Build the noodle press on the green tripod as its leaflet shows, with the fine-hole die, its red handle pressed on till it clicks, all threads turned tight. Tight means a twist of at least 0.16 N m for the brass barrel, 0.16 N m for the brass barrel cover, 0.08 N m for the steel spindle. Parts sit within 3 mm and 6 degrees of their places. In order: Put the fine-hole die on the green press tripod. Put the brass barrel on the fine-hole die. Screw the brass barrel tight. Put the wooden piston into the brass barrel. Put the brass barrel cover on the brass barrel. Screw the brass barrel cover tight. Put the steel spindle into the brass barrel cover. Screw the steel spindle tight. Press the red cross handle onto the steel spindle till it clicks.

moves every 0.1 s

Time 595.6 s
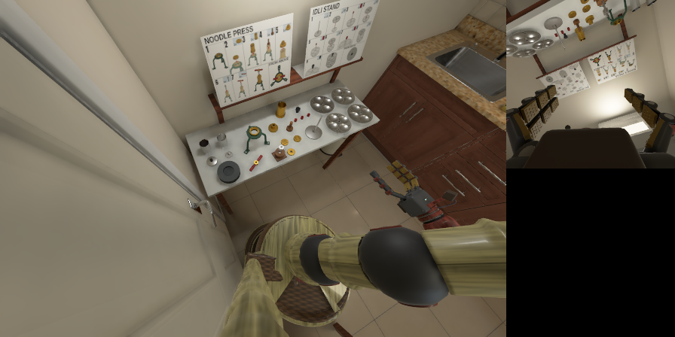C566 R618642317456507590414466461132e602543250

R499498499500500500460
R497500502500500498460
R494503507500499496460
R490509515500498492500
R486514522500497488500
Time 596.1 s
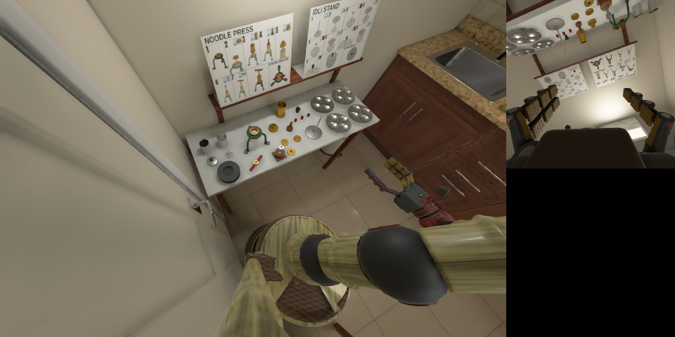C566 R616645322455510589413473459125e602543252

R484517525500497485460
R484518525500496483460
R485517523500495481460
R487516521500495480464
R488515519500495480500
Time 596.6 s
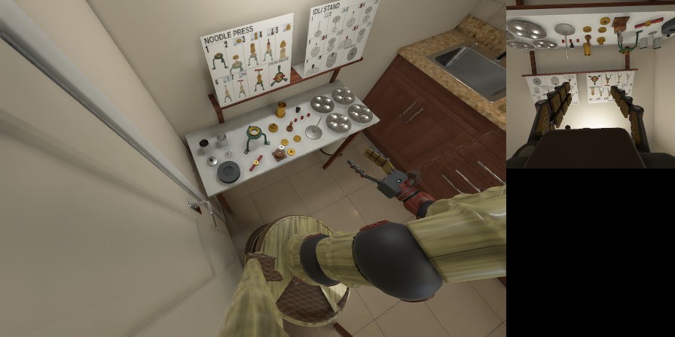C566 R609655334453524585413501451081e599544260

R488514517500494481500
R488513517500493481500
R490512517501493482500
R490511516501493482500
R490511515501493482500
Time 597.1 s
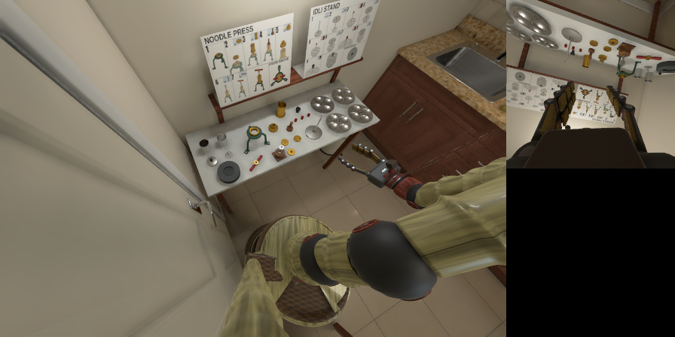C566 R604662343453538579425529441068e594543266

R490510514501492482500
R490510514501492482500
R491509514500491482500
R491509514500491482500
R491509514501491482500
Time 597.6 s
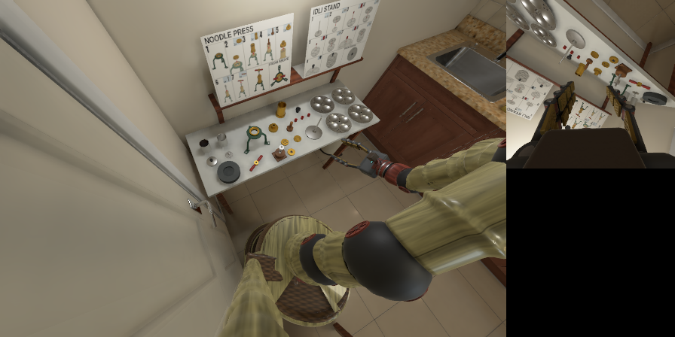C566 R599669351455552572448550431068e588542270

R491509514501491483500
R491509514501490483500
R491509513501489484500
R491509513501489484500
R491508513501489484500
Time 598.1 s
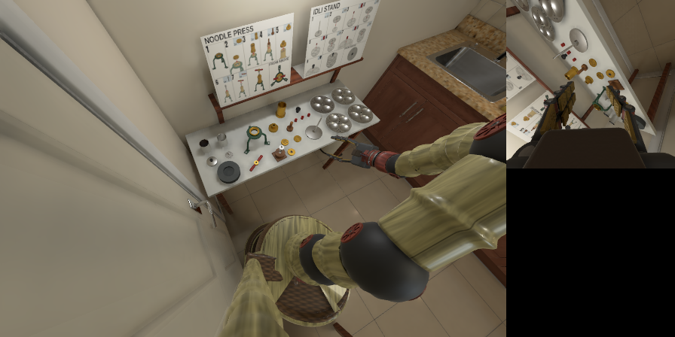C566 R595674359459564565479563425068e583542274

R491508513501489484500
R491508513501489484500
R492508513501488484500
R492508513501488485500
R492508513501488485500
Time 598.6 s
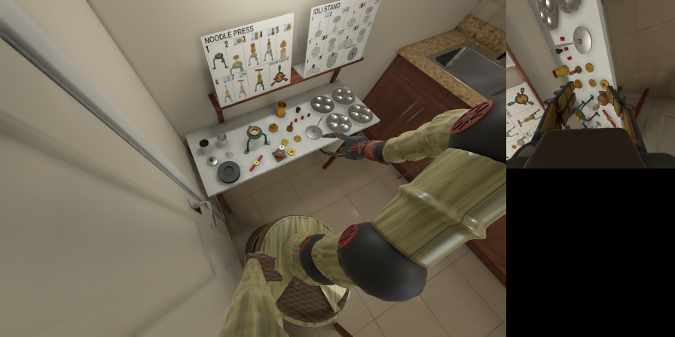C566 R592680366464573558513565425068e579543278

R491509513501487485500
R491508514501487485500
R492508514501487486500
R492509514500487486500
R492509514500486486500
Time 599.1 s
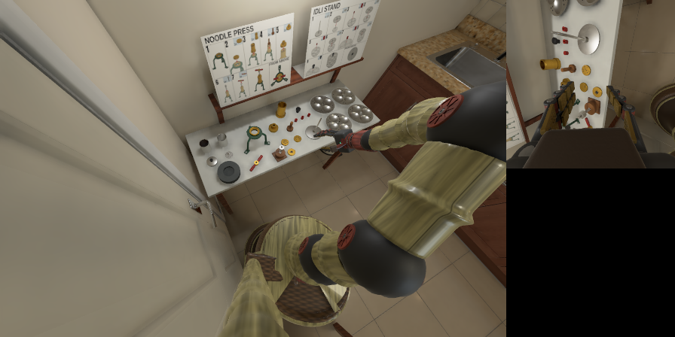C566 R588685374471581550547558433068e575544284

R491509514501486486500
R491508515501486487500
R491509515500486487500
R491510516500485487500
R491511516501485487500
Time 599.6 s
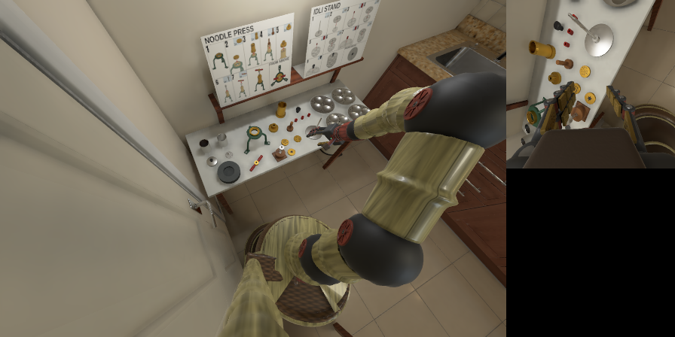C566 R583691382479587544575544450068e572547291

R491511516501485488500
R490511517500485488500
R490512518500485488500
R490514520500485488500
R489516520500484489500
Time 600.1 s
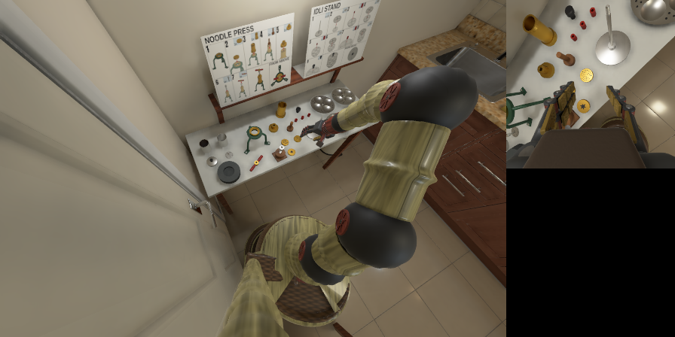C566 R578699392486591539593525474068e569552301

R489518522500484489500
R489520523500485489500
R490522521500487491500
R492522519500489493500
R495516511500493496500
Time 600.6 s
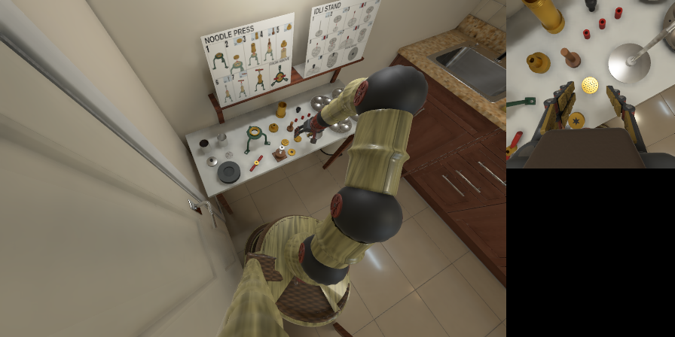C566 R573710403492593535599510497068e566561314

R498506504
hold
hold
hold
hold
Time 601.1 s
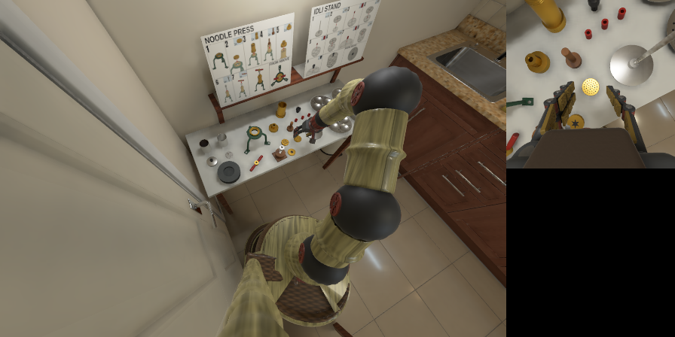C566 R573711403492593535600509498068e565562316

hold
R501498499
R501497498
hold
hold
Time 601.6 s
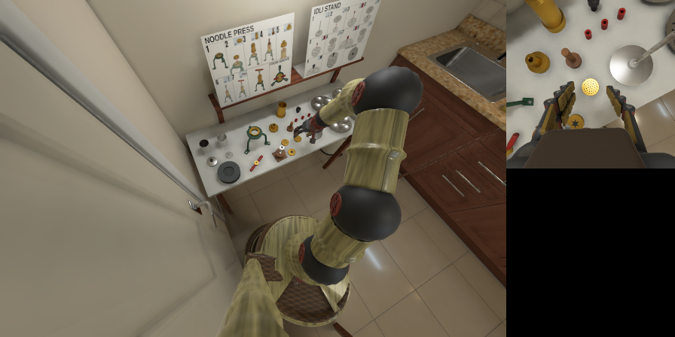C566 R573711403492593535600509498068e565562316

R501499499
hold
R500502500
R500505501
R500504501
hold
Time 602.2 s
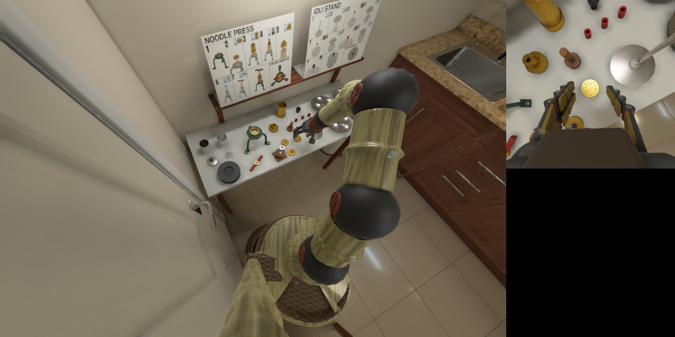C566 R573713404492593535600509498068e565564317

hold
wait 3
R500499498
hold
hold
R500500499
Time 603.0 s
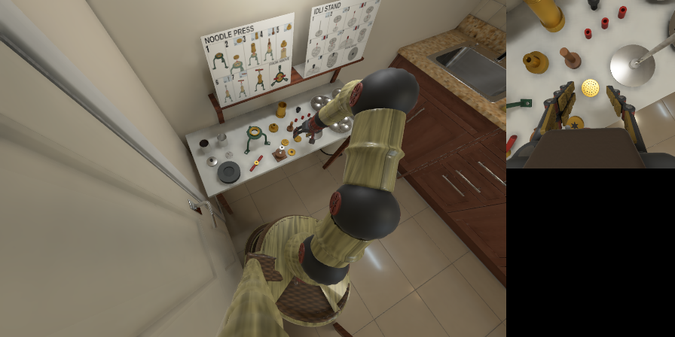C566 R573713404492593535600509498068e565564317

R499506501
R498514504
R498519505
R498519506
R499515505
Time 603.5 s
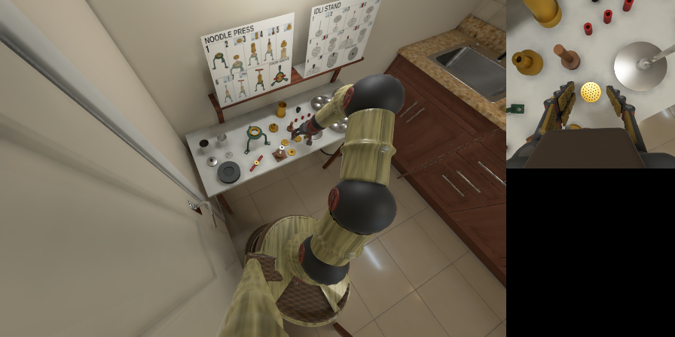C566 R572721406492593535600509498068e565570321

R499509503
R500504500
R500500499
hold
hold
R500500499500500500476
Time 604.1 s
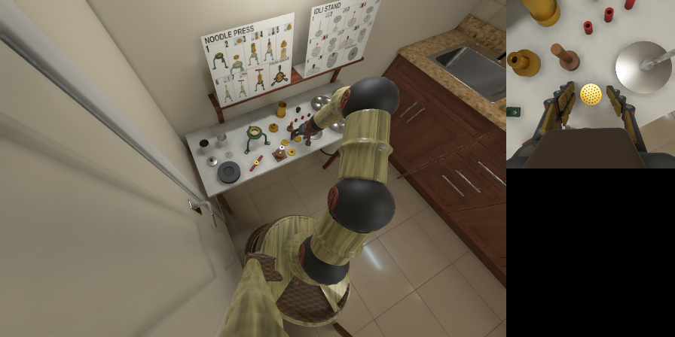C566 R572723407492593535600509498068e565572323

hold
hold
hold
hold
hold
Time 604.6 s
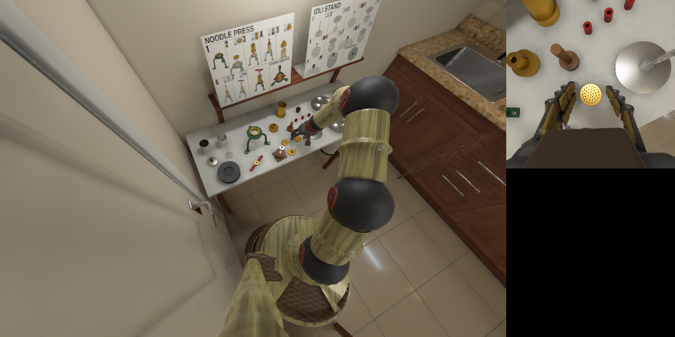C566 R572723408493593535600508498063e565572323

hold
hold
hold
hold
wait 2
R497495498500499501500
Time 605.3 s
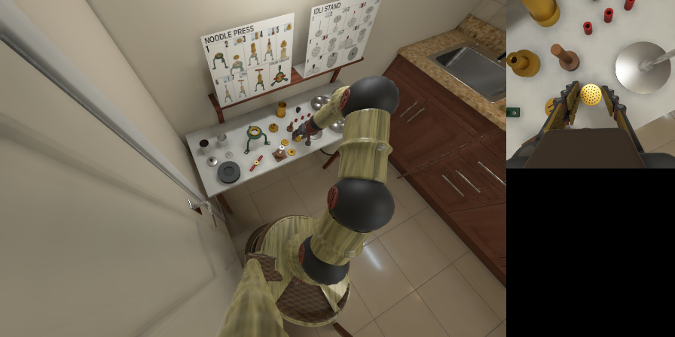C566 R572723408493593535600508498048e565572323

R492489498
R484479498501498500500
R475472496500497500500
R465469494500496500500
R458469494499495500500
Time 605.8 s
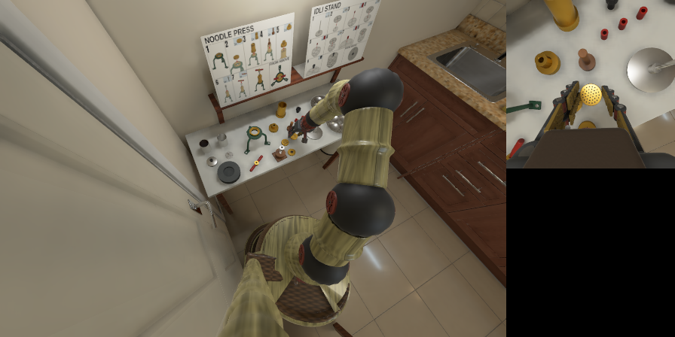C566 R562713406491593535600509502048e559564319

R454470495499493500500
R453470496500492501500
R453472495500492501500
R453472494500492501500
R453472494500492500500
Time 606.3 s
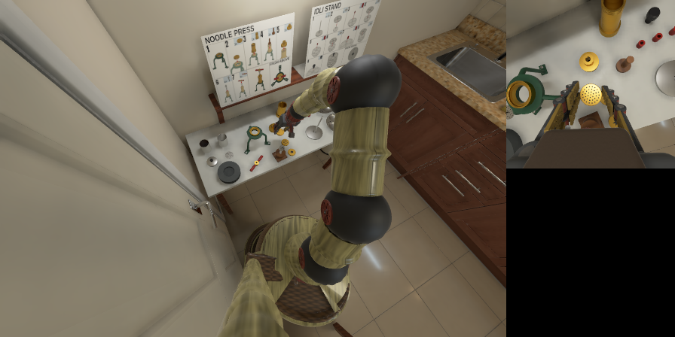C566 R538699404487593533599508515048e548554312

R452472494500492500500
R451474494500492501500
R451476494500493501500
R454481494500494501500
R458487495500495501500
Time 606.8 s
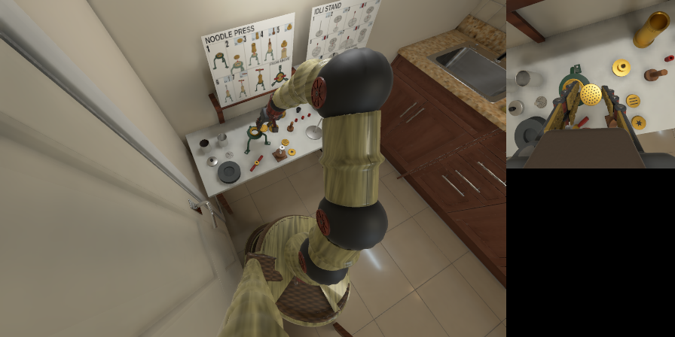C566 R513688401483593532596508527048e538548305

R467496496
R478504497500498501500
R490507498
R497506499
R501503499
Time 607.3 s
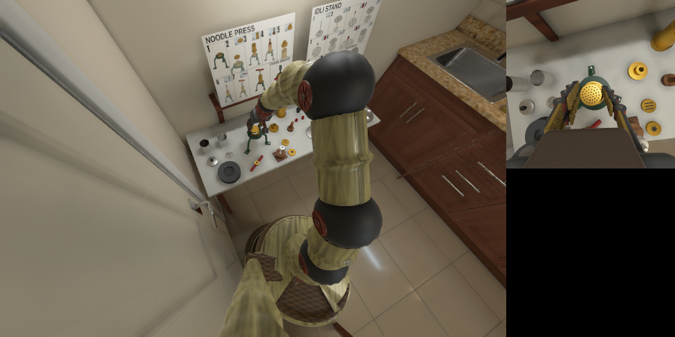C566 R503690400481593531595509530048e534550306

R501500498
R501498498
hold
hold
hold
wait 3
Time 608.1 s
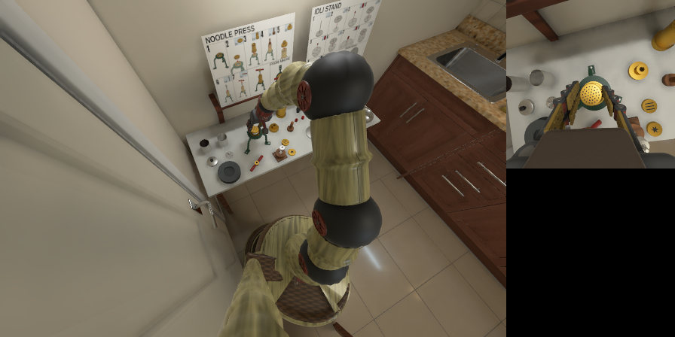C566 R503690400481593531595509530048e534550307

R503500500
R505503502
R504507501
R502508500
R501504499
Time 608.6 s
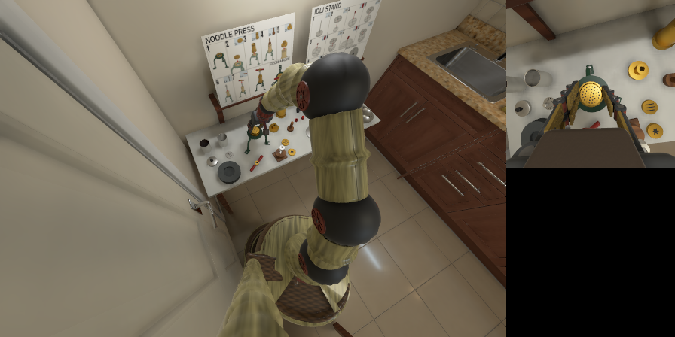C566 R504693401482593531595509530048e534552308

hold
hold
R500501498500500500514
hold
hold
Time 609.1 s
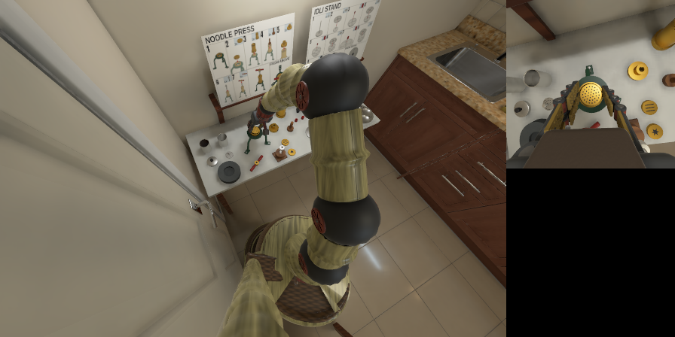C566 R503693402481593531595509530049e533552309

hold
hold
hold
hold
hold
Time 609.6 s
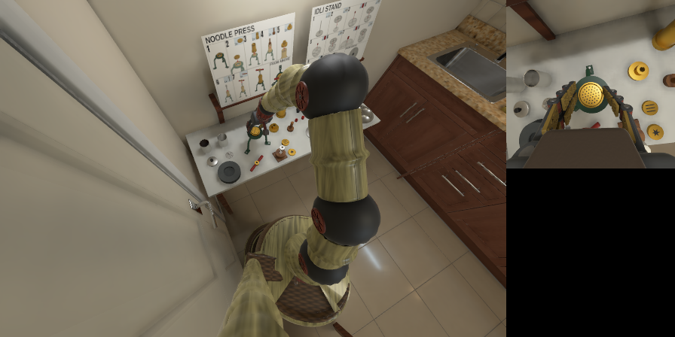C566 R504694401482593531595509530061e534552309

R503493499500500500516
R506486502
R514478510501501498500
R523476517502502495500
R533479526503503493500
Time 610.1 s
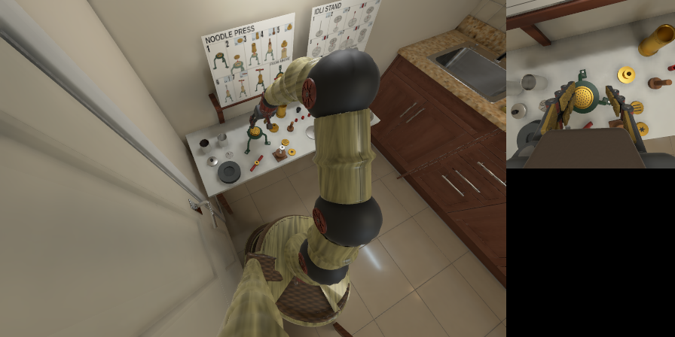C566 R510686406486593533596504529068e536550307

R541484533504504493500
R545489537503504494500
R546492538503504496500
R546495538503503497500
R546498537503503498500
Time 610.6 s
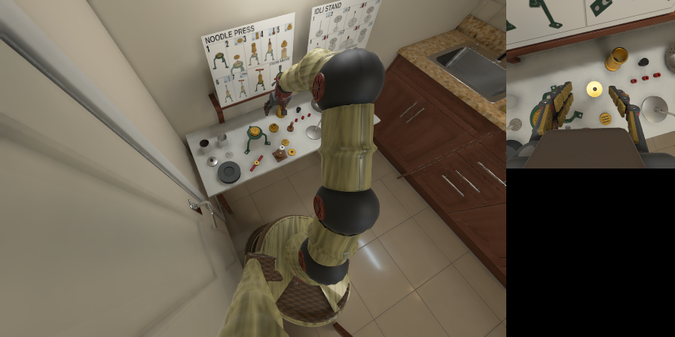C566 R532682426495592538597495524078e542553314

R544500538504503500500
R541503538505502503500
R534509535506501504500
R527513530506500504500
R515516522504500503500
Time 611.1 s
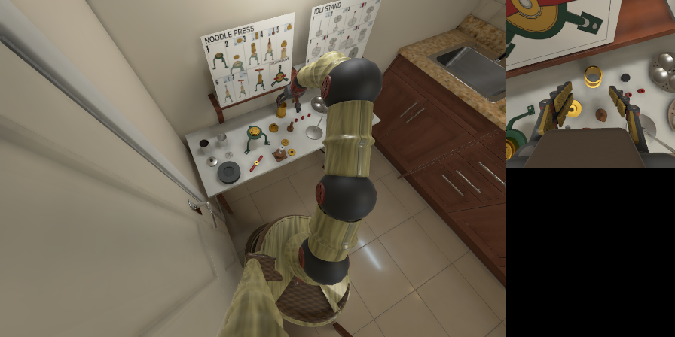C566 R549687444491589544598499521078e551564324

R506516516503500502500
R500517510
R499515507
R499511505
R500507504
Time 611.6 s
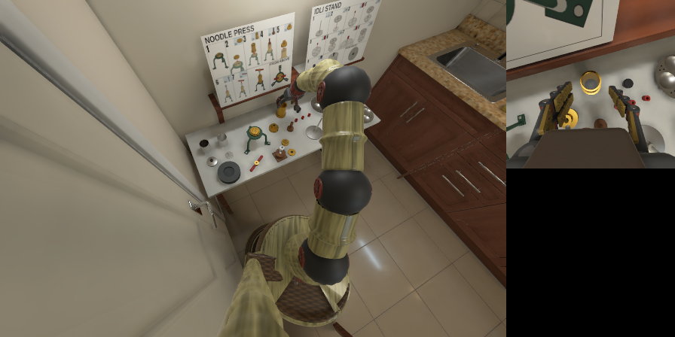C566 R550695449490588546598500521078e553572330

R500503501
hold
hold
hold
R500507503
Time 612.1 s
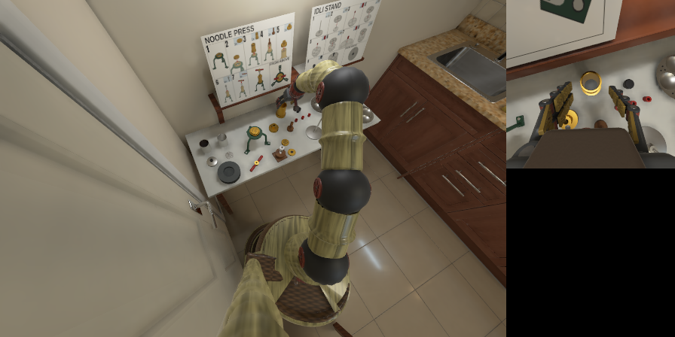C566 R549696450491588546598499521078e553573331

R499516508
R498525511
R498525513
R498525512
R499521511
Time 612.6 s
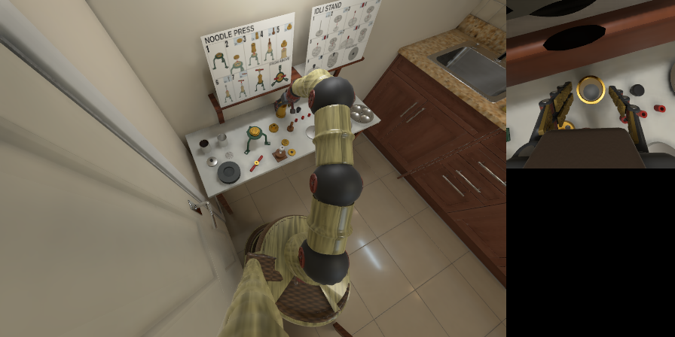C566 R548710456490589546598500521078e552584338

R499516508
R500510505
R500504501
hold
hold
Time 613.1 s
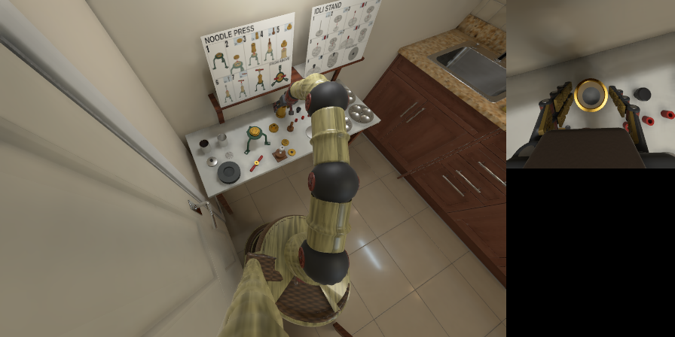C566 R548714458491588546598500521078e552589341

hold
R501498499500500501460
R501498499500500501460
R501498499500500500460
hold
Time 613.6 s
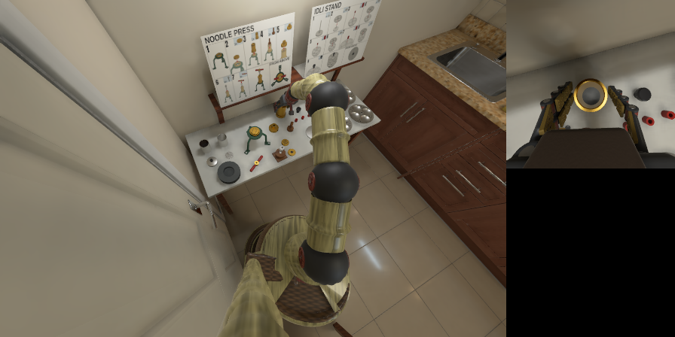C566 R548714458490588546598500521072e552589341

R500498499500500500460
R501498499500500500460
R501498499500500500460
R501498498500500500490
R501498498500500500490
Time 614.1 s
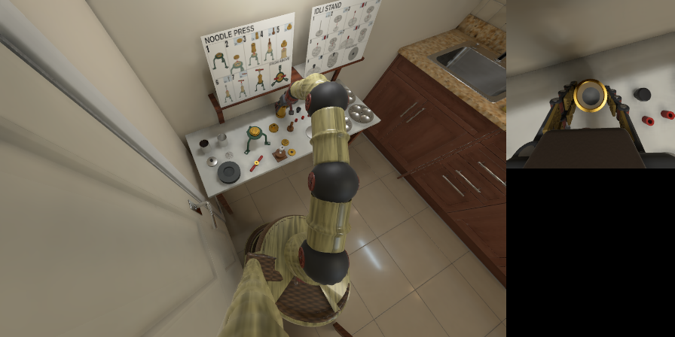C566 R548714458490588546598500521055e552589341

R501498498500500500490
hold
hold
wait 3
R500493495
R498487490
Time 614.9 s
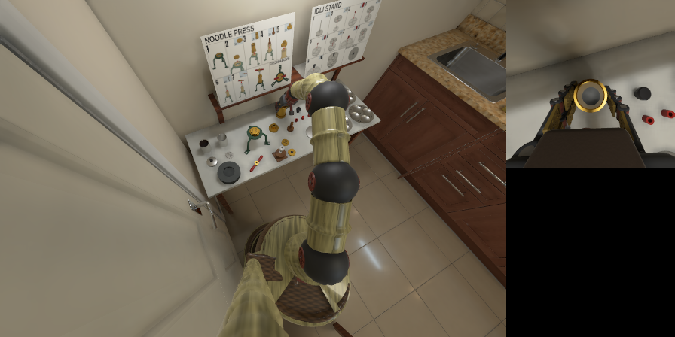C566 R547714457490589545598500521055e552589340

R493477482
R487468475
R480463468501499500500
R474464463500498500500
R470466462
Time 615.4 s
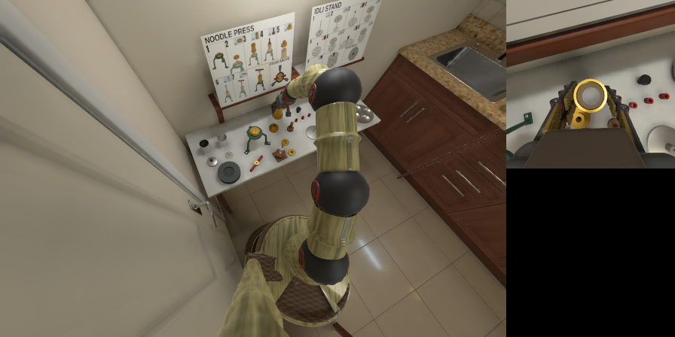C566 R538699442490588546597499522055e548572330

R469468462499498501500
R469469462
R469469461499498500500
R469469461500497500500
R468470461
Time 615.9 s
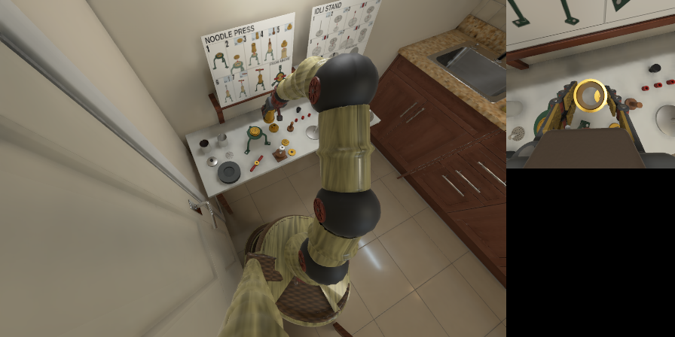C566 R522686423488588546597499526055e541555314

R468472461500498501500
R467473460499498500500
R468478461499498500500
R471484465
R477494472
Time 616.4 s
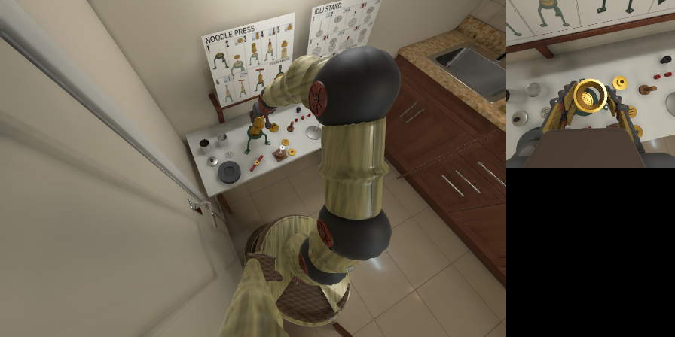C566 R507676405487588545596499528055e536544299

R484501481500499501500
R492505490
R498505496
R501501498500500500500
R501498498
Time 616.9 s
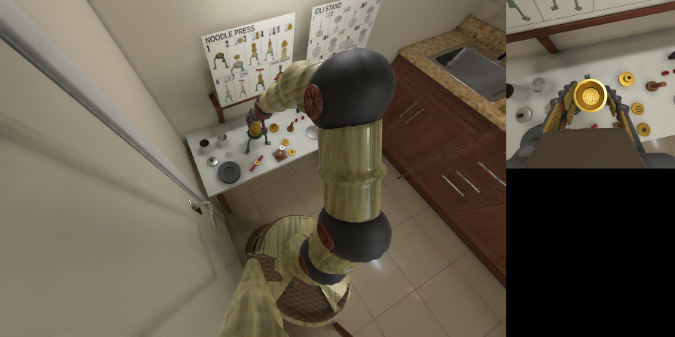C566 R503680401487588545596500528055e534544297

hold
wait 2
R501496499
R501497499
R500500498
R500503498
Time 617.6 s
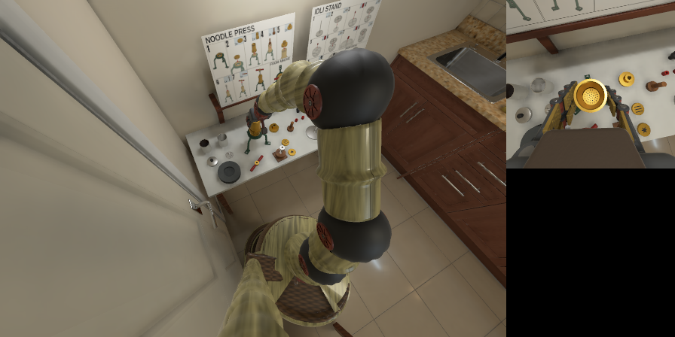C566 R503680401487588545596500528055e534544298

R501506498
R501506498
R501507498
R501504498
hold
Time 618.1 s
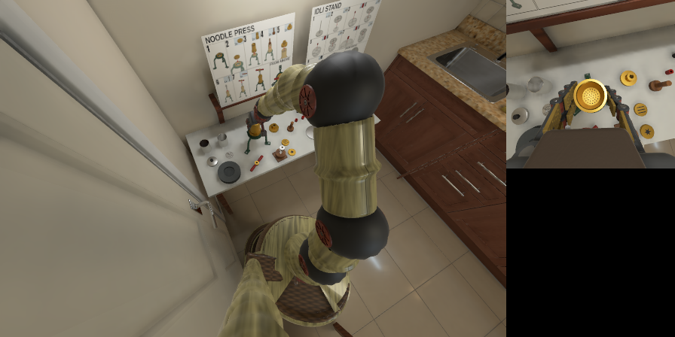C566 R503685401487588545596500528055e533546300

hold
R501501498500500500515
hold
hold
hold
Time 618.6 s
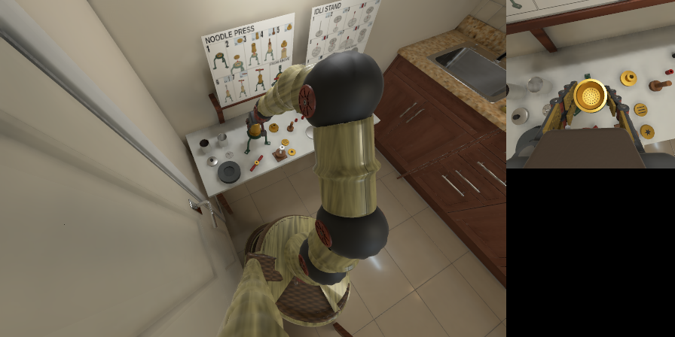C566 R503685401486588545596500528056e533546301

hold
hold
hold
hold
R501498499
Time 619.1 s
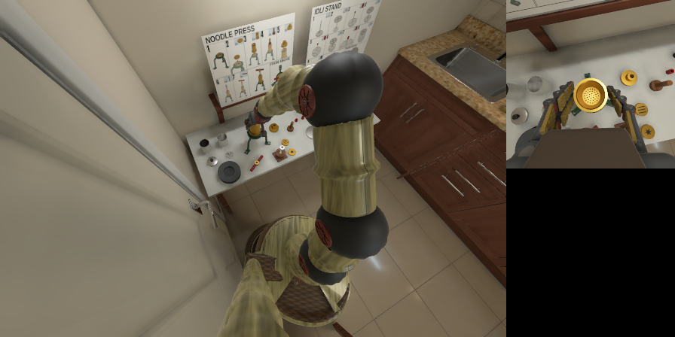C566 R503685401487588545596500528070e533547301

hold
hold
hold
R501498498494498497500
R501498498487495494500
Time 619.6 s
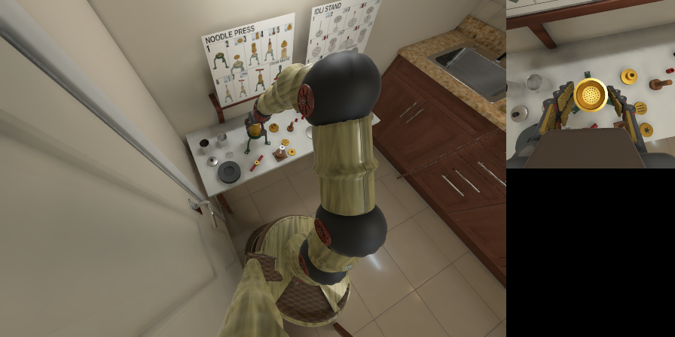C566 R503685401488591540595499530070e532547302

R501497499484494493500
R502498498484494493500
R502497497484493493500
R501497497483493494500
R501497498484494495500
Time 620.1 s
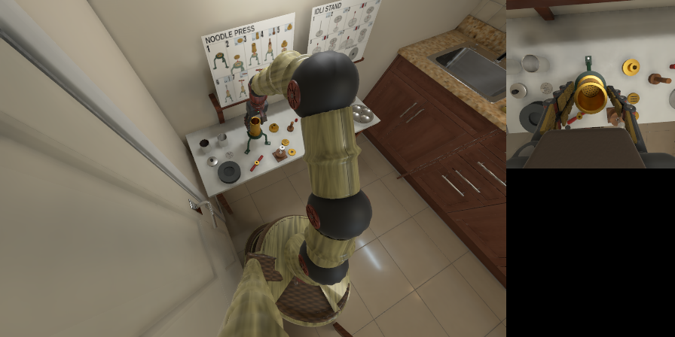C566 R503685400497599511591499542070e530552310

R502498498485492495500
R502498498491478496500
R501498498497463498500
R501498497500455500500
R501497498501454500500
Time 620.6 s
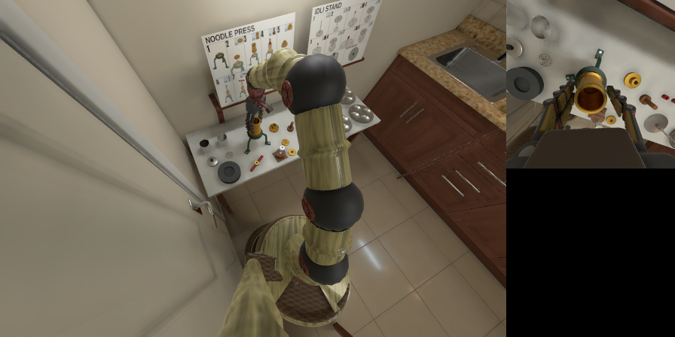C566 R504684400500600500556500583070e529556315

R501498499501453500500
R500499500500453500500
R500499499500454499500
R501498499501454500500
R501497499501454500500
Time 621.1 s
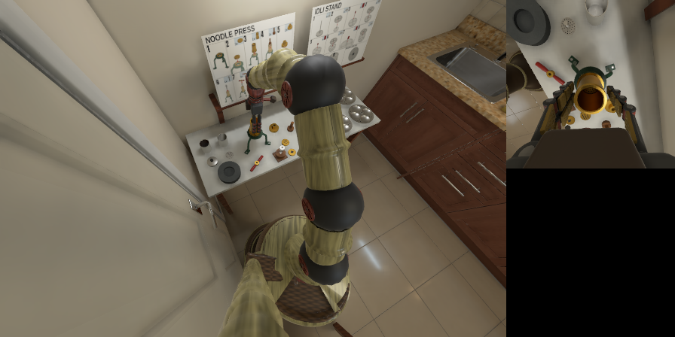C566 R504684400500600500476500597070e529556315

R502498498500457500500
R501499498500472500500
R500499499500489500500
hold
R501498499500500500474
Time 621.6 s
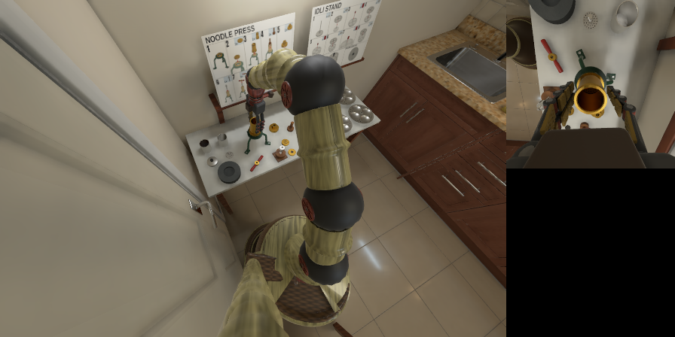C566 R503685400500600500445500584070e528557315

hold
hold
hold
hold
hold
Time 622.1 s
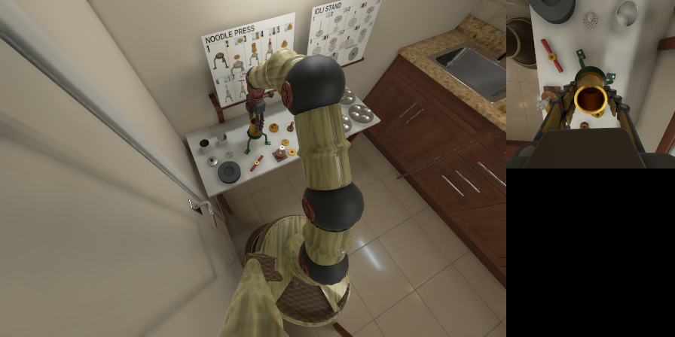C566 R504685400500600500445500584055e528557315

hold
hold
hold
hold
hold
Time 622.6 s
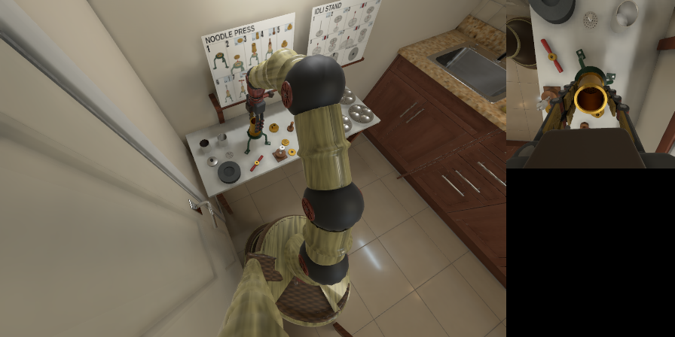C566 R504685400500600500445500584055e528557315

hold
R501498498500522500500
R501498498500545500500
R501498499500555500500
R501498499500555501500
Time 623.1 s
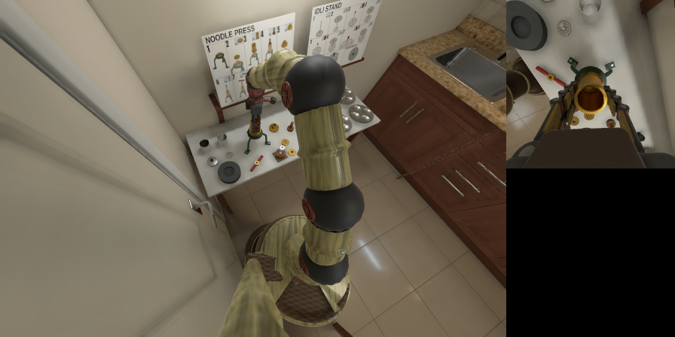C566 R504685400500600500502500600055e528556315

R501498499500555501500
R501498499500555501500
R501498499500555501500
R501498499500555501500
R501498499500555501500
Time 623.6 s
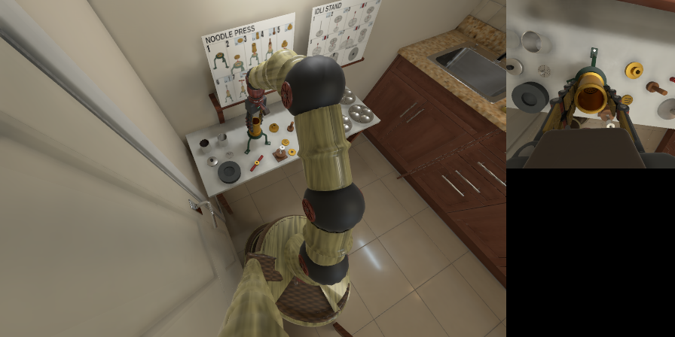C566 R504685400501600500585499553055e529557315

R501498499500555501500
R501498499500555501500
R501498499500555501500
R501498499500556501500
R501498499500556502500
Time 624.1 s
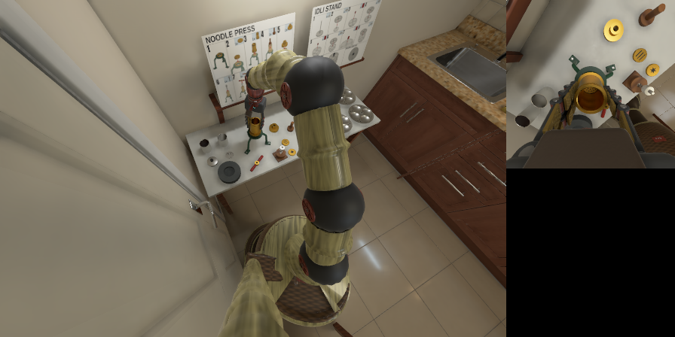C566 R504685400501600500590499457055e528557315

R502498499500555502500
R502498499501555501500
R502498499501555501500
R502498499501555501500
R502498499501555501500
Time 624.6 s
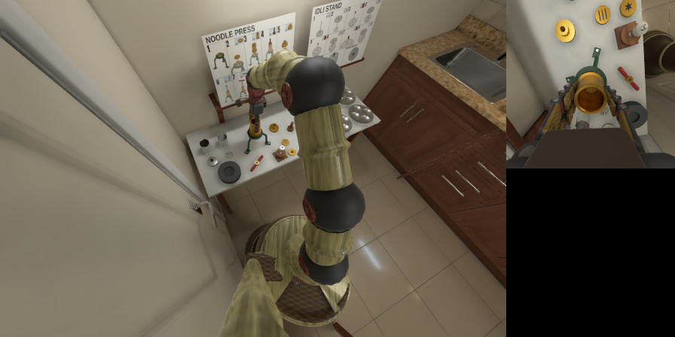C566 R504685400500600499514499401055e529557315

R502498499501555500500
R502498499501555500500
R502498499500555500500
R502498499500555500500
R501498498500552500515
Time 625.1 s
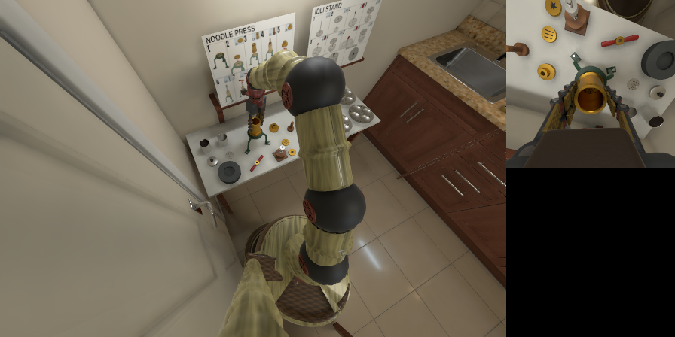C566 R504685400500600500425500434055e529557315

R501498498500534500500
hold
hold
hold
R501498499
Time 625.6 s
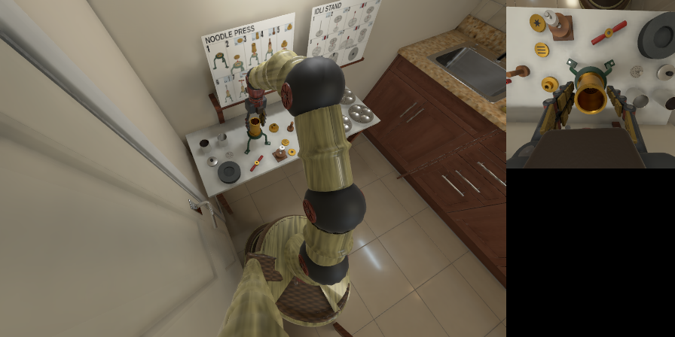C566 R504685400500600500413500450070e529557315

hold
hold
hold
R501498498500477500500
R501498498500454500500
R501498499501443500500
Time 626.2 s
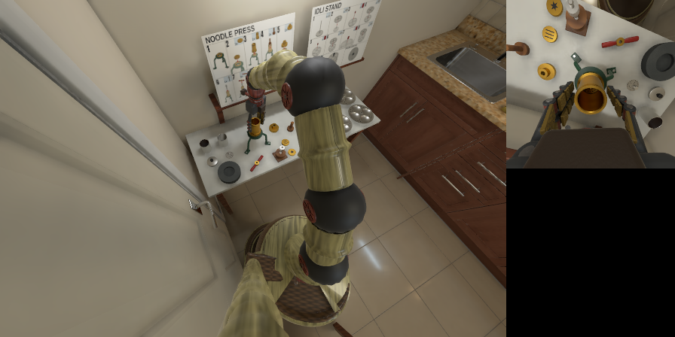C566 R504685400500600500441500419070e529557315

R501498499501443500500
R501498499500442499500
R501498499500442499500
R501498499500443500500
R501498499501443500500
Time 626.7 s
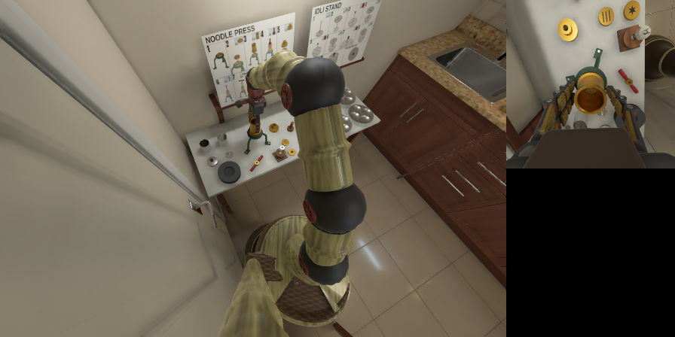C566 R504685400500600500539500408070e529557315

R501498499501442500500
R501498498500442500500
R501498498500443499500
R501498499500443499500
R501498499500442500500
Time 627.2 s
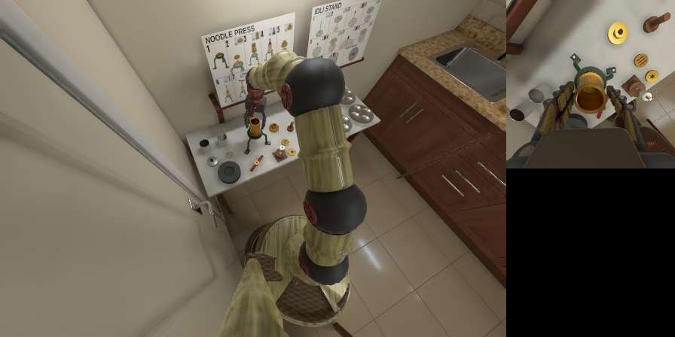C566 R504685400500600500599500487070e529557315

R501498499500442500500
R501498499501443500500
R501498499501443500500
R501498499500442500500
R501499499500442499500
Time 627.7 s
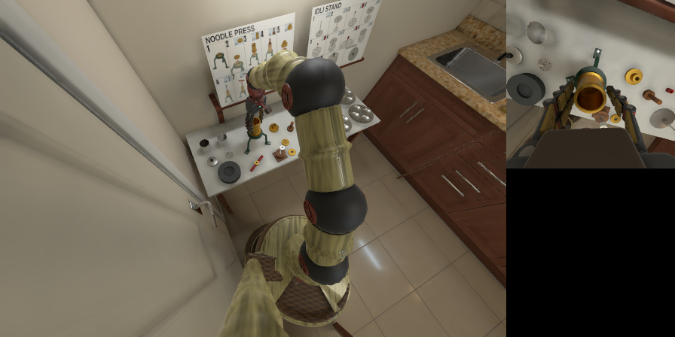C566 R504685400500600499562501579070e529557315

R501499499501443500500
R500499498501443500500
R501497498501443500500
R501498498500442499500
R501498499500442499500
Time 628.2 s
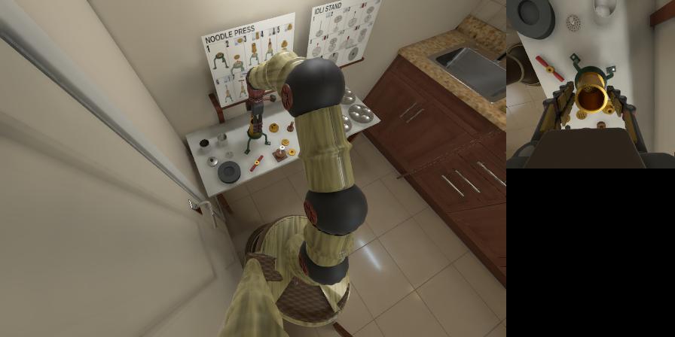C566 R504685400500600500464500593070e529557315

R500499499500442500500
R501498499501443500500
R501498498501443500500
R501497498500443500500
R501498499500446500500
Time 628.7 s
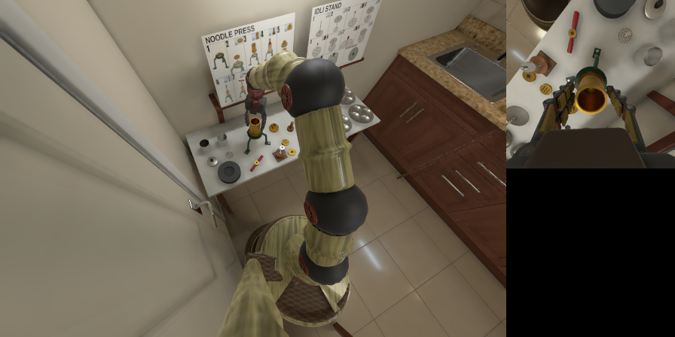C566 R504685400500600500402500517070e529558315

R501498500500465500500
hold
hold
R501498498501500500474
Re497499508
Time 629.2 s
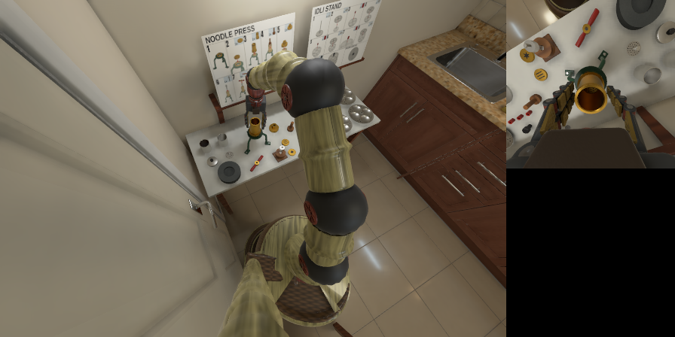C566 R504685400500600500400500496070e529558314

hold
Re497502509
hold
hold
hold
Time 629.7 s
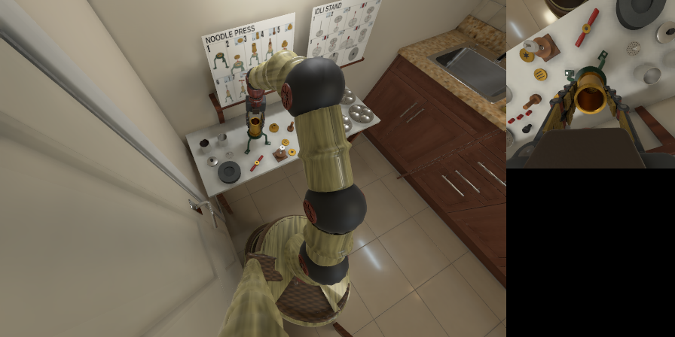C566 R504685400500600500400500496055e529557315

hold
hold
hold
hold
Re497502508
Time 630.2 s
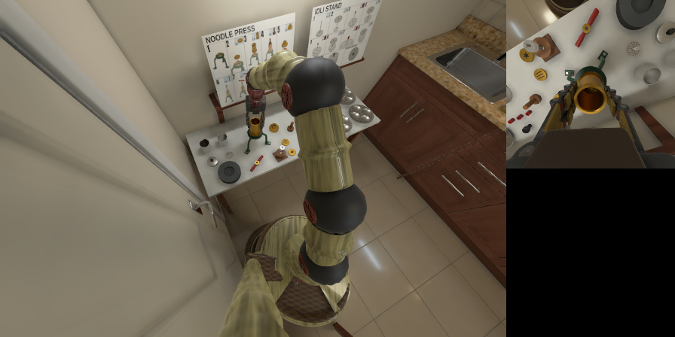C566 R504685400500600500400500496055e529557315

hold
hold
R502498499500523500500
R502498499500546501500
R502498499500558501500
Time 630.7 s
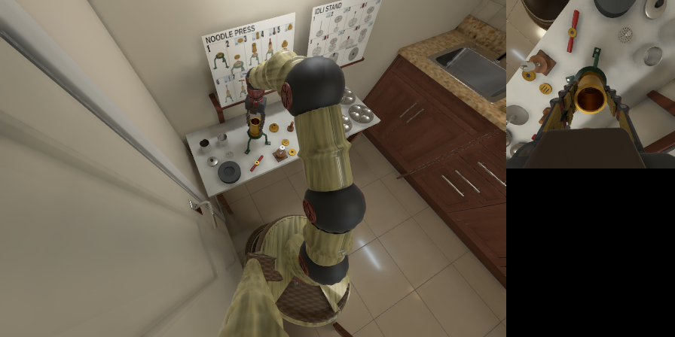C566 R504685400501600500407500536055e529557315

R502498499500558501500
R502498499500558501500
R502498498500558501500
R501498498500558501500
R501498498500558501500
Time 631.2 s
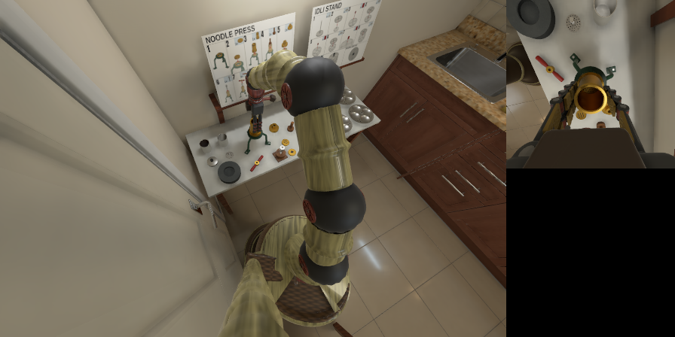C566 R504685400501600500484500599055e529557315

R501498499500558501500
R501498499500558501500
R501498499500558501500
R501498499500558501500
R501498499500558501500
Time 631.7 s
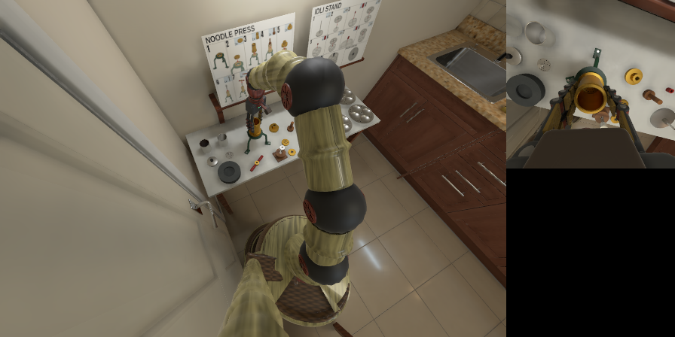C566 R504685400500600500577500564055e529557315

R501498499500557501500
R501498499500557501500
R501498499500558501500
R501498499500558501500
R501498499500557501500
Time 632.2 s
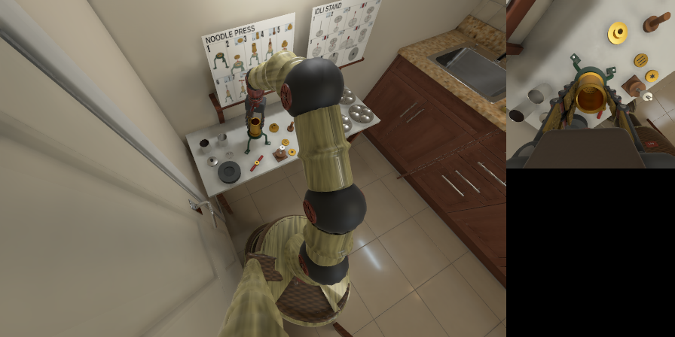C566 R504685400501600500594499466055e528557315

R501498499500557501500
R501498499500558501500
R502498499501558501500
R502498499501557501500
R502498499501557501500
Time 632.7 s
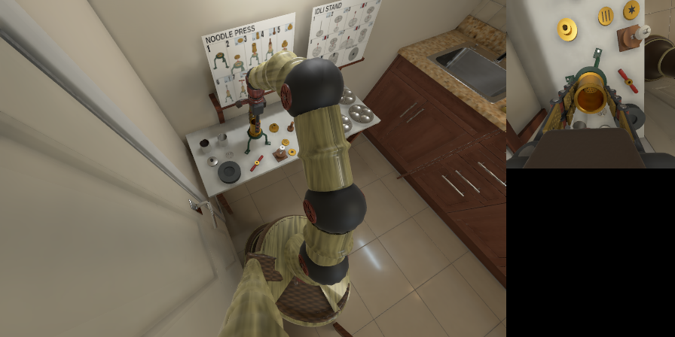C566 R504685400500600499519499402055e529558315

R502498499501558501500
R502498499501558500500
R502498499501557500500
R502498499500557500500
R502498499500554500515
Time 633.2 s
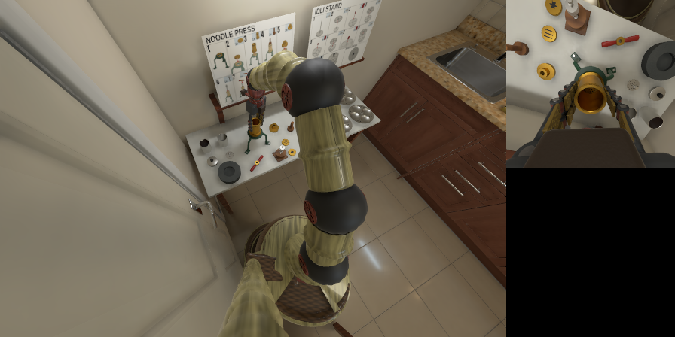C566 R504686400500600500426500433055e529558315

R502498499500535500500
hold
hold
hold
hold
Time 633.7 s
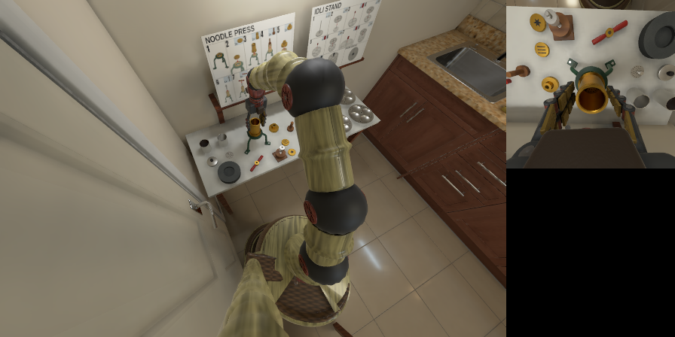C566 R504685400500600500413500450070e529558315

hold
R500499498500500500500
hold
hold
hold
R501498498500477500500
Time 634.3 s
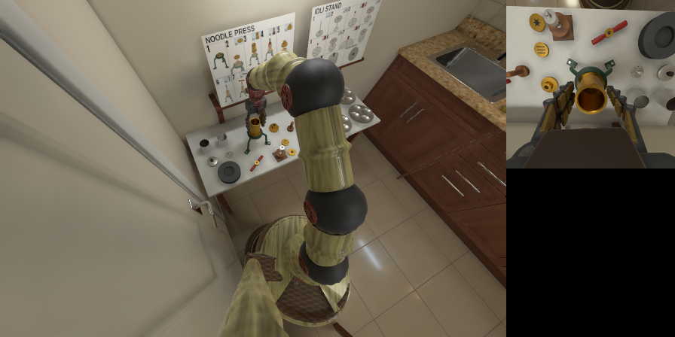C566 R504686400500600500413500450070e529558315

R500498498500454500500
R500498499501443500500
R501498499501442500500
R501498498501442499500
R501498498500443499500
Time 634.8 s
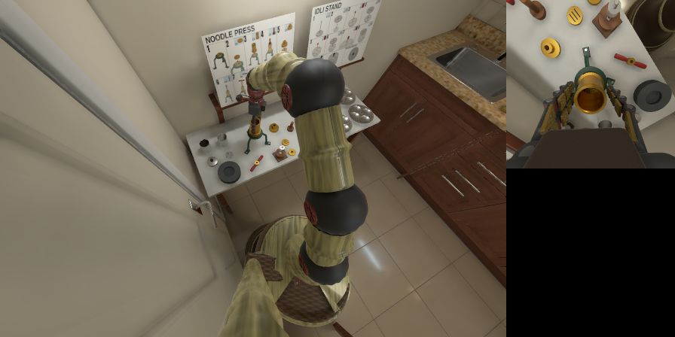C566 R504686400500600500489500401070e529558315

R501498499500443499500
R501498499500442500500
R501498499500442500500
R501498499500443500500
R501498499500443500500
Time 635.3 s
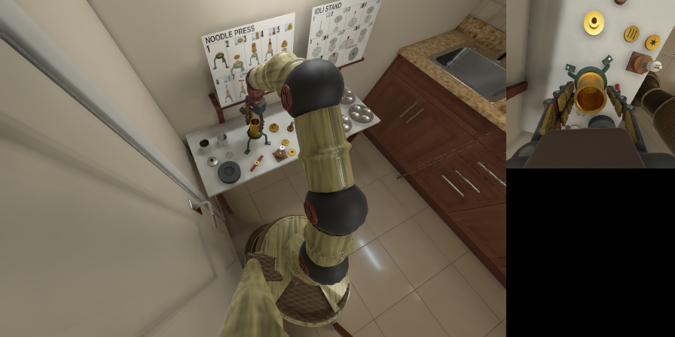C566 R503686400500600500580500440070e528558315

R501498499501442500500
R501498499501442500500
R501498498501442499500
R501498498500443499500
R501498499500443500500
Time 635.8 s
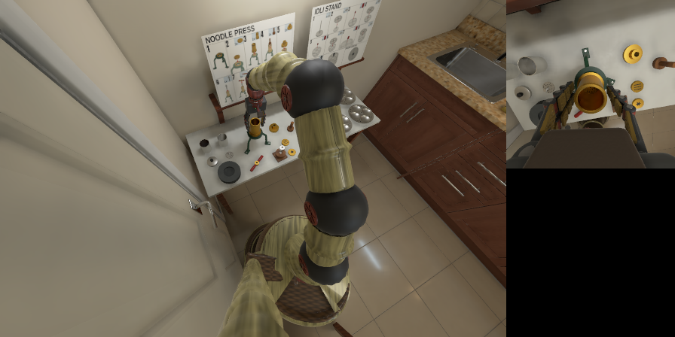C566 R503686400500600500593500538070e528558315

R501498499500443500500
R501499499501442500500
R501498499501442500500
R501498499501442499500
R501498499501443499500
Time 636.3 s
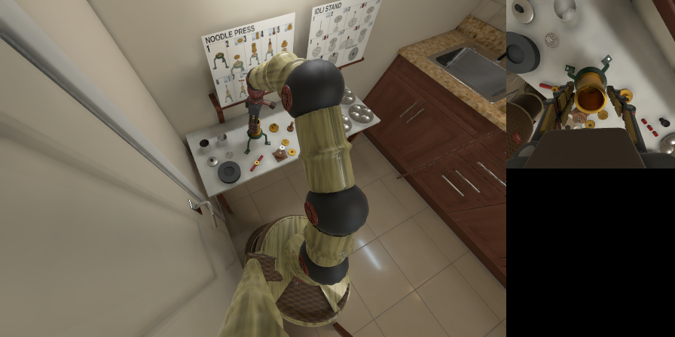C566 R504686400500600500515500599070e529558315

R500498498500443500500
R501498499500443500500
R501498499500442500500
R501498499501442500500
R501498499501442500500
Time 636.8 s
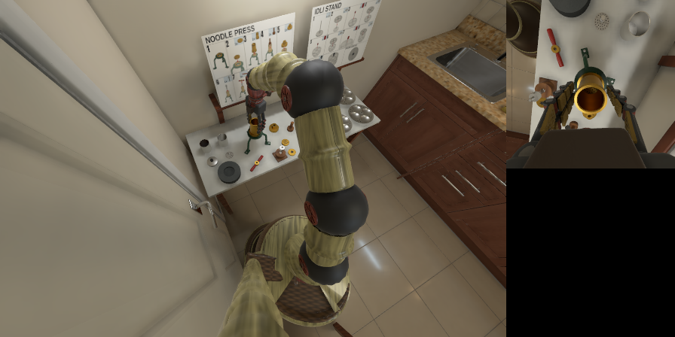C566 R504686400500600500422500563070e529558315

R501498498501443499500
R501498498500446499500
R500498499500465500500
hold
R501498499
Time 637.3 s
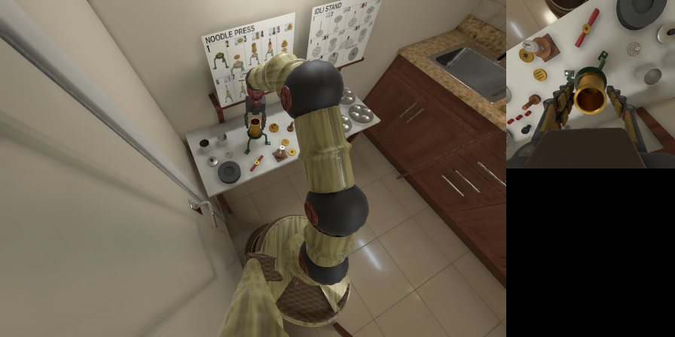C566 R503686400500600500400500496070e529558315

R501498498500500500474
hold
hold
R501498499
hold
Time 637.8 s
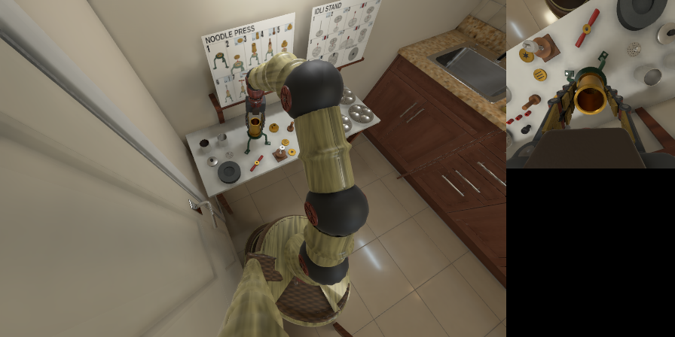C566 R503686400500600500400500495056e528558315

hold
hold
hold
hold
hold
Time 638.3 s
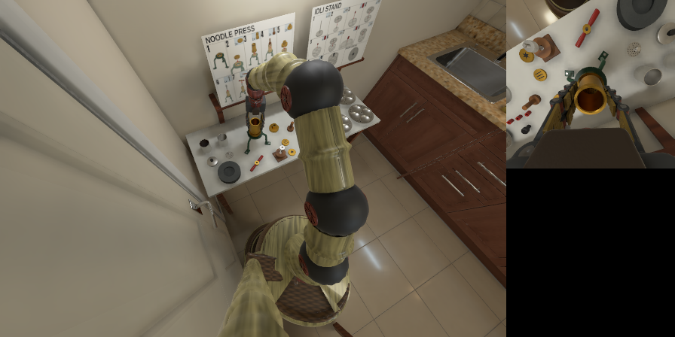C566 R504686400500600500400500496055e528558315

R501498499500523500500
R501498499500546501500
R501498499500557501500
R501498499500557501500
R501498499500557501500
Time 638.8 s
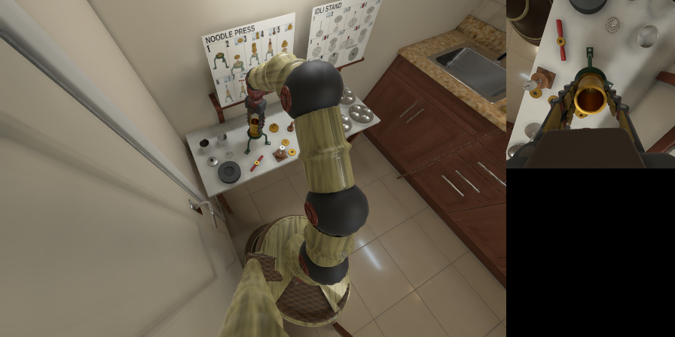C566 R504686400501600500422501563055e529558315

R501498499500558501500
R502498499500558501500
R502498498500557501500
R502498498500557500500
R501498498500557500500
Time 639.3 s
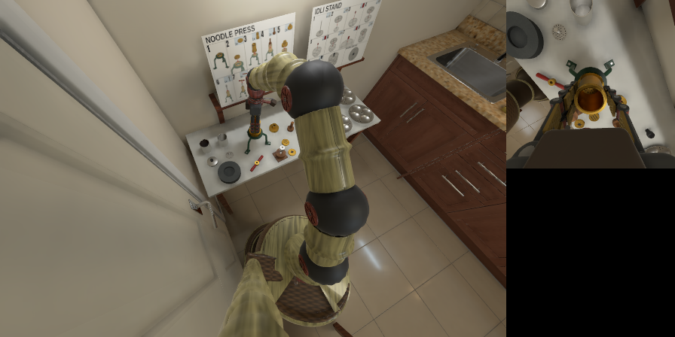C566 R504686400500600500514500599055e529558315

R501498498500557500500
R501498498500557500500
R501498498500557500500
R501498498500558501500
R501498498500558501500
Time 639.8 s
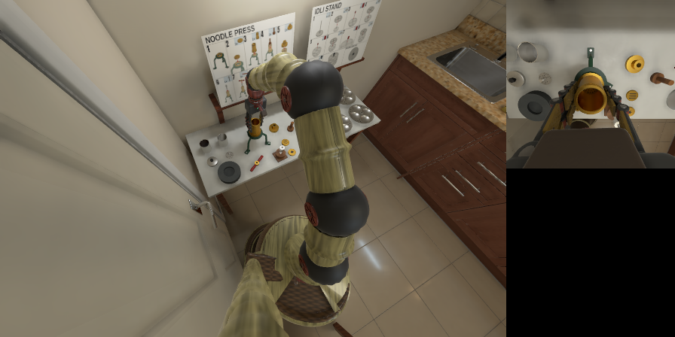C566 R504686400500600500592500539055e529558314

R501498498500557501500
R501498498500557501500
R501498498500557501500
R501498498500557501500
R501498498500557502500
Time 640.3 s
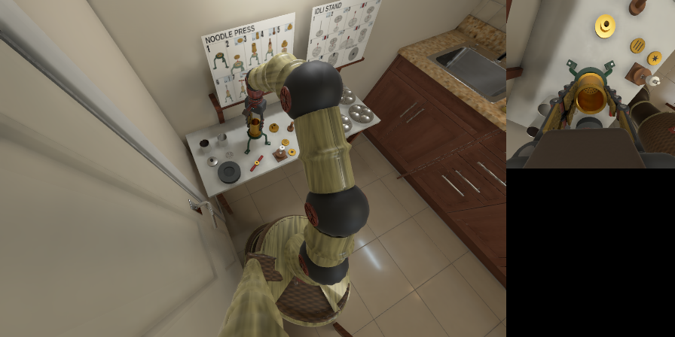C566 R504686400501600500581499441055e528559314

R501498498500558502500
R501498498500558501500
R500498498501557501500
R500498498501556501500
R500498498501551501500
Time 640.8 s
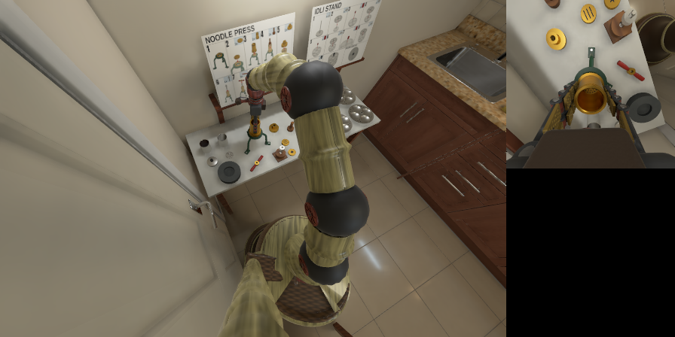C566 R504686400500600499491499400055e528559314

R500498499501544501500
R500498499501534500500
R500498499500525500500
R501497499499515500500
hold
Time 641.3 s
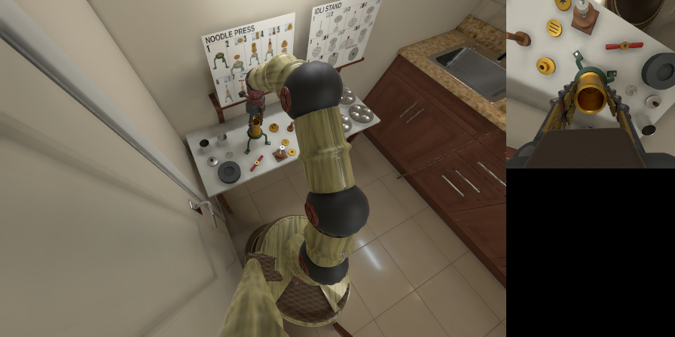C566 R503686400501600500442500419055e528559314

hold
hold
R502498498500502500515
hold
hold
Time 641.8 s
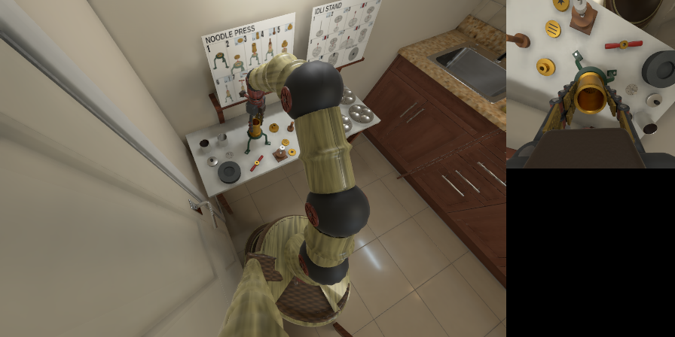C566 R504686400500600500441500420058e529559314

hold
hold
hold
R500498499
hold
hold
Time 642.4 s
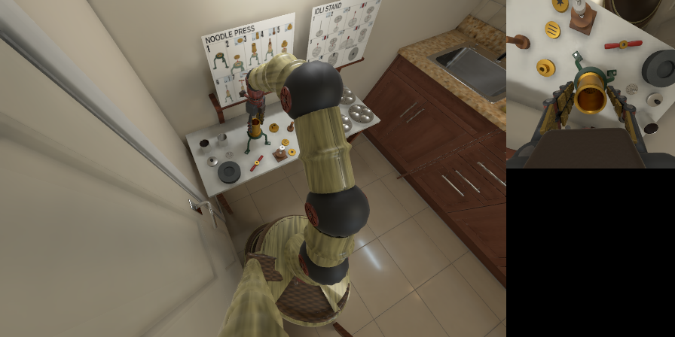C566 R504686400500600500440500420070e528559315

hold
R501493499
R501486499
R501475499
R502469498501499501468
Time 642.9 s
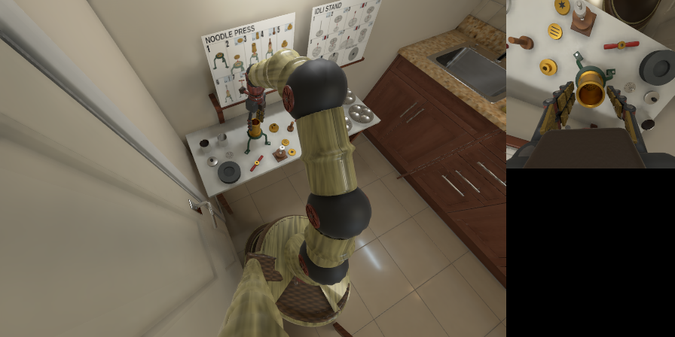C566 R504680400500600500440500420070e529557313

R507466501504497501500
R514468505507495501500
R522475509511492502500
R528484512514490502500
R531494513515489501500
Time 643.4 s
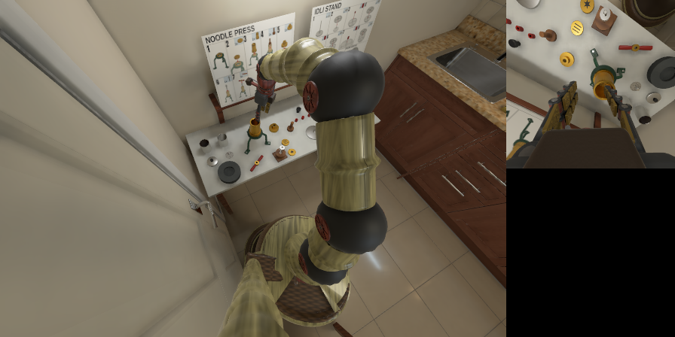C566 R513668405496598517450513414054e535548304

R531500513515488499500
R531505513514487497500
R531507513512486495500
R532509514509485493500
R534511514506484492500
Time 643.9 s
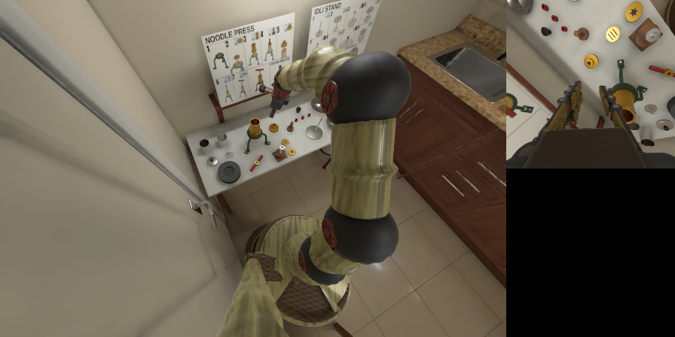C566 R528672413496593535475533409038e542547301

R534513514504483491500
R534514513502483491500
R533515512500483491500
R532516511497483491500
R530516511494484492500
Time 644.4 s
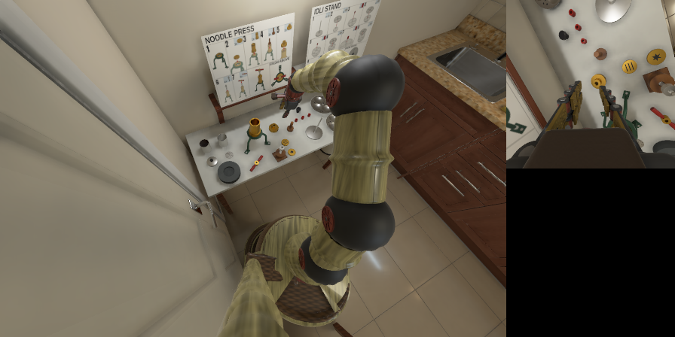C566 R545681419499594533509533406038e547553309

R529517510491486493500
R526518509488487495500
R525520508486488496500
R523523508486488497500
R521526506486489498500
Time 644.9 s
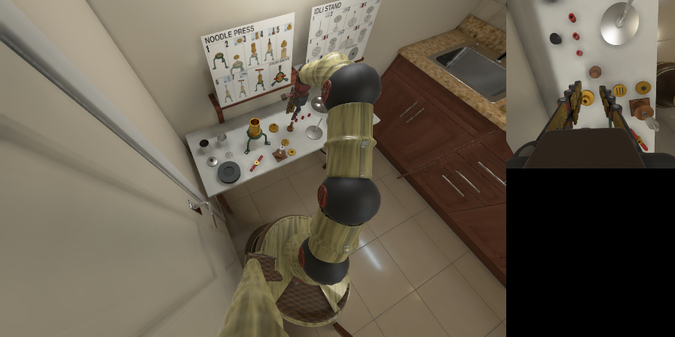C566 R558692424500599510533510406038e553566324

R515527504489492499500
R510525502492494500500
R506519500
R503511499499499500500
hold
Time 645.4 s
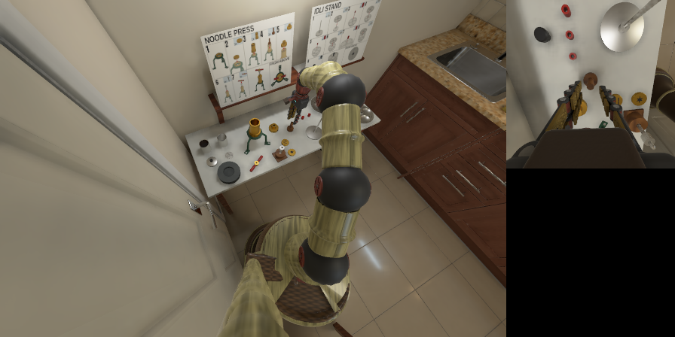C566 R561703425500600500540500408038e555579334

hold
hold
hold
R502506500
R502512501
R502514500
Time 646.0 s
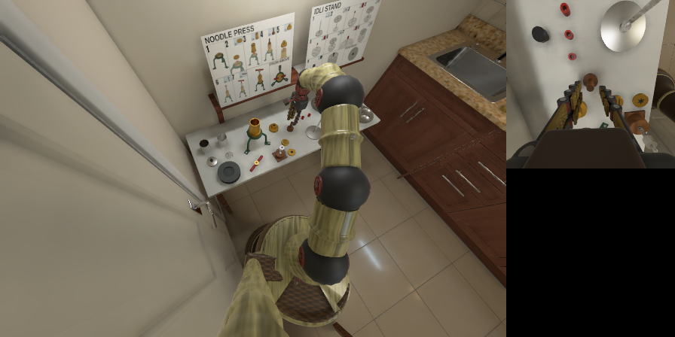C566 R561706426500600500540500408038e555581335

R501508500
R501503499
hold
hold
R501499498
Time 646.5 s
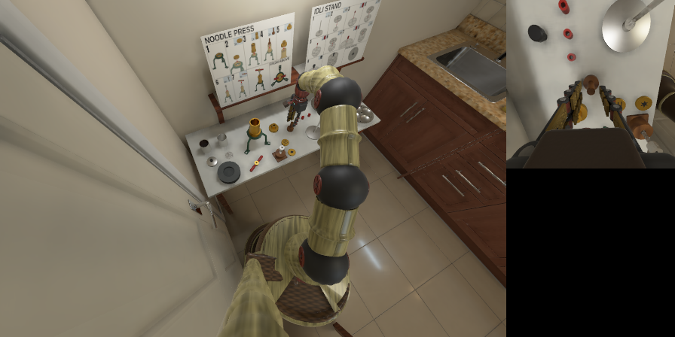C566 R561709426500600500540500408038e555583336

R500500498500500500462
hold
hold
hold
hold
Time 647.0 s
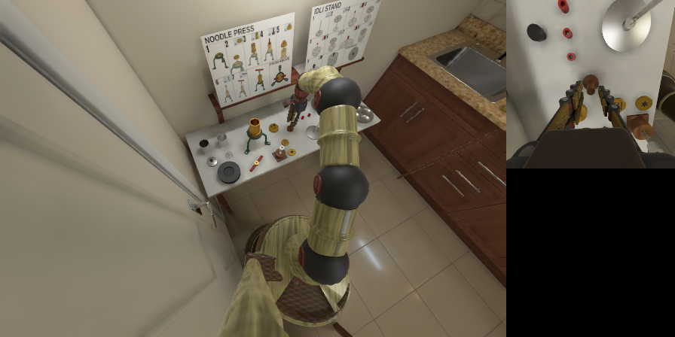C566 R561709426500600500540500408029e555583336

R501498498
hold
hold
hold
hold
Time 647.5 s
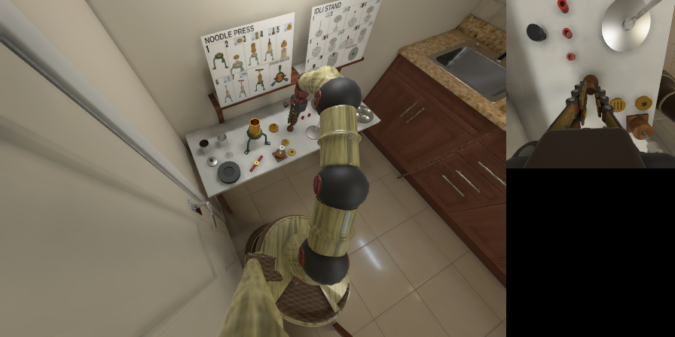C566 R561709425500600500540500408016e555583336

hold
hold
R500491499501499500500
R499483498503498500500
R497471497506495500500
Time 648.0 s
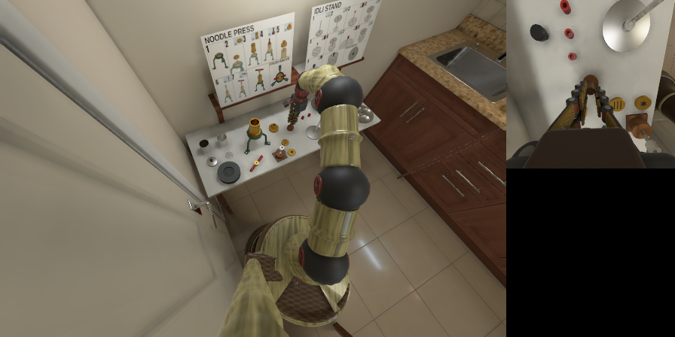C566 R561706425500600502541501409016e555580334

R493464495509493499500
R488460494512491499500
R485462492514489498500
R482465491514487498500
R480468491513487497500
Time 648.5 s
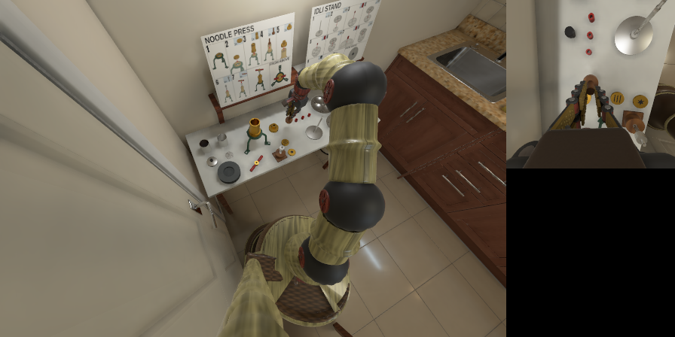C566 R554689423501597523557519420016e551561319

R478469490511486497500
R475470489509484497500
R473470487506483496500
R471470486503482495500
R470471485501481495500
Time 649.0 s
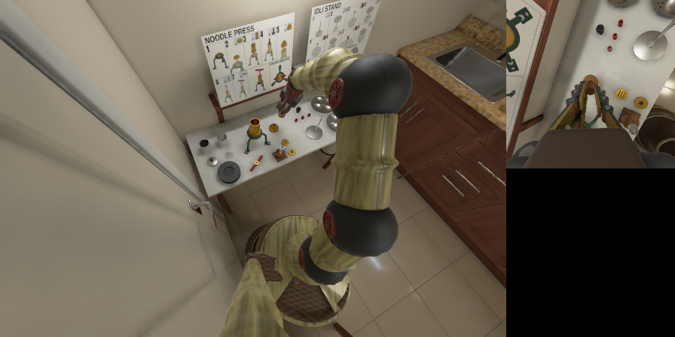C566 R541674418499593537578524443016e546549305

R469472485500481495500
R469473485498482496500
R468474484495483496500
R469476484492484496500
R470479484489485495500
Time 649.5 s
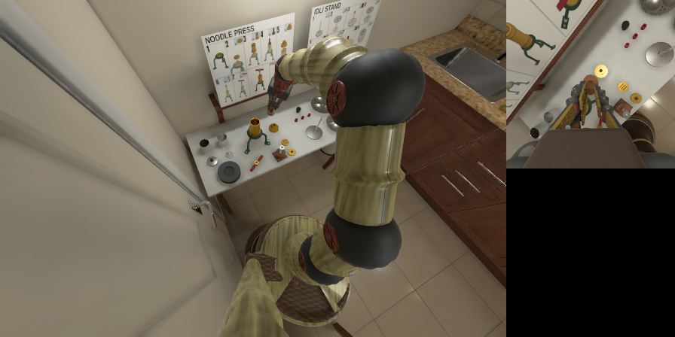C566 R525661411495595531594515469016e541544297

R471481485487486496500
R471482485485487496500
R469485484485488497500
R469489484486490497500
R474497485489493497500
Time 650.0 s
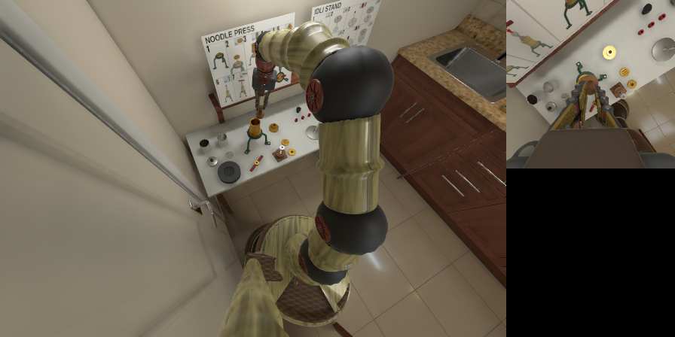C566 R509653403498600507599503489015e535546302

R481503489492495498500
R490507493496497500500
R498507497
hold
R502500498500500500500
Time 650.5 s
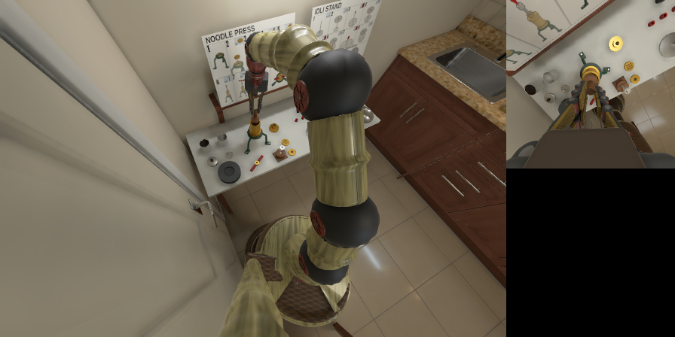C566 R504656400499600500600500494015e532548305

hold
hold
hold
R501498499
R501500499
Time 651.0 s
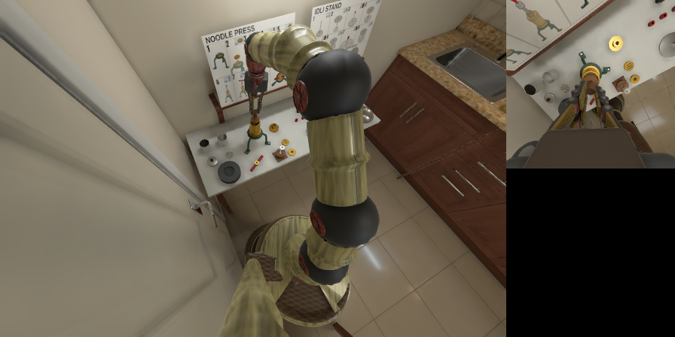C566 R504656400500600500600500494015e531549305

R501503499
R501507498
R501511498
R501516498
R501522499
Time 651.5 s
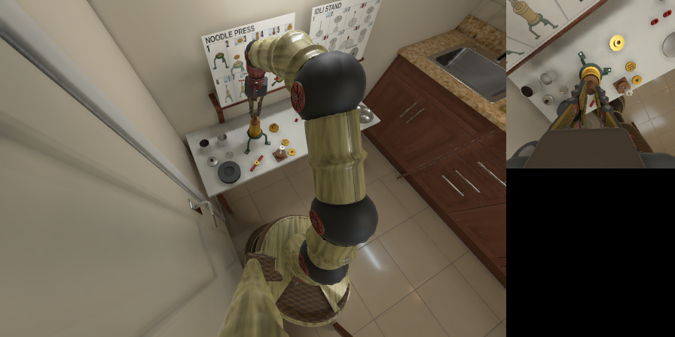C566 R503663400500600500600500494016e531550307

R501526499
R501526499
R501522498
R501516498501500500500
R501507499
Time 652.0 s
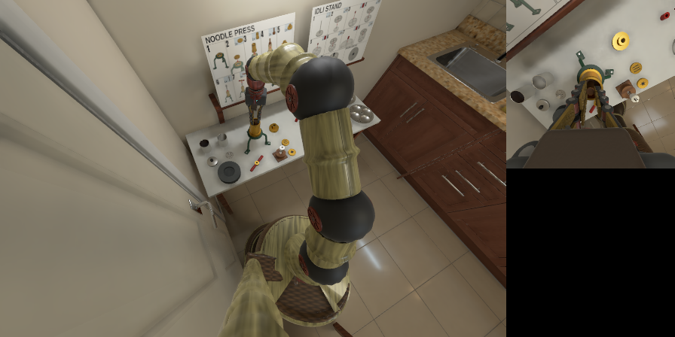C566 R504675400500600500600500495016e530554310

R501501499
hold
hold
R501500498500500500514
hold
hold
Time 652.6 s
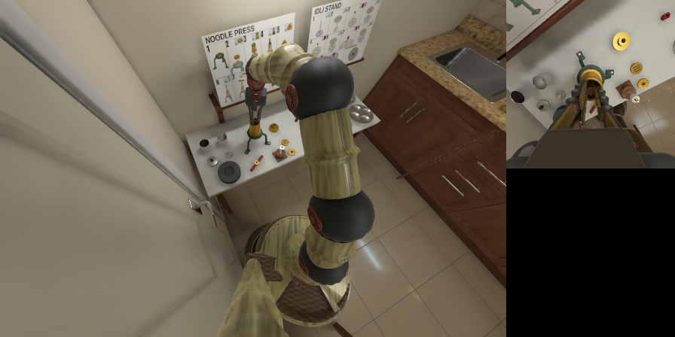C566 R503675400500600500600500494017e530555311

hold
hold
hold
hold
hold
hold
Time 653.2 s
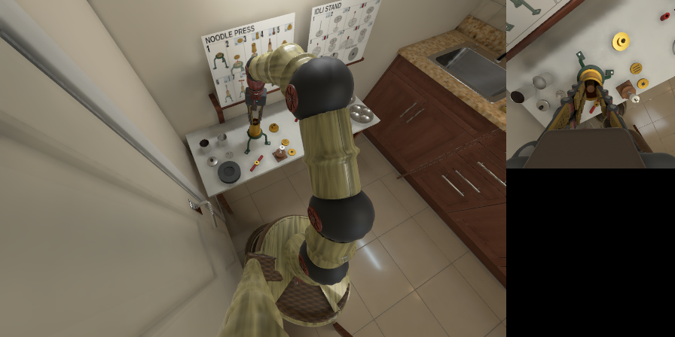C566 R503675400500600500600500494029e530554311

hold
R502494499501499500522
R504488501503497501500
R508480505507495502500
R513477509511492502500
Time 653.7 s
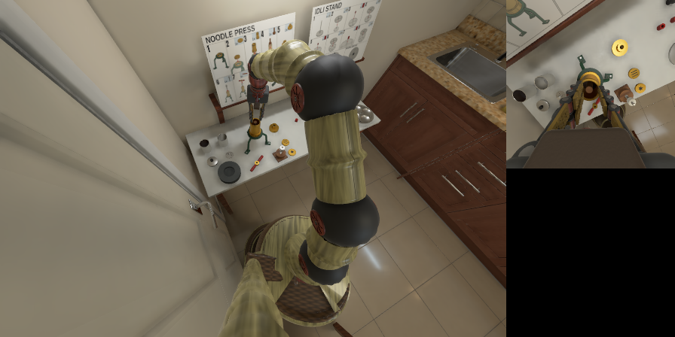C566 R506670402498600506600502500035e532552307

R518482513513490501500
R521490516515489501500
R522499518515488500500
R521503519515487499500
R521507518512485497500
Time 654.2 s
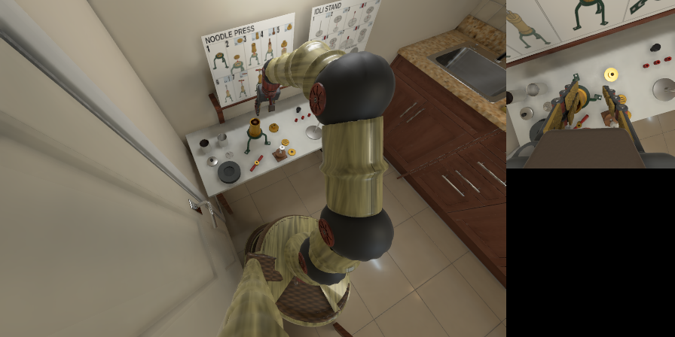C566 R515668411493595530598500522052e537547302

R522510518510484495500
R522514517507484493500
R521517516505483492500
R520519516504483491500
R519520514502483491500
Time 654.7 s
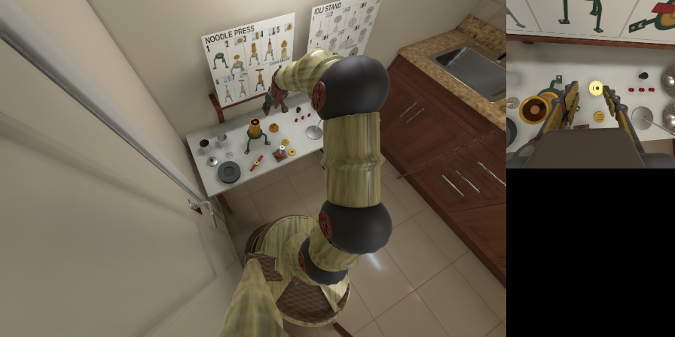C566 R526677421495593537586485549052e541552307

R517523512500483492500
R515523511497483492500
R513525508494484493500
R511525507491485493500
R509526505488486494500
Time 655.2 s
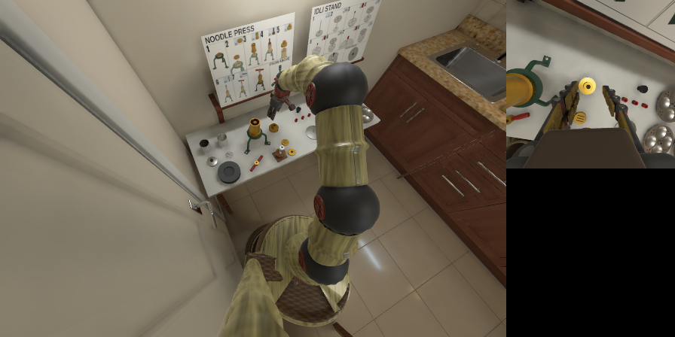C566 R532691426497597526565482574052e542562319

R508526504487487495500
R506528502486488496500
R505530501487489497500
R503529500489491498500
R502527498492494499500
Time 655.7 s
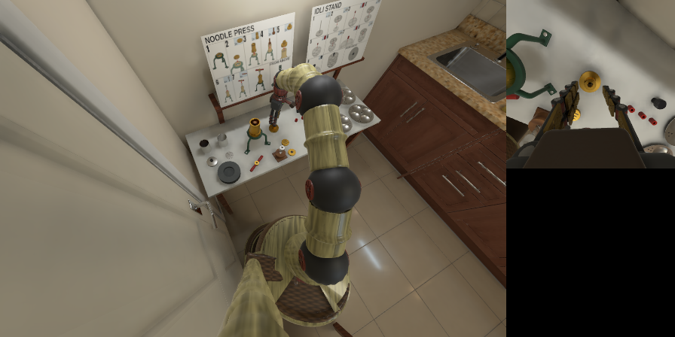C566 R534706427500600502548498587052e542580333

R501518498496496500500
R501511498
R501503499
hold
hold
hold
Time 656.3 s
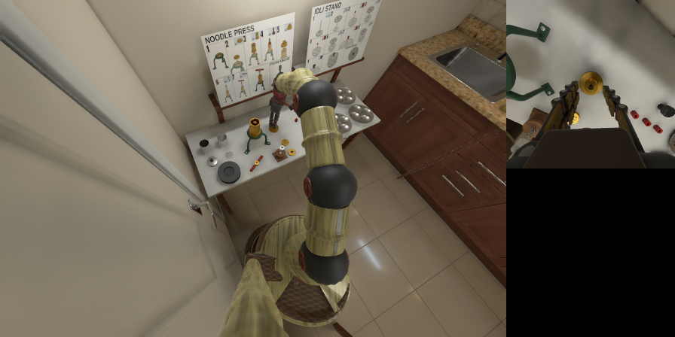C566 R535711427500600500546500589052e542585337

R501509499
R501518499
R501521498
R501514499
R501506499
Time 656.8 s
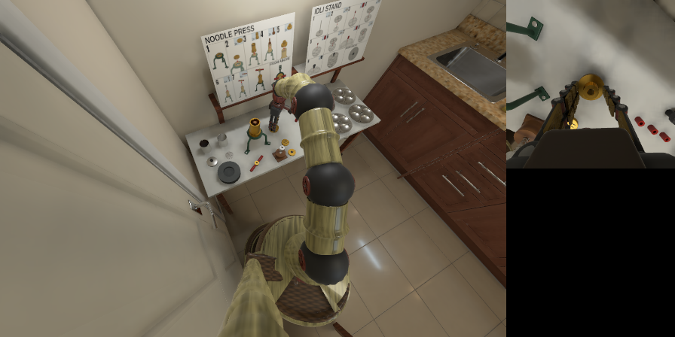C566 R535719426500600500546500589052e542589339

hold
hold
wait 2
R501498499500500500460
R501498498500500500460
R501498498500500500460
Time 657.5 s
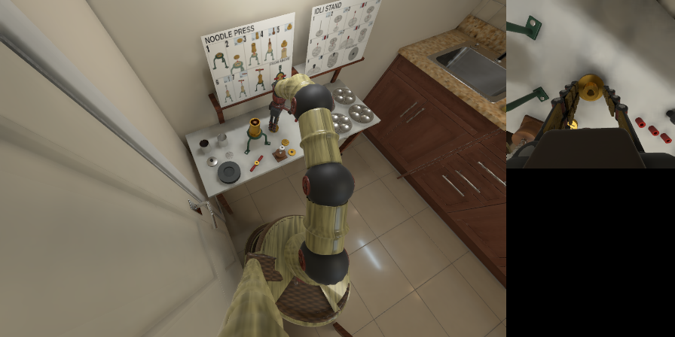C566 R535719427500600500546500589052e542590339

hold
R500498499
R500498499500500500460
R500498499500500500460
hold
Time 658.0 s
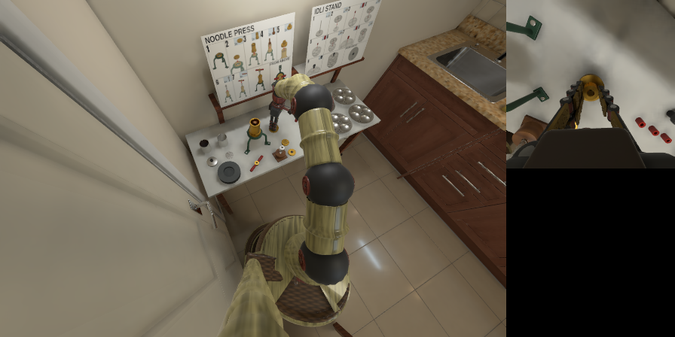C566 R535719427500600500546500589031e541590339

hold
hold
hold
hold
hold
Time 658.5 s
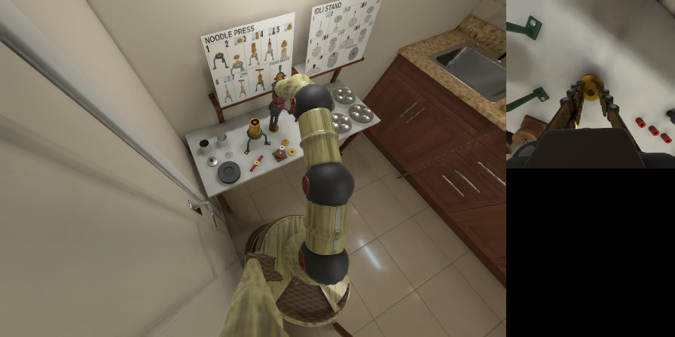C566 R535719427500600500546500589030e541590339

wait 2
R501491499501499500500
R501483499503498500500
R500471499507496501500
R500463498509493501500
R499459497512491500500
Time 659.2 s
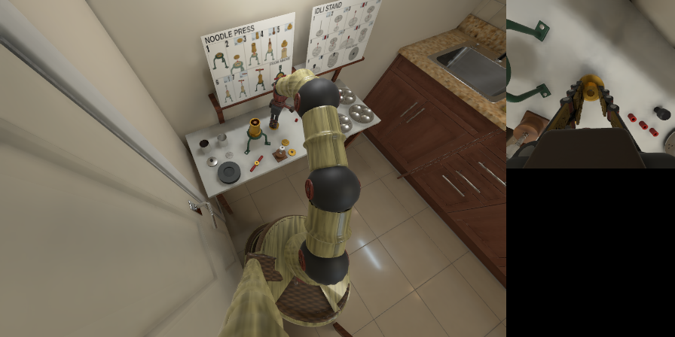C566 R534711426499600508541493591030e542580333

R498460497514490499500
R496463497514488499500
R496465496513487498500
R495465494512486498500
R493463493510486497500
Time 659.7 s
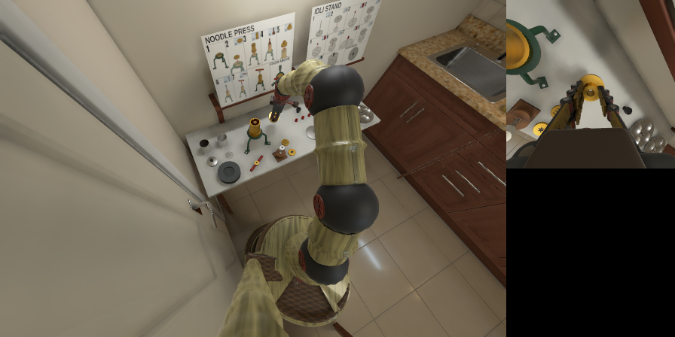C566 R532693425497595532520470593030e542563319

R491462490507484496500
R488463488504483494500
R485464486502482494500
R483466485500482494500
R482468482498483494500
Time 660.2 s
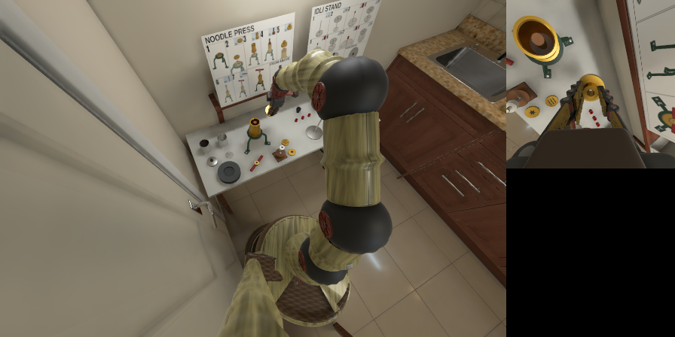C566 R525675420495593537489463592030e541552307

R481471481496483495500
R480475480493484495500
R480479480489486495500
R478482480487487495500
R478485479486488496500
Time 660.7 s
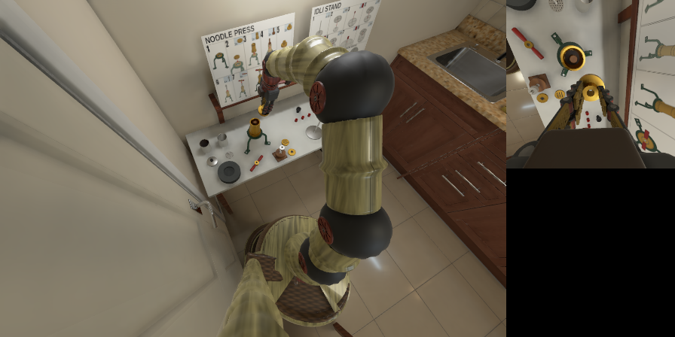C566 R514664411496597522461478589030e537548303

R477491477486489496500
R478496477486490496500
R481504481488492497500
R487510486492495499500
R493512491496497500500
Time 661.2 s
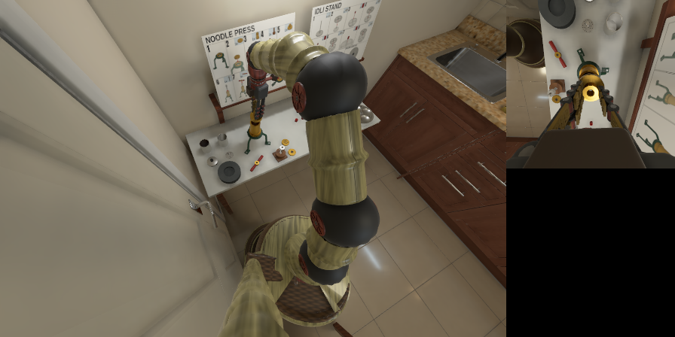C566 R504664401500600501446499584030e532551307

R499508495498499500500
R501502498
hold
hold
R501497499501500500500
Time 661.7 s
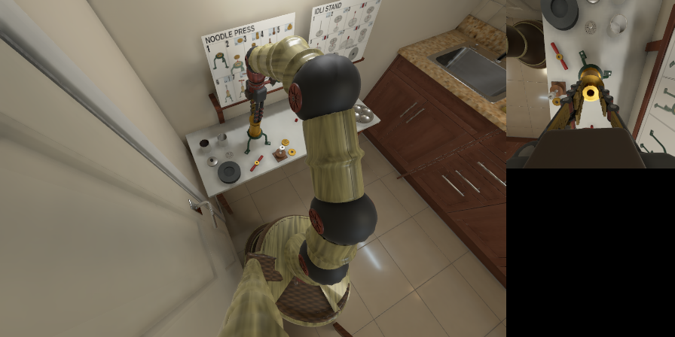C566 R504667400500600499445501584030e531552308

hold
hold
R501500499
R502504499
R502507499
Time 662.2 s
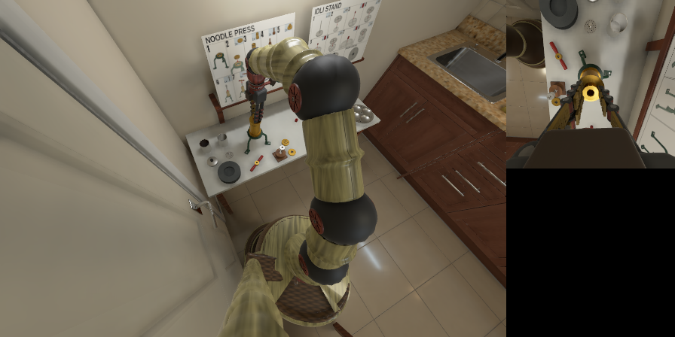C566 R504669400500600500445500584030e531552308

R501508499
hold
R501500498
hold
hold
R501499499500522500500
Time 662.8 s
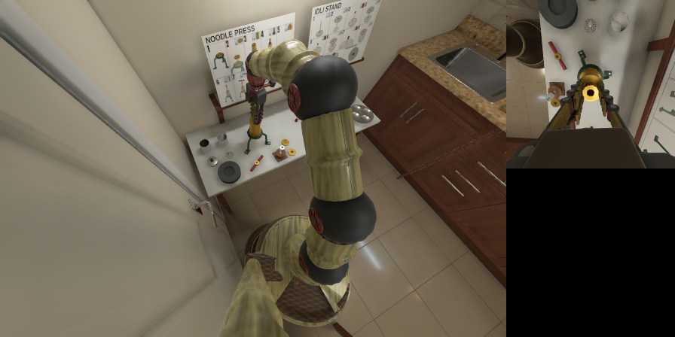C566 R504670400500600500445500584030e530553309

R501499499500544500500
R501499499500555500500
R501499499500555501500
R501499499500555501500
R501499499500556501500
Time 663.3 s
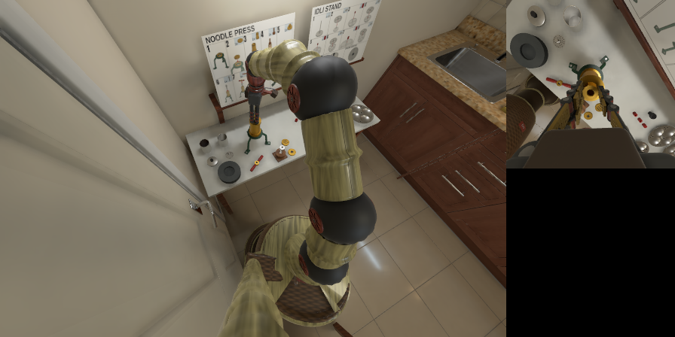C566 R504671401500600500531500595030e530553310

R501499499500556501500
R501499500500555501500
R502499500500555501500
R502499500499555501500
R502499500500556501500
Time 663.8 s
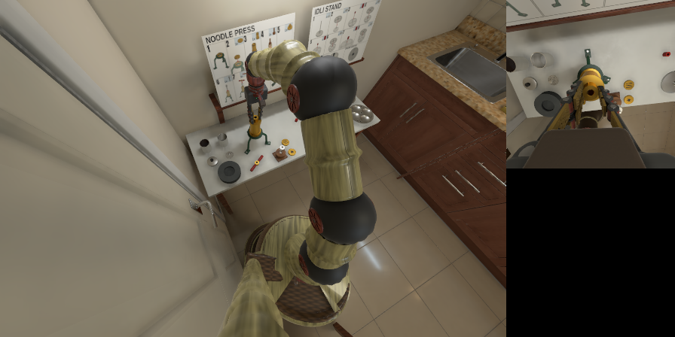C566 R504671401501600500596500526030e530553310

R502499500500556501500
R502499500501556501500
R502499500500555501500
R502499500501555501500
R502499500501555501500
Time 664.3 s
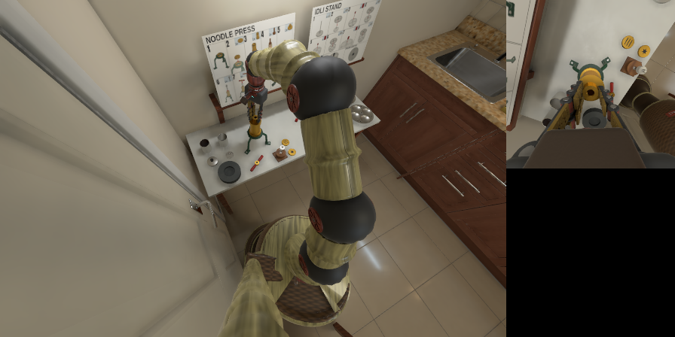C566 R504671401500600499575499433030e531554310

R502499500501556500500
R503498500501556500500
R503498500501555500500
R503498500500555500500
R503498499500556500500
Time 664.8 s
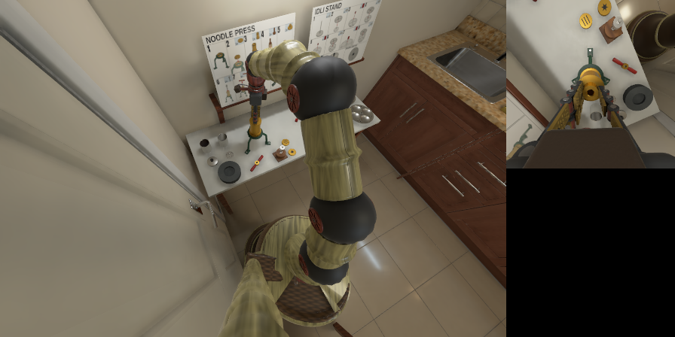C566 R504671401500600499485499401030e531554310

R503498499500556500500
R503498499500555500500
R503499499500551500540
R503499499500533500540
R503499499500514500540
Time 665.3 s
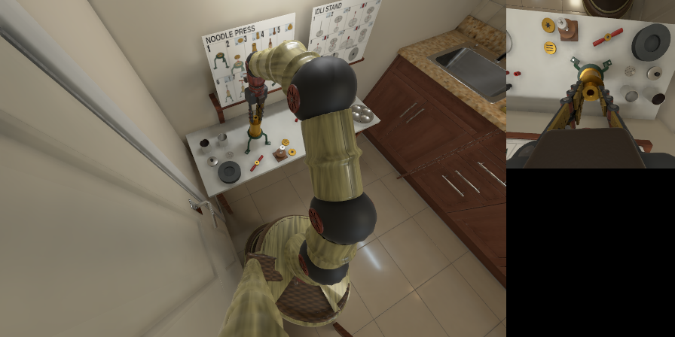C566 R504671401500600500415500448030e531553310

R503499499500502500540
R502499499500500500540
R501498498500499500540
R500498498500499500536
R500498498
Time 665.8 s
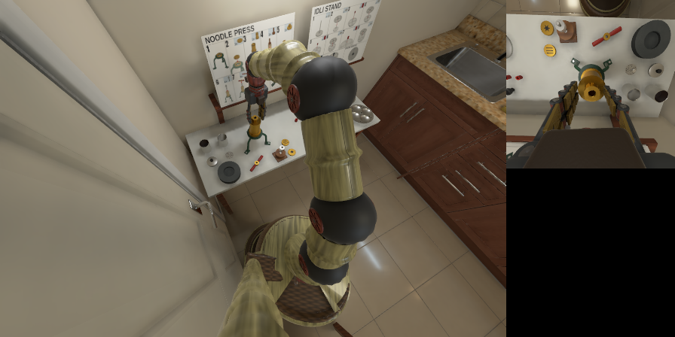C566 R504671400500600500414500450060e530554309

hold
hold
hold
hold
hold
hold
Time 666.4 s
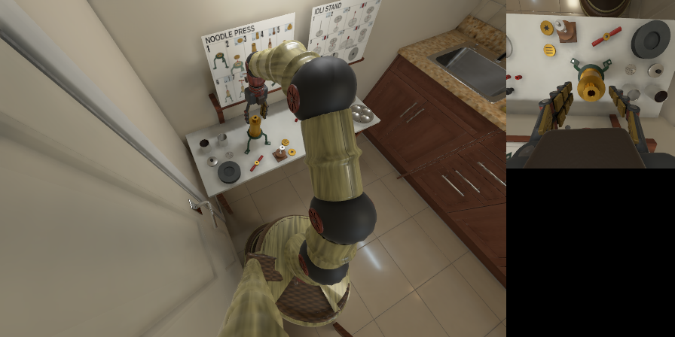C566 R504671400500600500414500450078e530554309

R501499499500478500500
R501500499500454500500
R501500498501443500500
R501500498501443500500
R501499498500443500500
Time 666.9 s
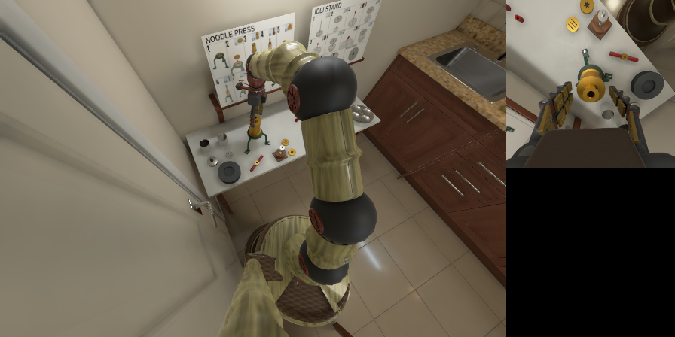C566 R504672400500600500478500402078e530554309

R501500499500442499500
R501500499501442500500
R501500499501443500500
R501500499500443500500
R501500499500442499500
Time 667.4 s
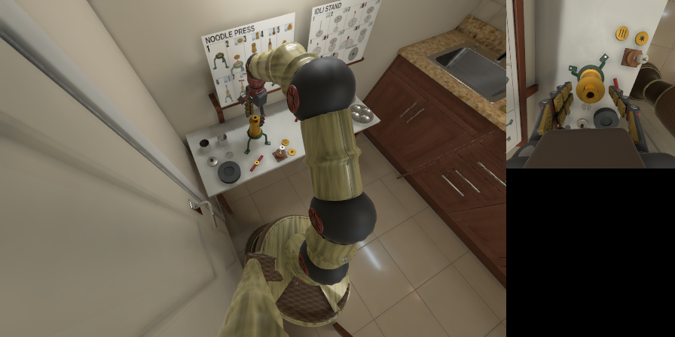C566 R504673400500600500573500432078e530554310

R501501499500442499500
R501500498501443500500
R501500498501443500500
R501499499501443500500
R501500499500443499500
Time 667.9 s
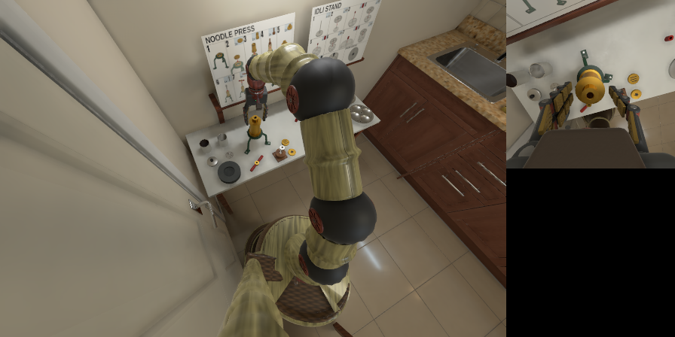C566 R504674400500600500596500528078e530554310

R501501499500443499500
R500501498500442500500
R500500498500442500500
R501499498501443500500
R501499499501443500500
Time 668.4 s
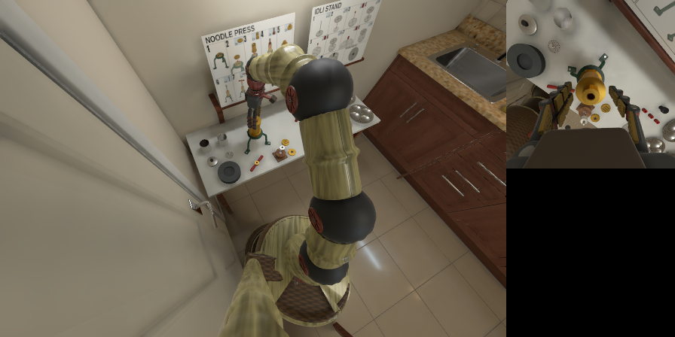C566 R504675400500600500526500597078e530555310

R501500499501443500500
R501501499500442499500
R501500499500442499500
R501498499501443500500
R501497498501443500500
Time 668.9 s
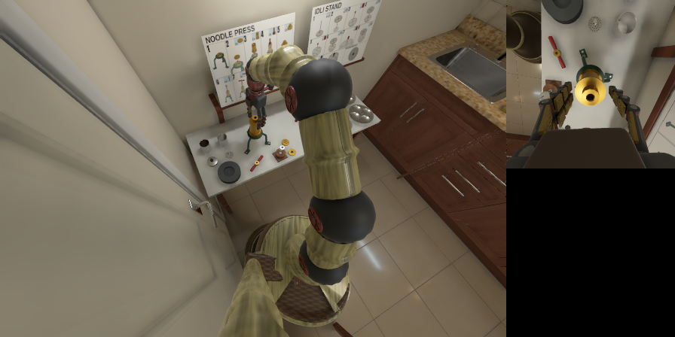C566 R504676400500600500430500571078e530555311

R501497498500443500500
R501498498500443500500
R501499499500446500500
R501499499501465500500
hold
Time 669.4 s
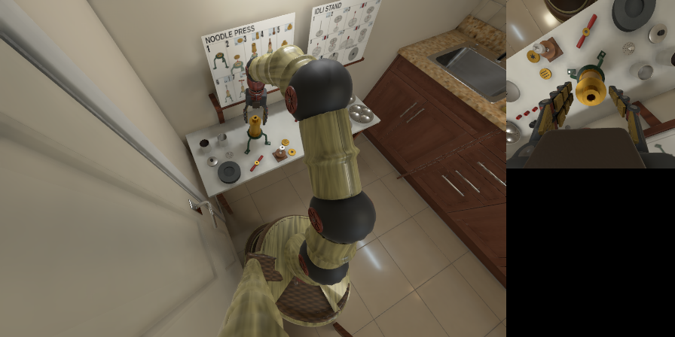C566 R504676400500600500400500497078e530555311

hold
R501498498500500500474
hold
R501498499
hold
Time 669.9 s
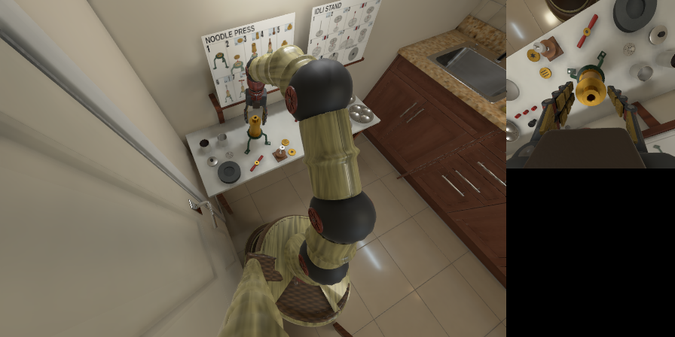C566 R504676400500600500400500496069e530555311

hold
hold
hold
hold
hold
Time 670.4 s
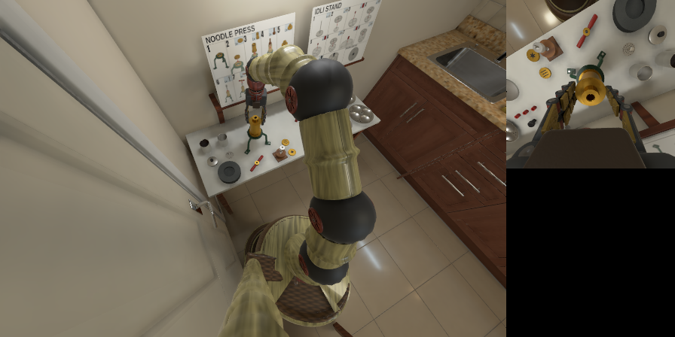C566 R504676400500600500400500496063e530555311

hold
hold
hold
R502498498500523500500
R502499498500546500500
R502499498500558500500
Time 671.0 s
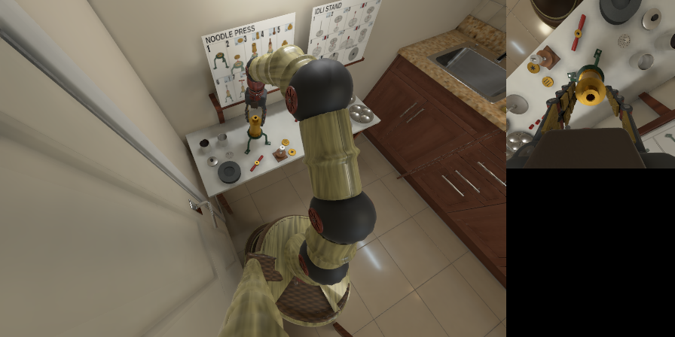C566 R504676400500600500404500527063e530555310

R502499498499558501500
R502499498499558501500
R502499498500558501500
R502499498500559500500
R502499498500559500500
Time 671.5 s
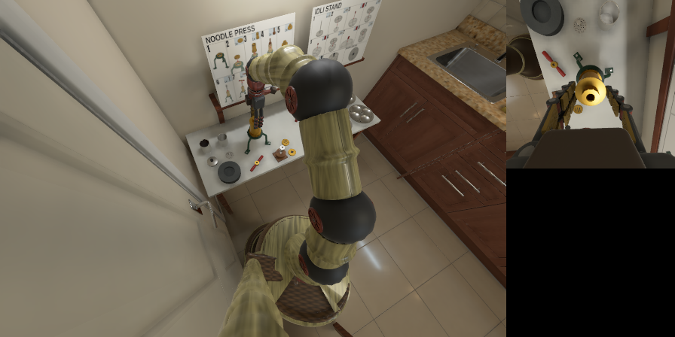C566 R504676400500600500474500597063e530555311

R502499498500558501500
R501499498500558501500
R501499498500558501500
R501499498499558500500
R501499499499558501500
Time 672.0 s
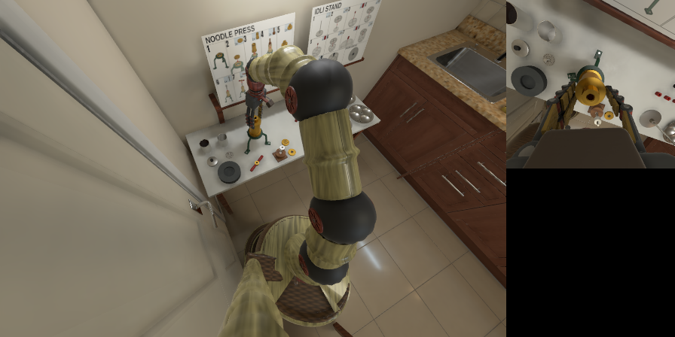C566 R504676400500600500570500571063e530555311

R501499499499558501500
R501499499500557501500
R501499499500557501500
R501499499500558502500
R502499499500558502500
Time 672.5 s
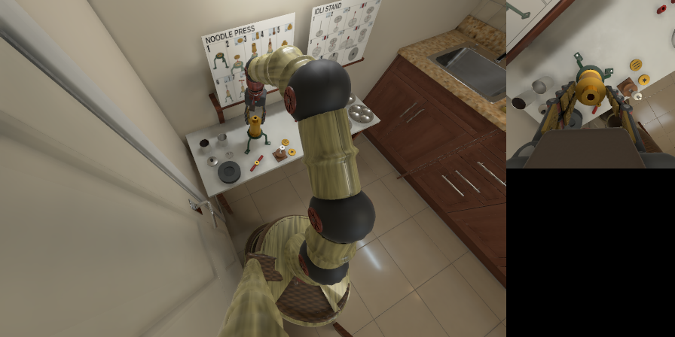C566 R504676400501600500597499476063e530556311

R502499499500558502500
R502499499501557502500
R502499499501557501500
R502499499501558501500
R502499499501558501500
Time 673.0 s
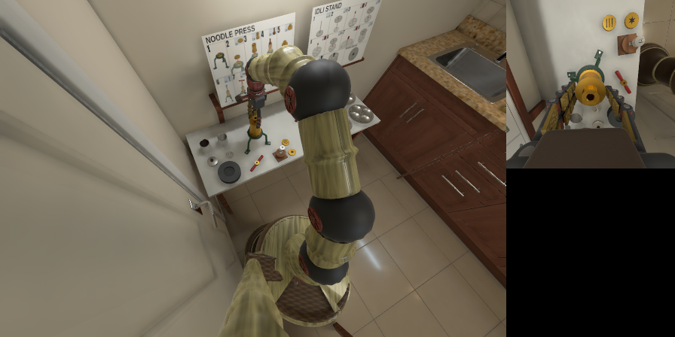C566 R504676400500600499529499404063e530556311

R502499499501558501500
R502499499501558500500
R502499499501557500500
R502499499501557500500
R502499499500554500516
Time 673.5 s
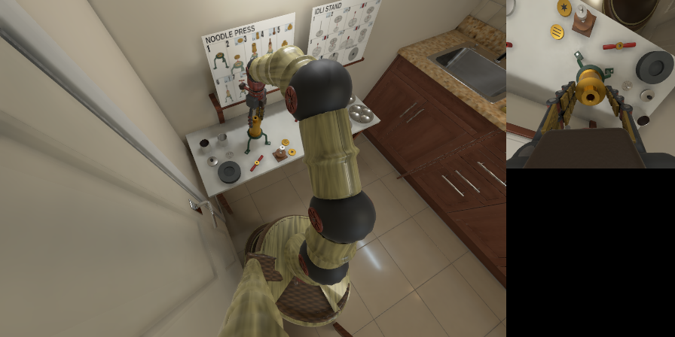C566 R504676400499600500433499426063e530556311

R502499499500535500500
hold
R502498499500502500500
hold
hold
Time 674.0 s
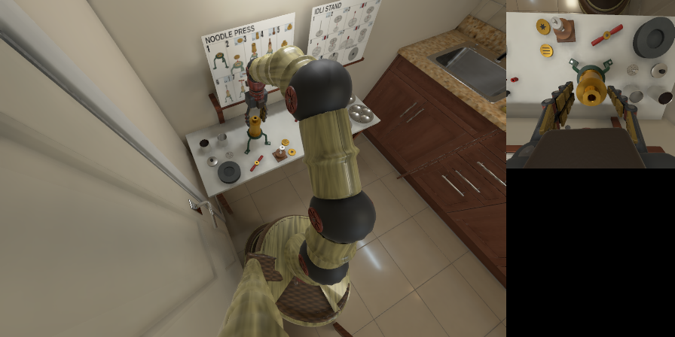C566 R504676400500600500413500451077e530556311

R500498498
hold
hold
hold
R501498499500477500500
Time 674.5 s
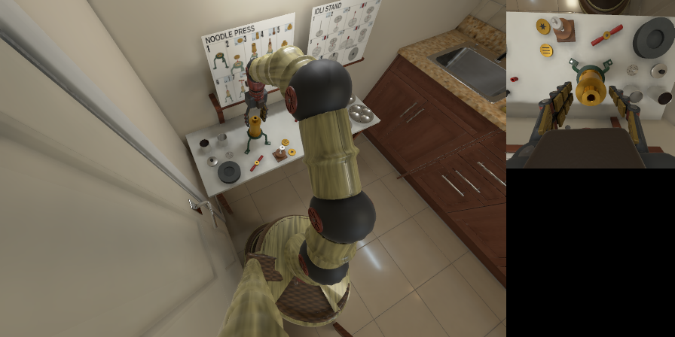C566 R504676400500600500414500448079e530556311

R501498498501454499500
R500498498501443499500
R500498498500442500500
R501498499500442500500
R502498499500442500500
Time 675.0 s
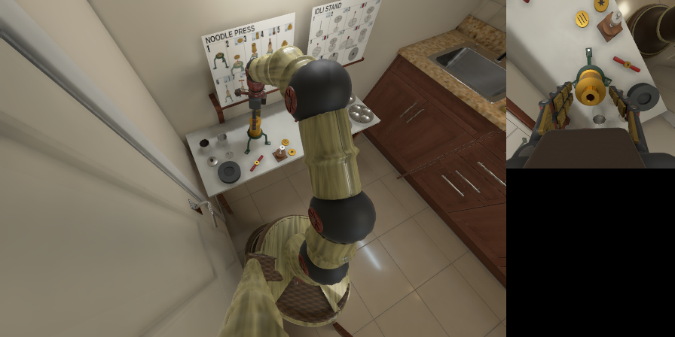C566 R504676400500600500499500400079e530556311

R501498499500443500500
R501498499500443500500
R501498499501442500500
R501498498501442500500
R501498498501443499500
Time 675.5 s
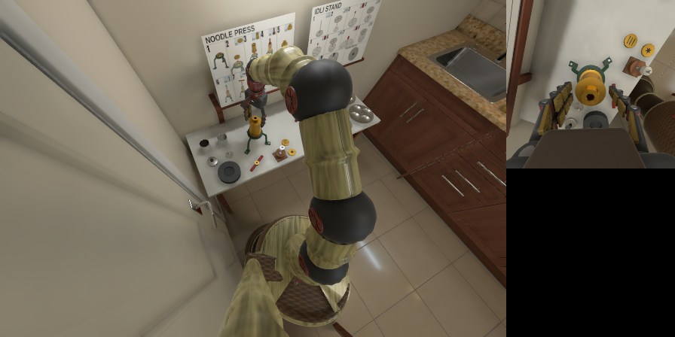C566 R504676400500600500586500448079e530556311

R501498499500443499500
R501498499500442500500
R501499499500442500500
R501499499501443500500
R501498499501443499500
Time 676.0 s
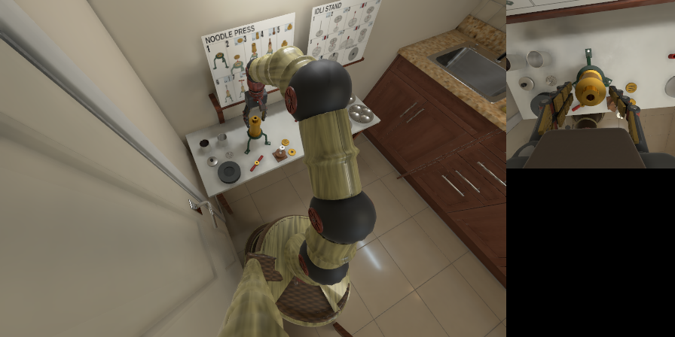C566 R504677400500600500588500547079e530556311

R501497498500442499500
R501498498500442500500
R501498499500443500500
R501498499501443500500
R501498499501442500500
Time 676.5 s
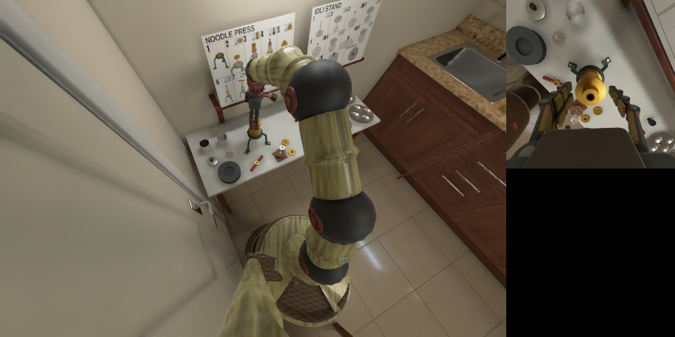C566 R504676400500600500504500600079e530556311

R501498498501442500500
R501498499500443499500
R501498499500443499500
R500499499500442500500
R501498498501442500500
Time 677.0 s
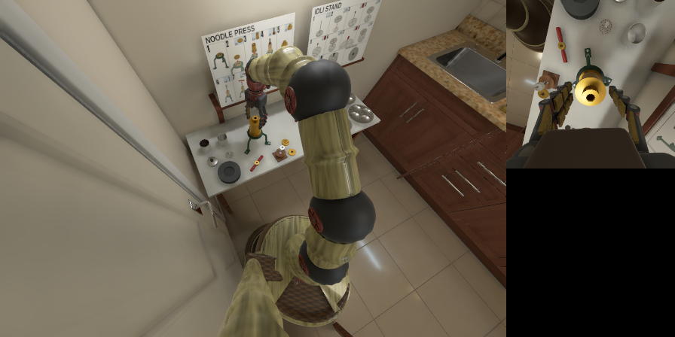C566 R504677400500600499416500554079e530556311

R501498498501443500500
R501498498500447500500
R501498499500465500500
hold
hold
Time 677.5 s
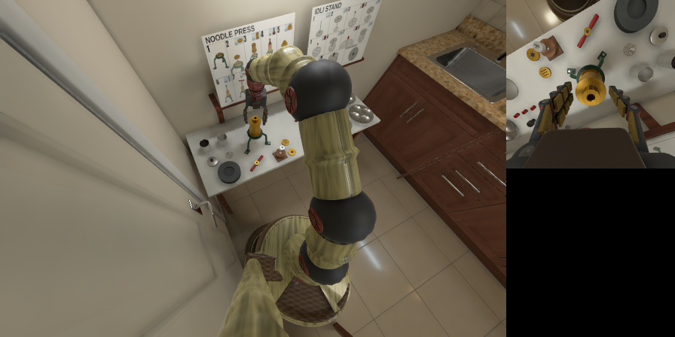C566 R504676400500600500400500495079e530556311

R501498498500501500473
hold
hold
hold
hold
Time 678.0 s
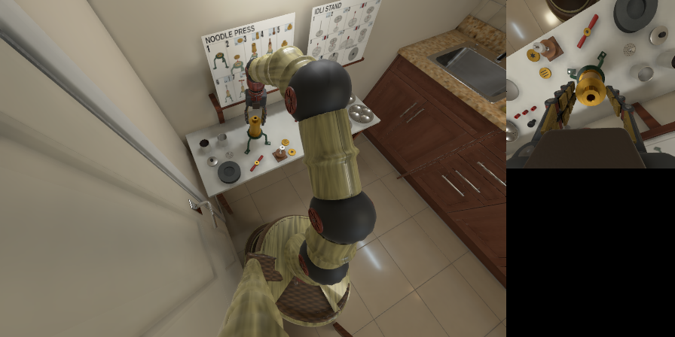C566 R504676400500600500400500496063e530556311

hold
hold
hold
hold
hold
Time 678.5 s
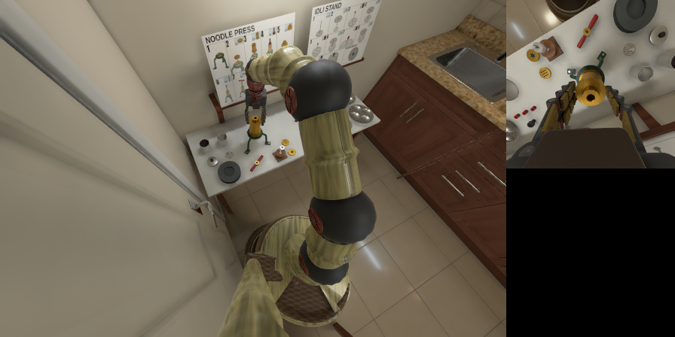C566 R504676400500600500400500496063e530556311

hold
hold
R501498499500522500500
R501499499500545500500
R501499499500557501500
R501499499500558501500
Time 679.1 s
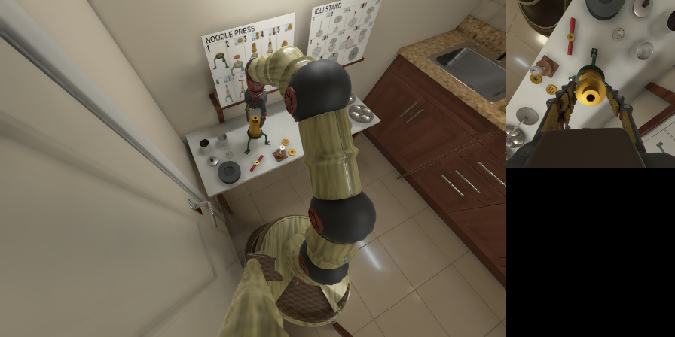C566 R504676400500600500411500545063e530556311

R501499499500557501500
R502499499500557501500
R502499499500557501500
R502499499500558501500
R502499499500558501500
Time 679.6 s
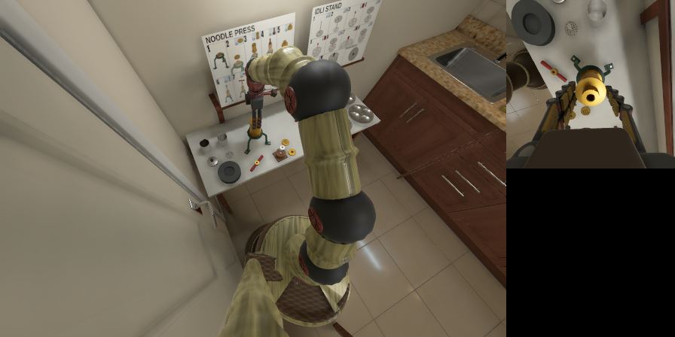C566 R504677400500600500493500600063e530556311

R502499498500557501500
R502499498500557501500
R502499498500558500500
R502499498500558500500
R502499498500557500500
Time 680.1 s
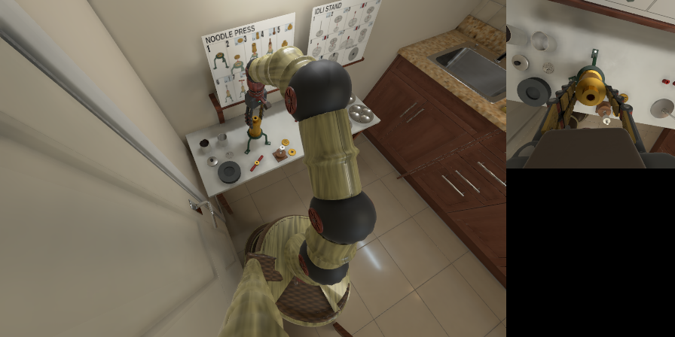C566 R504677400500600500582500557063e530556311

R502499498500557501500
R502499498500557501500
R501499498499557501500
R501499498499557501500
R501499498500558501500
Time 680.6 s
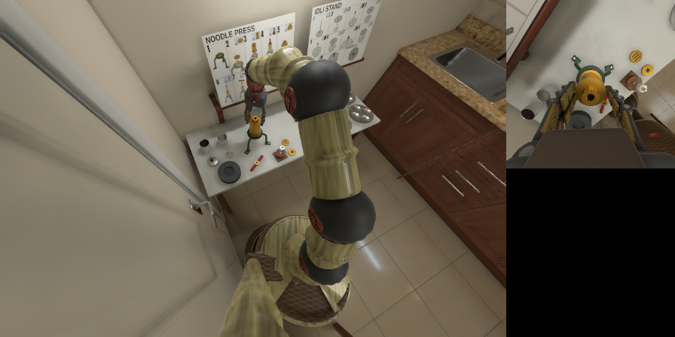C566 R504677400501600500591499459063e530556311

R501499498500558501500
R501499498500557501500
R501499498501557501500
R501499498501558501500
R501499498501557501500
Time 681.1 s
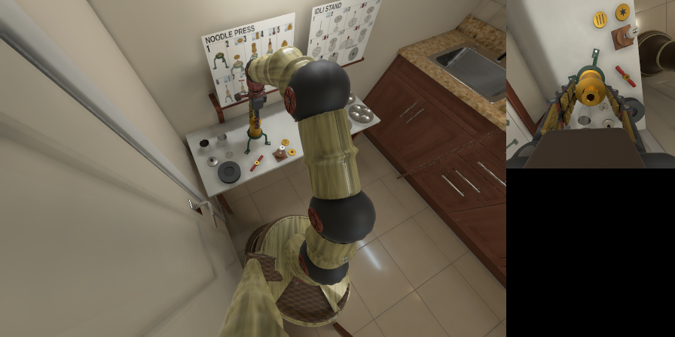C566 R504677400501600499511499401063e530556311

R501499498501551501500
R501498498501544501500
R501498499500534500500
R501498499500525500500
R500498499501516500500
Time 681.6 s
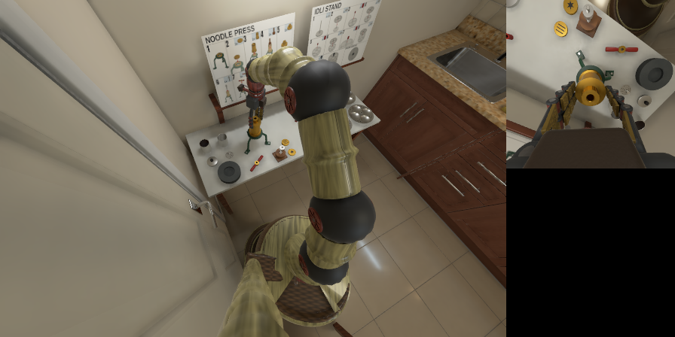C566 R504677400500600499446499416063e530556311

R501498499501508500500
R502498498
hold
R502498498500502500515
hold
hold
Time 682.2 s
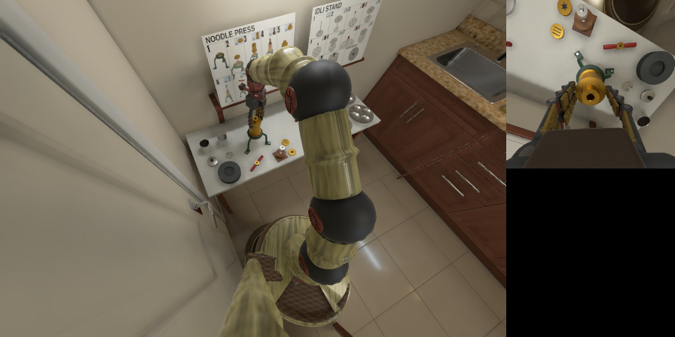C566 R504677400500600500441500419063e530556311

hold
hold
hold
hold
hold
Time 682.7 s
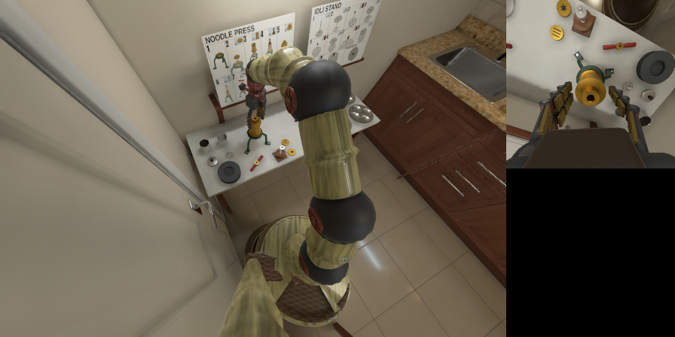C566 R504677400500600500440500420078e530556311

hold
hold
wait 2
R501493499
R501486499
R502476498502499500500
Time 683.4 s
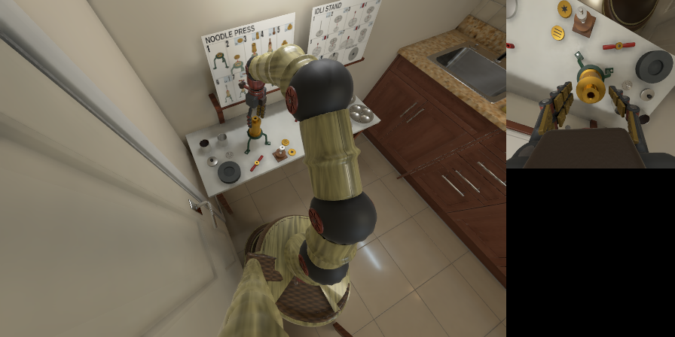C566 R504674400500600500440500420078e530555310

R504472496503498500470
R509474493505495501500
R513482491508493502500
R518493489511490502500
R520500488513488501500
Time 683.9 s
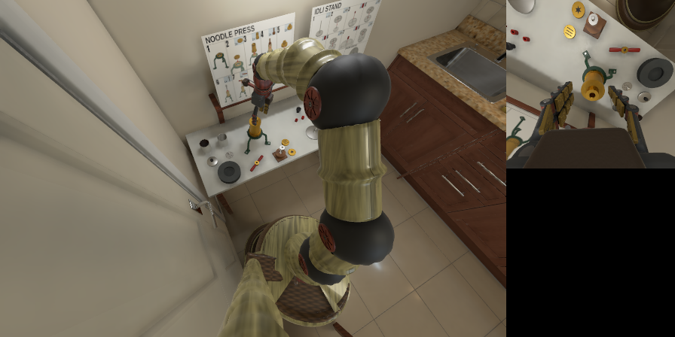C566 R509666397497599514451510414073e535546299

R520505488513486500500
R518506489513486499500
R518508489512485498500
R518508489510484496500
R519509488507483495500
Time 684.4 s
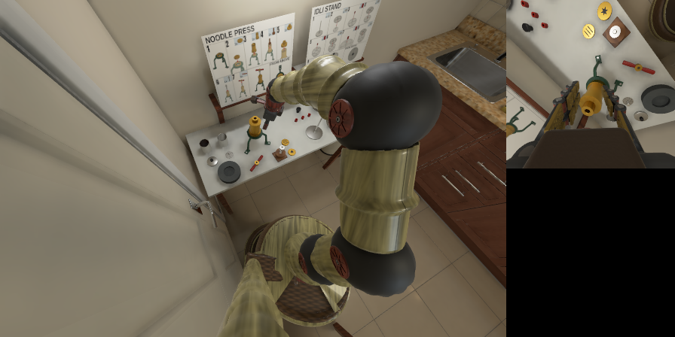C566 R518670392493594532476530408048e540542288

R518509488504483494500
R519511488502483493500
R519510489501483492500
R519512487500482492500
R518511488499482492500
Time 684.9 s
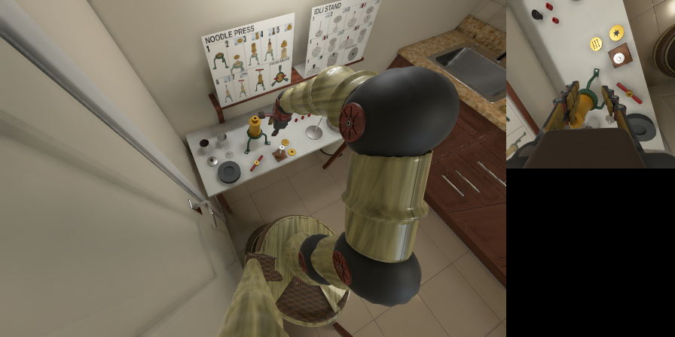C566 R527677386494594533510533406048e543541285

R518511487496483492500
R517511488493484493500
R517511489490486494500
R517512489488487494500
R516513488487487495500
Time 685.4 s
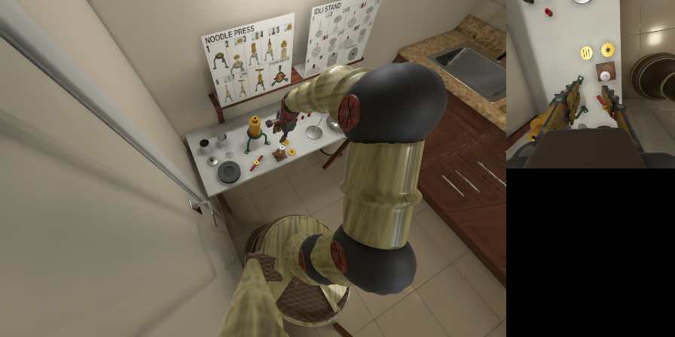C566 R536683381498599517539516409048e545544290

R516515488486488497500
R515517489488490498500
R512517491491493498500
R507513494495496499500
R503509496
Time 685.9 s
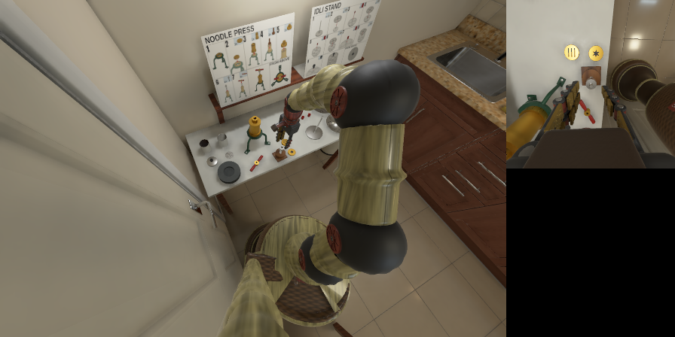C566 R541692376500600500551500414048e546549300

R501504498
hold
hold
R501508499
R502518499
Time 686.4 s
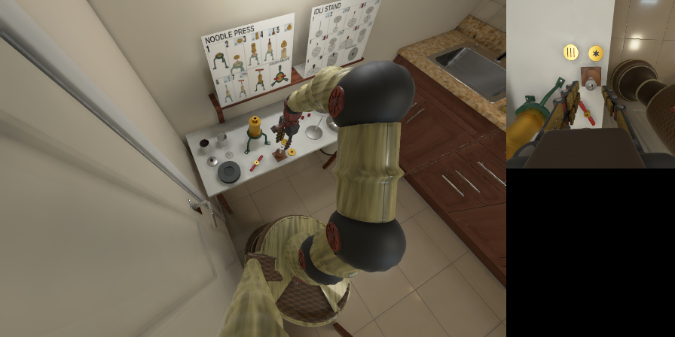C566 R541695377500600500551500414048e546550302

R502525498
R501524500
R500520499
R500512499
R501505498
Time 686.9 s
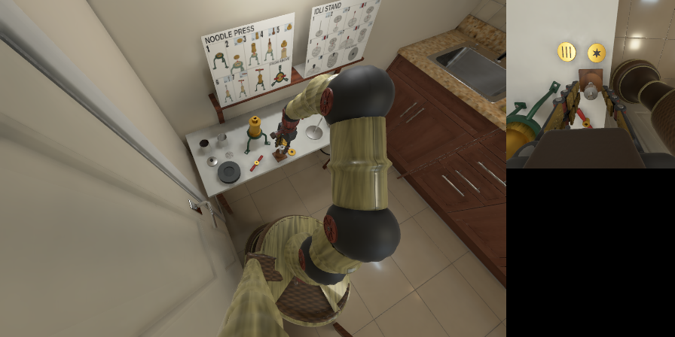C566 R541706376500600500551500414048e546556307

hold
hold
hold
R501499499500500500460
R501499499500500500460e498497509
R500498498500500500460
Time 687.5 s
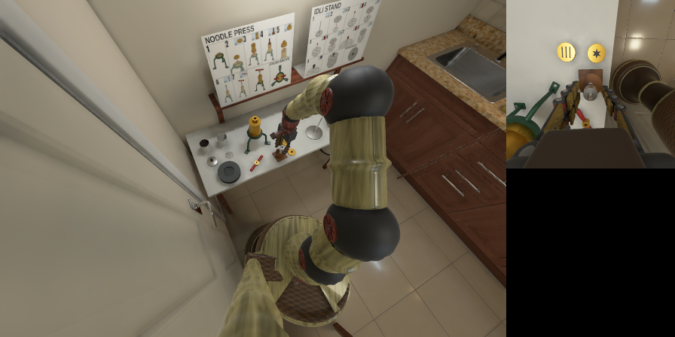C566 R541706376500600500551500414048e546556308

R500498499
R501498499500500500460
R501498499500500500465
hold
hold
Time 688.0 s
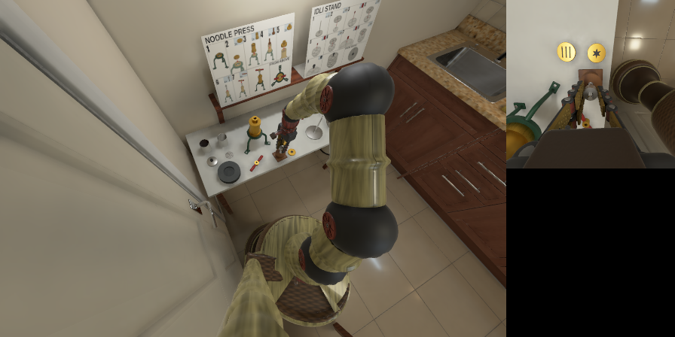C566 R541706376500600500551500414026e545556309

hold
hold
hold
hold
R501493499
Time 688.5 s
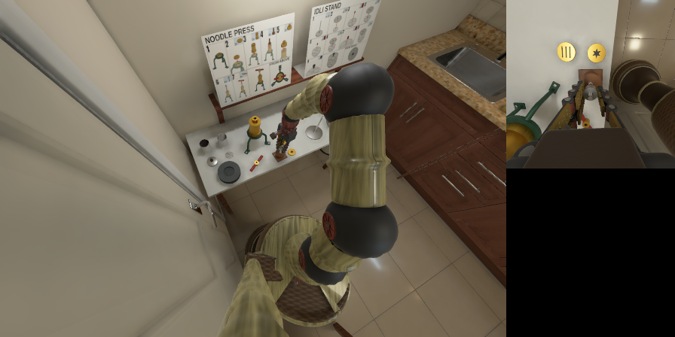C566 R541706376500600500551500414026e545556309

R501486499
R500475499501499500500
R499467498502498500500
R497462499504496500500
R494462498507494500500
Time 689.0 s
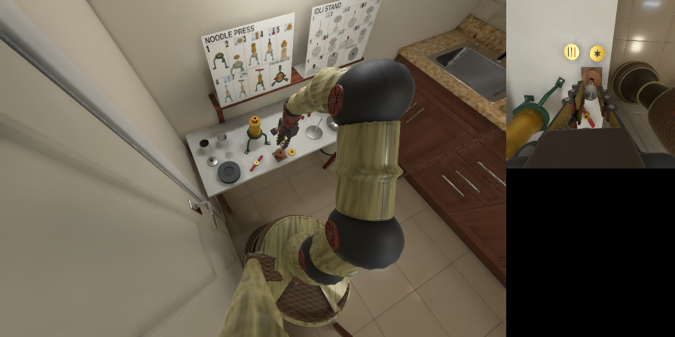C566 R540694376500600503554503416026e546549300

R490464500511491500500
R487465501513489500500
R486468503514487500500
R487471505513486500500e499486476
R486472506511484499500
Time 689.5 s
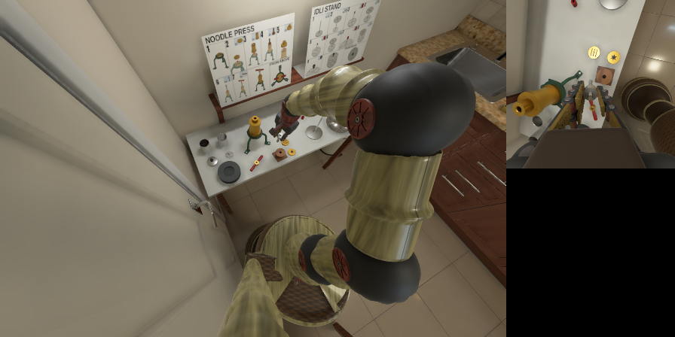C566 R534678378497597525569520431026e545539284

R484472507508483497500
R483472508505483496500
R483471509503482496500
R483471510502481496500
R483473510502481495500
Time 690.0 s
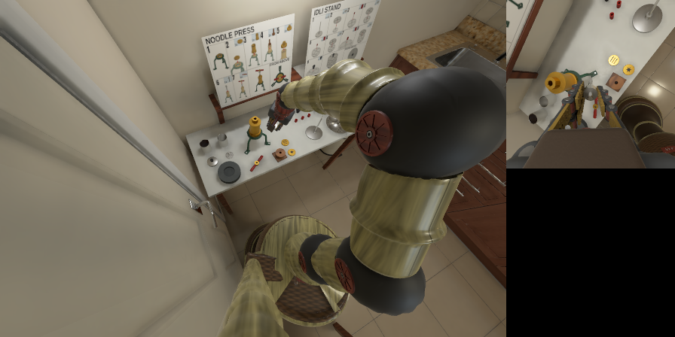C566 R525665383494594532589520458026e544536277

R482475511500482495500
R481475512498482495500
R482476513495483495500
R482478513493484494500
R482479514490485495500
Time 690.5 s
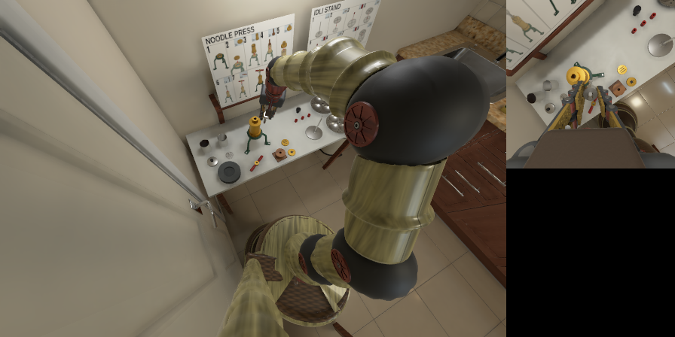C566 R515653390494597524599509487026e540536282

R482481514488486495500
R481483516488487496500
R481487517489488496500
R483494515491491497500
R487501511493493498500
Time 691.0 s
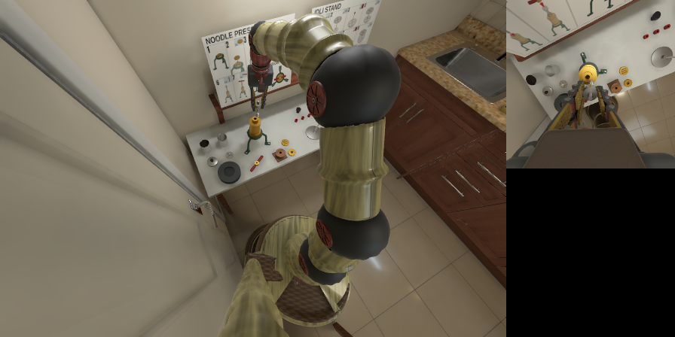C566 R506646398499600503600500508026e534544299

R493506505
R499505501
R502503498
R502499498500500500500
hold
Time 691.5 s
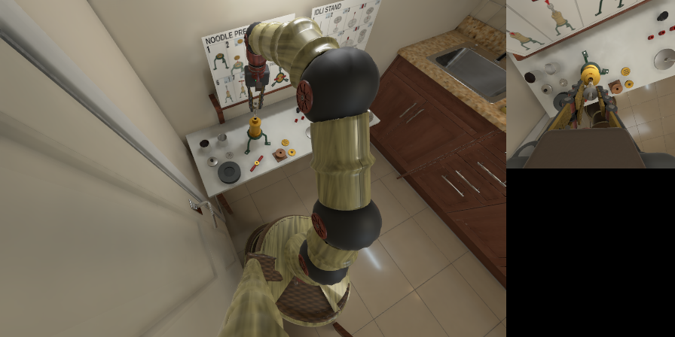C566 R504649400500600500599500512026e532547303

hold
hold
hold
hold
hold
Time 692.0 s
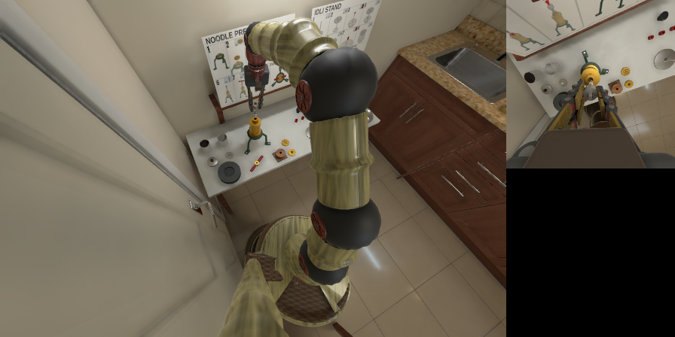C566 R504650400500600500599500512026e532547303

hold
R501498498
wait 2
R501500499
R501504499
R501506499
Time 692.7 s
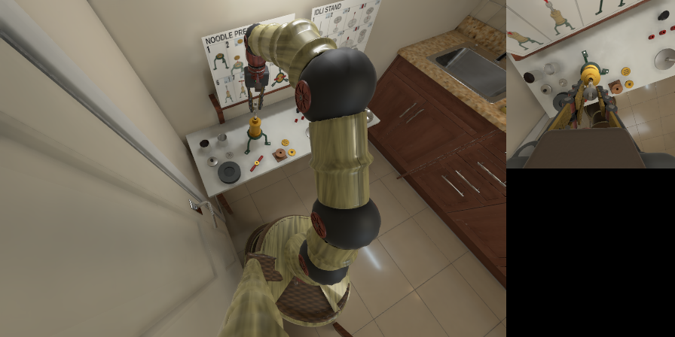C566 R504651400500600499599500512026e532547304

R501506499
R501505498
R501505498
hold
R502500497
hold
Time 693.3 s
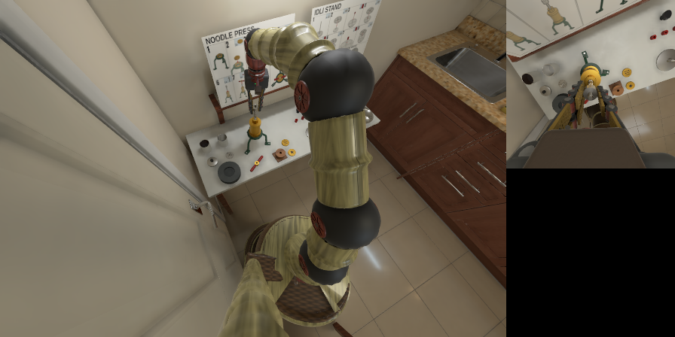C566 R504654400500600500599500512026e532548304

hold
R501500497500521500500
R501500497500543500500
R501500497500554500500
R502500497499555501500
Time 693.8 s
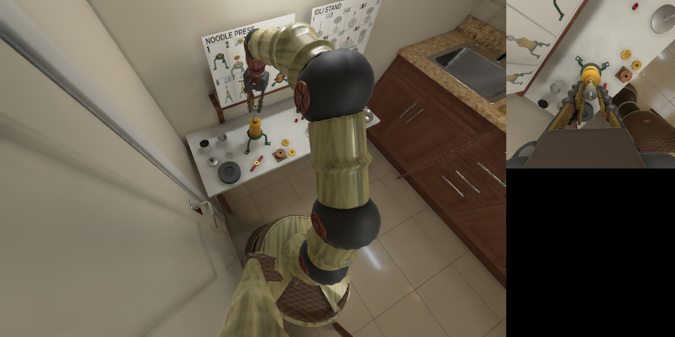C566 R504654400500600500590500456026e532548304

R502500497499555501500
R502500497499555501500
R502500497500555501500
R502500497500556501500
R502499497500556501500
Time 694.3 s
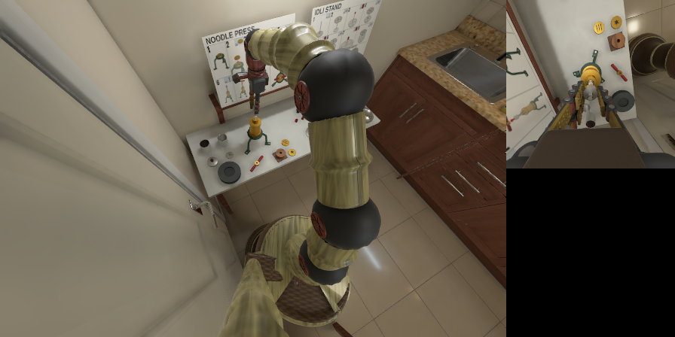C566 R504654400500600500513500401026e532548304

R502499497500555501500
R502499497500555501500
R502499497499555501500
R502499497499555501500
R502499497499552501514
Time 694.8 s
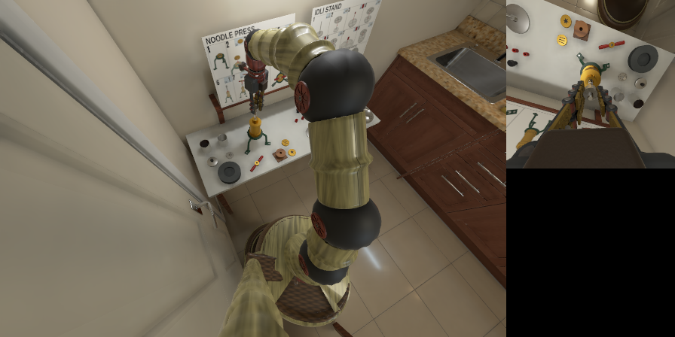C566 R504654400500600501426501433026e532548303

R502499497499534500500
hold
hold
R501498499500500501500
hold
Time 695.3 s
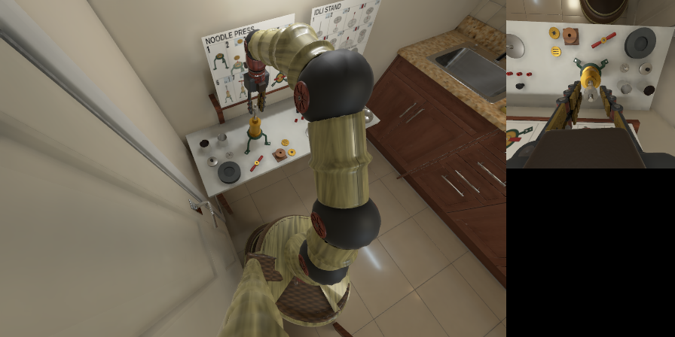C566 R504654400500600500414500449040e532548304

hold
hold
hold
R501498498500477500500
R501497499500454500500
R500497500501443500500
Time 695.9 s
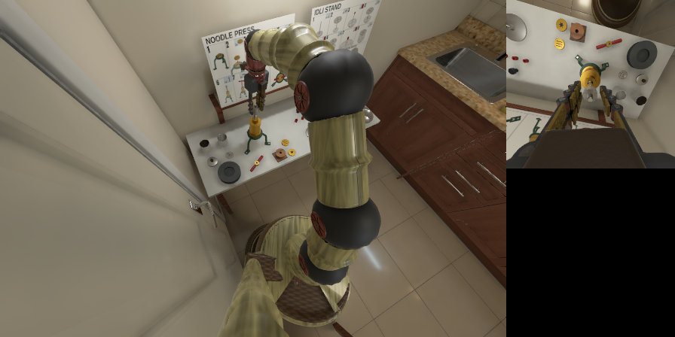C566 R504654400500600500433500425040e532548304

R500497500501443500500
R501498498500443499500
R501497498500442499500
R501498498500442500500
R501498499500442500500
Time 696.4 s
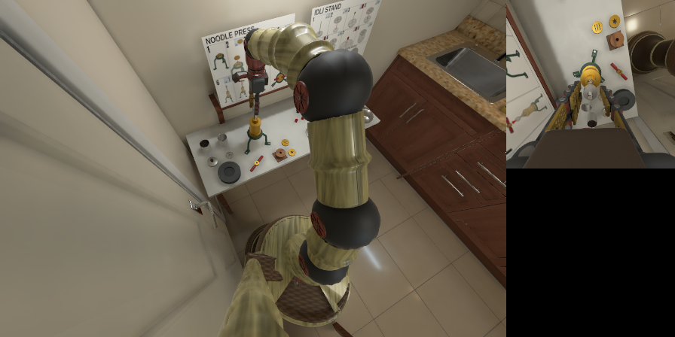C566 R503654400500600500530500405040e532548304

R502498499501442500500
R501498499501442500500
R501498498500443500500
R501498498500443499500
R501498499501442499500
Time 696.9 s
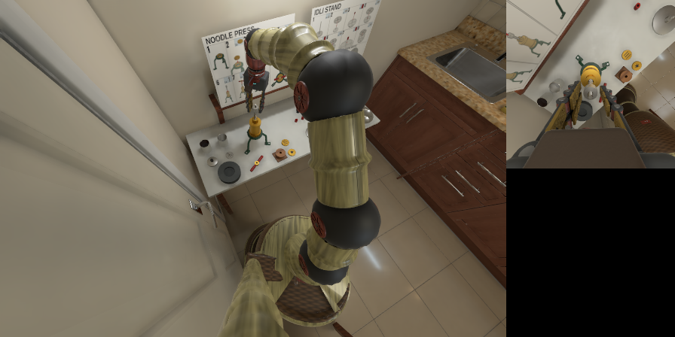C566 R503654400500600500597500477040e532548304

R501499499501442500500
R501498498500442500500
R501498498500443500500
R501498499501443499500
R501498499501442499500
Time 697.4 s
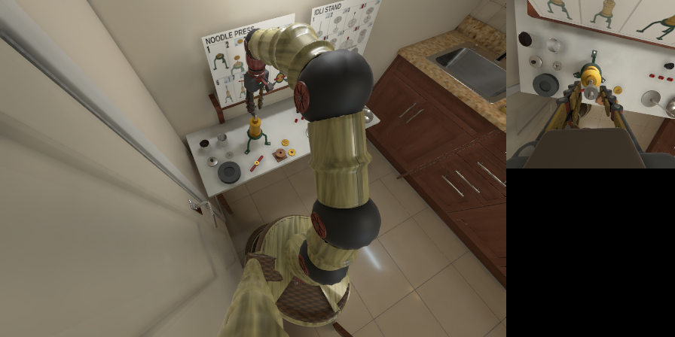C566 R503654400500600500570500571040e532548304

R501498499500442500500
R501498499500442500500
R501499499500442500500
R501498498501442500500
R501498498501443500500
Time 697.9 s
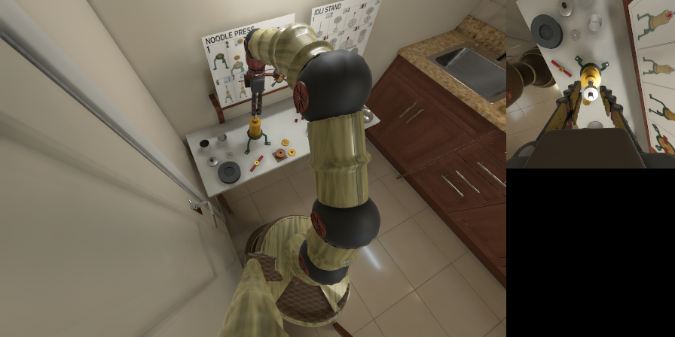C566 R503654400500600500474500596040e532548304

R501497498501443500500
R501498499501442499500
R501498499501442499500
R501498498500442500500
R501498498500446500500
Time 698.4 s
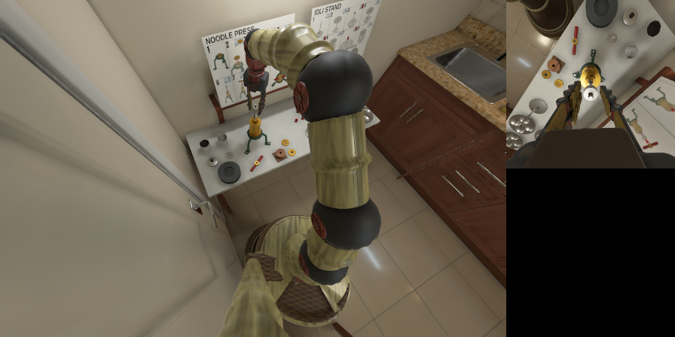C566 R503654400500600500404500527040e532548304

R501498499500466500500
R501498499500487500500
hold
R501498498500500500476
hold
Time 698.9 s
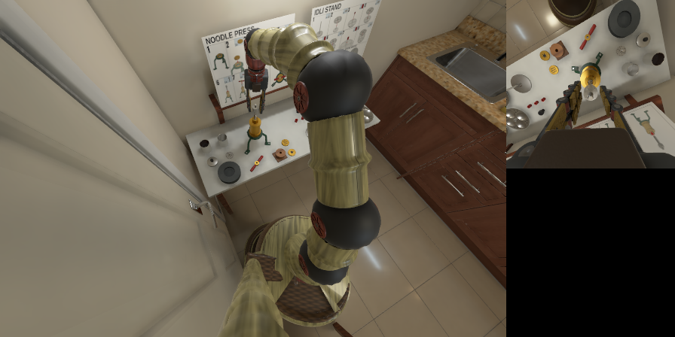C566 R503654400500600499400500496040e532548304

hold
hold
hold
hold
hold
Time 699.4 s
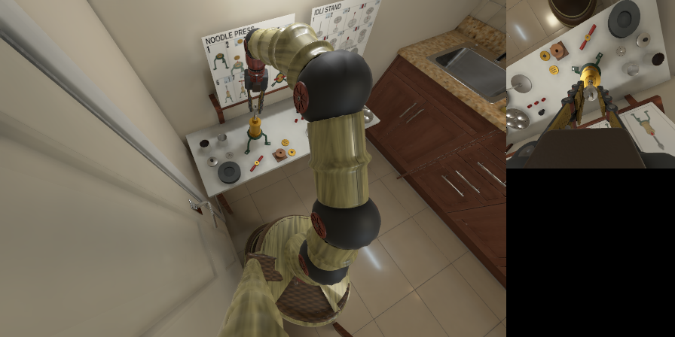C566 R503654400500600499400500496027e532548304

hold
hold
hold
R501499499501523500500
R501499499500546500500
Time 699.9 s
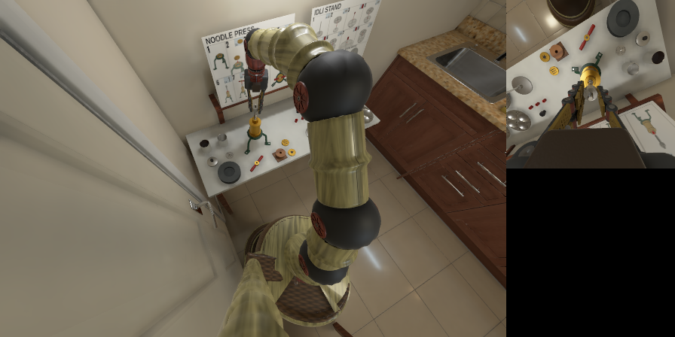C566 R503654400500600500400500507026e532548304

R501499499500557500500
R501499499500557501500
R502499499500557501500
R502499499500558501500
R502499498500558501500
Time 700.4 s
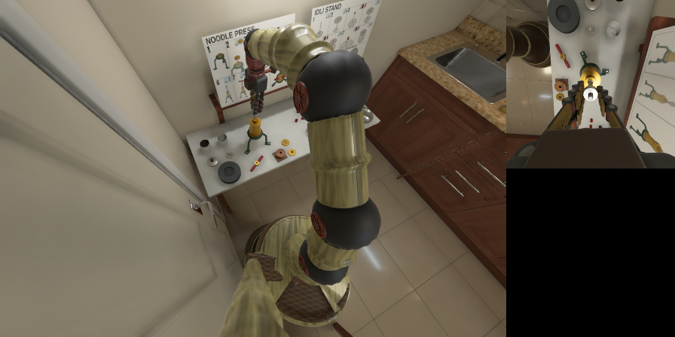C566 R504654400500600500454500589026e532548305

R502499498500558501500
R502499498500558501500
R502499498500558501500
R502499498500558501500
R502499497500558501500
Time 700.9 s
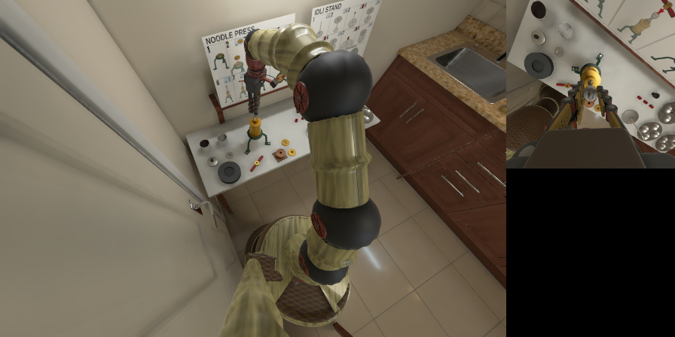C566 R503654400500600500553500585026e532548304

R502499497500558501500
R502499497499558501500
R501499497499558501500
R501499497499557501500
R501499497499557501500
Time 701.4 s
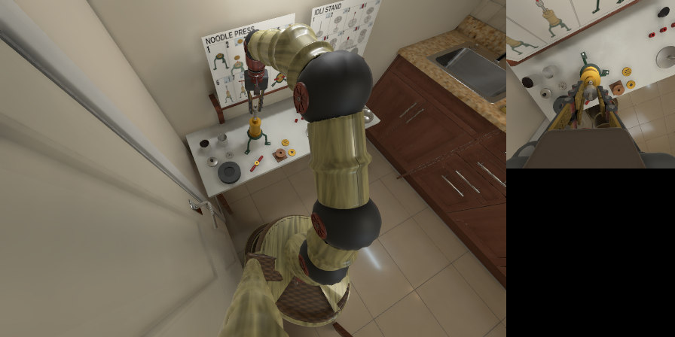C566 R504655400501600501600499497026e532548304

R501499497499558501500
R501499497500558502500
R500499497500558502500
R500499497500558502500
R500499497500558502500
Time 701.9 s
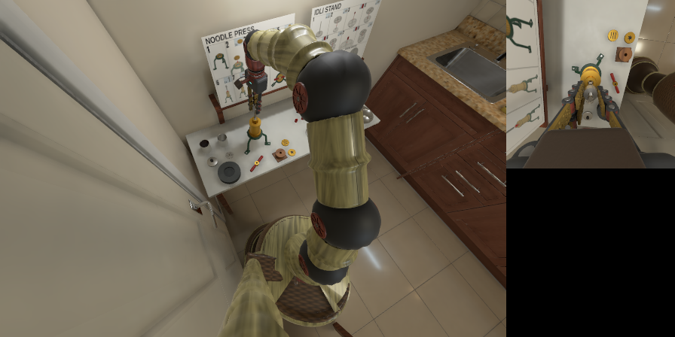C566 R504655400501600500549499413026e531549304

R500499498500558502500
R500499498500558501500
R500499498500557501500
R500499498501557501500
R500499498501558501500
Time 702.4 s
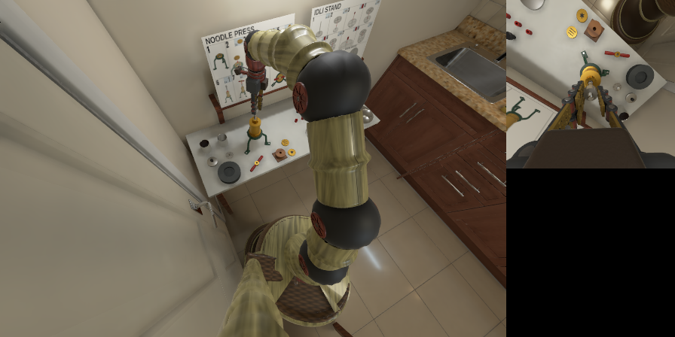C566 R504655400501600500450500413026e531549305

R500499499500554501514
R500499499500535501500
hold
hold
R502498499500500500500
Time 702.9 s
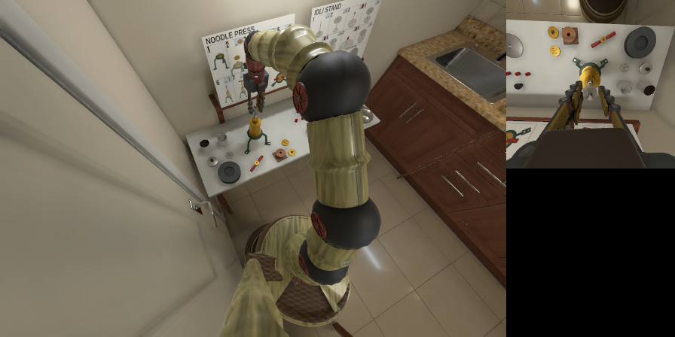C566 R503655400500600500414500449038e531549305

hold
hold
hold
R501498498501477500500
R501498498501454500500
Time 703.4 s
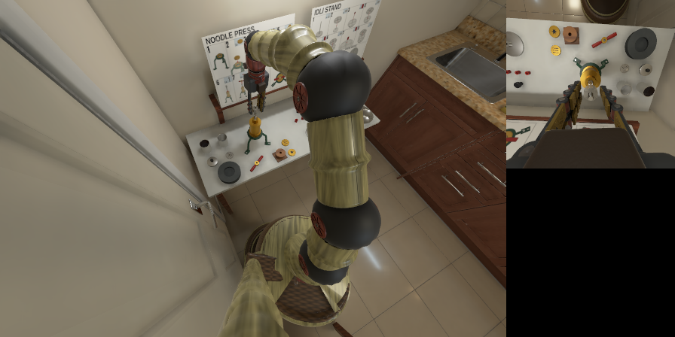C566 R504655400500600500420500440040e532549305

R501498498500443500500
R501498499500442500500
R501498499500442500500
R501498499501442500500
R501498498501442499500
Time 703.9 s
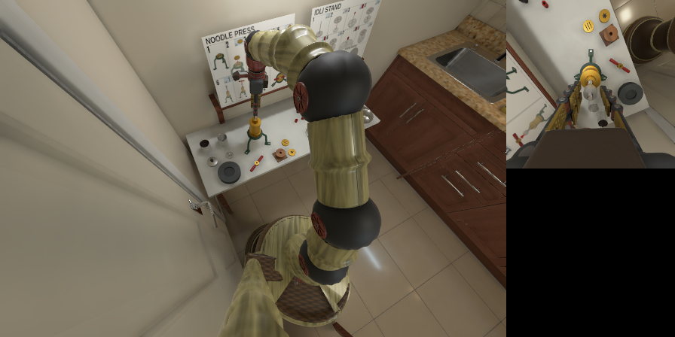C566 R504655400500600500510500400040e532549304

R501498498501442499500
R501498498500442500500
R501498499500443500500
R502498499500443500500
R501498499500442499500
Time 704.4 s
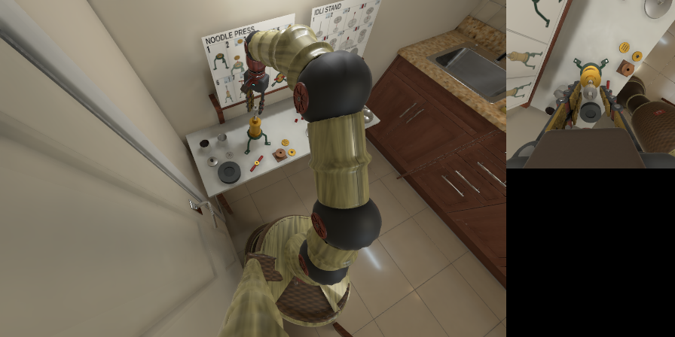C566 R504655400500600500590500457040e532549304

R501498499501442499500
R501498499501442500500
R501498498500442500500
R501498498500442500500
R501499499500443500500
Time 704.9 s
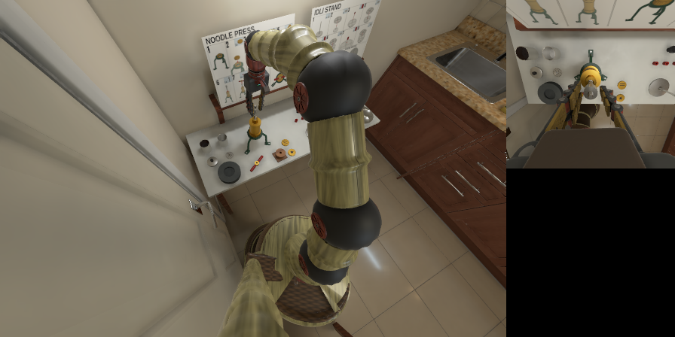C566 R504655400500600500582500557040e532549305

R501499499501443499500
R501498499501442499500
R501498498501442500500
R501498498500442500500
R501498498500442500500
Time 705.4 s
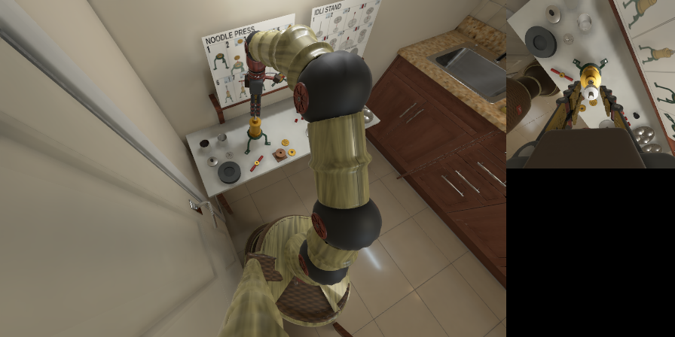C566 R504655400500600500494500600040e532549305

R501498499501442500500
R501498499501443500500
R501498499501443499500
R501498499500442499500
R501498498500442500500
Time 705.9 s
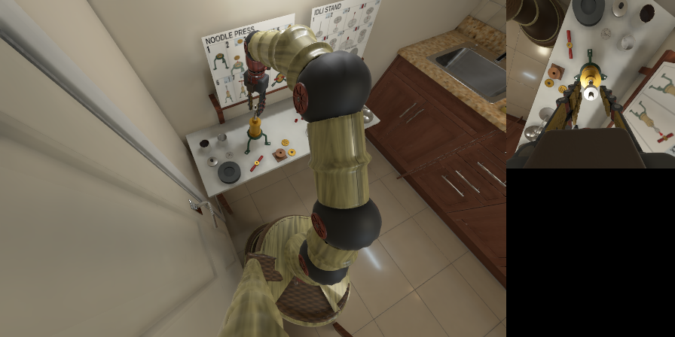C566 R504655400500600500411500545040e531549305

R501498498500446500500
R501498498501465500500
hold
R501498499500498500500
R501498499500500500476
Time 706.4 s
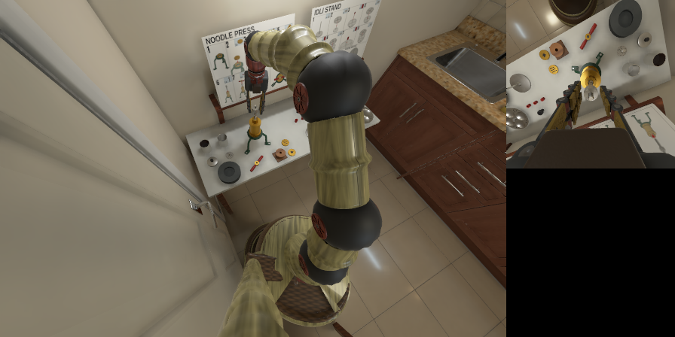C566 R504655400500600500400500495040e532549305

hold
hold
hold
hold
hold
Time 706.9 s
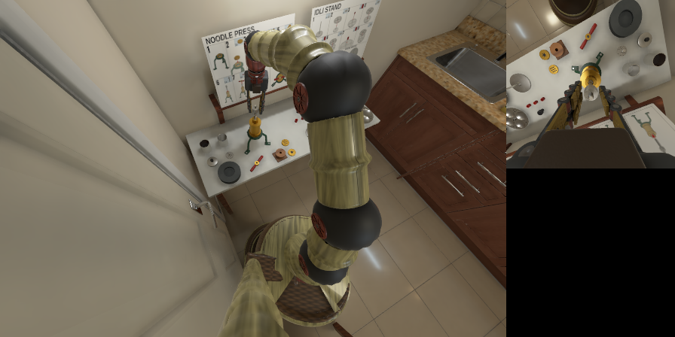C566 R504655400500600500400500495034e532549304

hold
hold
hold
hold
hold
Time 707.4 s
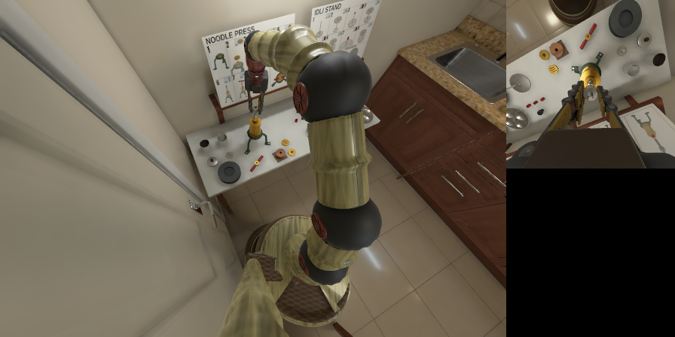C566 R504655400500600500400500495026e532549305

hold
R502498499500523500500
R502499499500546501500
R502499499500557501500
R502499499500558501500
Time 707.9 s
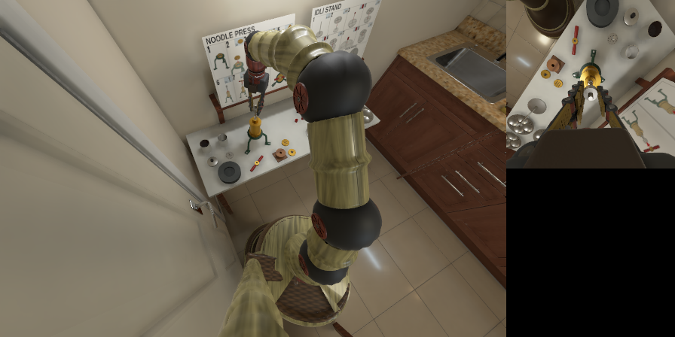C566 R504655400500600500411500545026e532549305

R502499499500559501500
R502499498500559501500
R502499498500558501500
R502499498500558501500
R502499498500558501500
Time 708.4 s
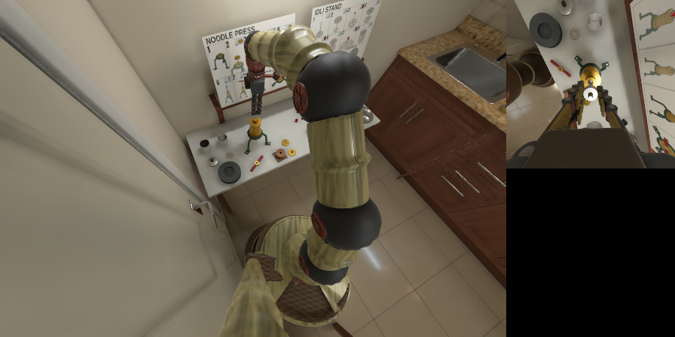C566 R504656400500600500493500600026e532549305

R502499498500559501500
R502499498500559501500
R502499498500558501500
R502499497500558500500
R502499497499558500500
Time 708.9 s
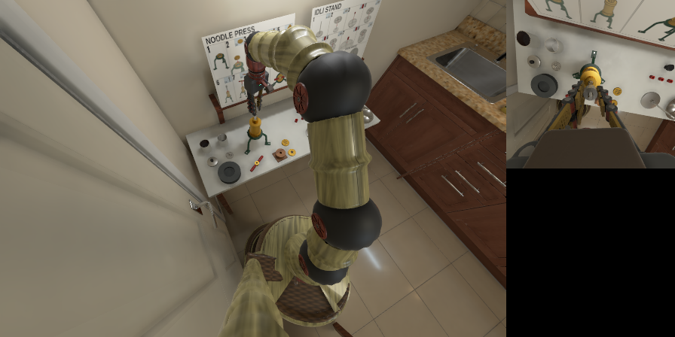C566 R504656400500600500582500557026e532549304

R502499497499558501500
R502499497499558501500
R501499497499559501500
R501499497499559501500
R501499497500558501500
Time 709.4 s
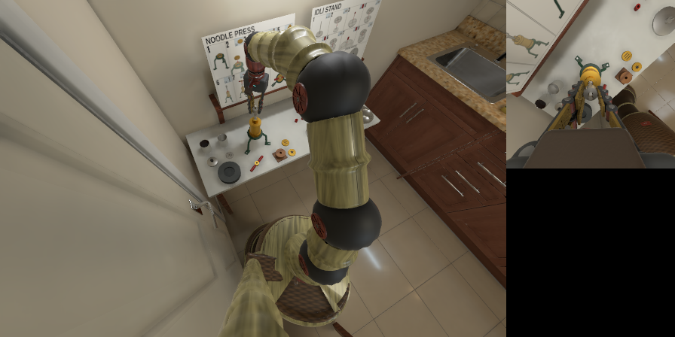C566 R504656400501600500591499458026e531549304

R501499497500558501500
R501499498500558502500
R501499498500558502500
R501499498500558501500
R501499498500558501500
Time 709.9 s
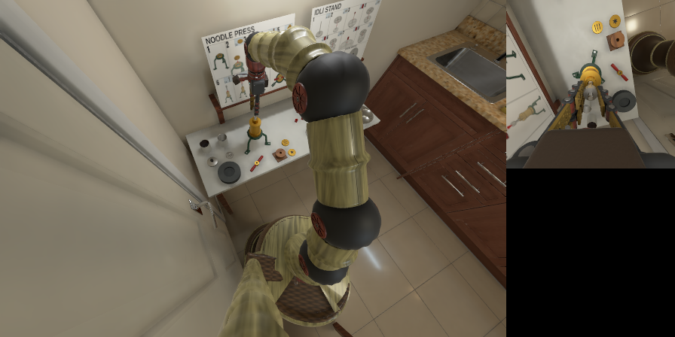C566 R504656400501600499510499400026e531549305

R501499498501558501500
R501499498501558501500
R501499498500558501500
R501499499500554501514
R501498499500535500500
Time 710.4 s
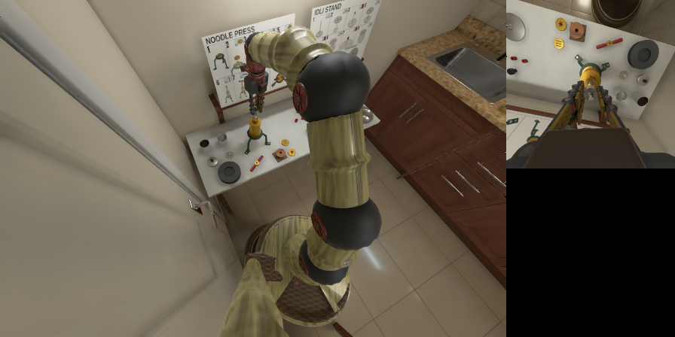C566 R504657400500600500420500440026e532549305

R501498499500514500500
hold
hold
hold
hold
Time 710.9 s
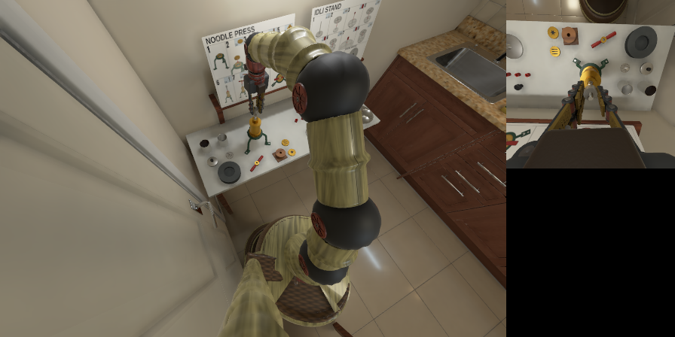C566 R504657400500600500413500450027e532549305

hold
hold
hold
hold
hold
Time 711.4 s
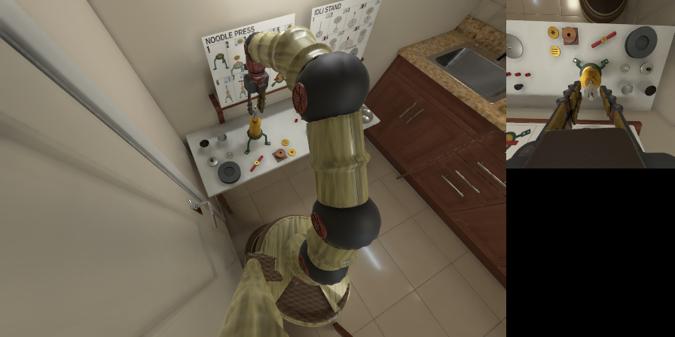C566 R504657400500600500414500450040e531549305

R501498498501477500500
R501498498501454500500
R501498498500443500500
R501498499500443500500
R501498499500442500500
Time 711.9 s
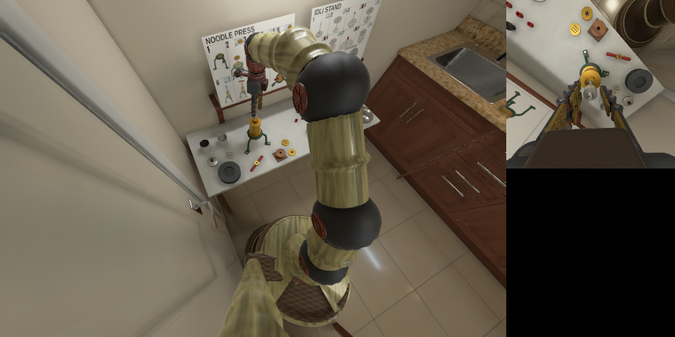C566 R504657400500600500478500402040e531549305

R501498499501442500500
R501498498501442500500
R501498498500442499500
R501498498500442499500
R501498499500442500500
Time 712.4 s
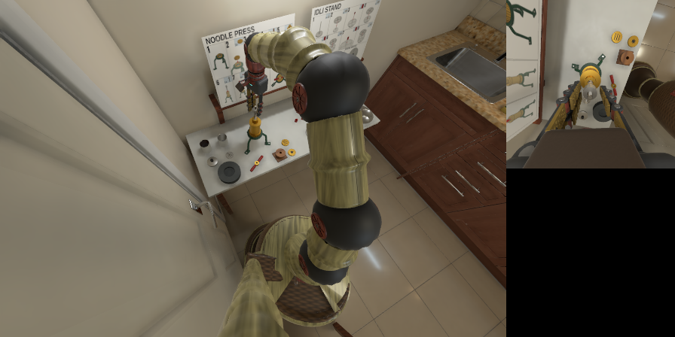C566 R503657400500600500573500432040e531549305

R501498499500443500500
R502498499501443500500
R501498499501442500500
R501498498500442500500
R501498499500442499500
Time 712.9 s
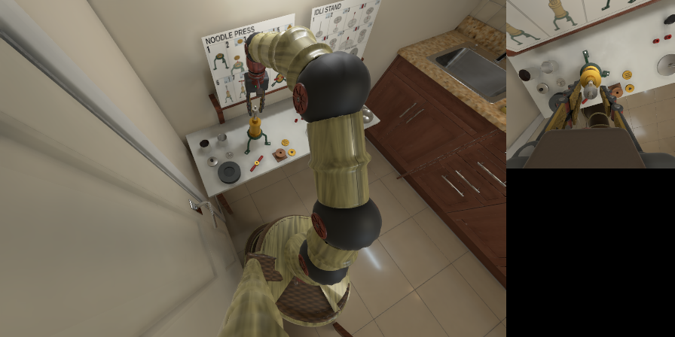C566 R504656400500600500596500528040e532549305

R501499499501442499500
R501498499501442500500
R501498498500442500500
R501498498500443500500
R501499499501443500500
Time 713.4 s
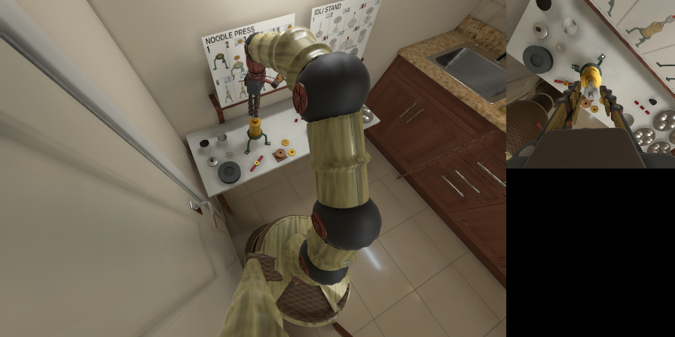C566 R504657400500600500525500597040e531549305

R501498499501442500500
R501498499501442499500
R501498498500442499500
R501498498500442500500
R501498499500442500500
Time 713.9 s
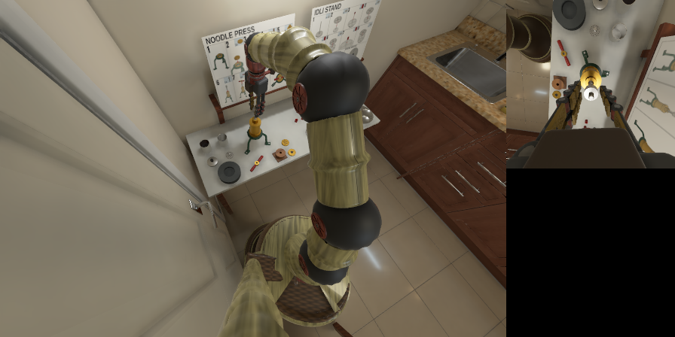C566 R504657400500600499429500571040e532549305

R501498499501443500500
R501498498501443500500
R501498498501446500500
R501498499500465500500
R501498499500486500500
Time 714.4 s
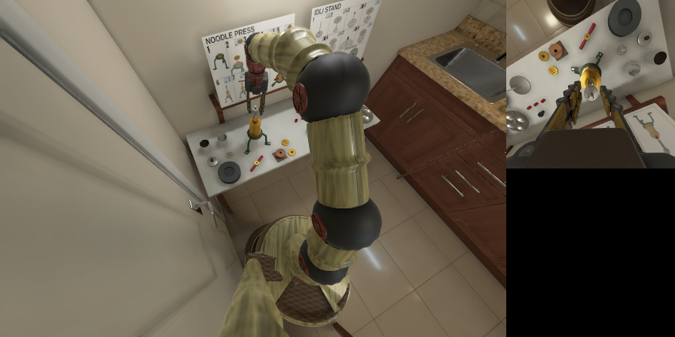C566 R504657400500600500400500496040e531549305

hold
R501498498500500500476
hold
hold
hold
hold
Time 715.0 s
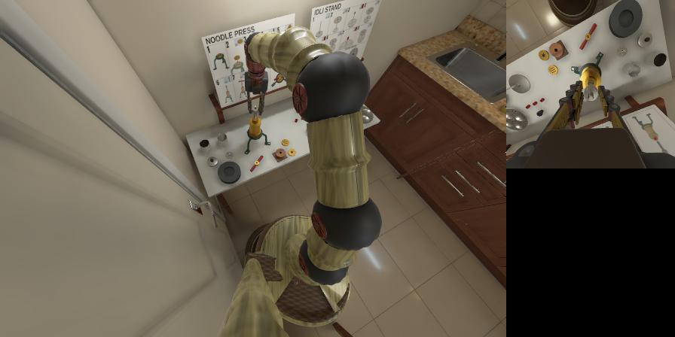C566 R504657400500600500400500495029e531549305

hold
hold
hold
hold
hold
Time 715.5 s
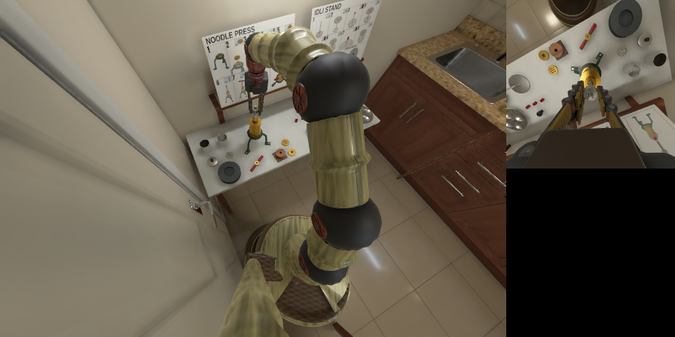C566 R504657400500600500400500495026e532549305

hold
hold
R501498499500523500500
R501498499500546500500
R502499499500557500500
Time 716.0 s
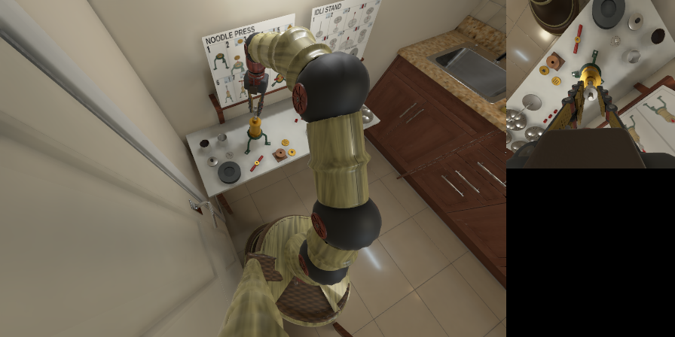C566 R504657400500600500407500536026e532549305

R502499499500558500500
R502499499500558500500
R502499499500558501500
R502499498500558501500
R502499498500558501500
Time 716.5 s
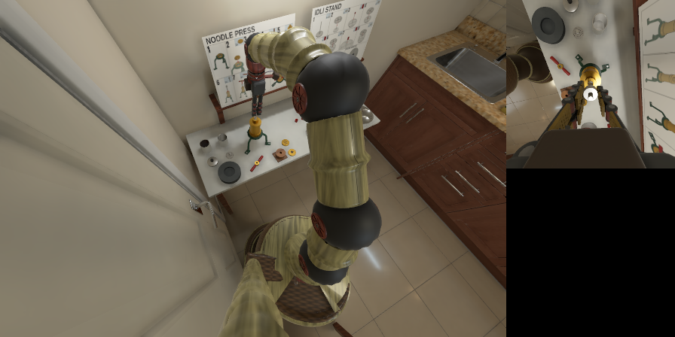C566 R504657400500600500484500599026e532549305

R502499498500558501500
R502499498500558500500
R502499498500558500500
R502499498500558500500
R502499497500558501500
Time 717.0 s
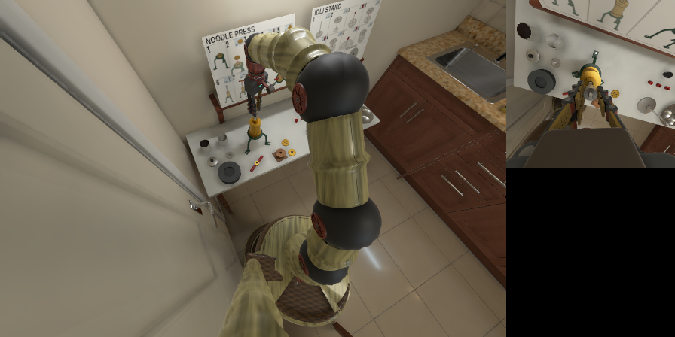C566 R504657400500600500577500564026e532550305

R502499497500557501500
R502499497499558501500
R502499497499558501500
R501499497499558501500
R501499497499558501500
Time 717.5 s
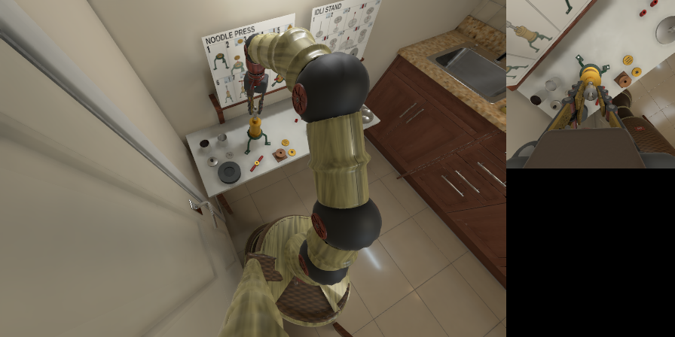C566 R504657400501600500594499467026e531549305

R501499497499558501500
R501499497500558502500
R501499497500558502500
R501499498500557502500
R501499498500557501500
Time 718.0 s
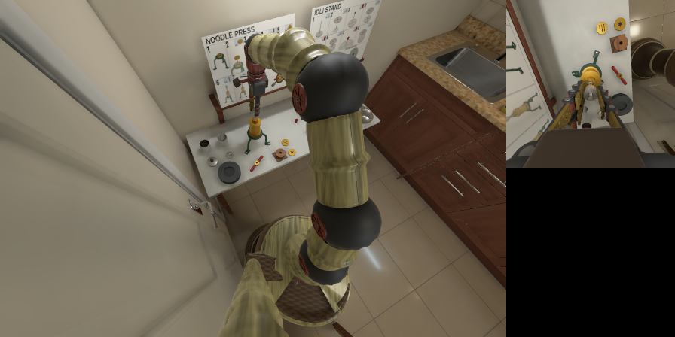C566 R504658400501600500520500402026e531550305

R500498498500558501500
R500498498500558501500
R500498498500558501500
R501498498500558501500
R501498499500554501514
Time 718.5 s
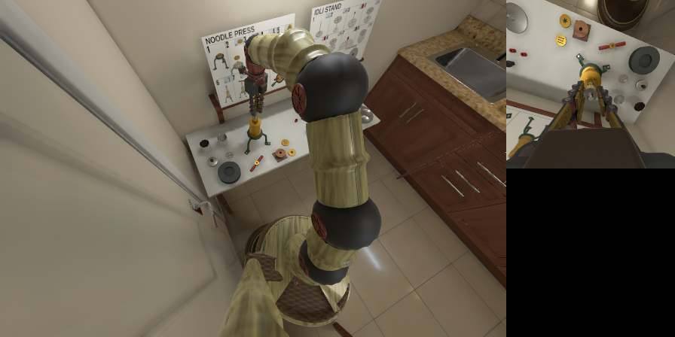C566 R504658400500600499426500433026e531550305

R501498499500535501500
hold
hold
R501498499501500500500
hold
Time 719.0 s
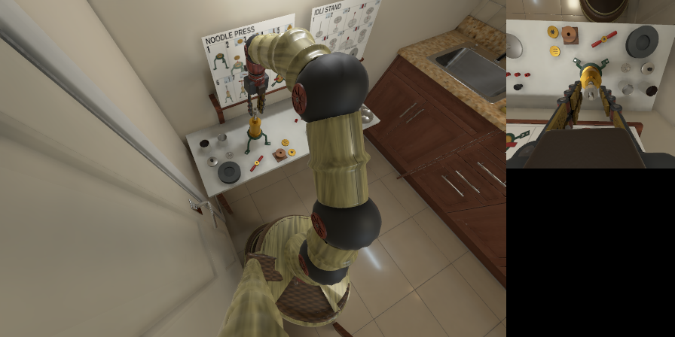C566 R504658400501600500413501450040e531550305

hold
hold
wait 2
R501498498500477500500
R501498498500454500500
R501498498500443500500
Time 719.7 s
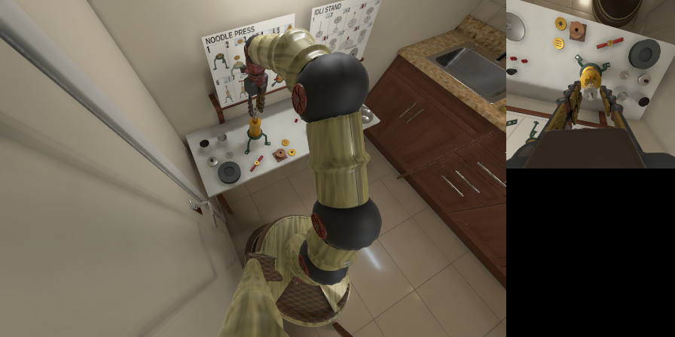C566 R504658400500600500433500426040e531550305

R501498499500442500500
R501498499500442500500
R501498499500442500500
R501498499501442500500
R501498498501442500500
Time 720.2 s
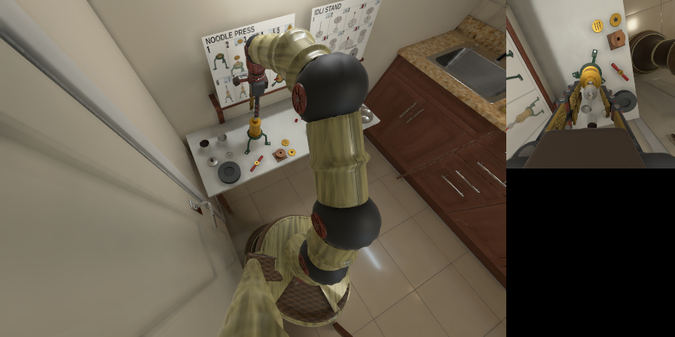C566 R503658400500600500530500405040e531550305

R501498498500442499500
R501498498500442499500
R501498499500443500500
R501498499500443500500
R502498499501442500500
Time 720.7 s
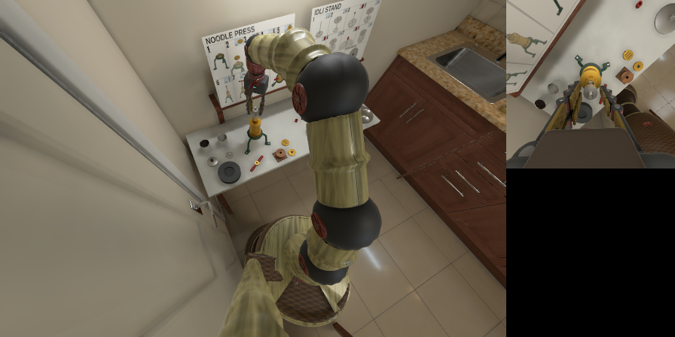C566 R504658400500600500597500477040e531550305

R501498499501442500500
R501498498500442500500
R501498498500442499500
R501499499501442499500
R501498499501442500500
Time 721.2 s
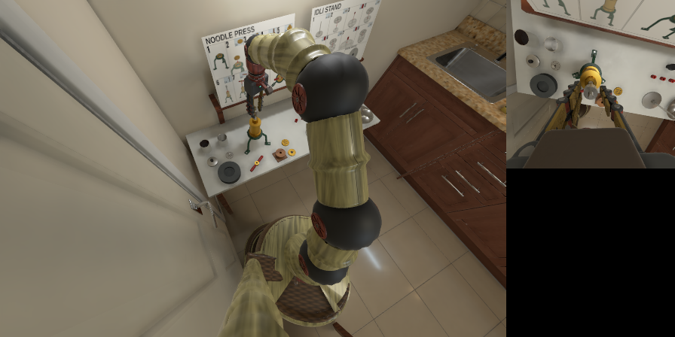C566 R504658400500600500569500572040e531550305

R501498498500442500500
R501498498500443500500
R501499499501443500500
R501498499501442500500
R501498499501442499500
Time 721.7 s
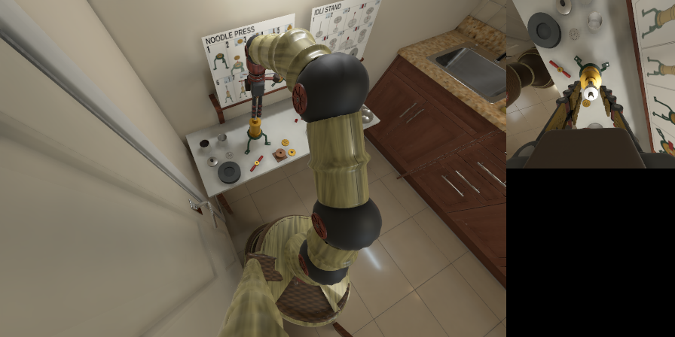C566 R504658400500600500473500596040e532550305

R501498499501442499500
R501498498500442500500
R501498498500442500500
R501498499500442500500
R501498499501446500500
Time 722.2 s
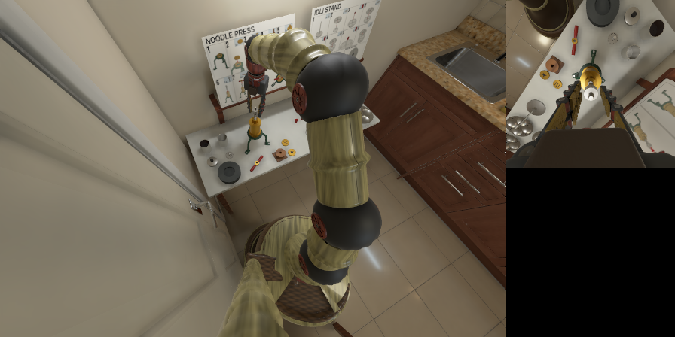C566 R504658400500600500403500526040e531550305

R501498498501466500500
R501498498500487500500
R501498498500498500500
R501498499500500500476
hold
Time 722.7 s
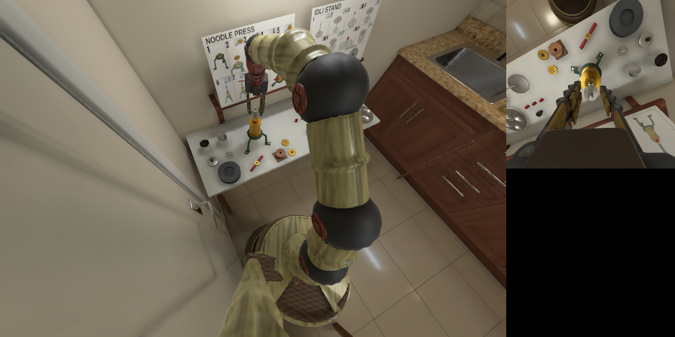C566 R504658400500600500400500495040e531550305

hold
hold
hold
hold
hold
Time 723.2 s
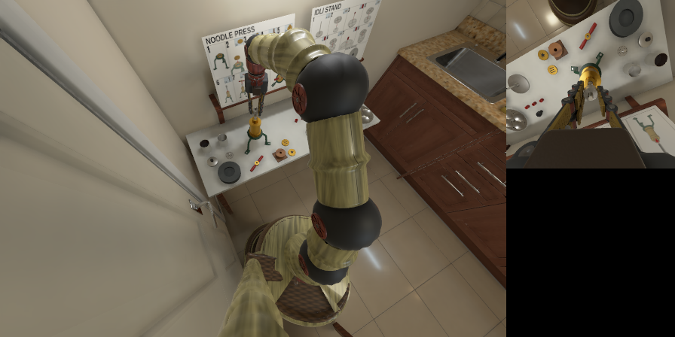C566 R504658400500600500400500495027e532550305

hold
hold
hold
R501499499500523500500
R501499499500546500500
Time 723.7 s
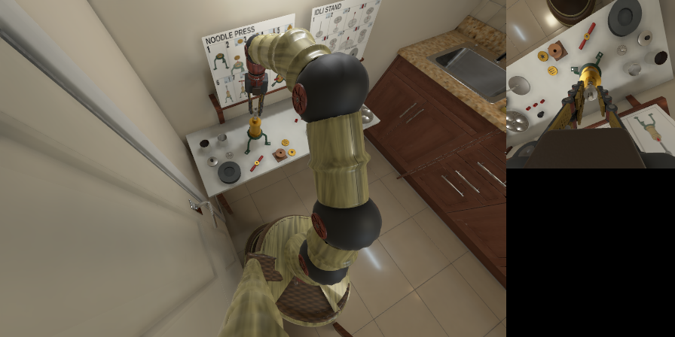C566 R504658400500600500400500506026e532550305

R501499499500557500500
R502499499500557501500
R502499499500557501500
R502499498500557501500
R502499498500558501500
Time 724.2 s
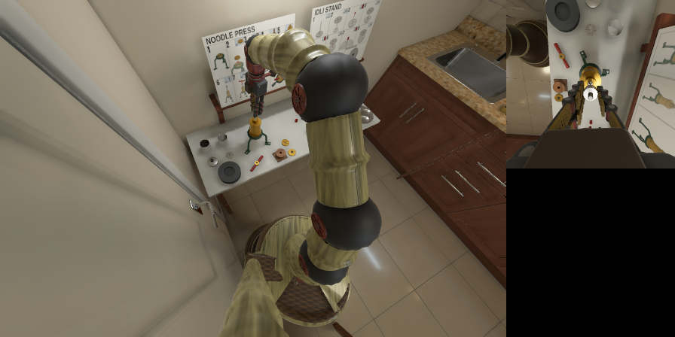C566 R504658400500600500453500588026e532550305

R502499498500558501500
R502499498500558501500
R502499498500558501500
R502499498500558501500
R502499498500557501500
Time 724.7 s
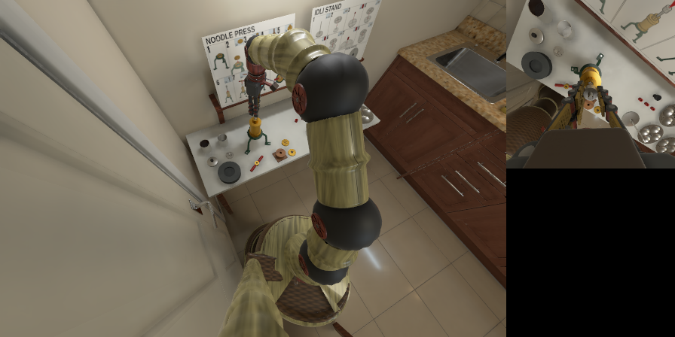C566 R504658400500600500552500585026e532550305

R502499498499557500500
R502499497499558500500
R502499497499558501500
R501499497499558501500
R501499497499557501500
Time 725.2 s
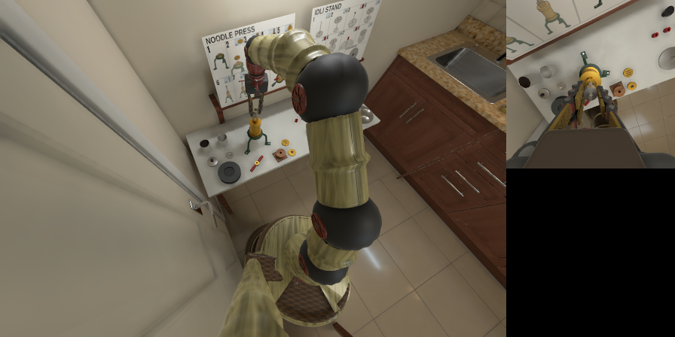C566 R504659400501600500600499499026e532550305

R501499497500557501500
R501499497500558501500
R501499498500558501500
R501499498500558502500
R501499498500557502500
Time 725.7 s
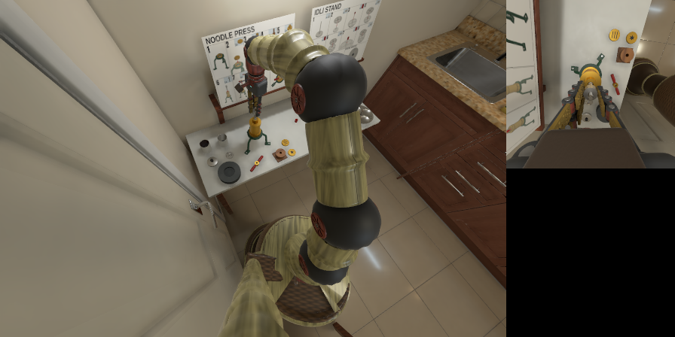C566 R504659400501600500550499414026e531550305

R501499498500557501500
R501499498500557501500
R501499498501552501500
R501498498501544501500
R501498499500534501500
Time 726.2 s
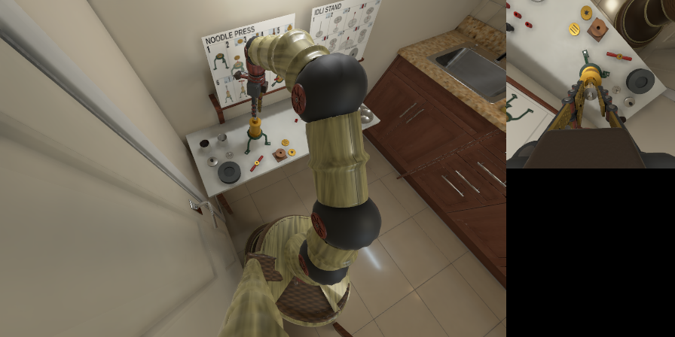C566 R504659400500600500461500408027e531550305

R501498498500526500500
R501498498500515500500
hold
hold
R501498498500502500514
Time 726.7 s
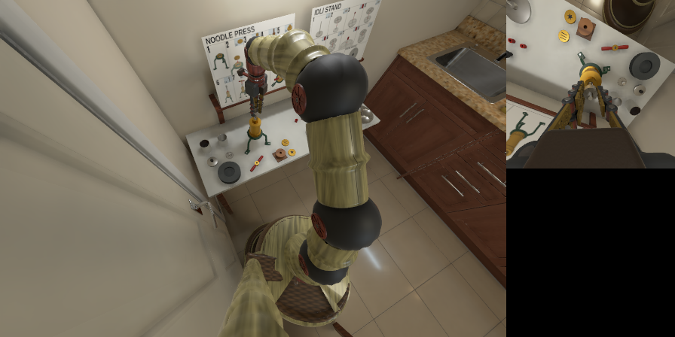C566 R504659400500600500441500419026e531550305

hold
hold
hold
hold
hold
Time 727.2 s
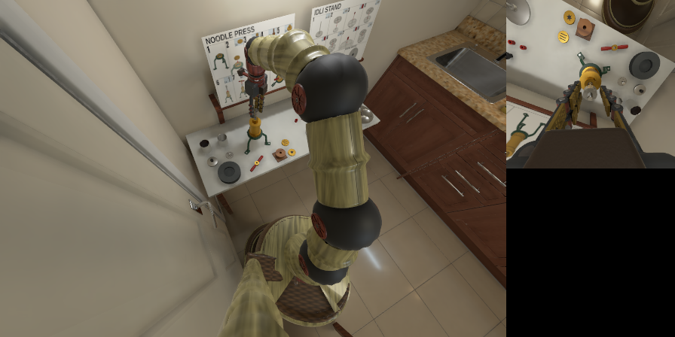C566 R504659400500600500440500420040e531550305

hold
hold
R501498499
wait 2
R501492499
R501486498
R502477497501499500500
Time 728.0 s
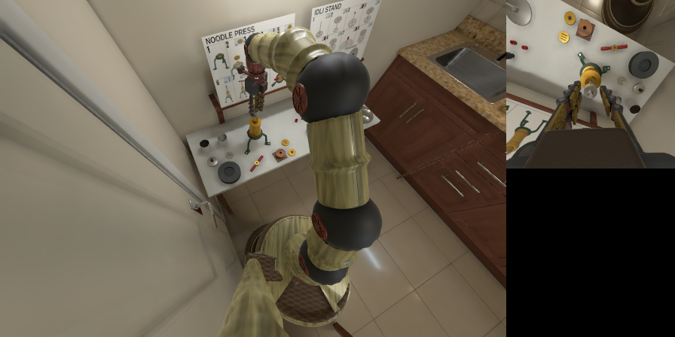C566 R504656400500600500440500420040e531549305

R502473494501498501506
R503474487503496501500
R506482479505493501500
R507493471508489502500
R508501467510486502500
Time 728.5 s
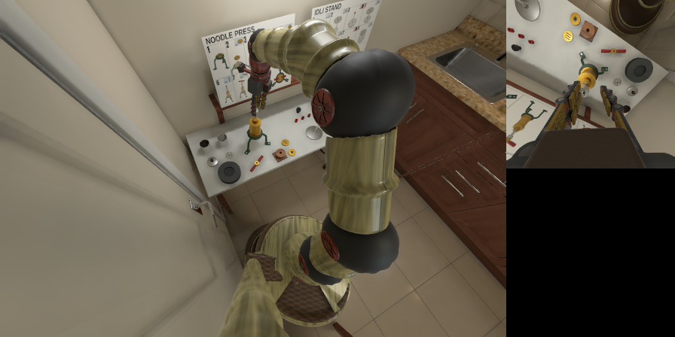C566 R506648391497600509451507413045e535541292

R507509468511485501500
R506512471511485500500
R505515474510484500500
R504516476509484499500
R503517478508483498500
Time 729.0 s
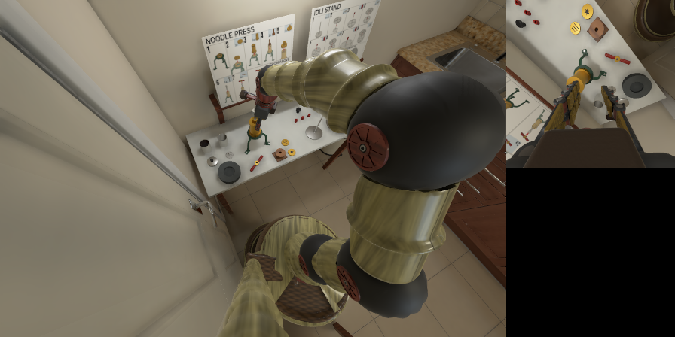C566 R508656378492596526477524406046e540535274

R502519478507483497500
R502520480505482496500
R502522482504482495500
R501523485502482495500
R500524486501482495500
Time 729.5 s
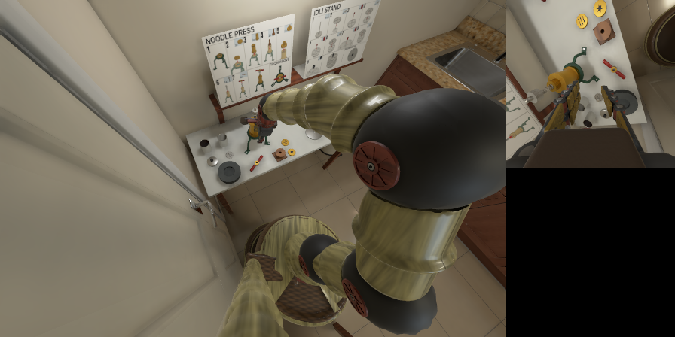C566 R508668370490595530510531406046e541536270

R500525488501482494500
R500526490502482494500
R500527491502482494500
R499527492501482495500
R499527493499482494500
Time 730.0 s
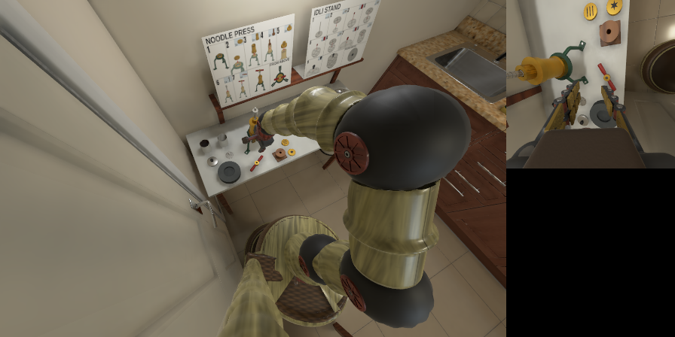C566 R507682365490595529543530415046e538539276

R499527495498482494500
R499528495496483494500
R500529495494484494500
R500529496492485493500
R500530497490485494500
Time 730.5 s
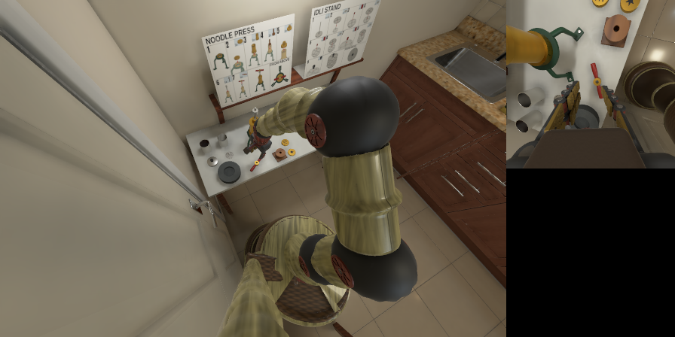C566 R507698363495599516569515430046e533547289

R499532498490486494500
R500533498490487495500
R501532497492489496500
R501528498494493498500
R501519498497496499500
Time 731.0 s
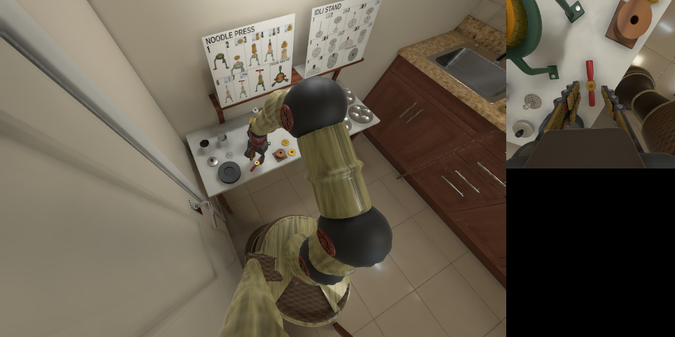C566 R507715362500600500582500443046e528558304

R501510499
R501503498
hold
hold
hold
hold
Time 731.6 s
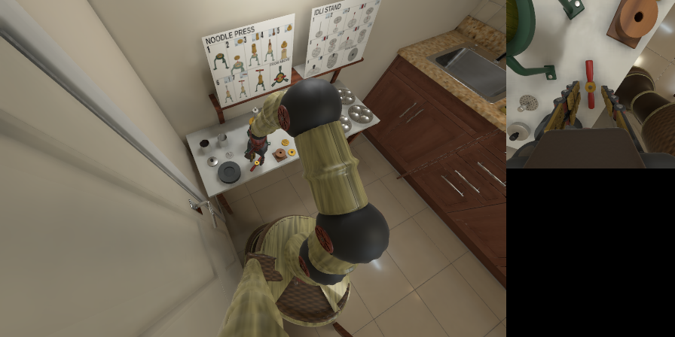C566 R507717362500600500583500444046e527560306

hold
R500498500
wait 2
R501499499
hold
R501500499
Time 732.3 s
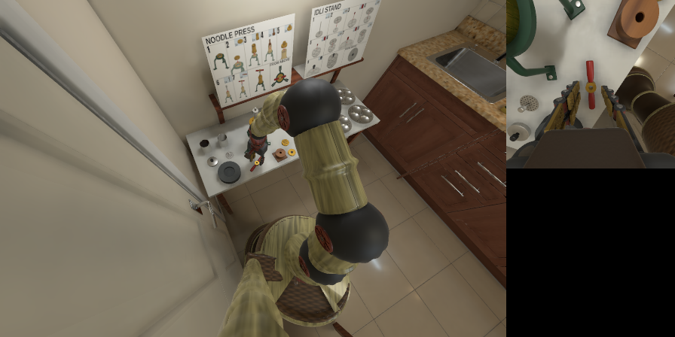C566 R506717363500600500583500444046e527561306

R501506499
R501514499
R501516499
R501512500
hold
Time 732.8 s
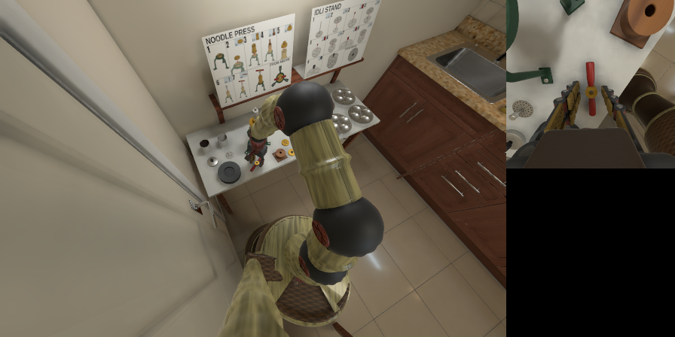C566 R507724363500600500583499444046e526565309

R501500498
hold
hold
R501499499500500500460
R501499499500500500460
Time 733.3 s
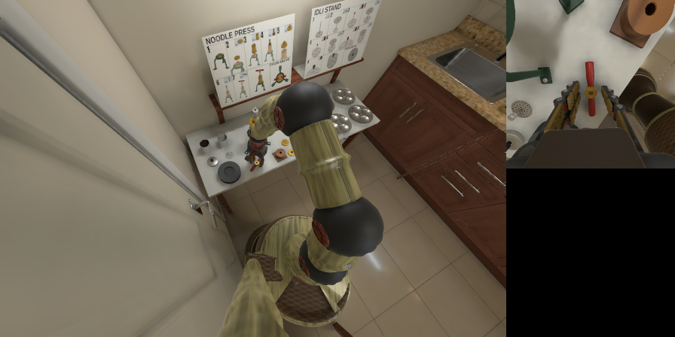C566 R507724363500600500583500444046e525565310

R501498499500500500460
hold
hold
R501499499500500500460
R501499499500500500464
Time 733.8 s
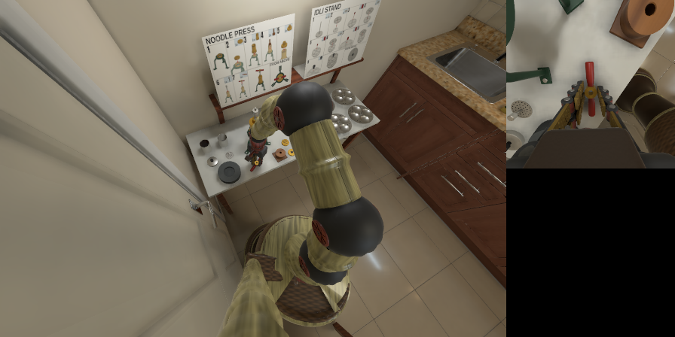C566 R507724363500600500583499444025e525565310

hold
hold
hold
hold
Re498497508
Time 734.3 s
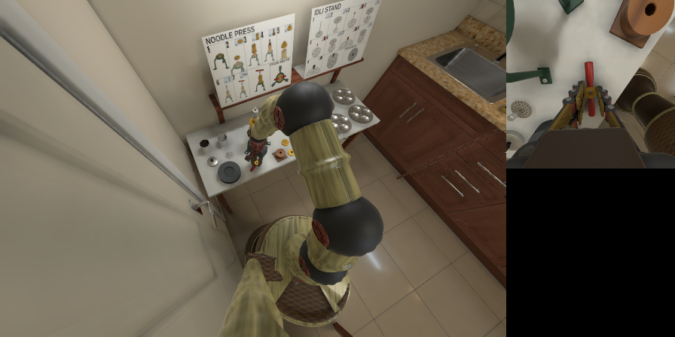C566 R507724363500600500583499444024e525565310

Re498497508
hold
hold
R501491499501500501500
R501482499503501501500
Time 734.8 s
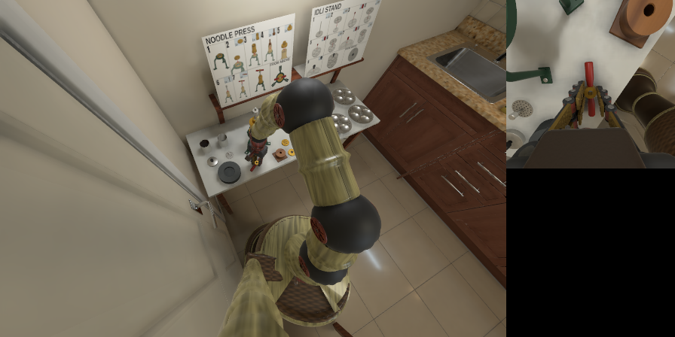C566 R507722362500600501583501444024e525563310

R502469501506502502500
R503460502509503504500
R503452505513505506500
R504449507515507506500
R503447510514508506500
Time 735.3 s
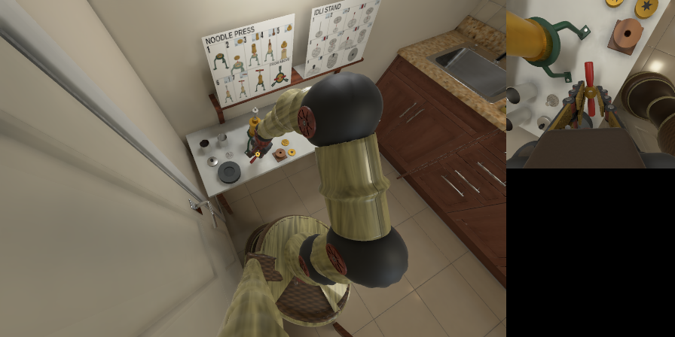C566 R508700366492597522577520439024e532549294

R503446513510509505500
R502446516506510505500
R501446519503510504500
R501446521500511503500
R500446523498511502500
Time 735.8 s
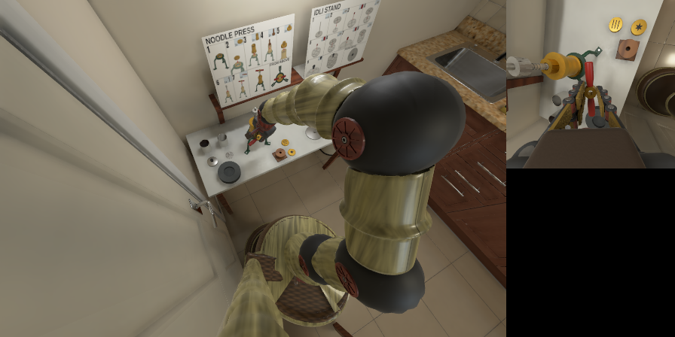C566 R508673375490595530562530428024e538539279

R499448525494511501500
R497451527491510500500
R496453530488510499500
R495456532485509498500
R494461532485507497500
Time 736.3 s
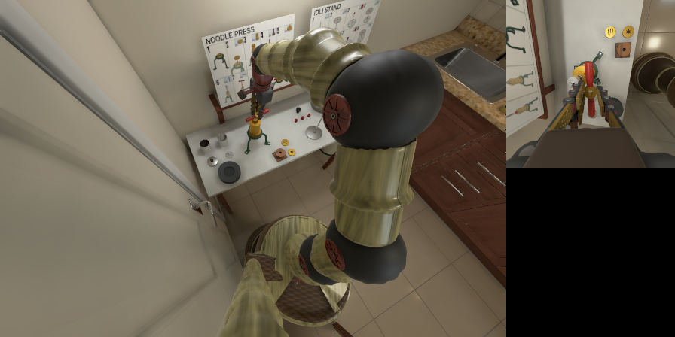C566 R506649391496599512549513414024e537538287

R494469531487506497500
R495482525491504497500
R497494517494503498500
R499503508
R500506502
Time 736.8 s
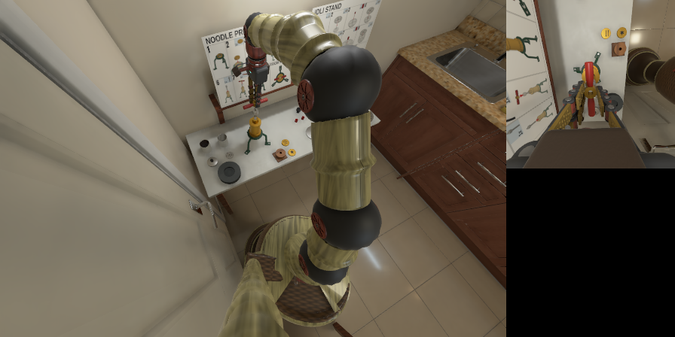C566 R504645400500600500544500410024e532546302

hold
R501500498
hold
hold
R501502498
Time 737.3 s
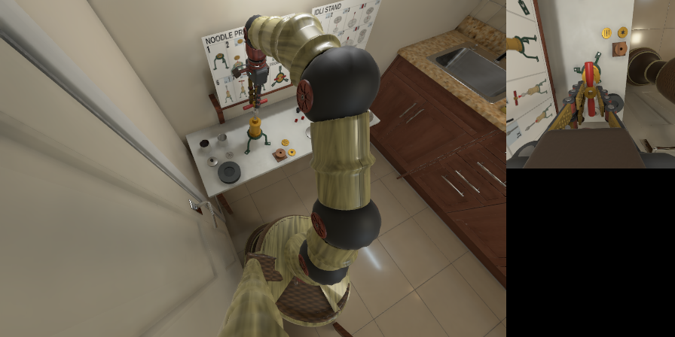C566 R504646401500600500544500410024e532546303

R501505498500501500500
R501509497
R501510498
R501512499
R501511499
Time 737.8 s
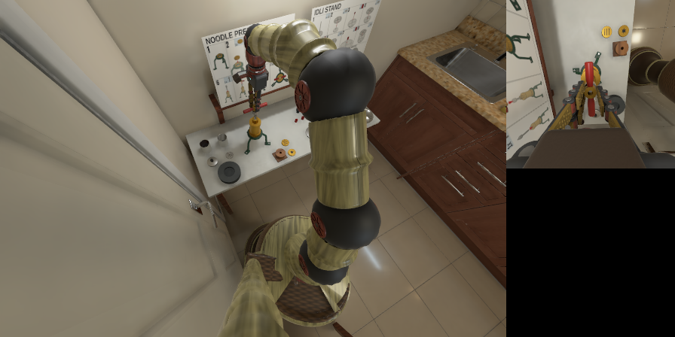C566 R504652400500600500543500410024e532547304

hold
R501500498
R501500498
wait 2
R501502498
R501505498
R501507498
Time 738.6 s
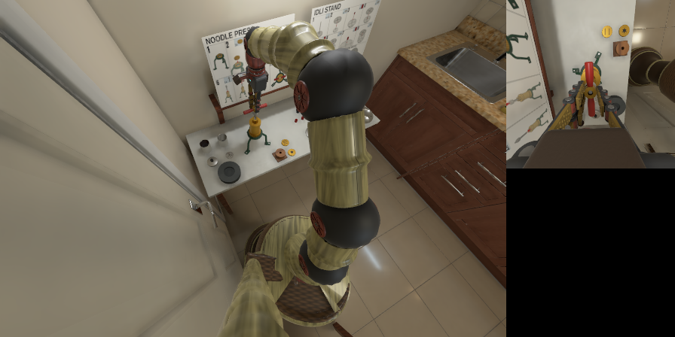C566 R503653401500600500543500410024e531548305

R501510499
R501512499
R501514498
R500514498
hold
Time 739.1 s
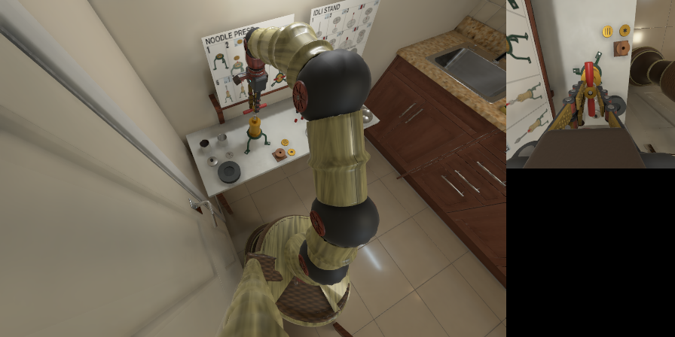C566 R503653402500600501543501410024e531549307

hold
R501509498
R501504498
R501499498
R501495498
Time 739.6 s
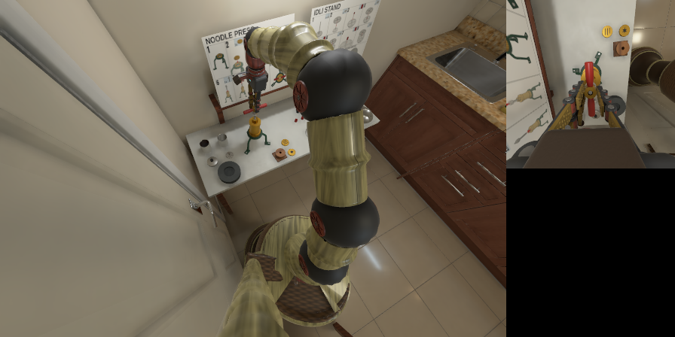C566 R503653401500600500543500410024e531548305

hold
R500494498
hold
hold
R501495498500500501518
hold
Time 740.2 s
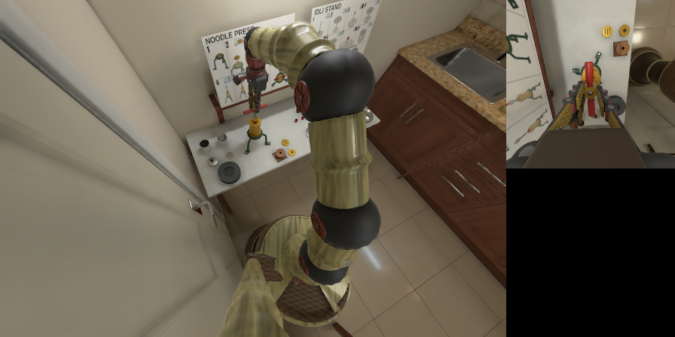C566 R504653400500600500543500410024e532548303

hold
hold
hold
R501499499
hold
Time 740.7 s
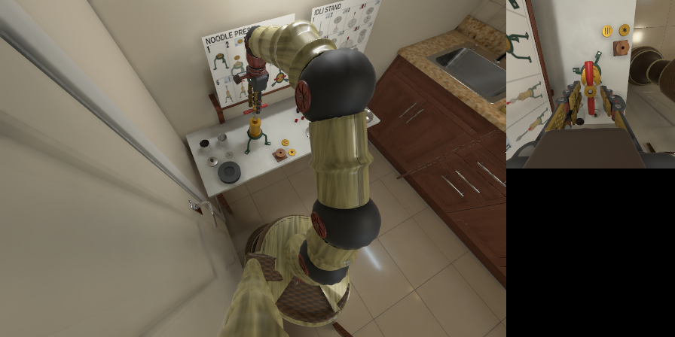C566 R504652400500600500543500410042e532548304

hold
hold
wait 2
R501487499
R502475497
R504468488503500501500
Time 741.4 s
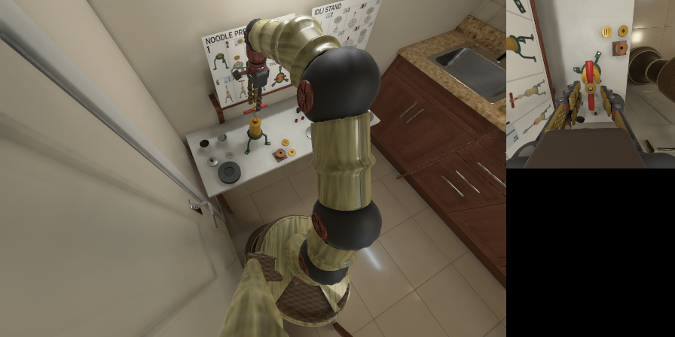C566 R504646400500600500543500410042e532546302

R508470476507500502500
R512477462511500503500
R515485453513500503500
R515492449514500504500
R514493452513500504500
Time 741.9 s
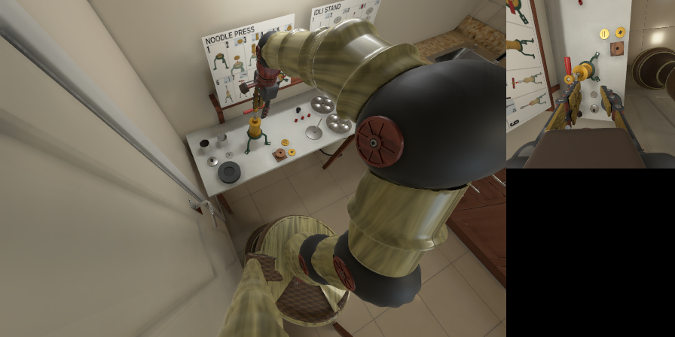C566 R510638380493597522542523412042e541532274

R512494462510500503500
R509496474507500502500
R505498487503500501500
hold
hold
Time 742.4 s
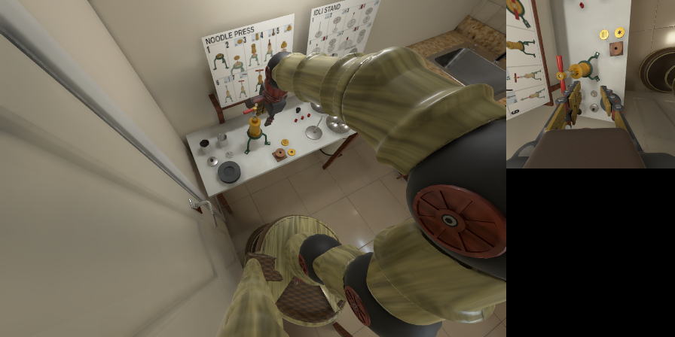C566 R512637371491595531542532415042e546529257

hold
hold
hold
hold
hold
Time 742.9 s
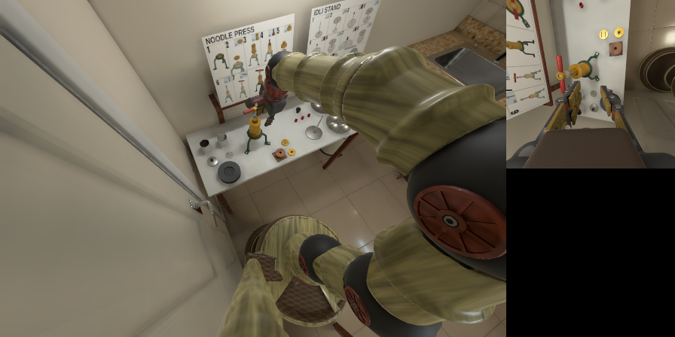C566 R512637371491595530542531415042e546529257

hold
hold
hold
hold
hold
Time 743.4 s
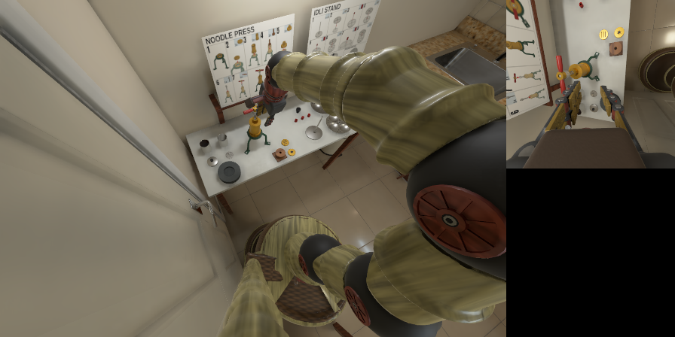C566 R512637371491595530542531415042e546529257

hold
hold
hold
hold
hold
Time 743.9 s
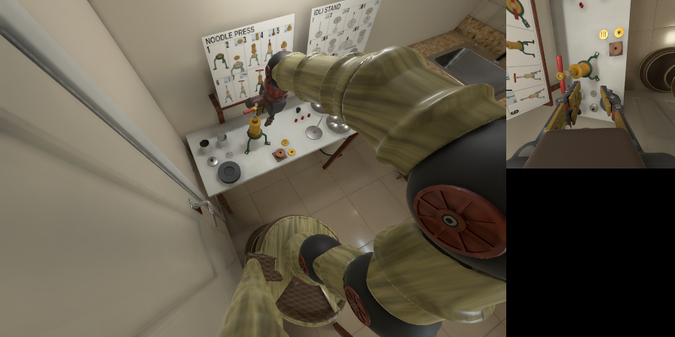C566 R512637371491595530542531415042e546529257

done
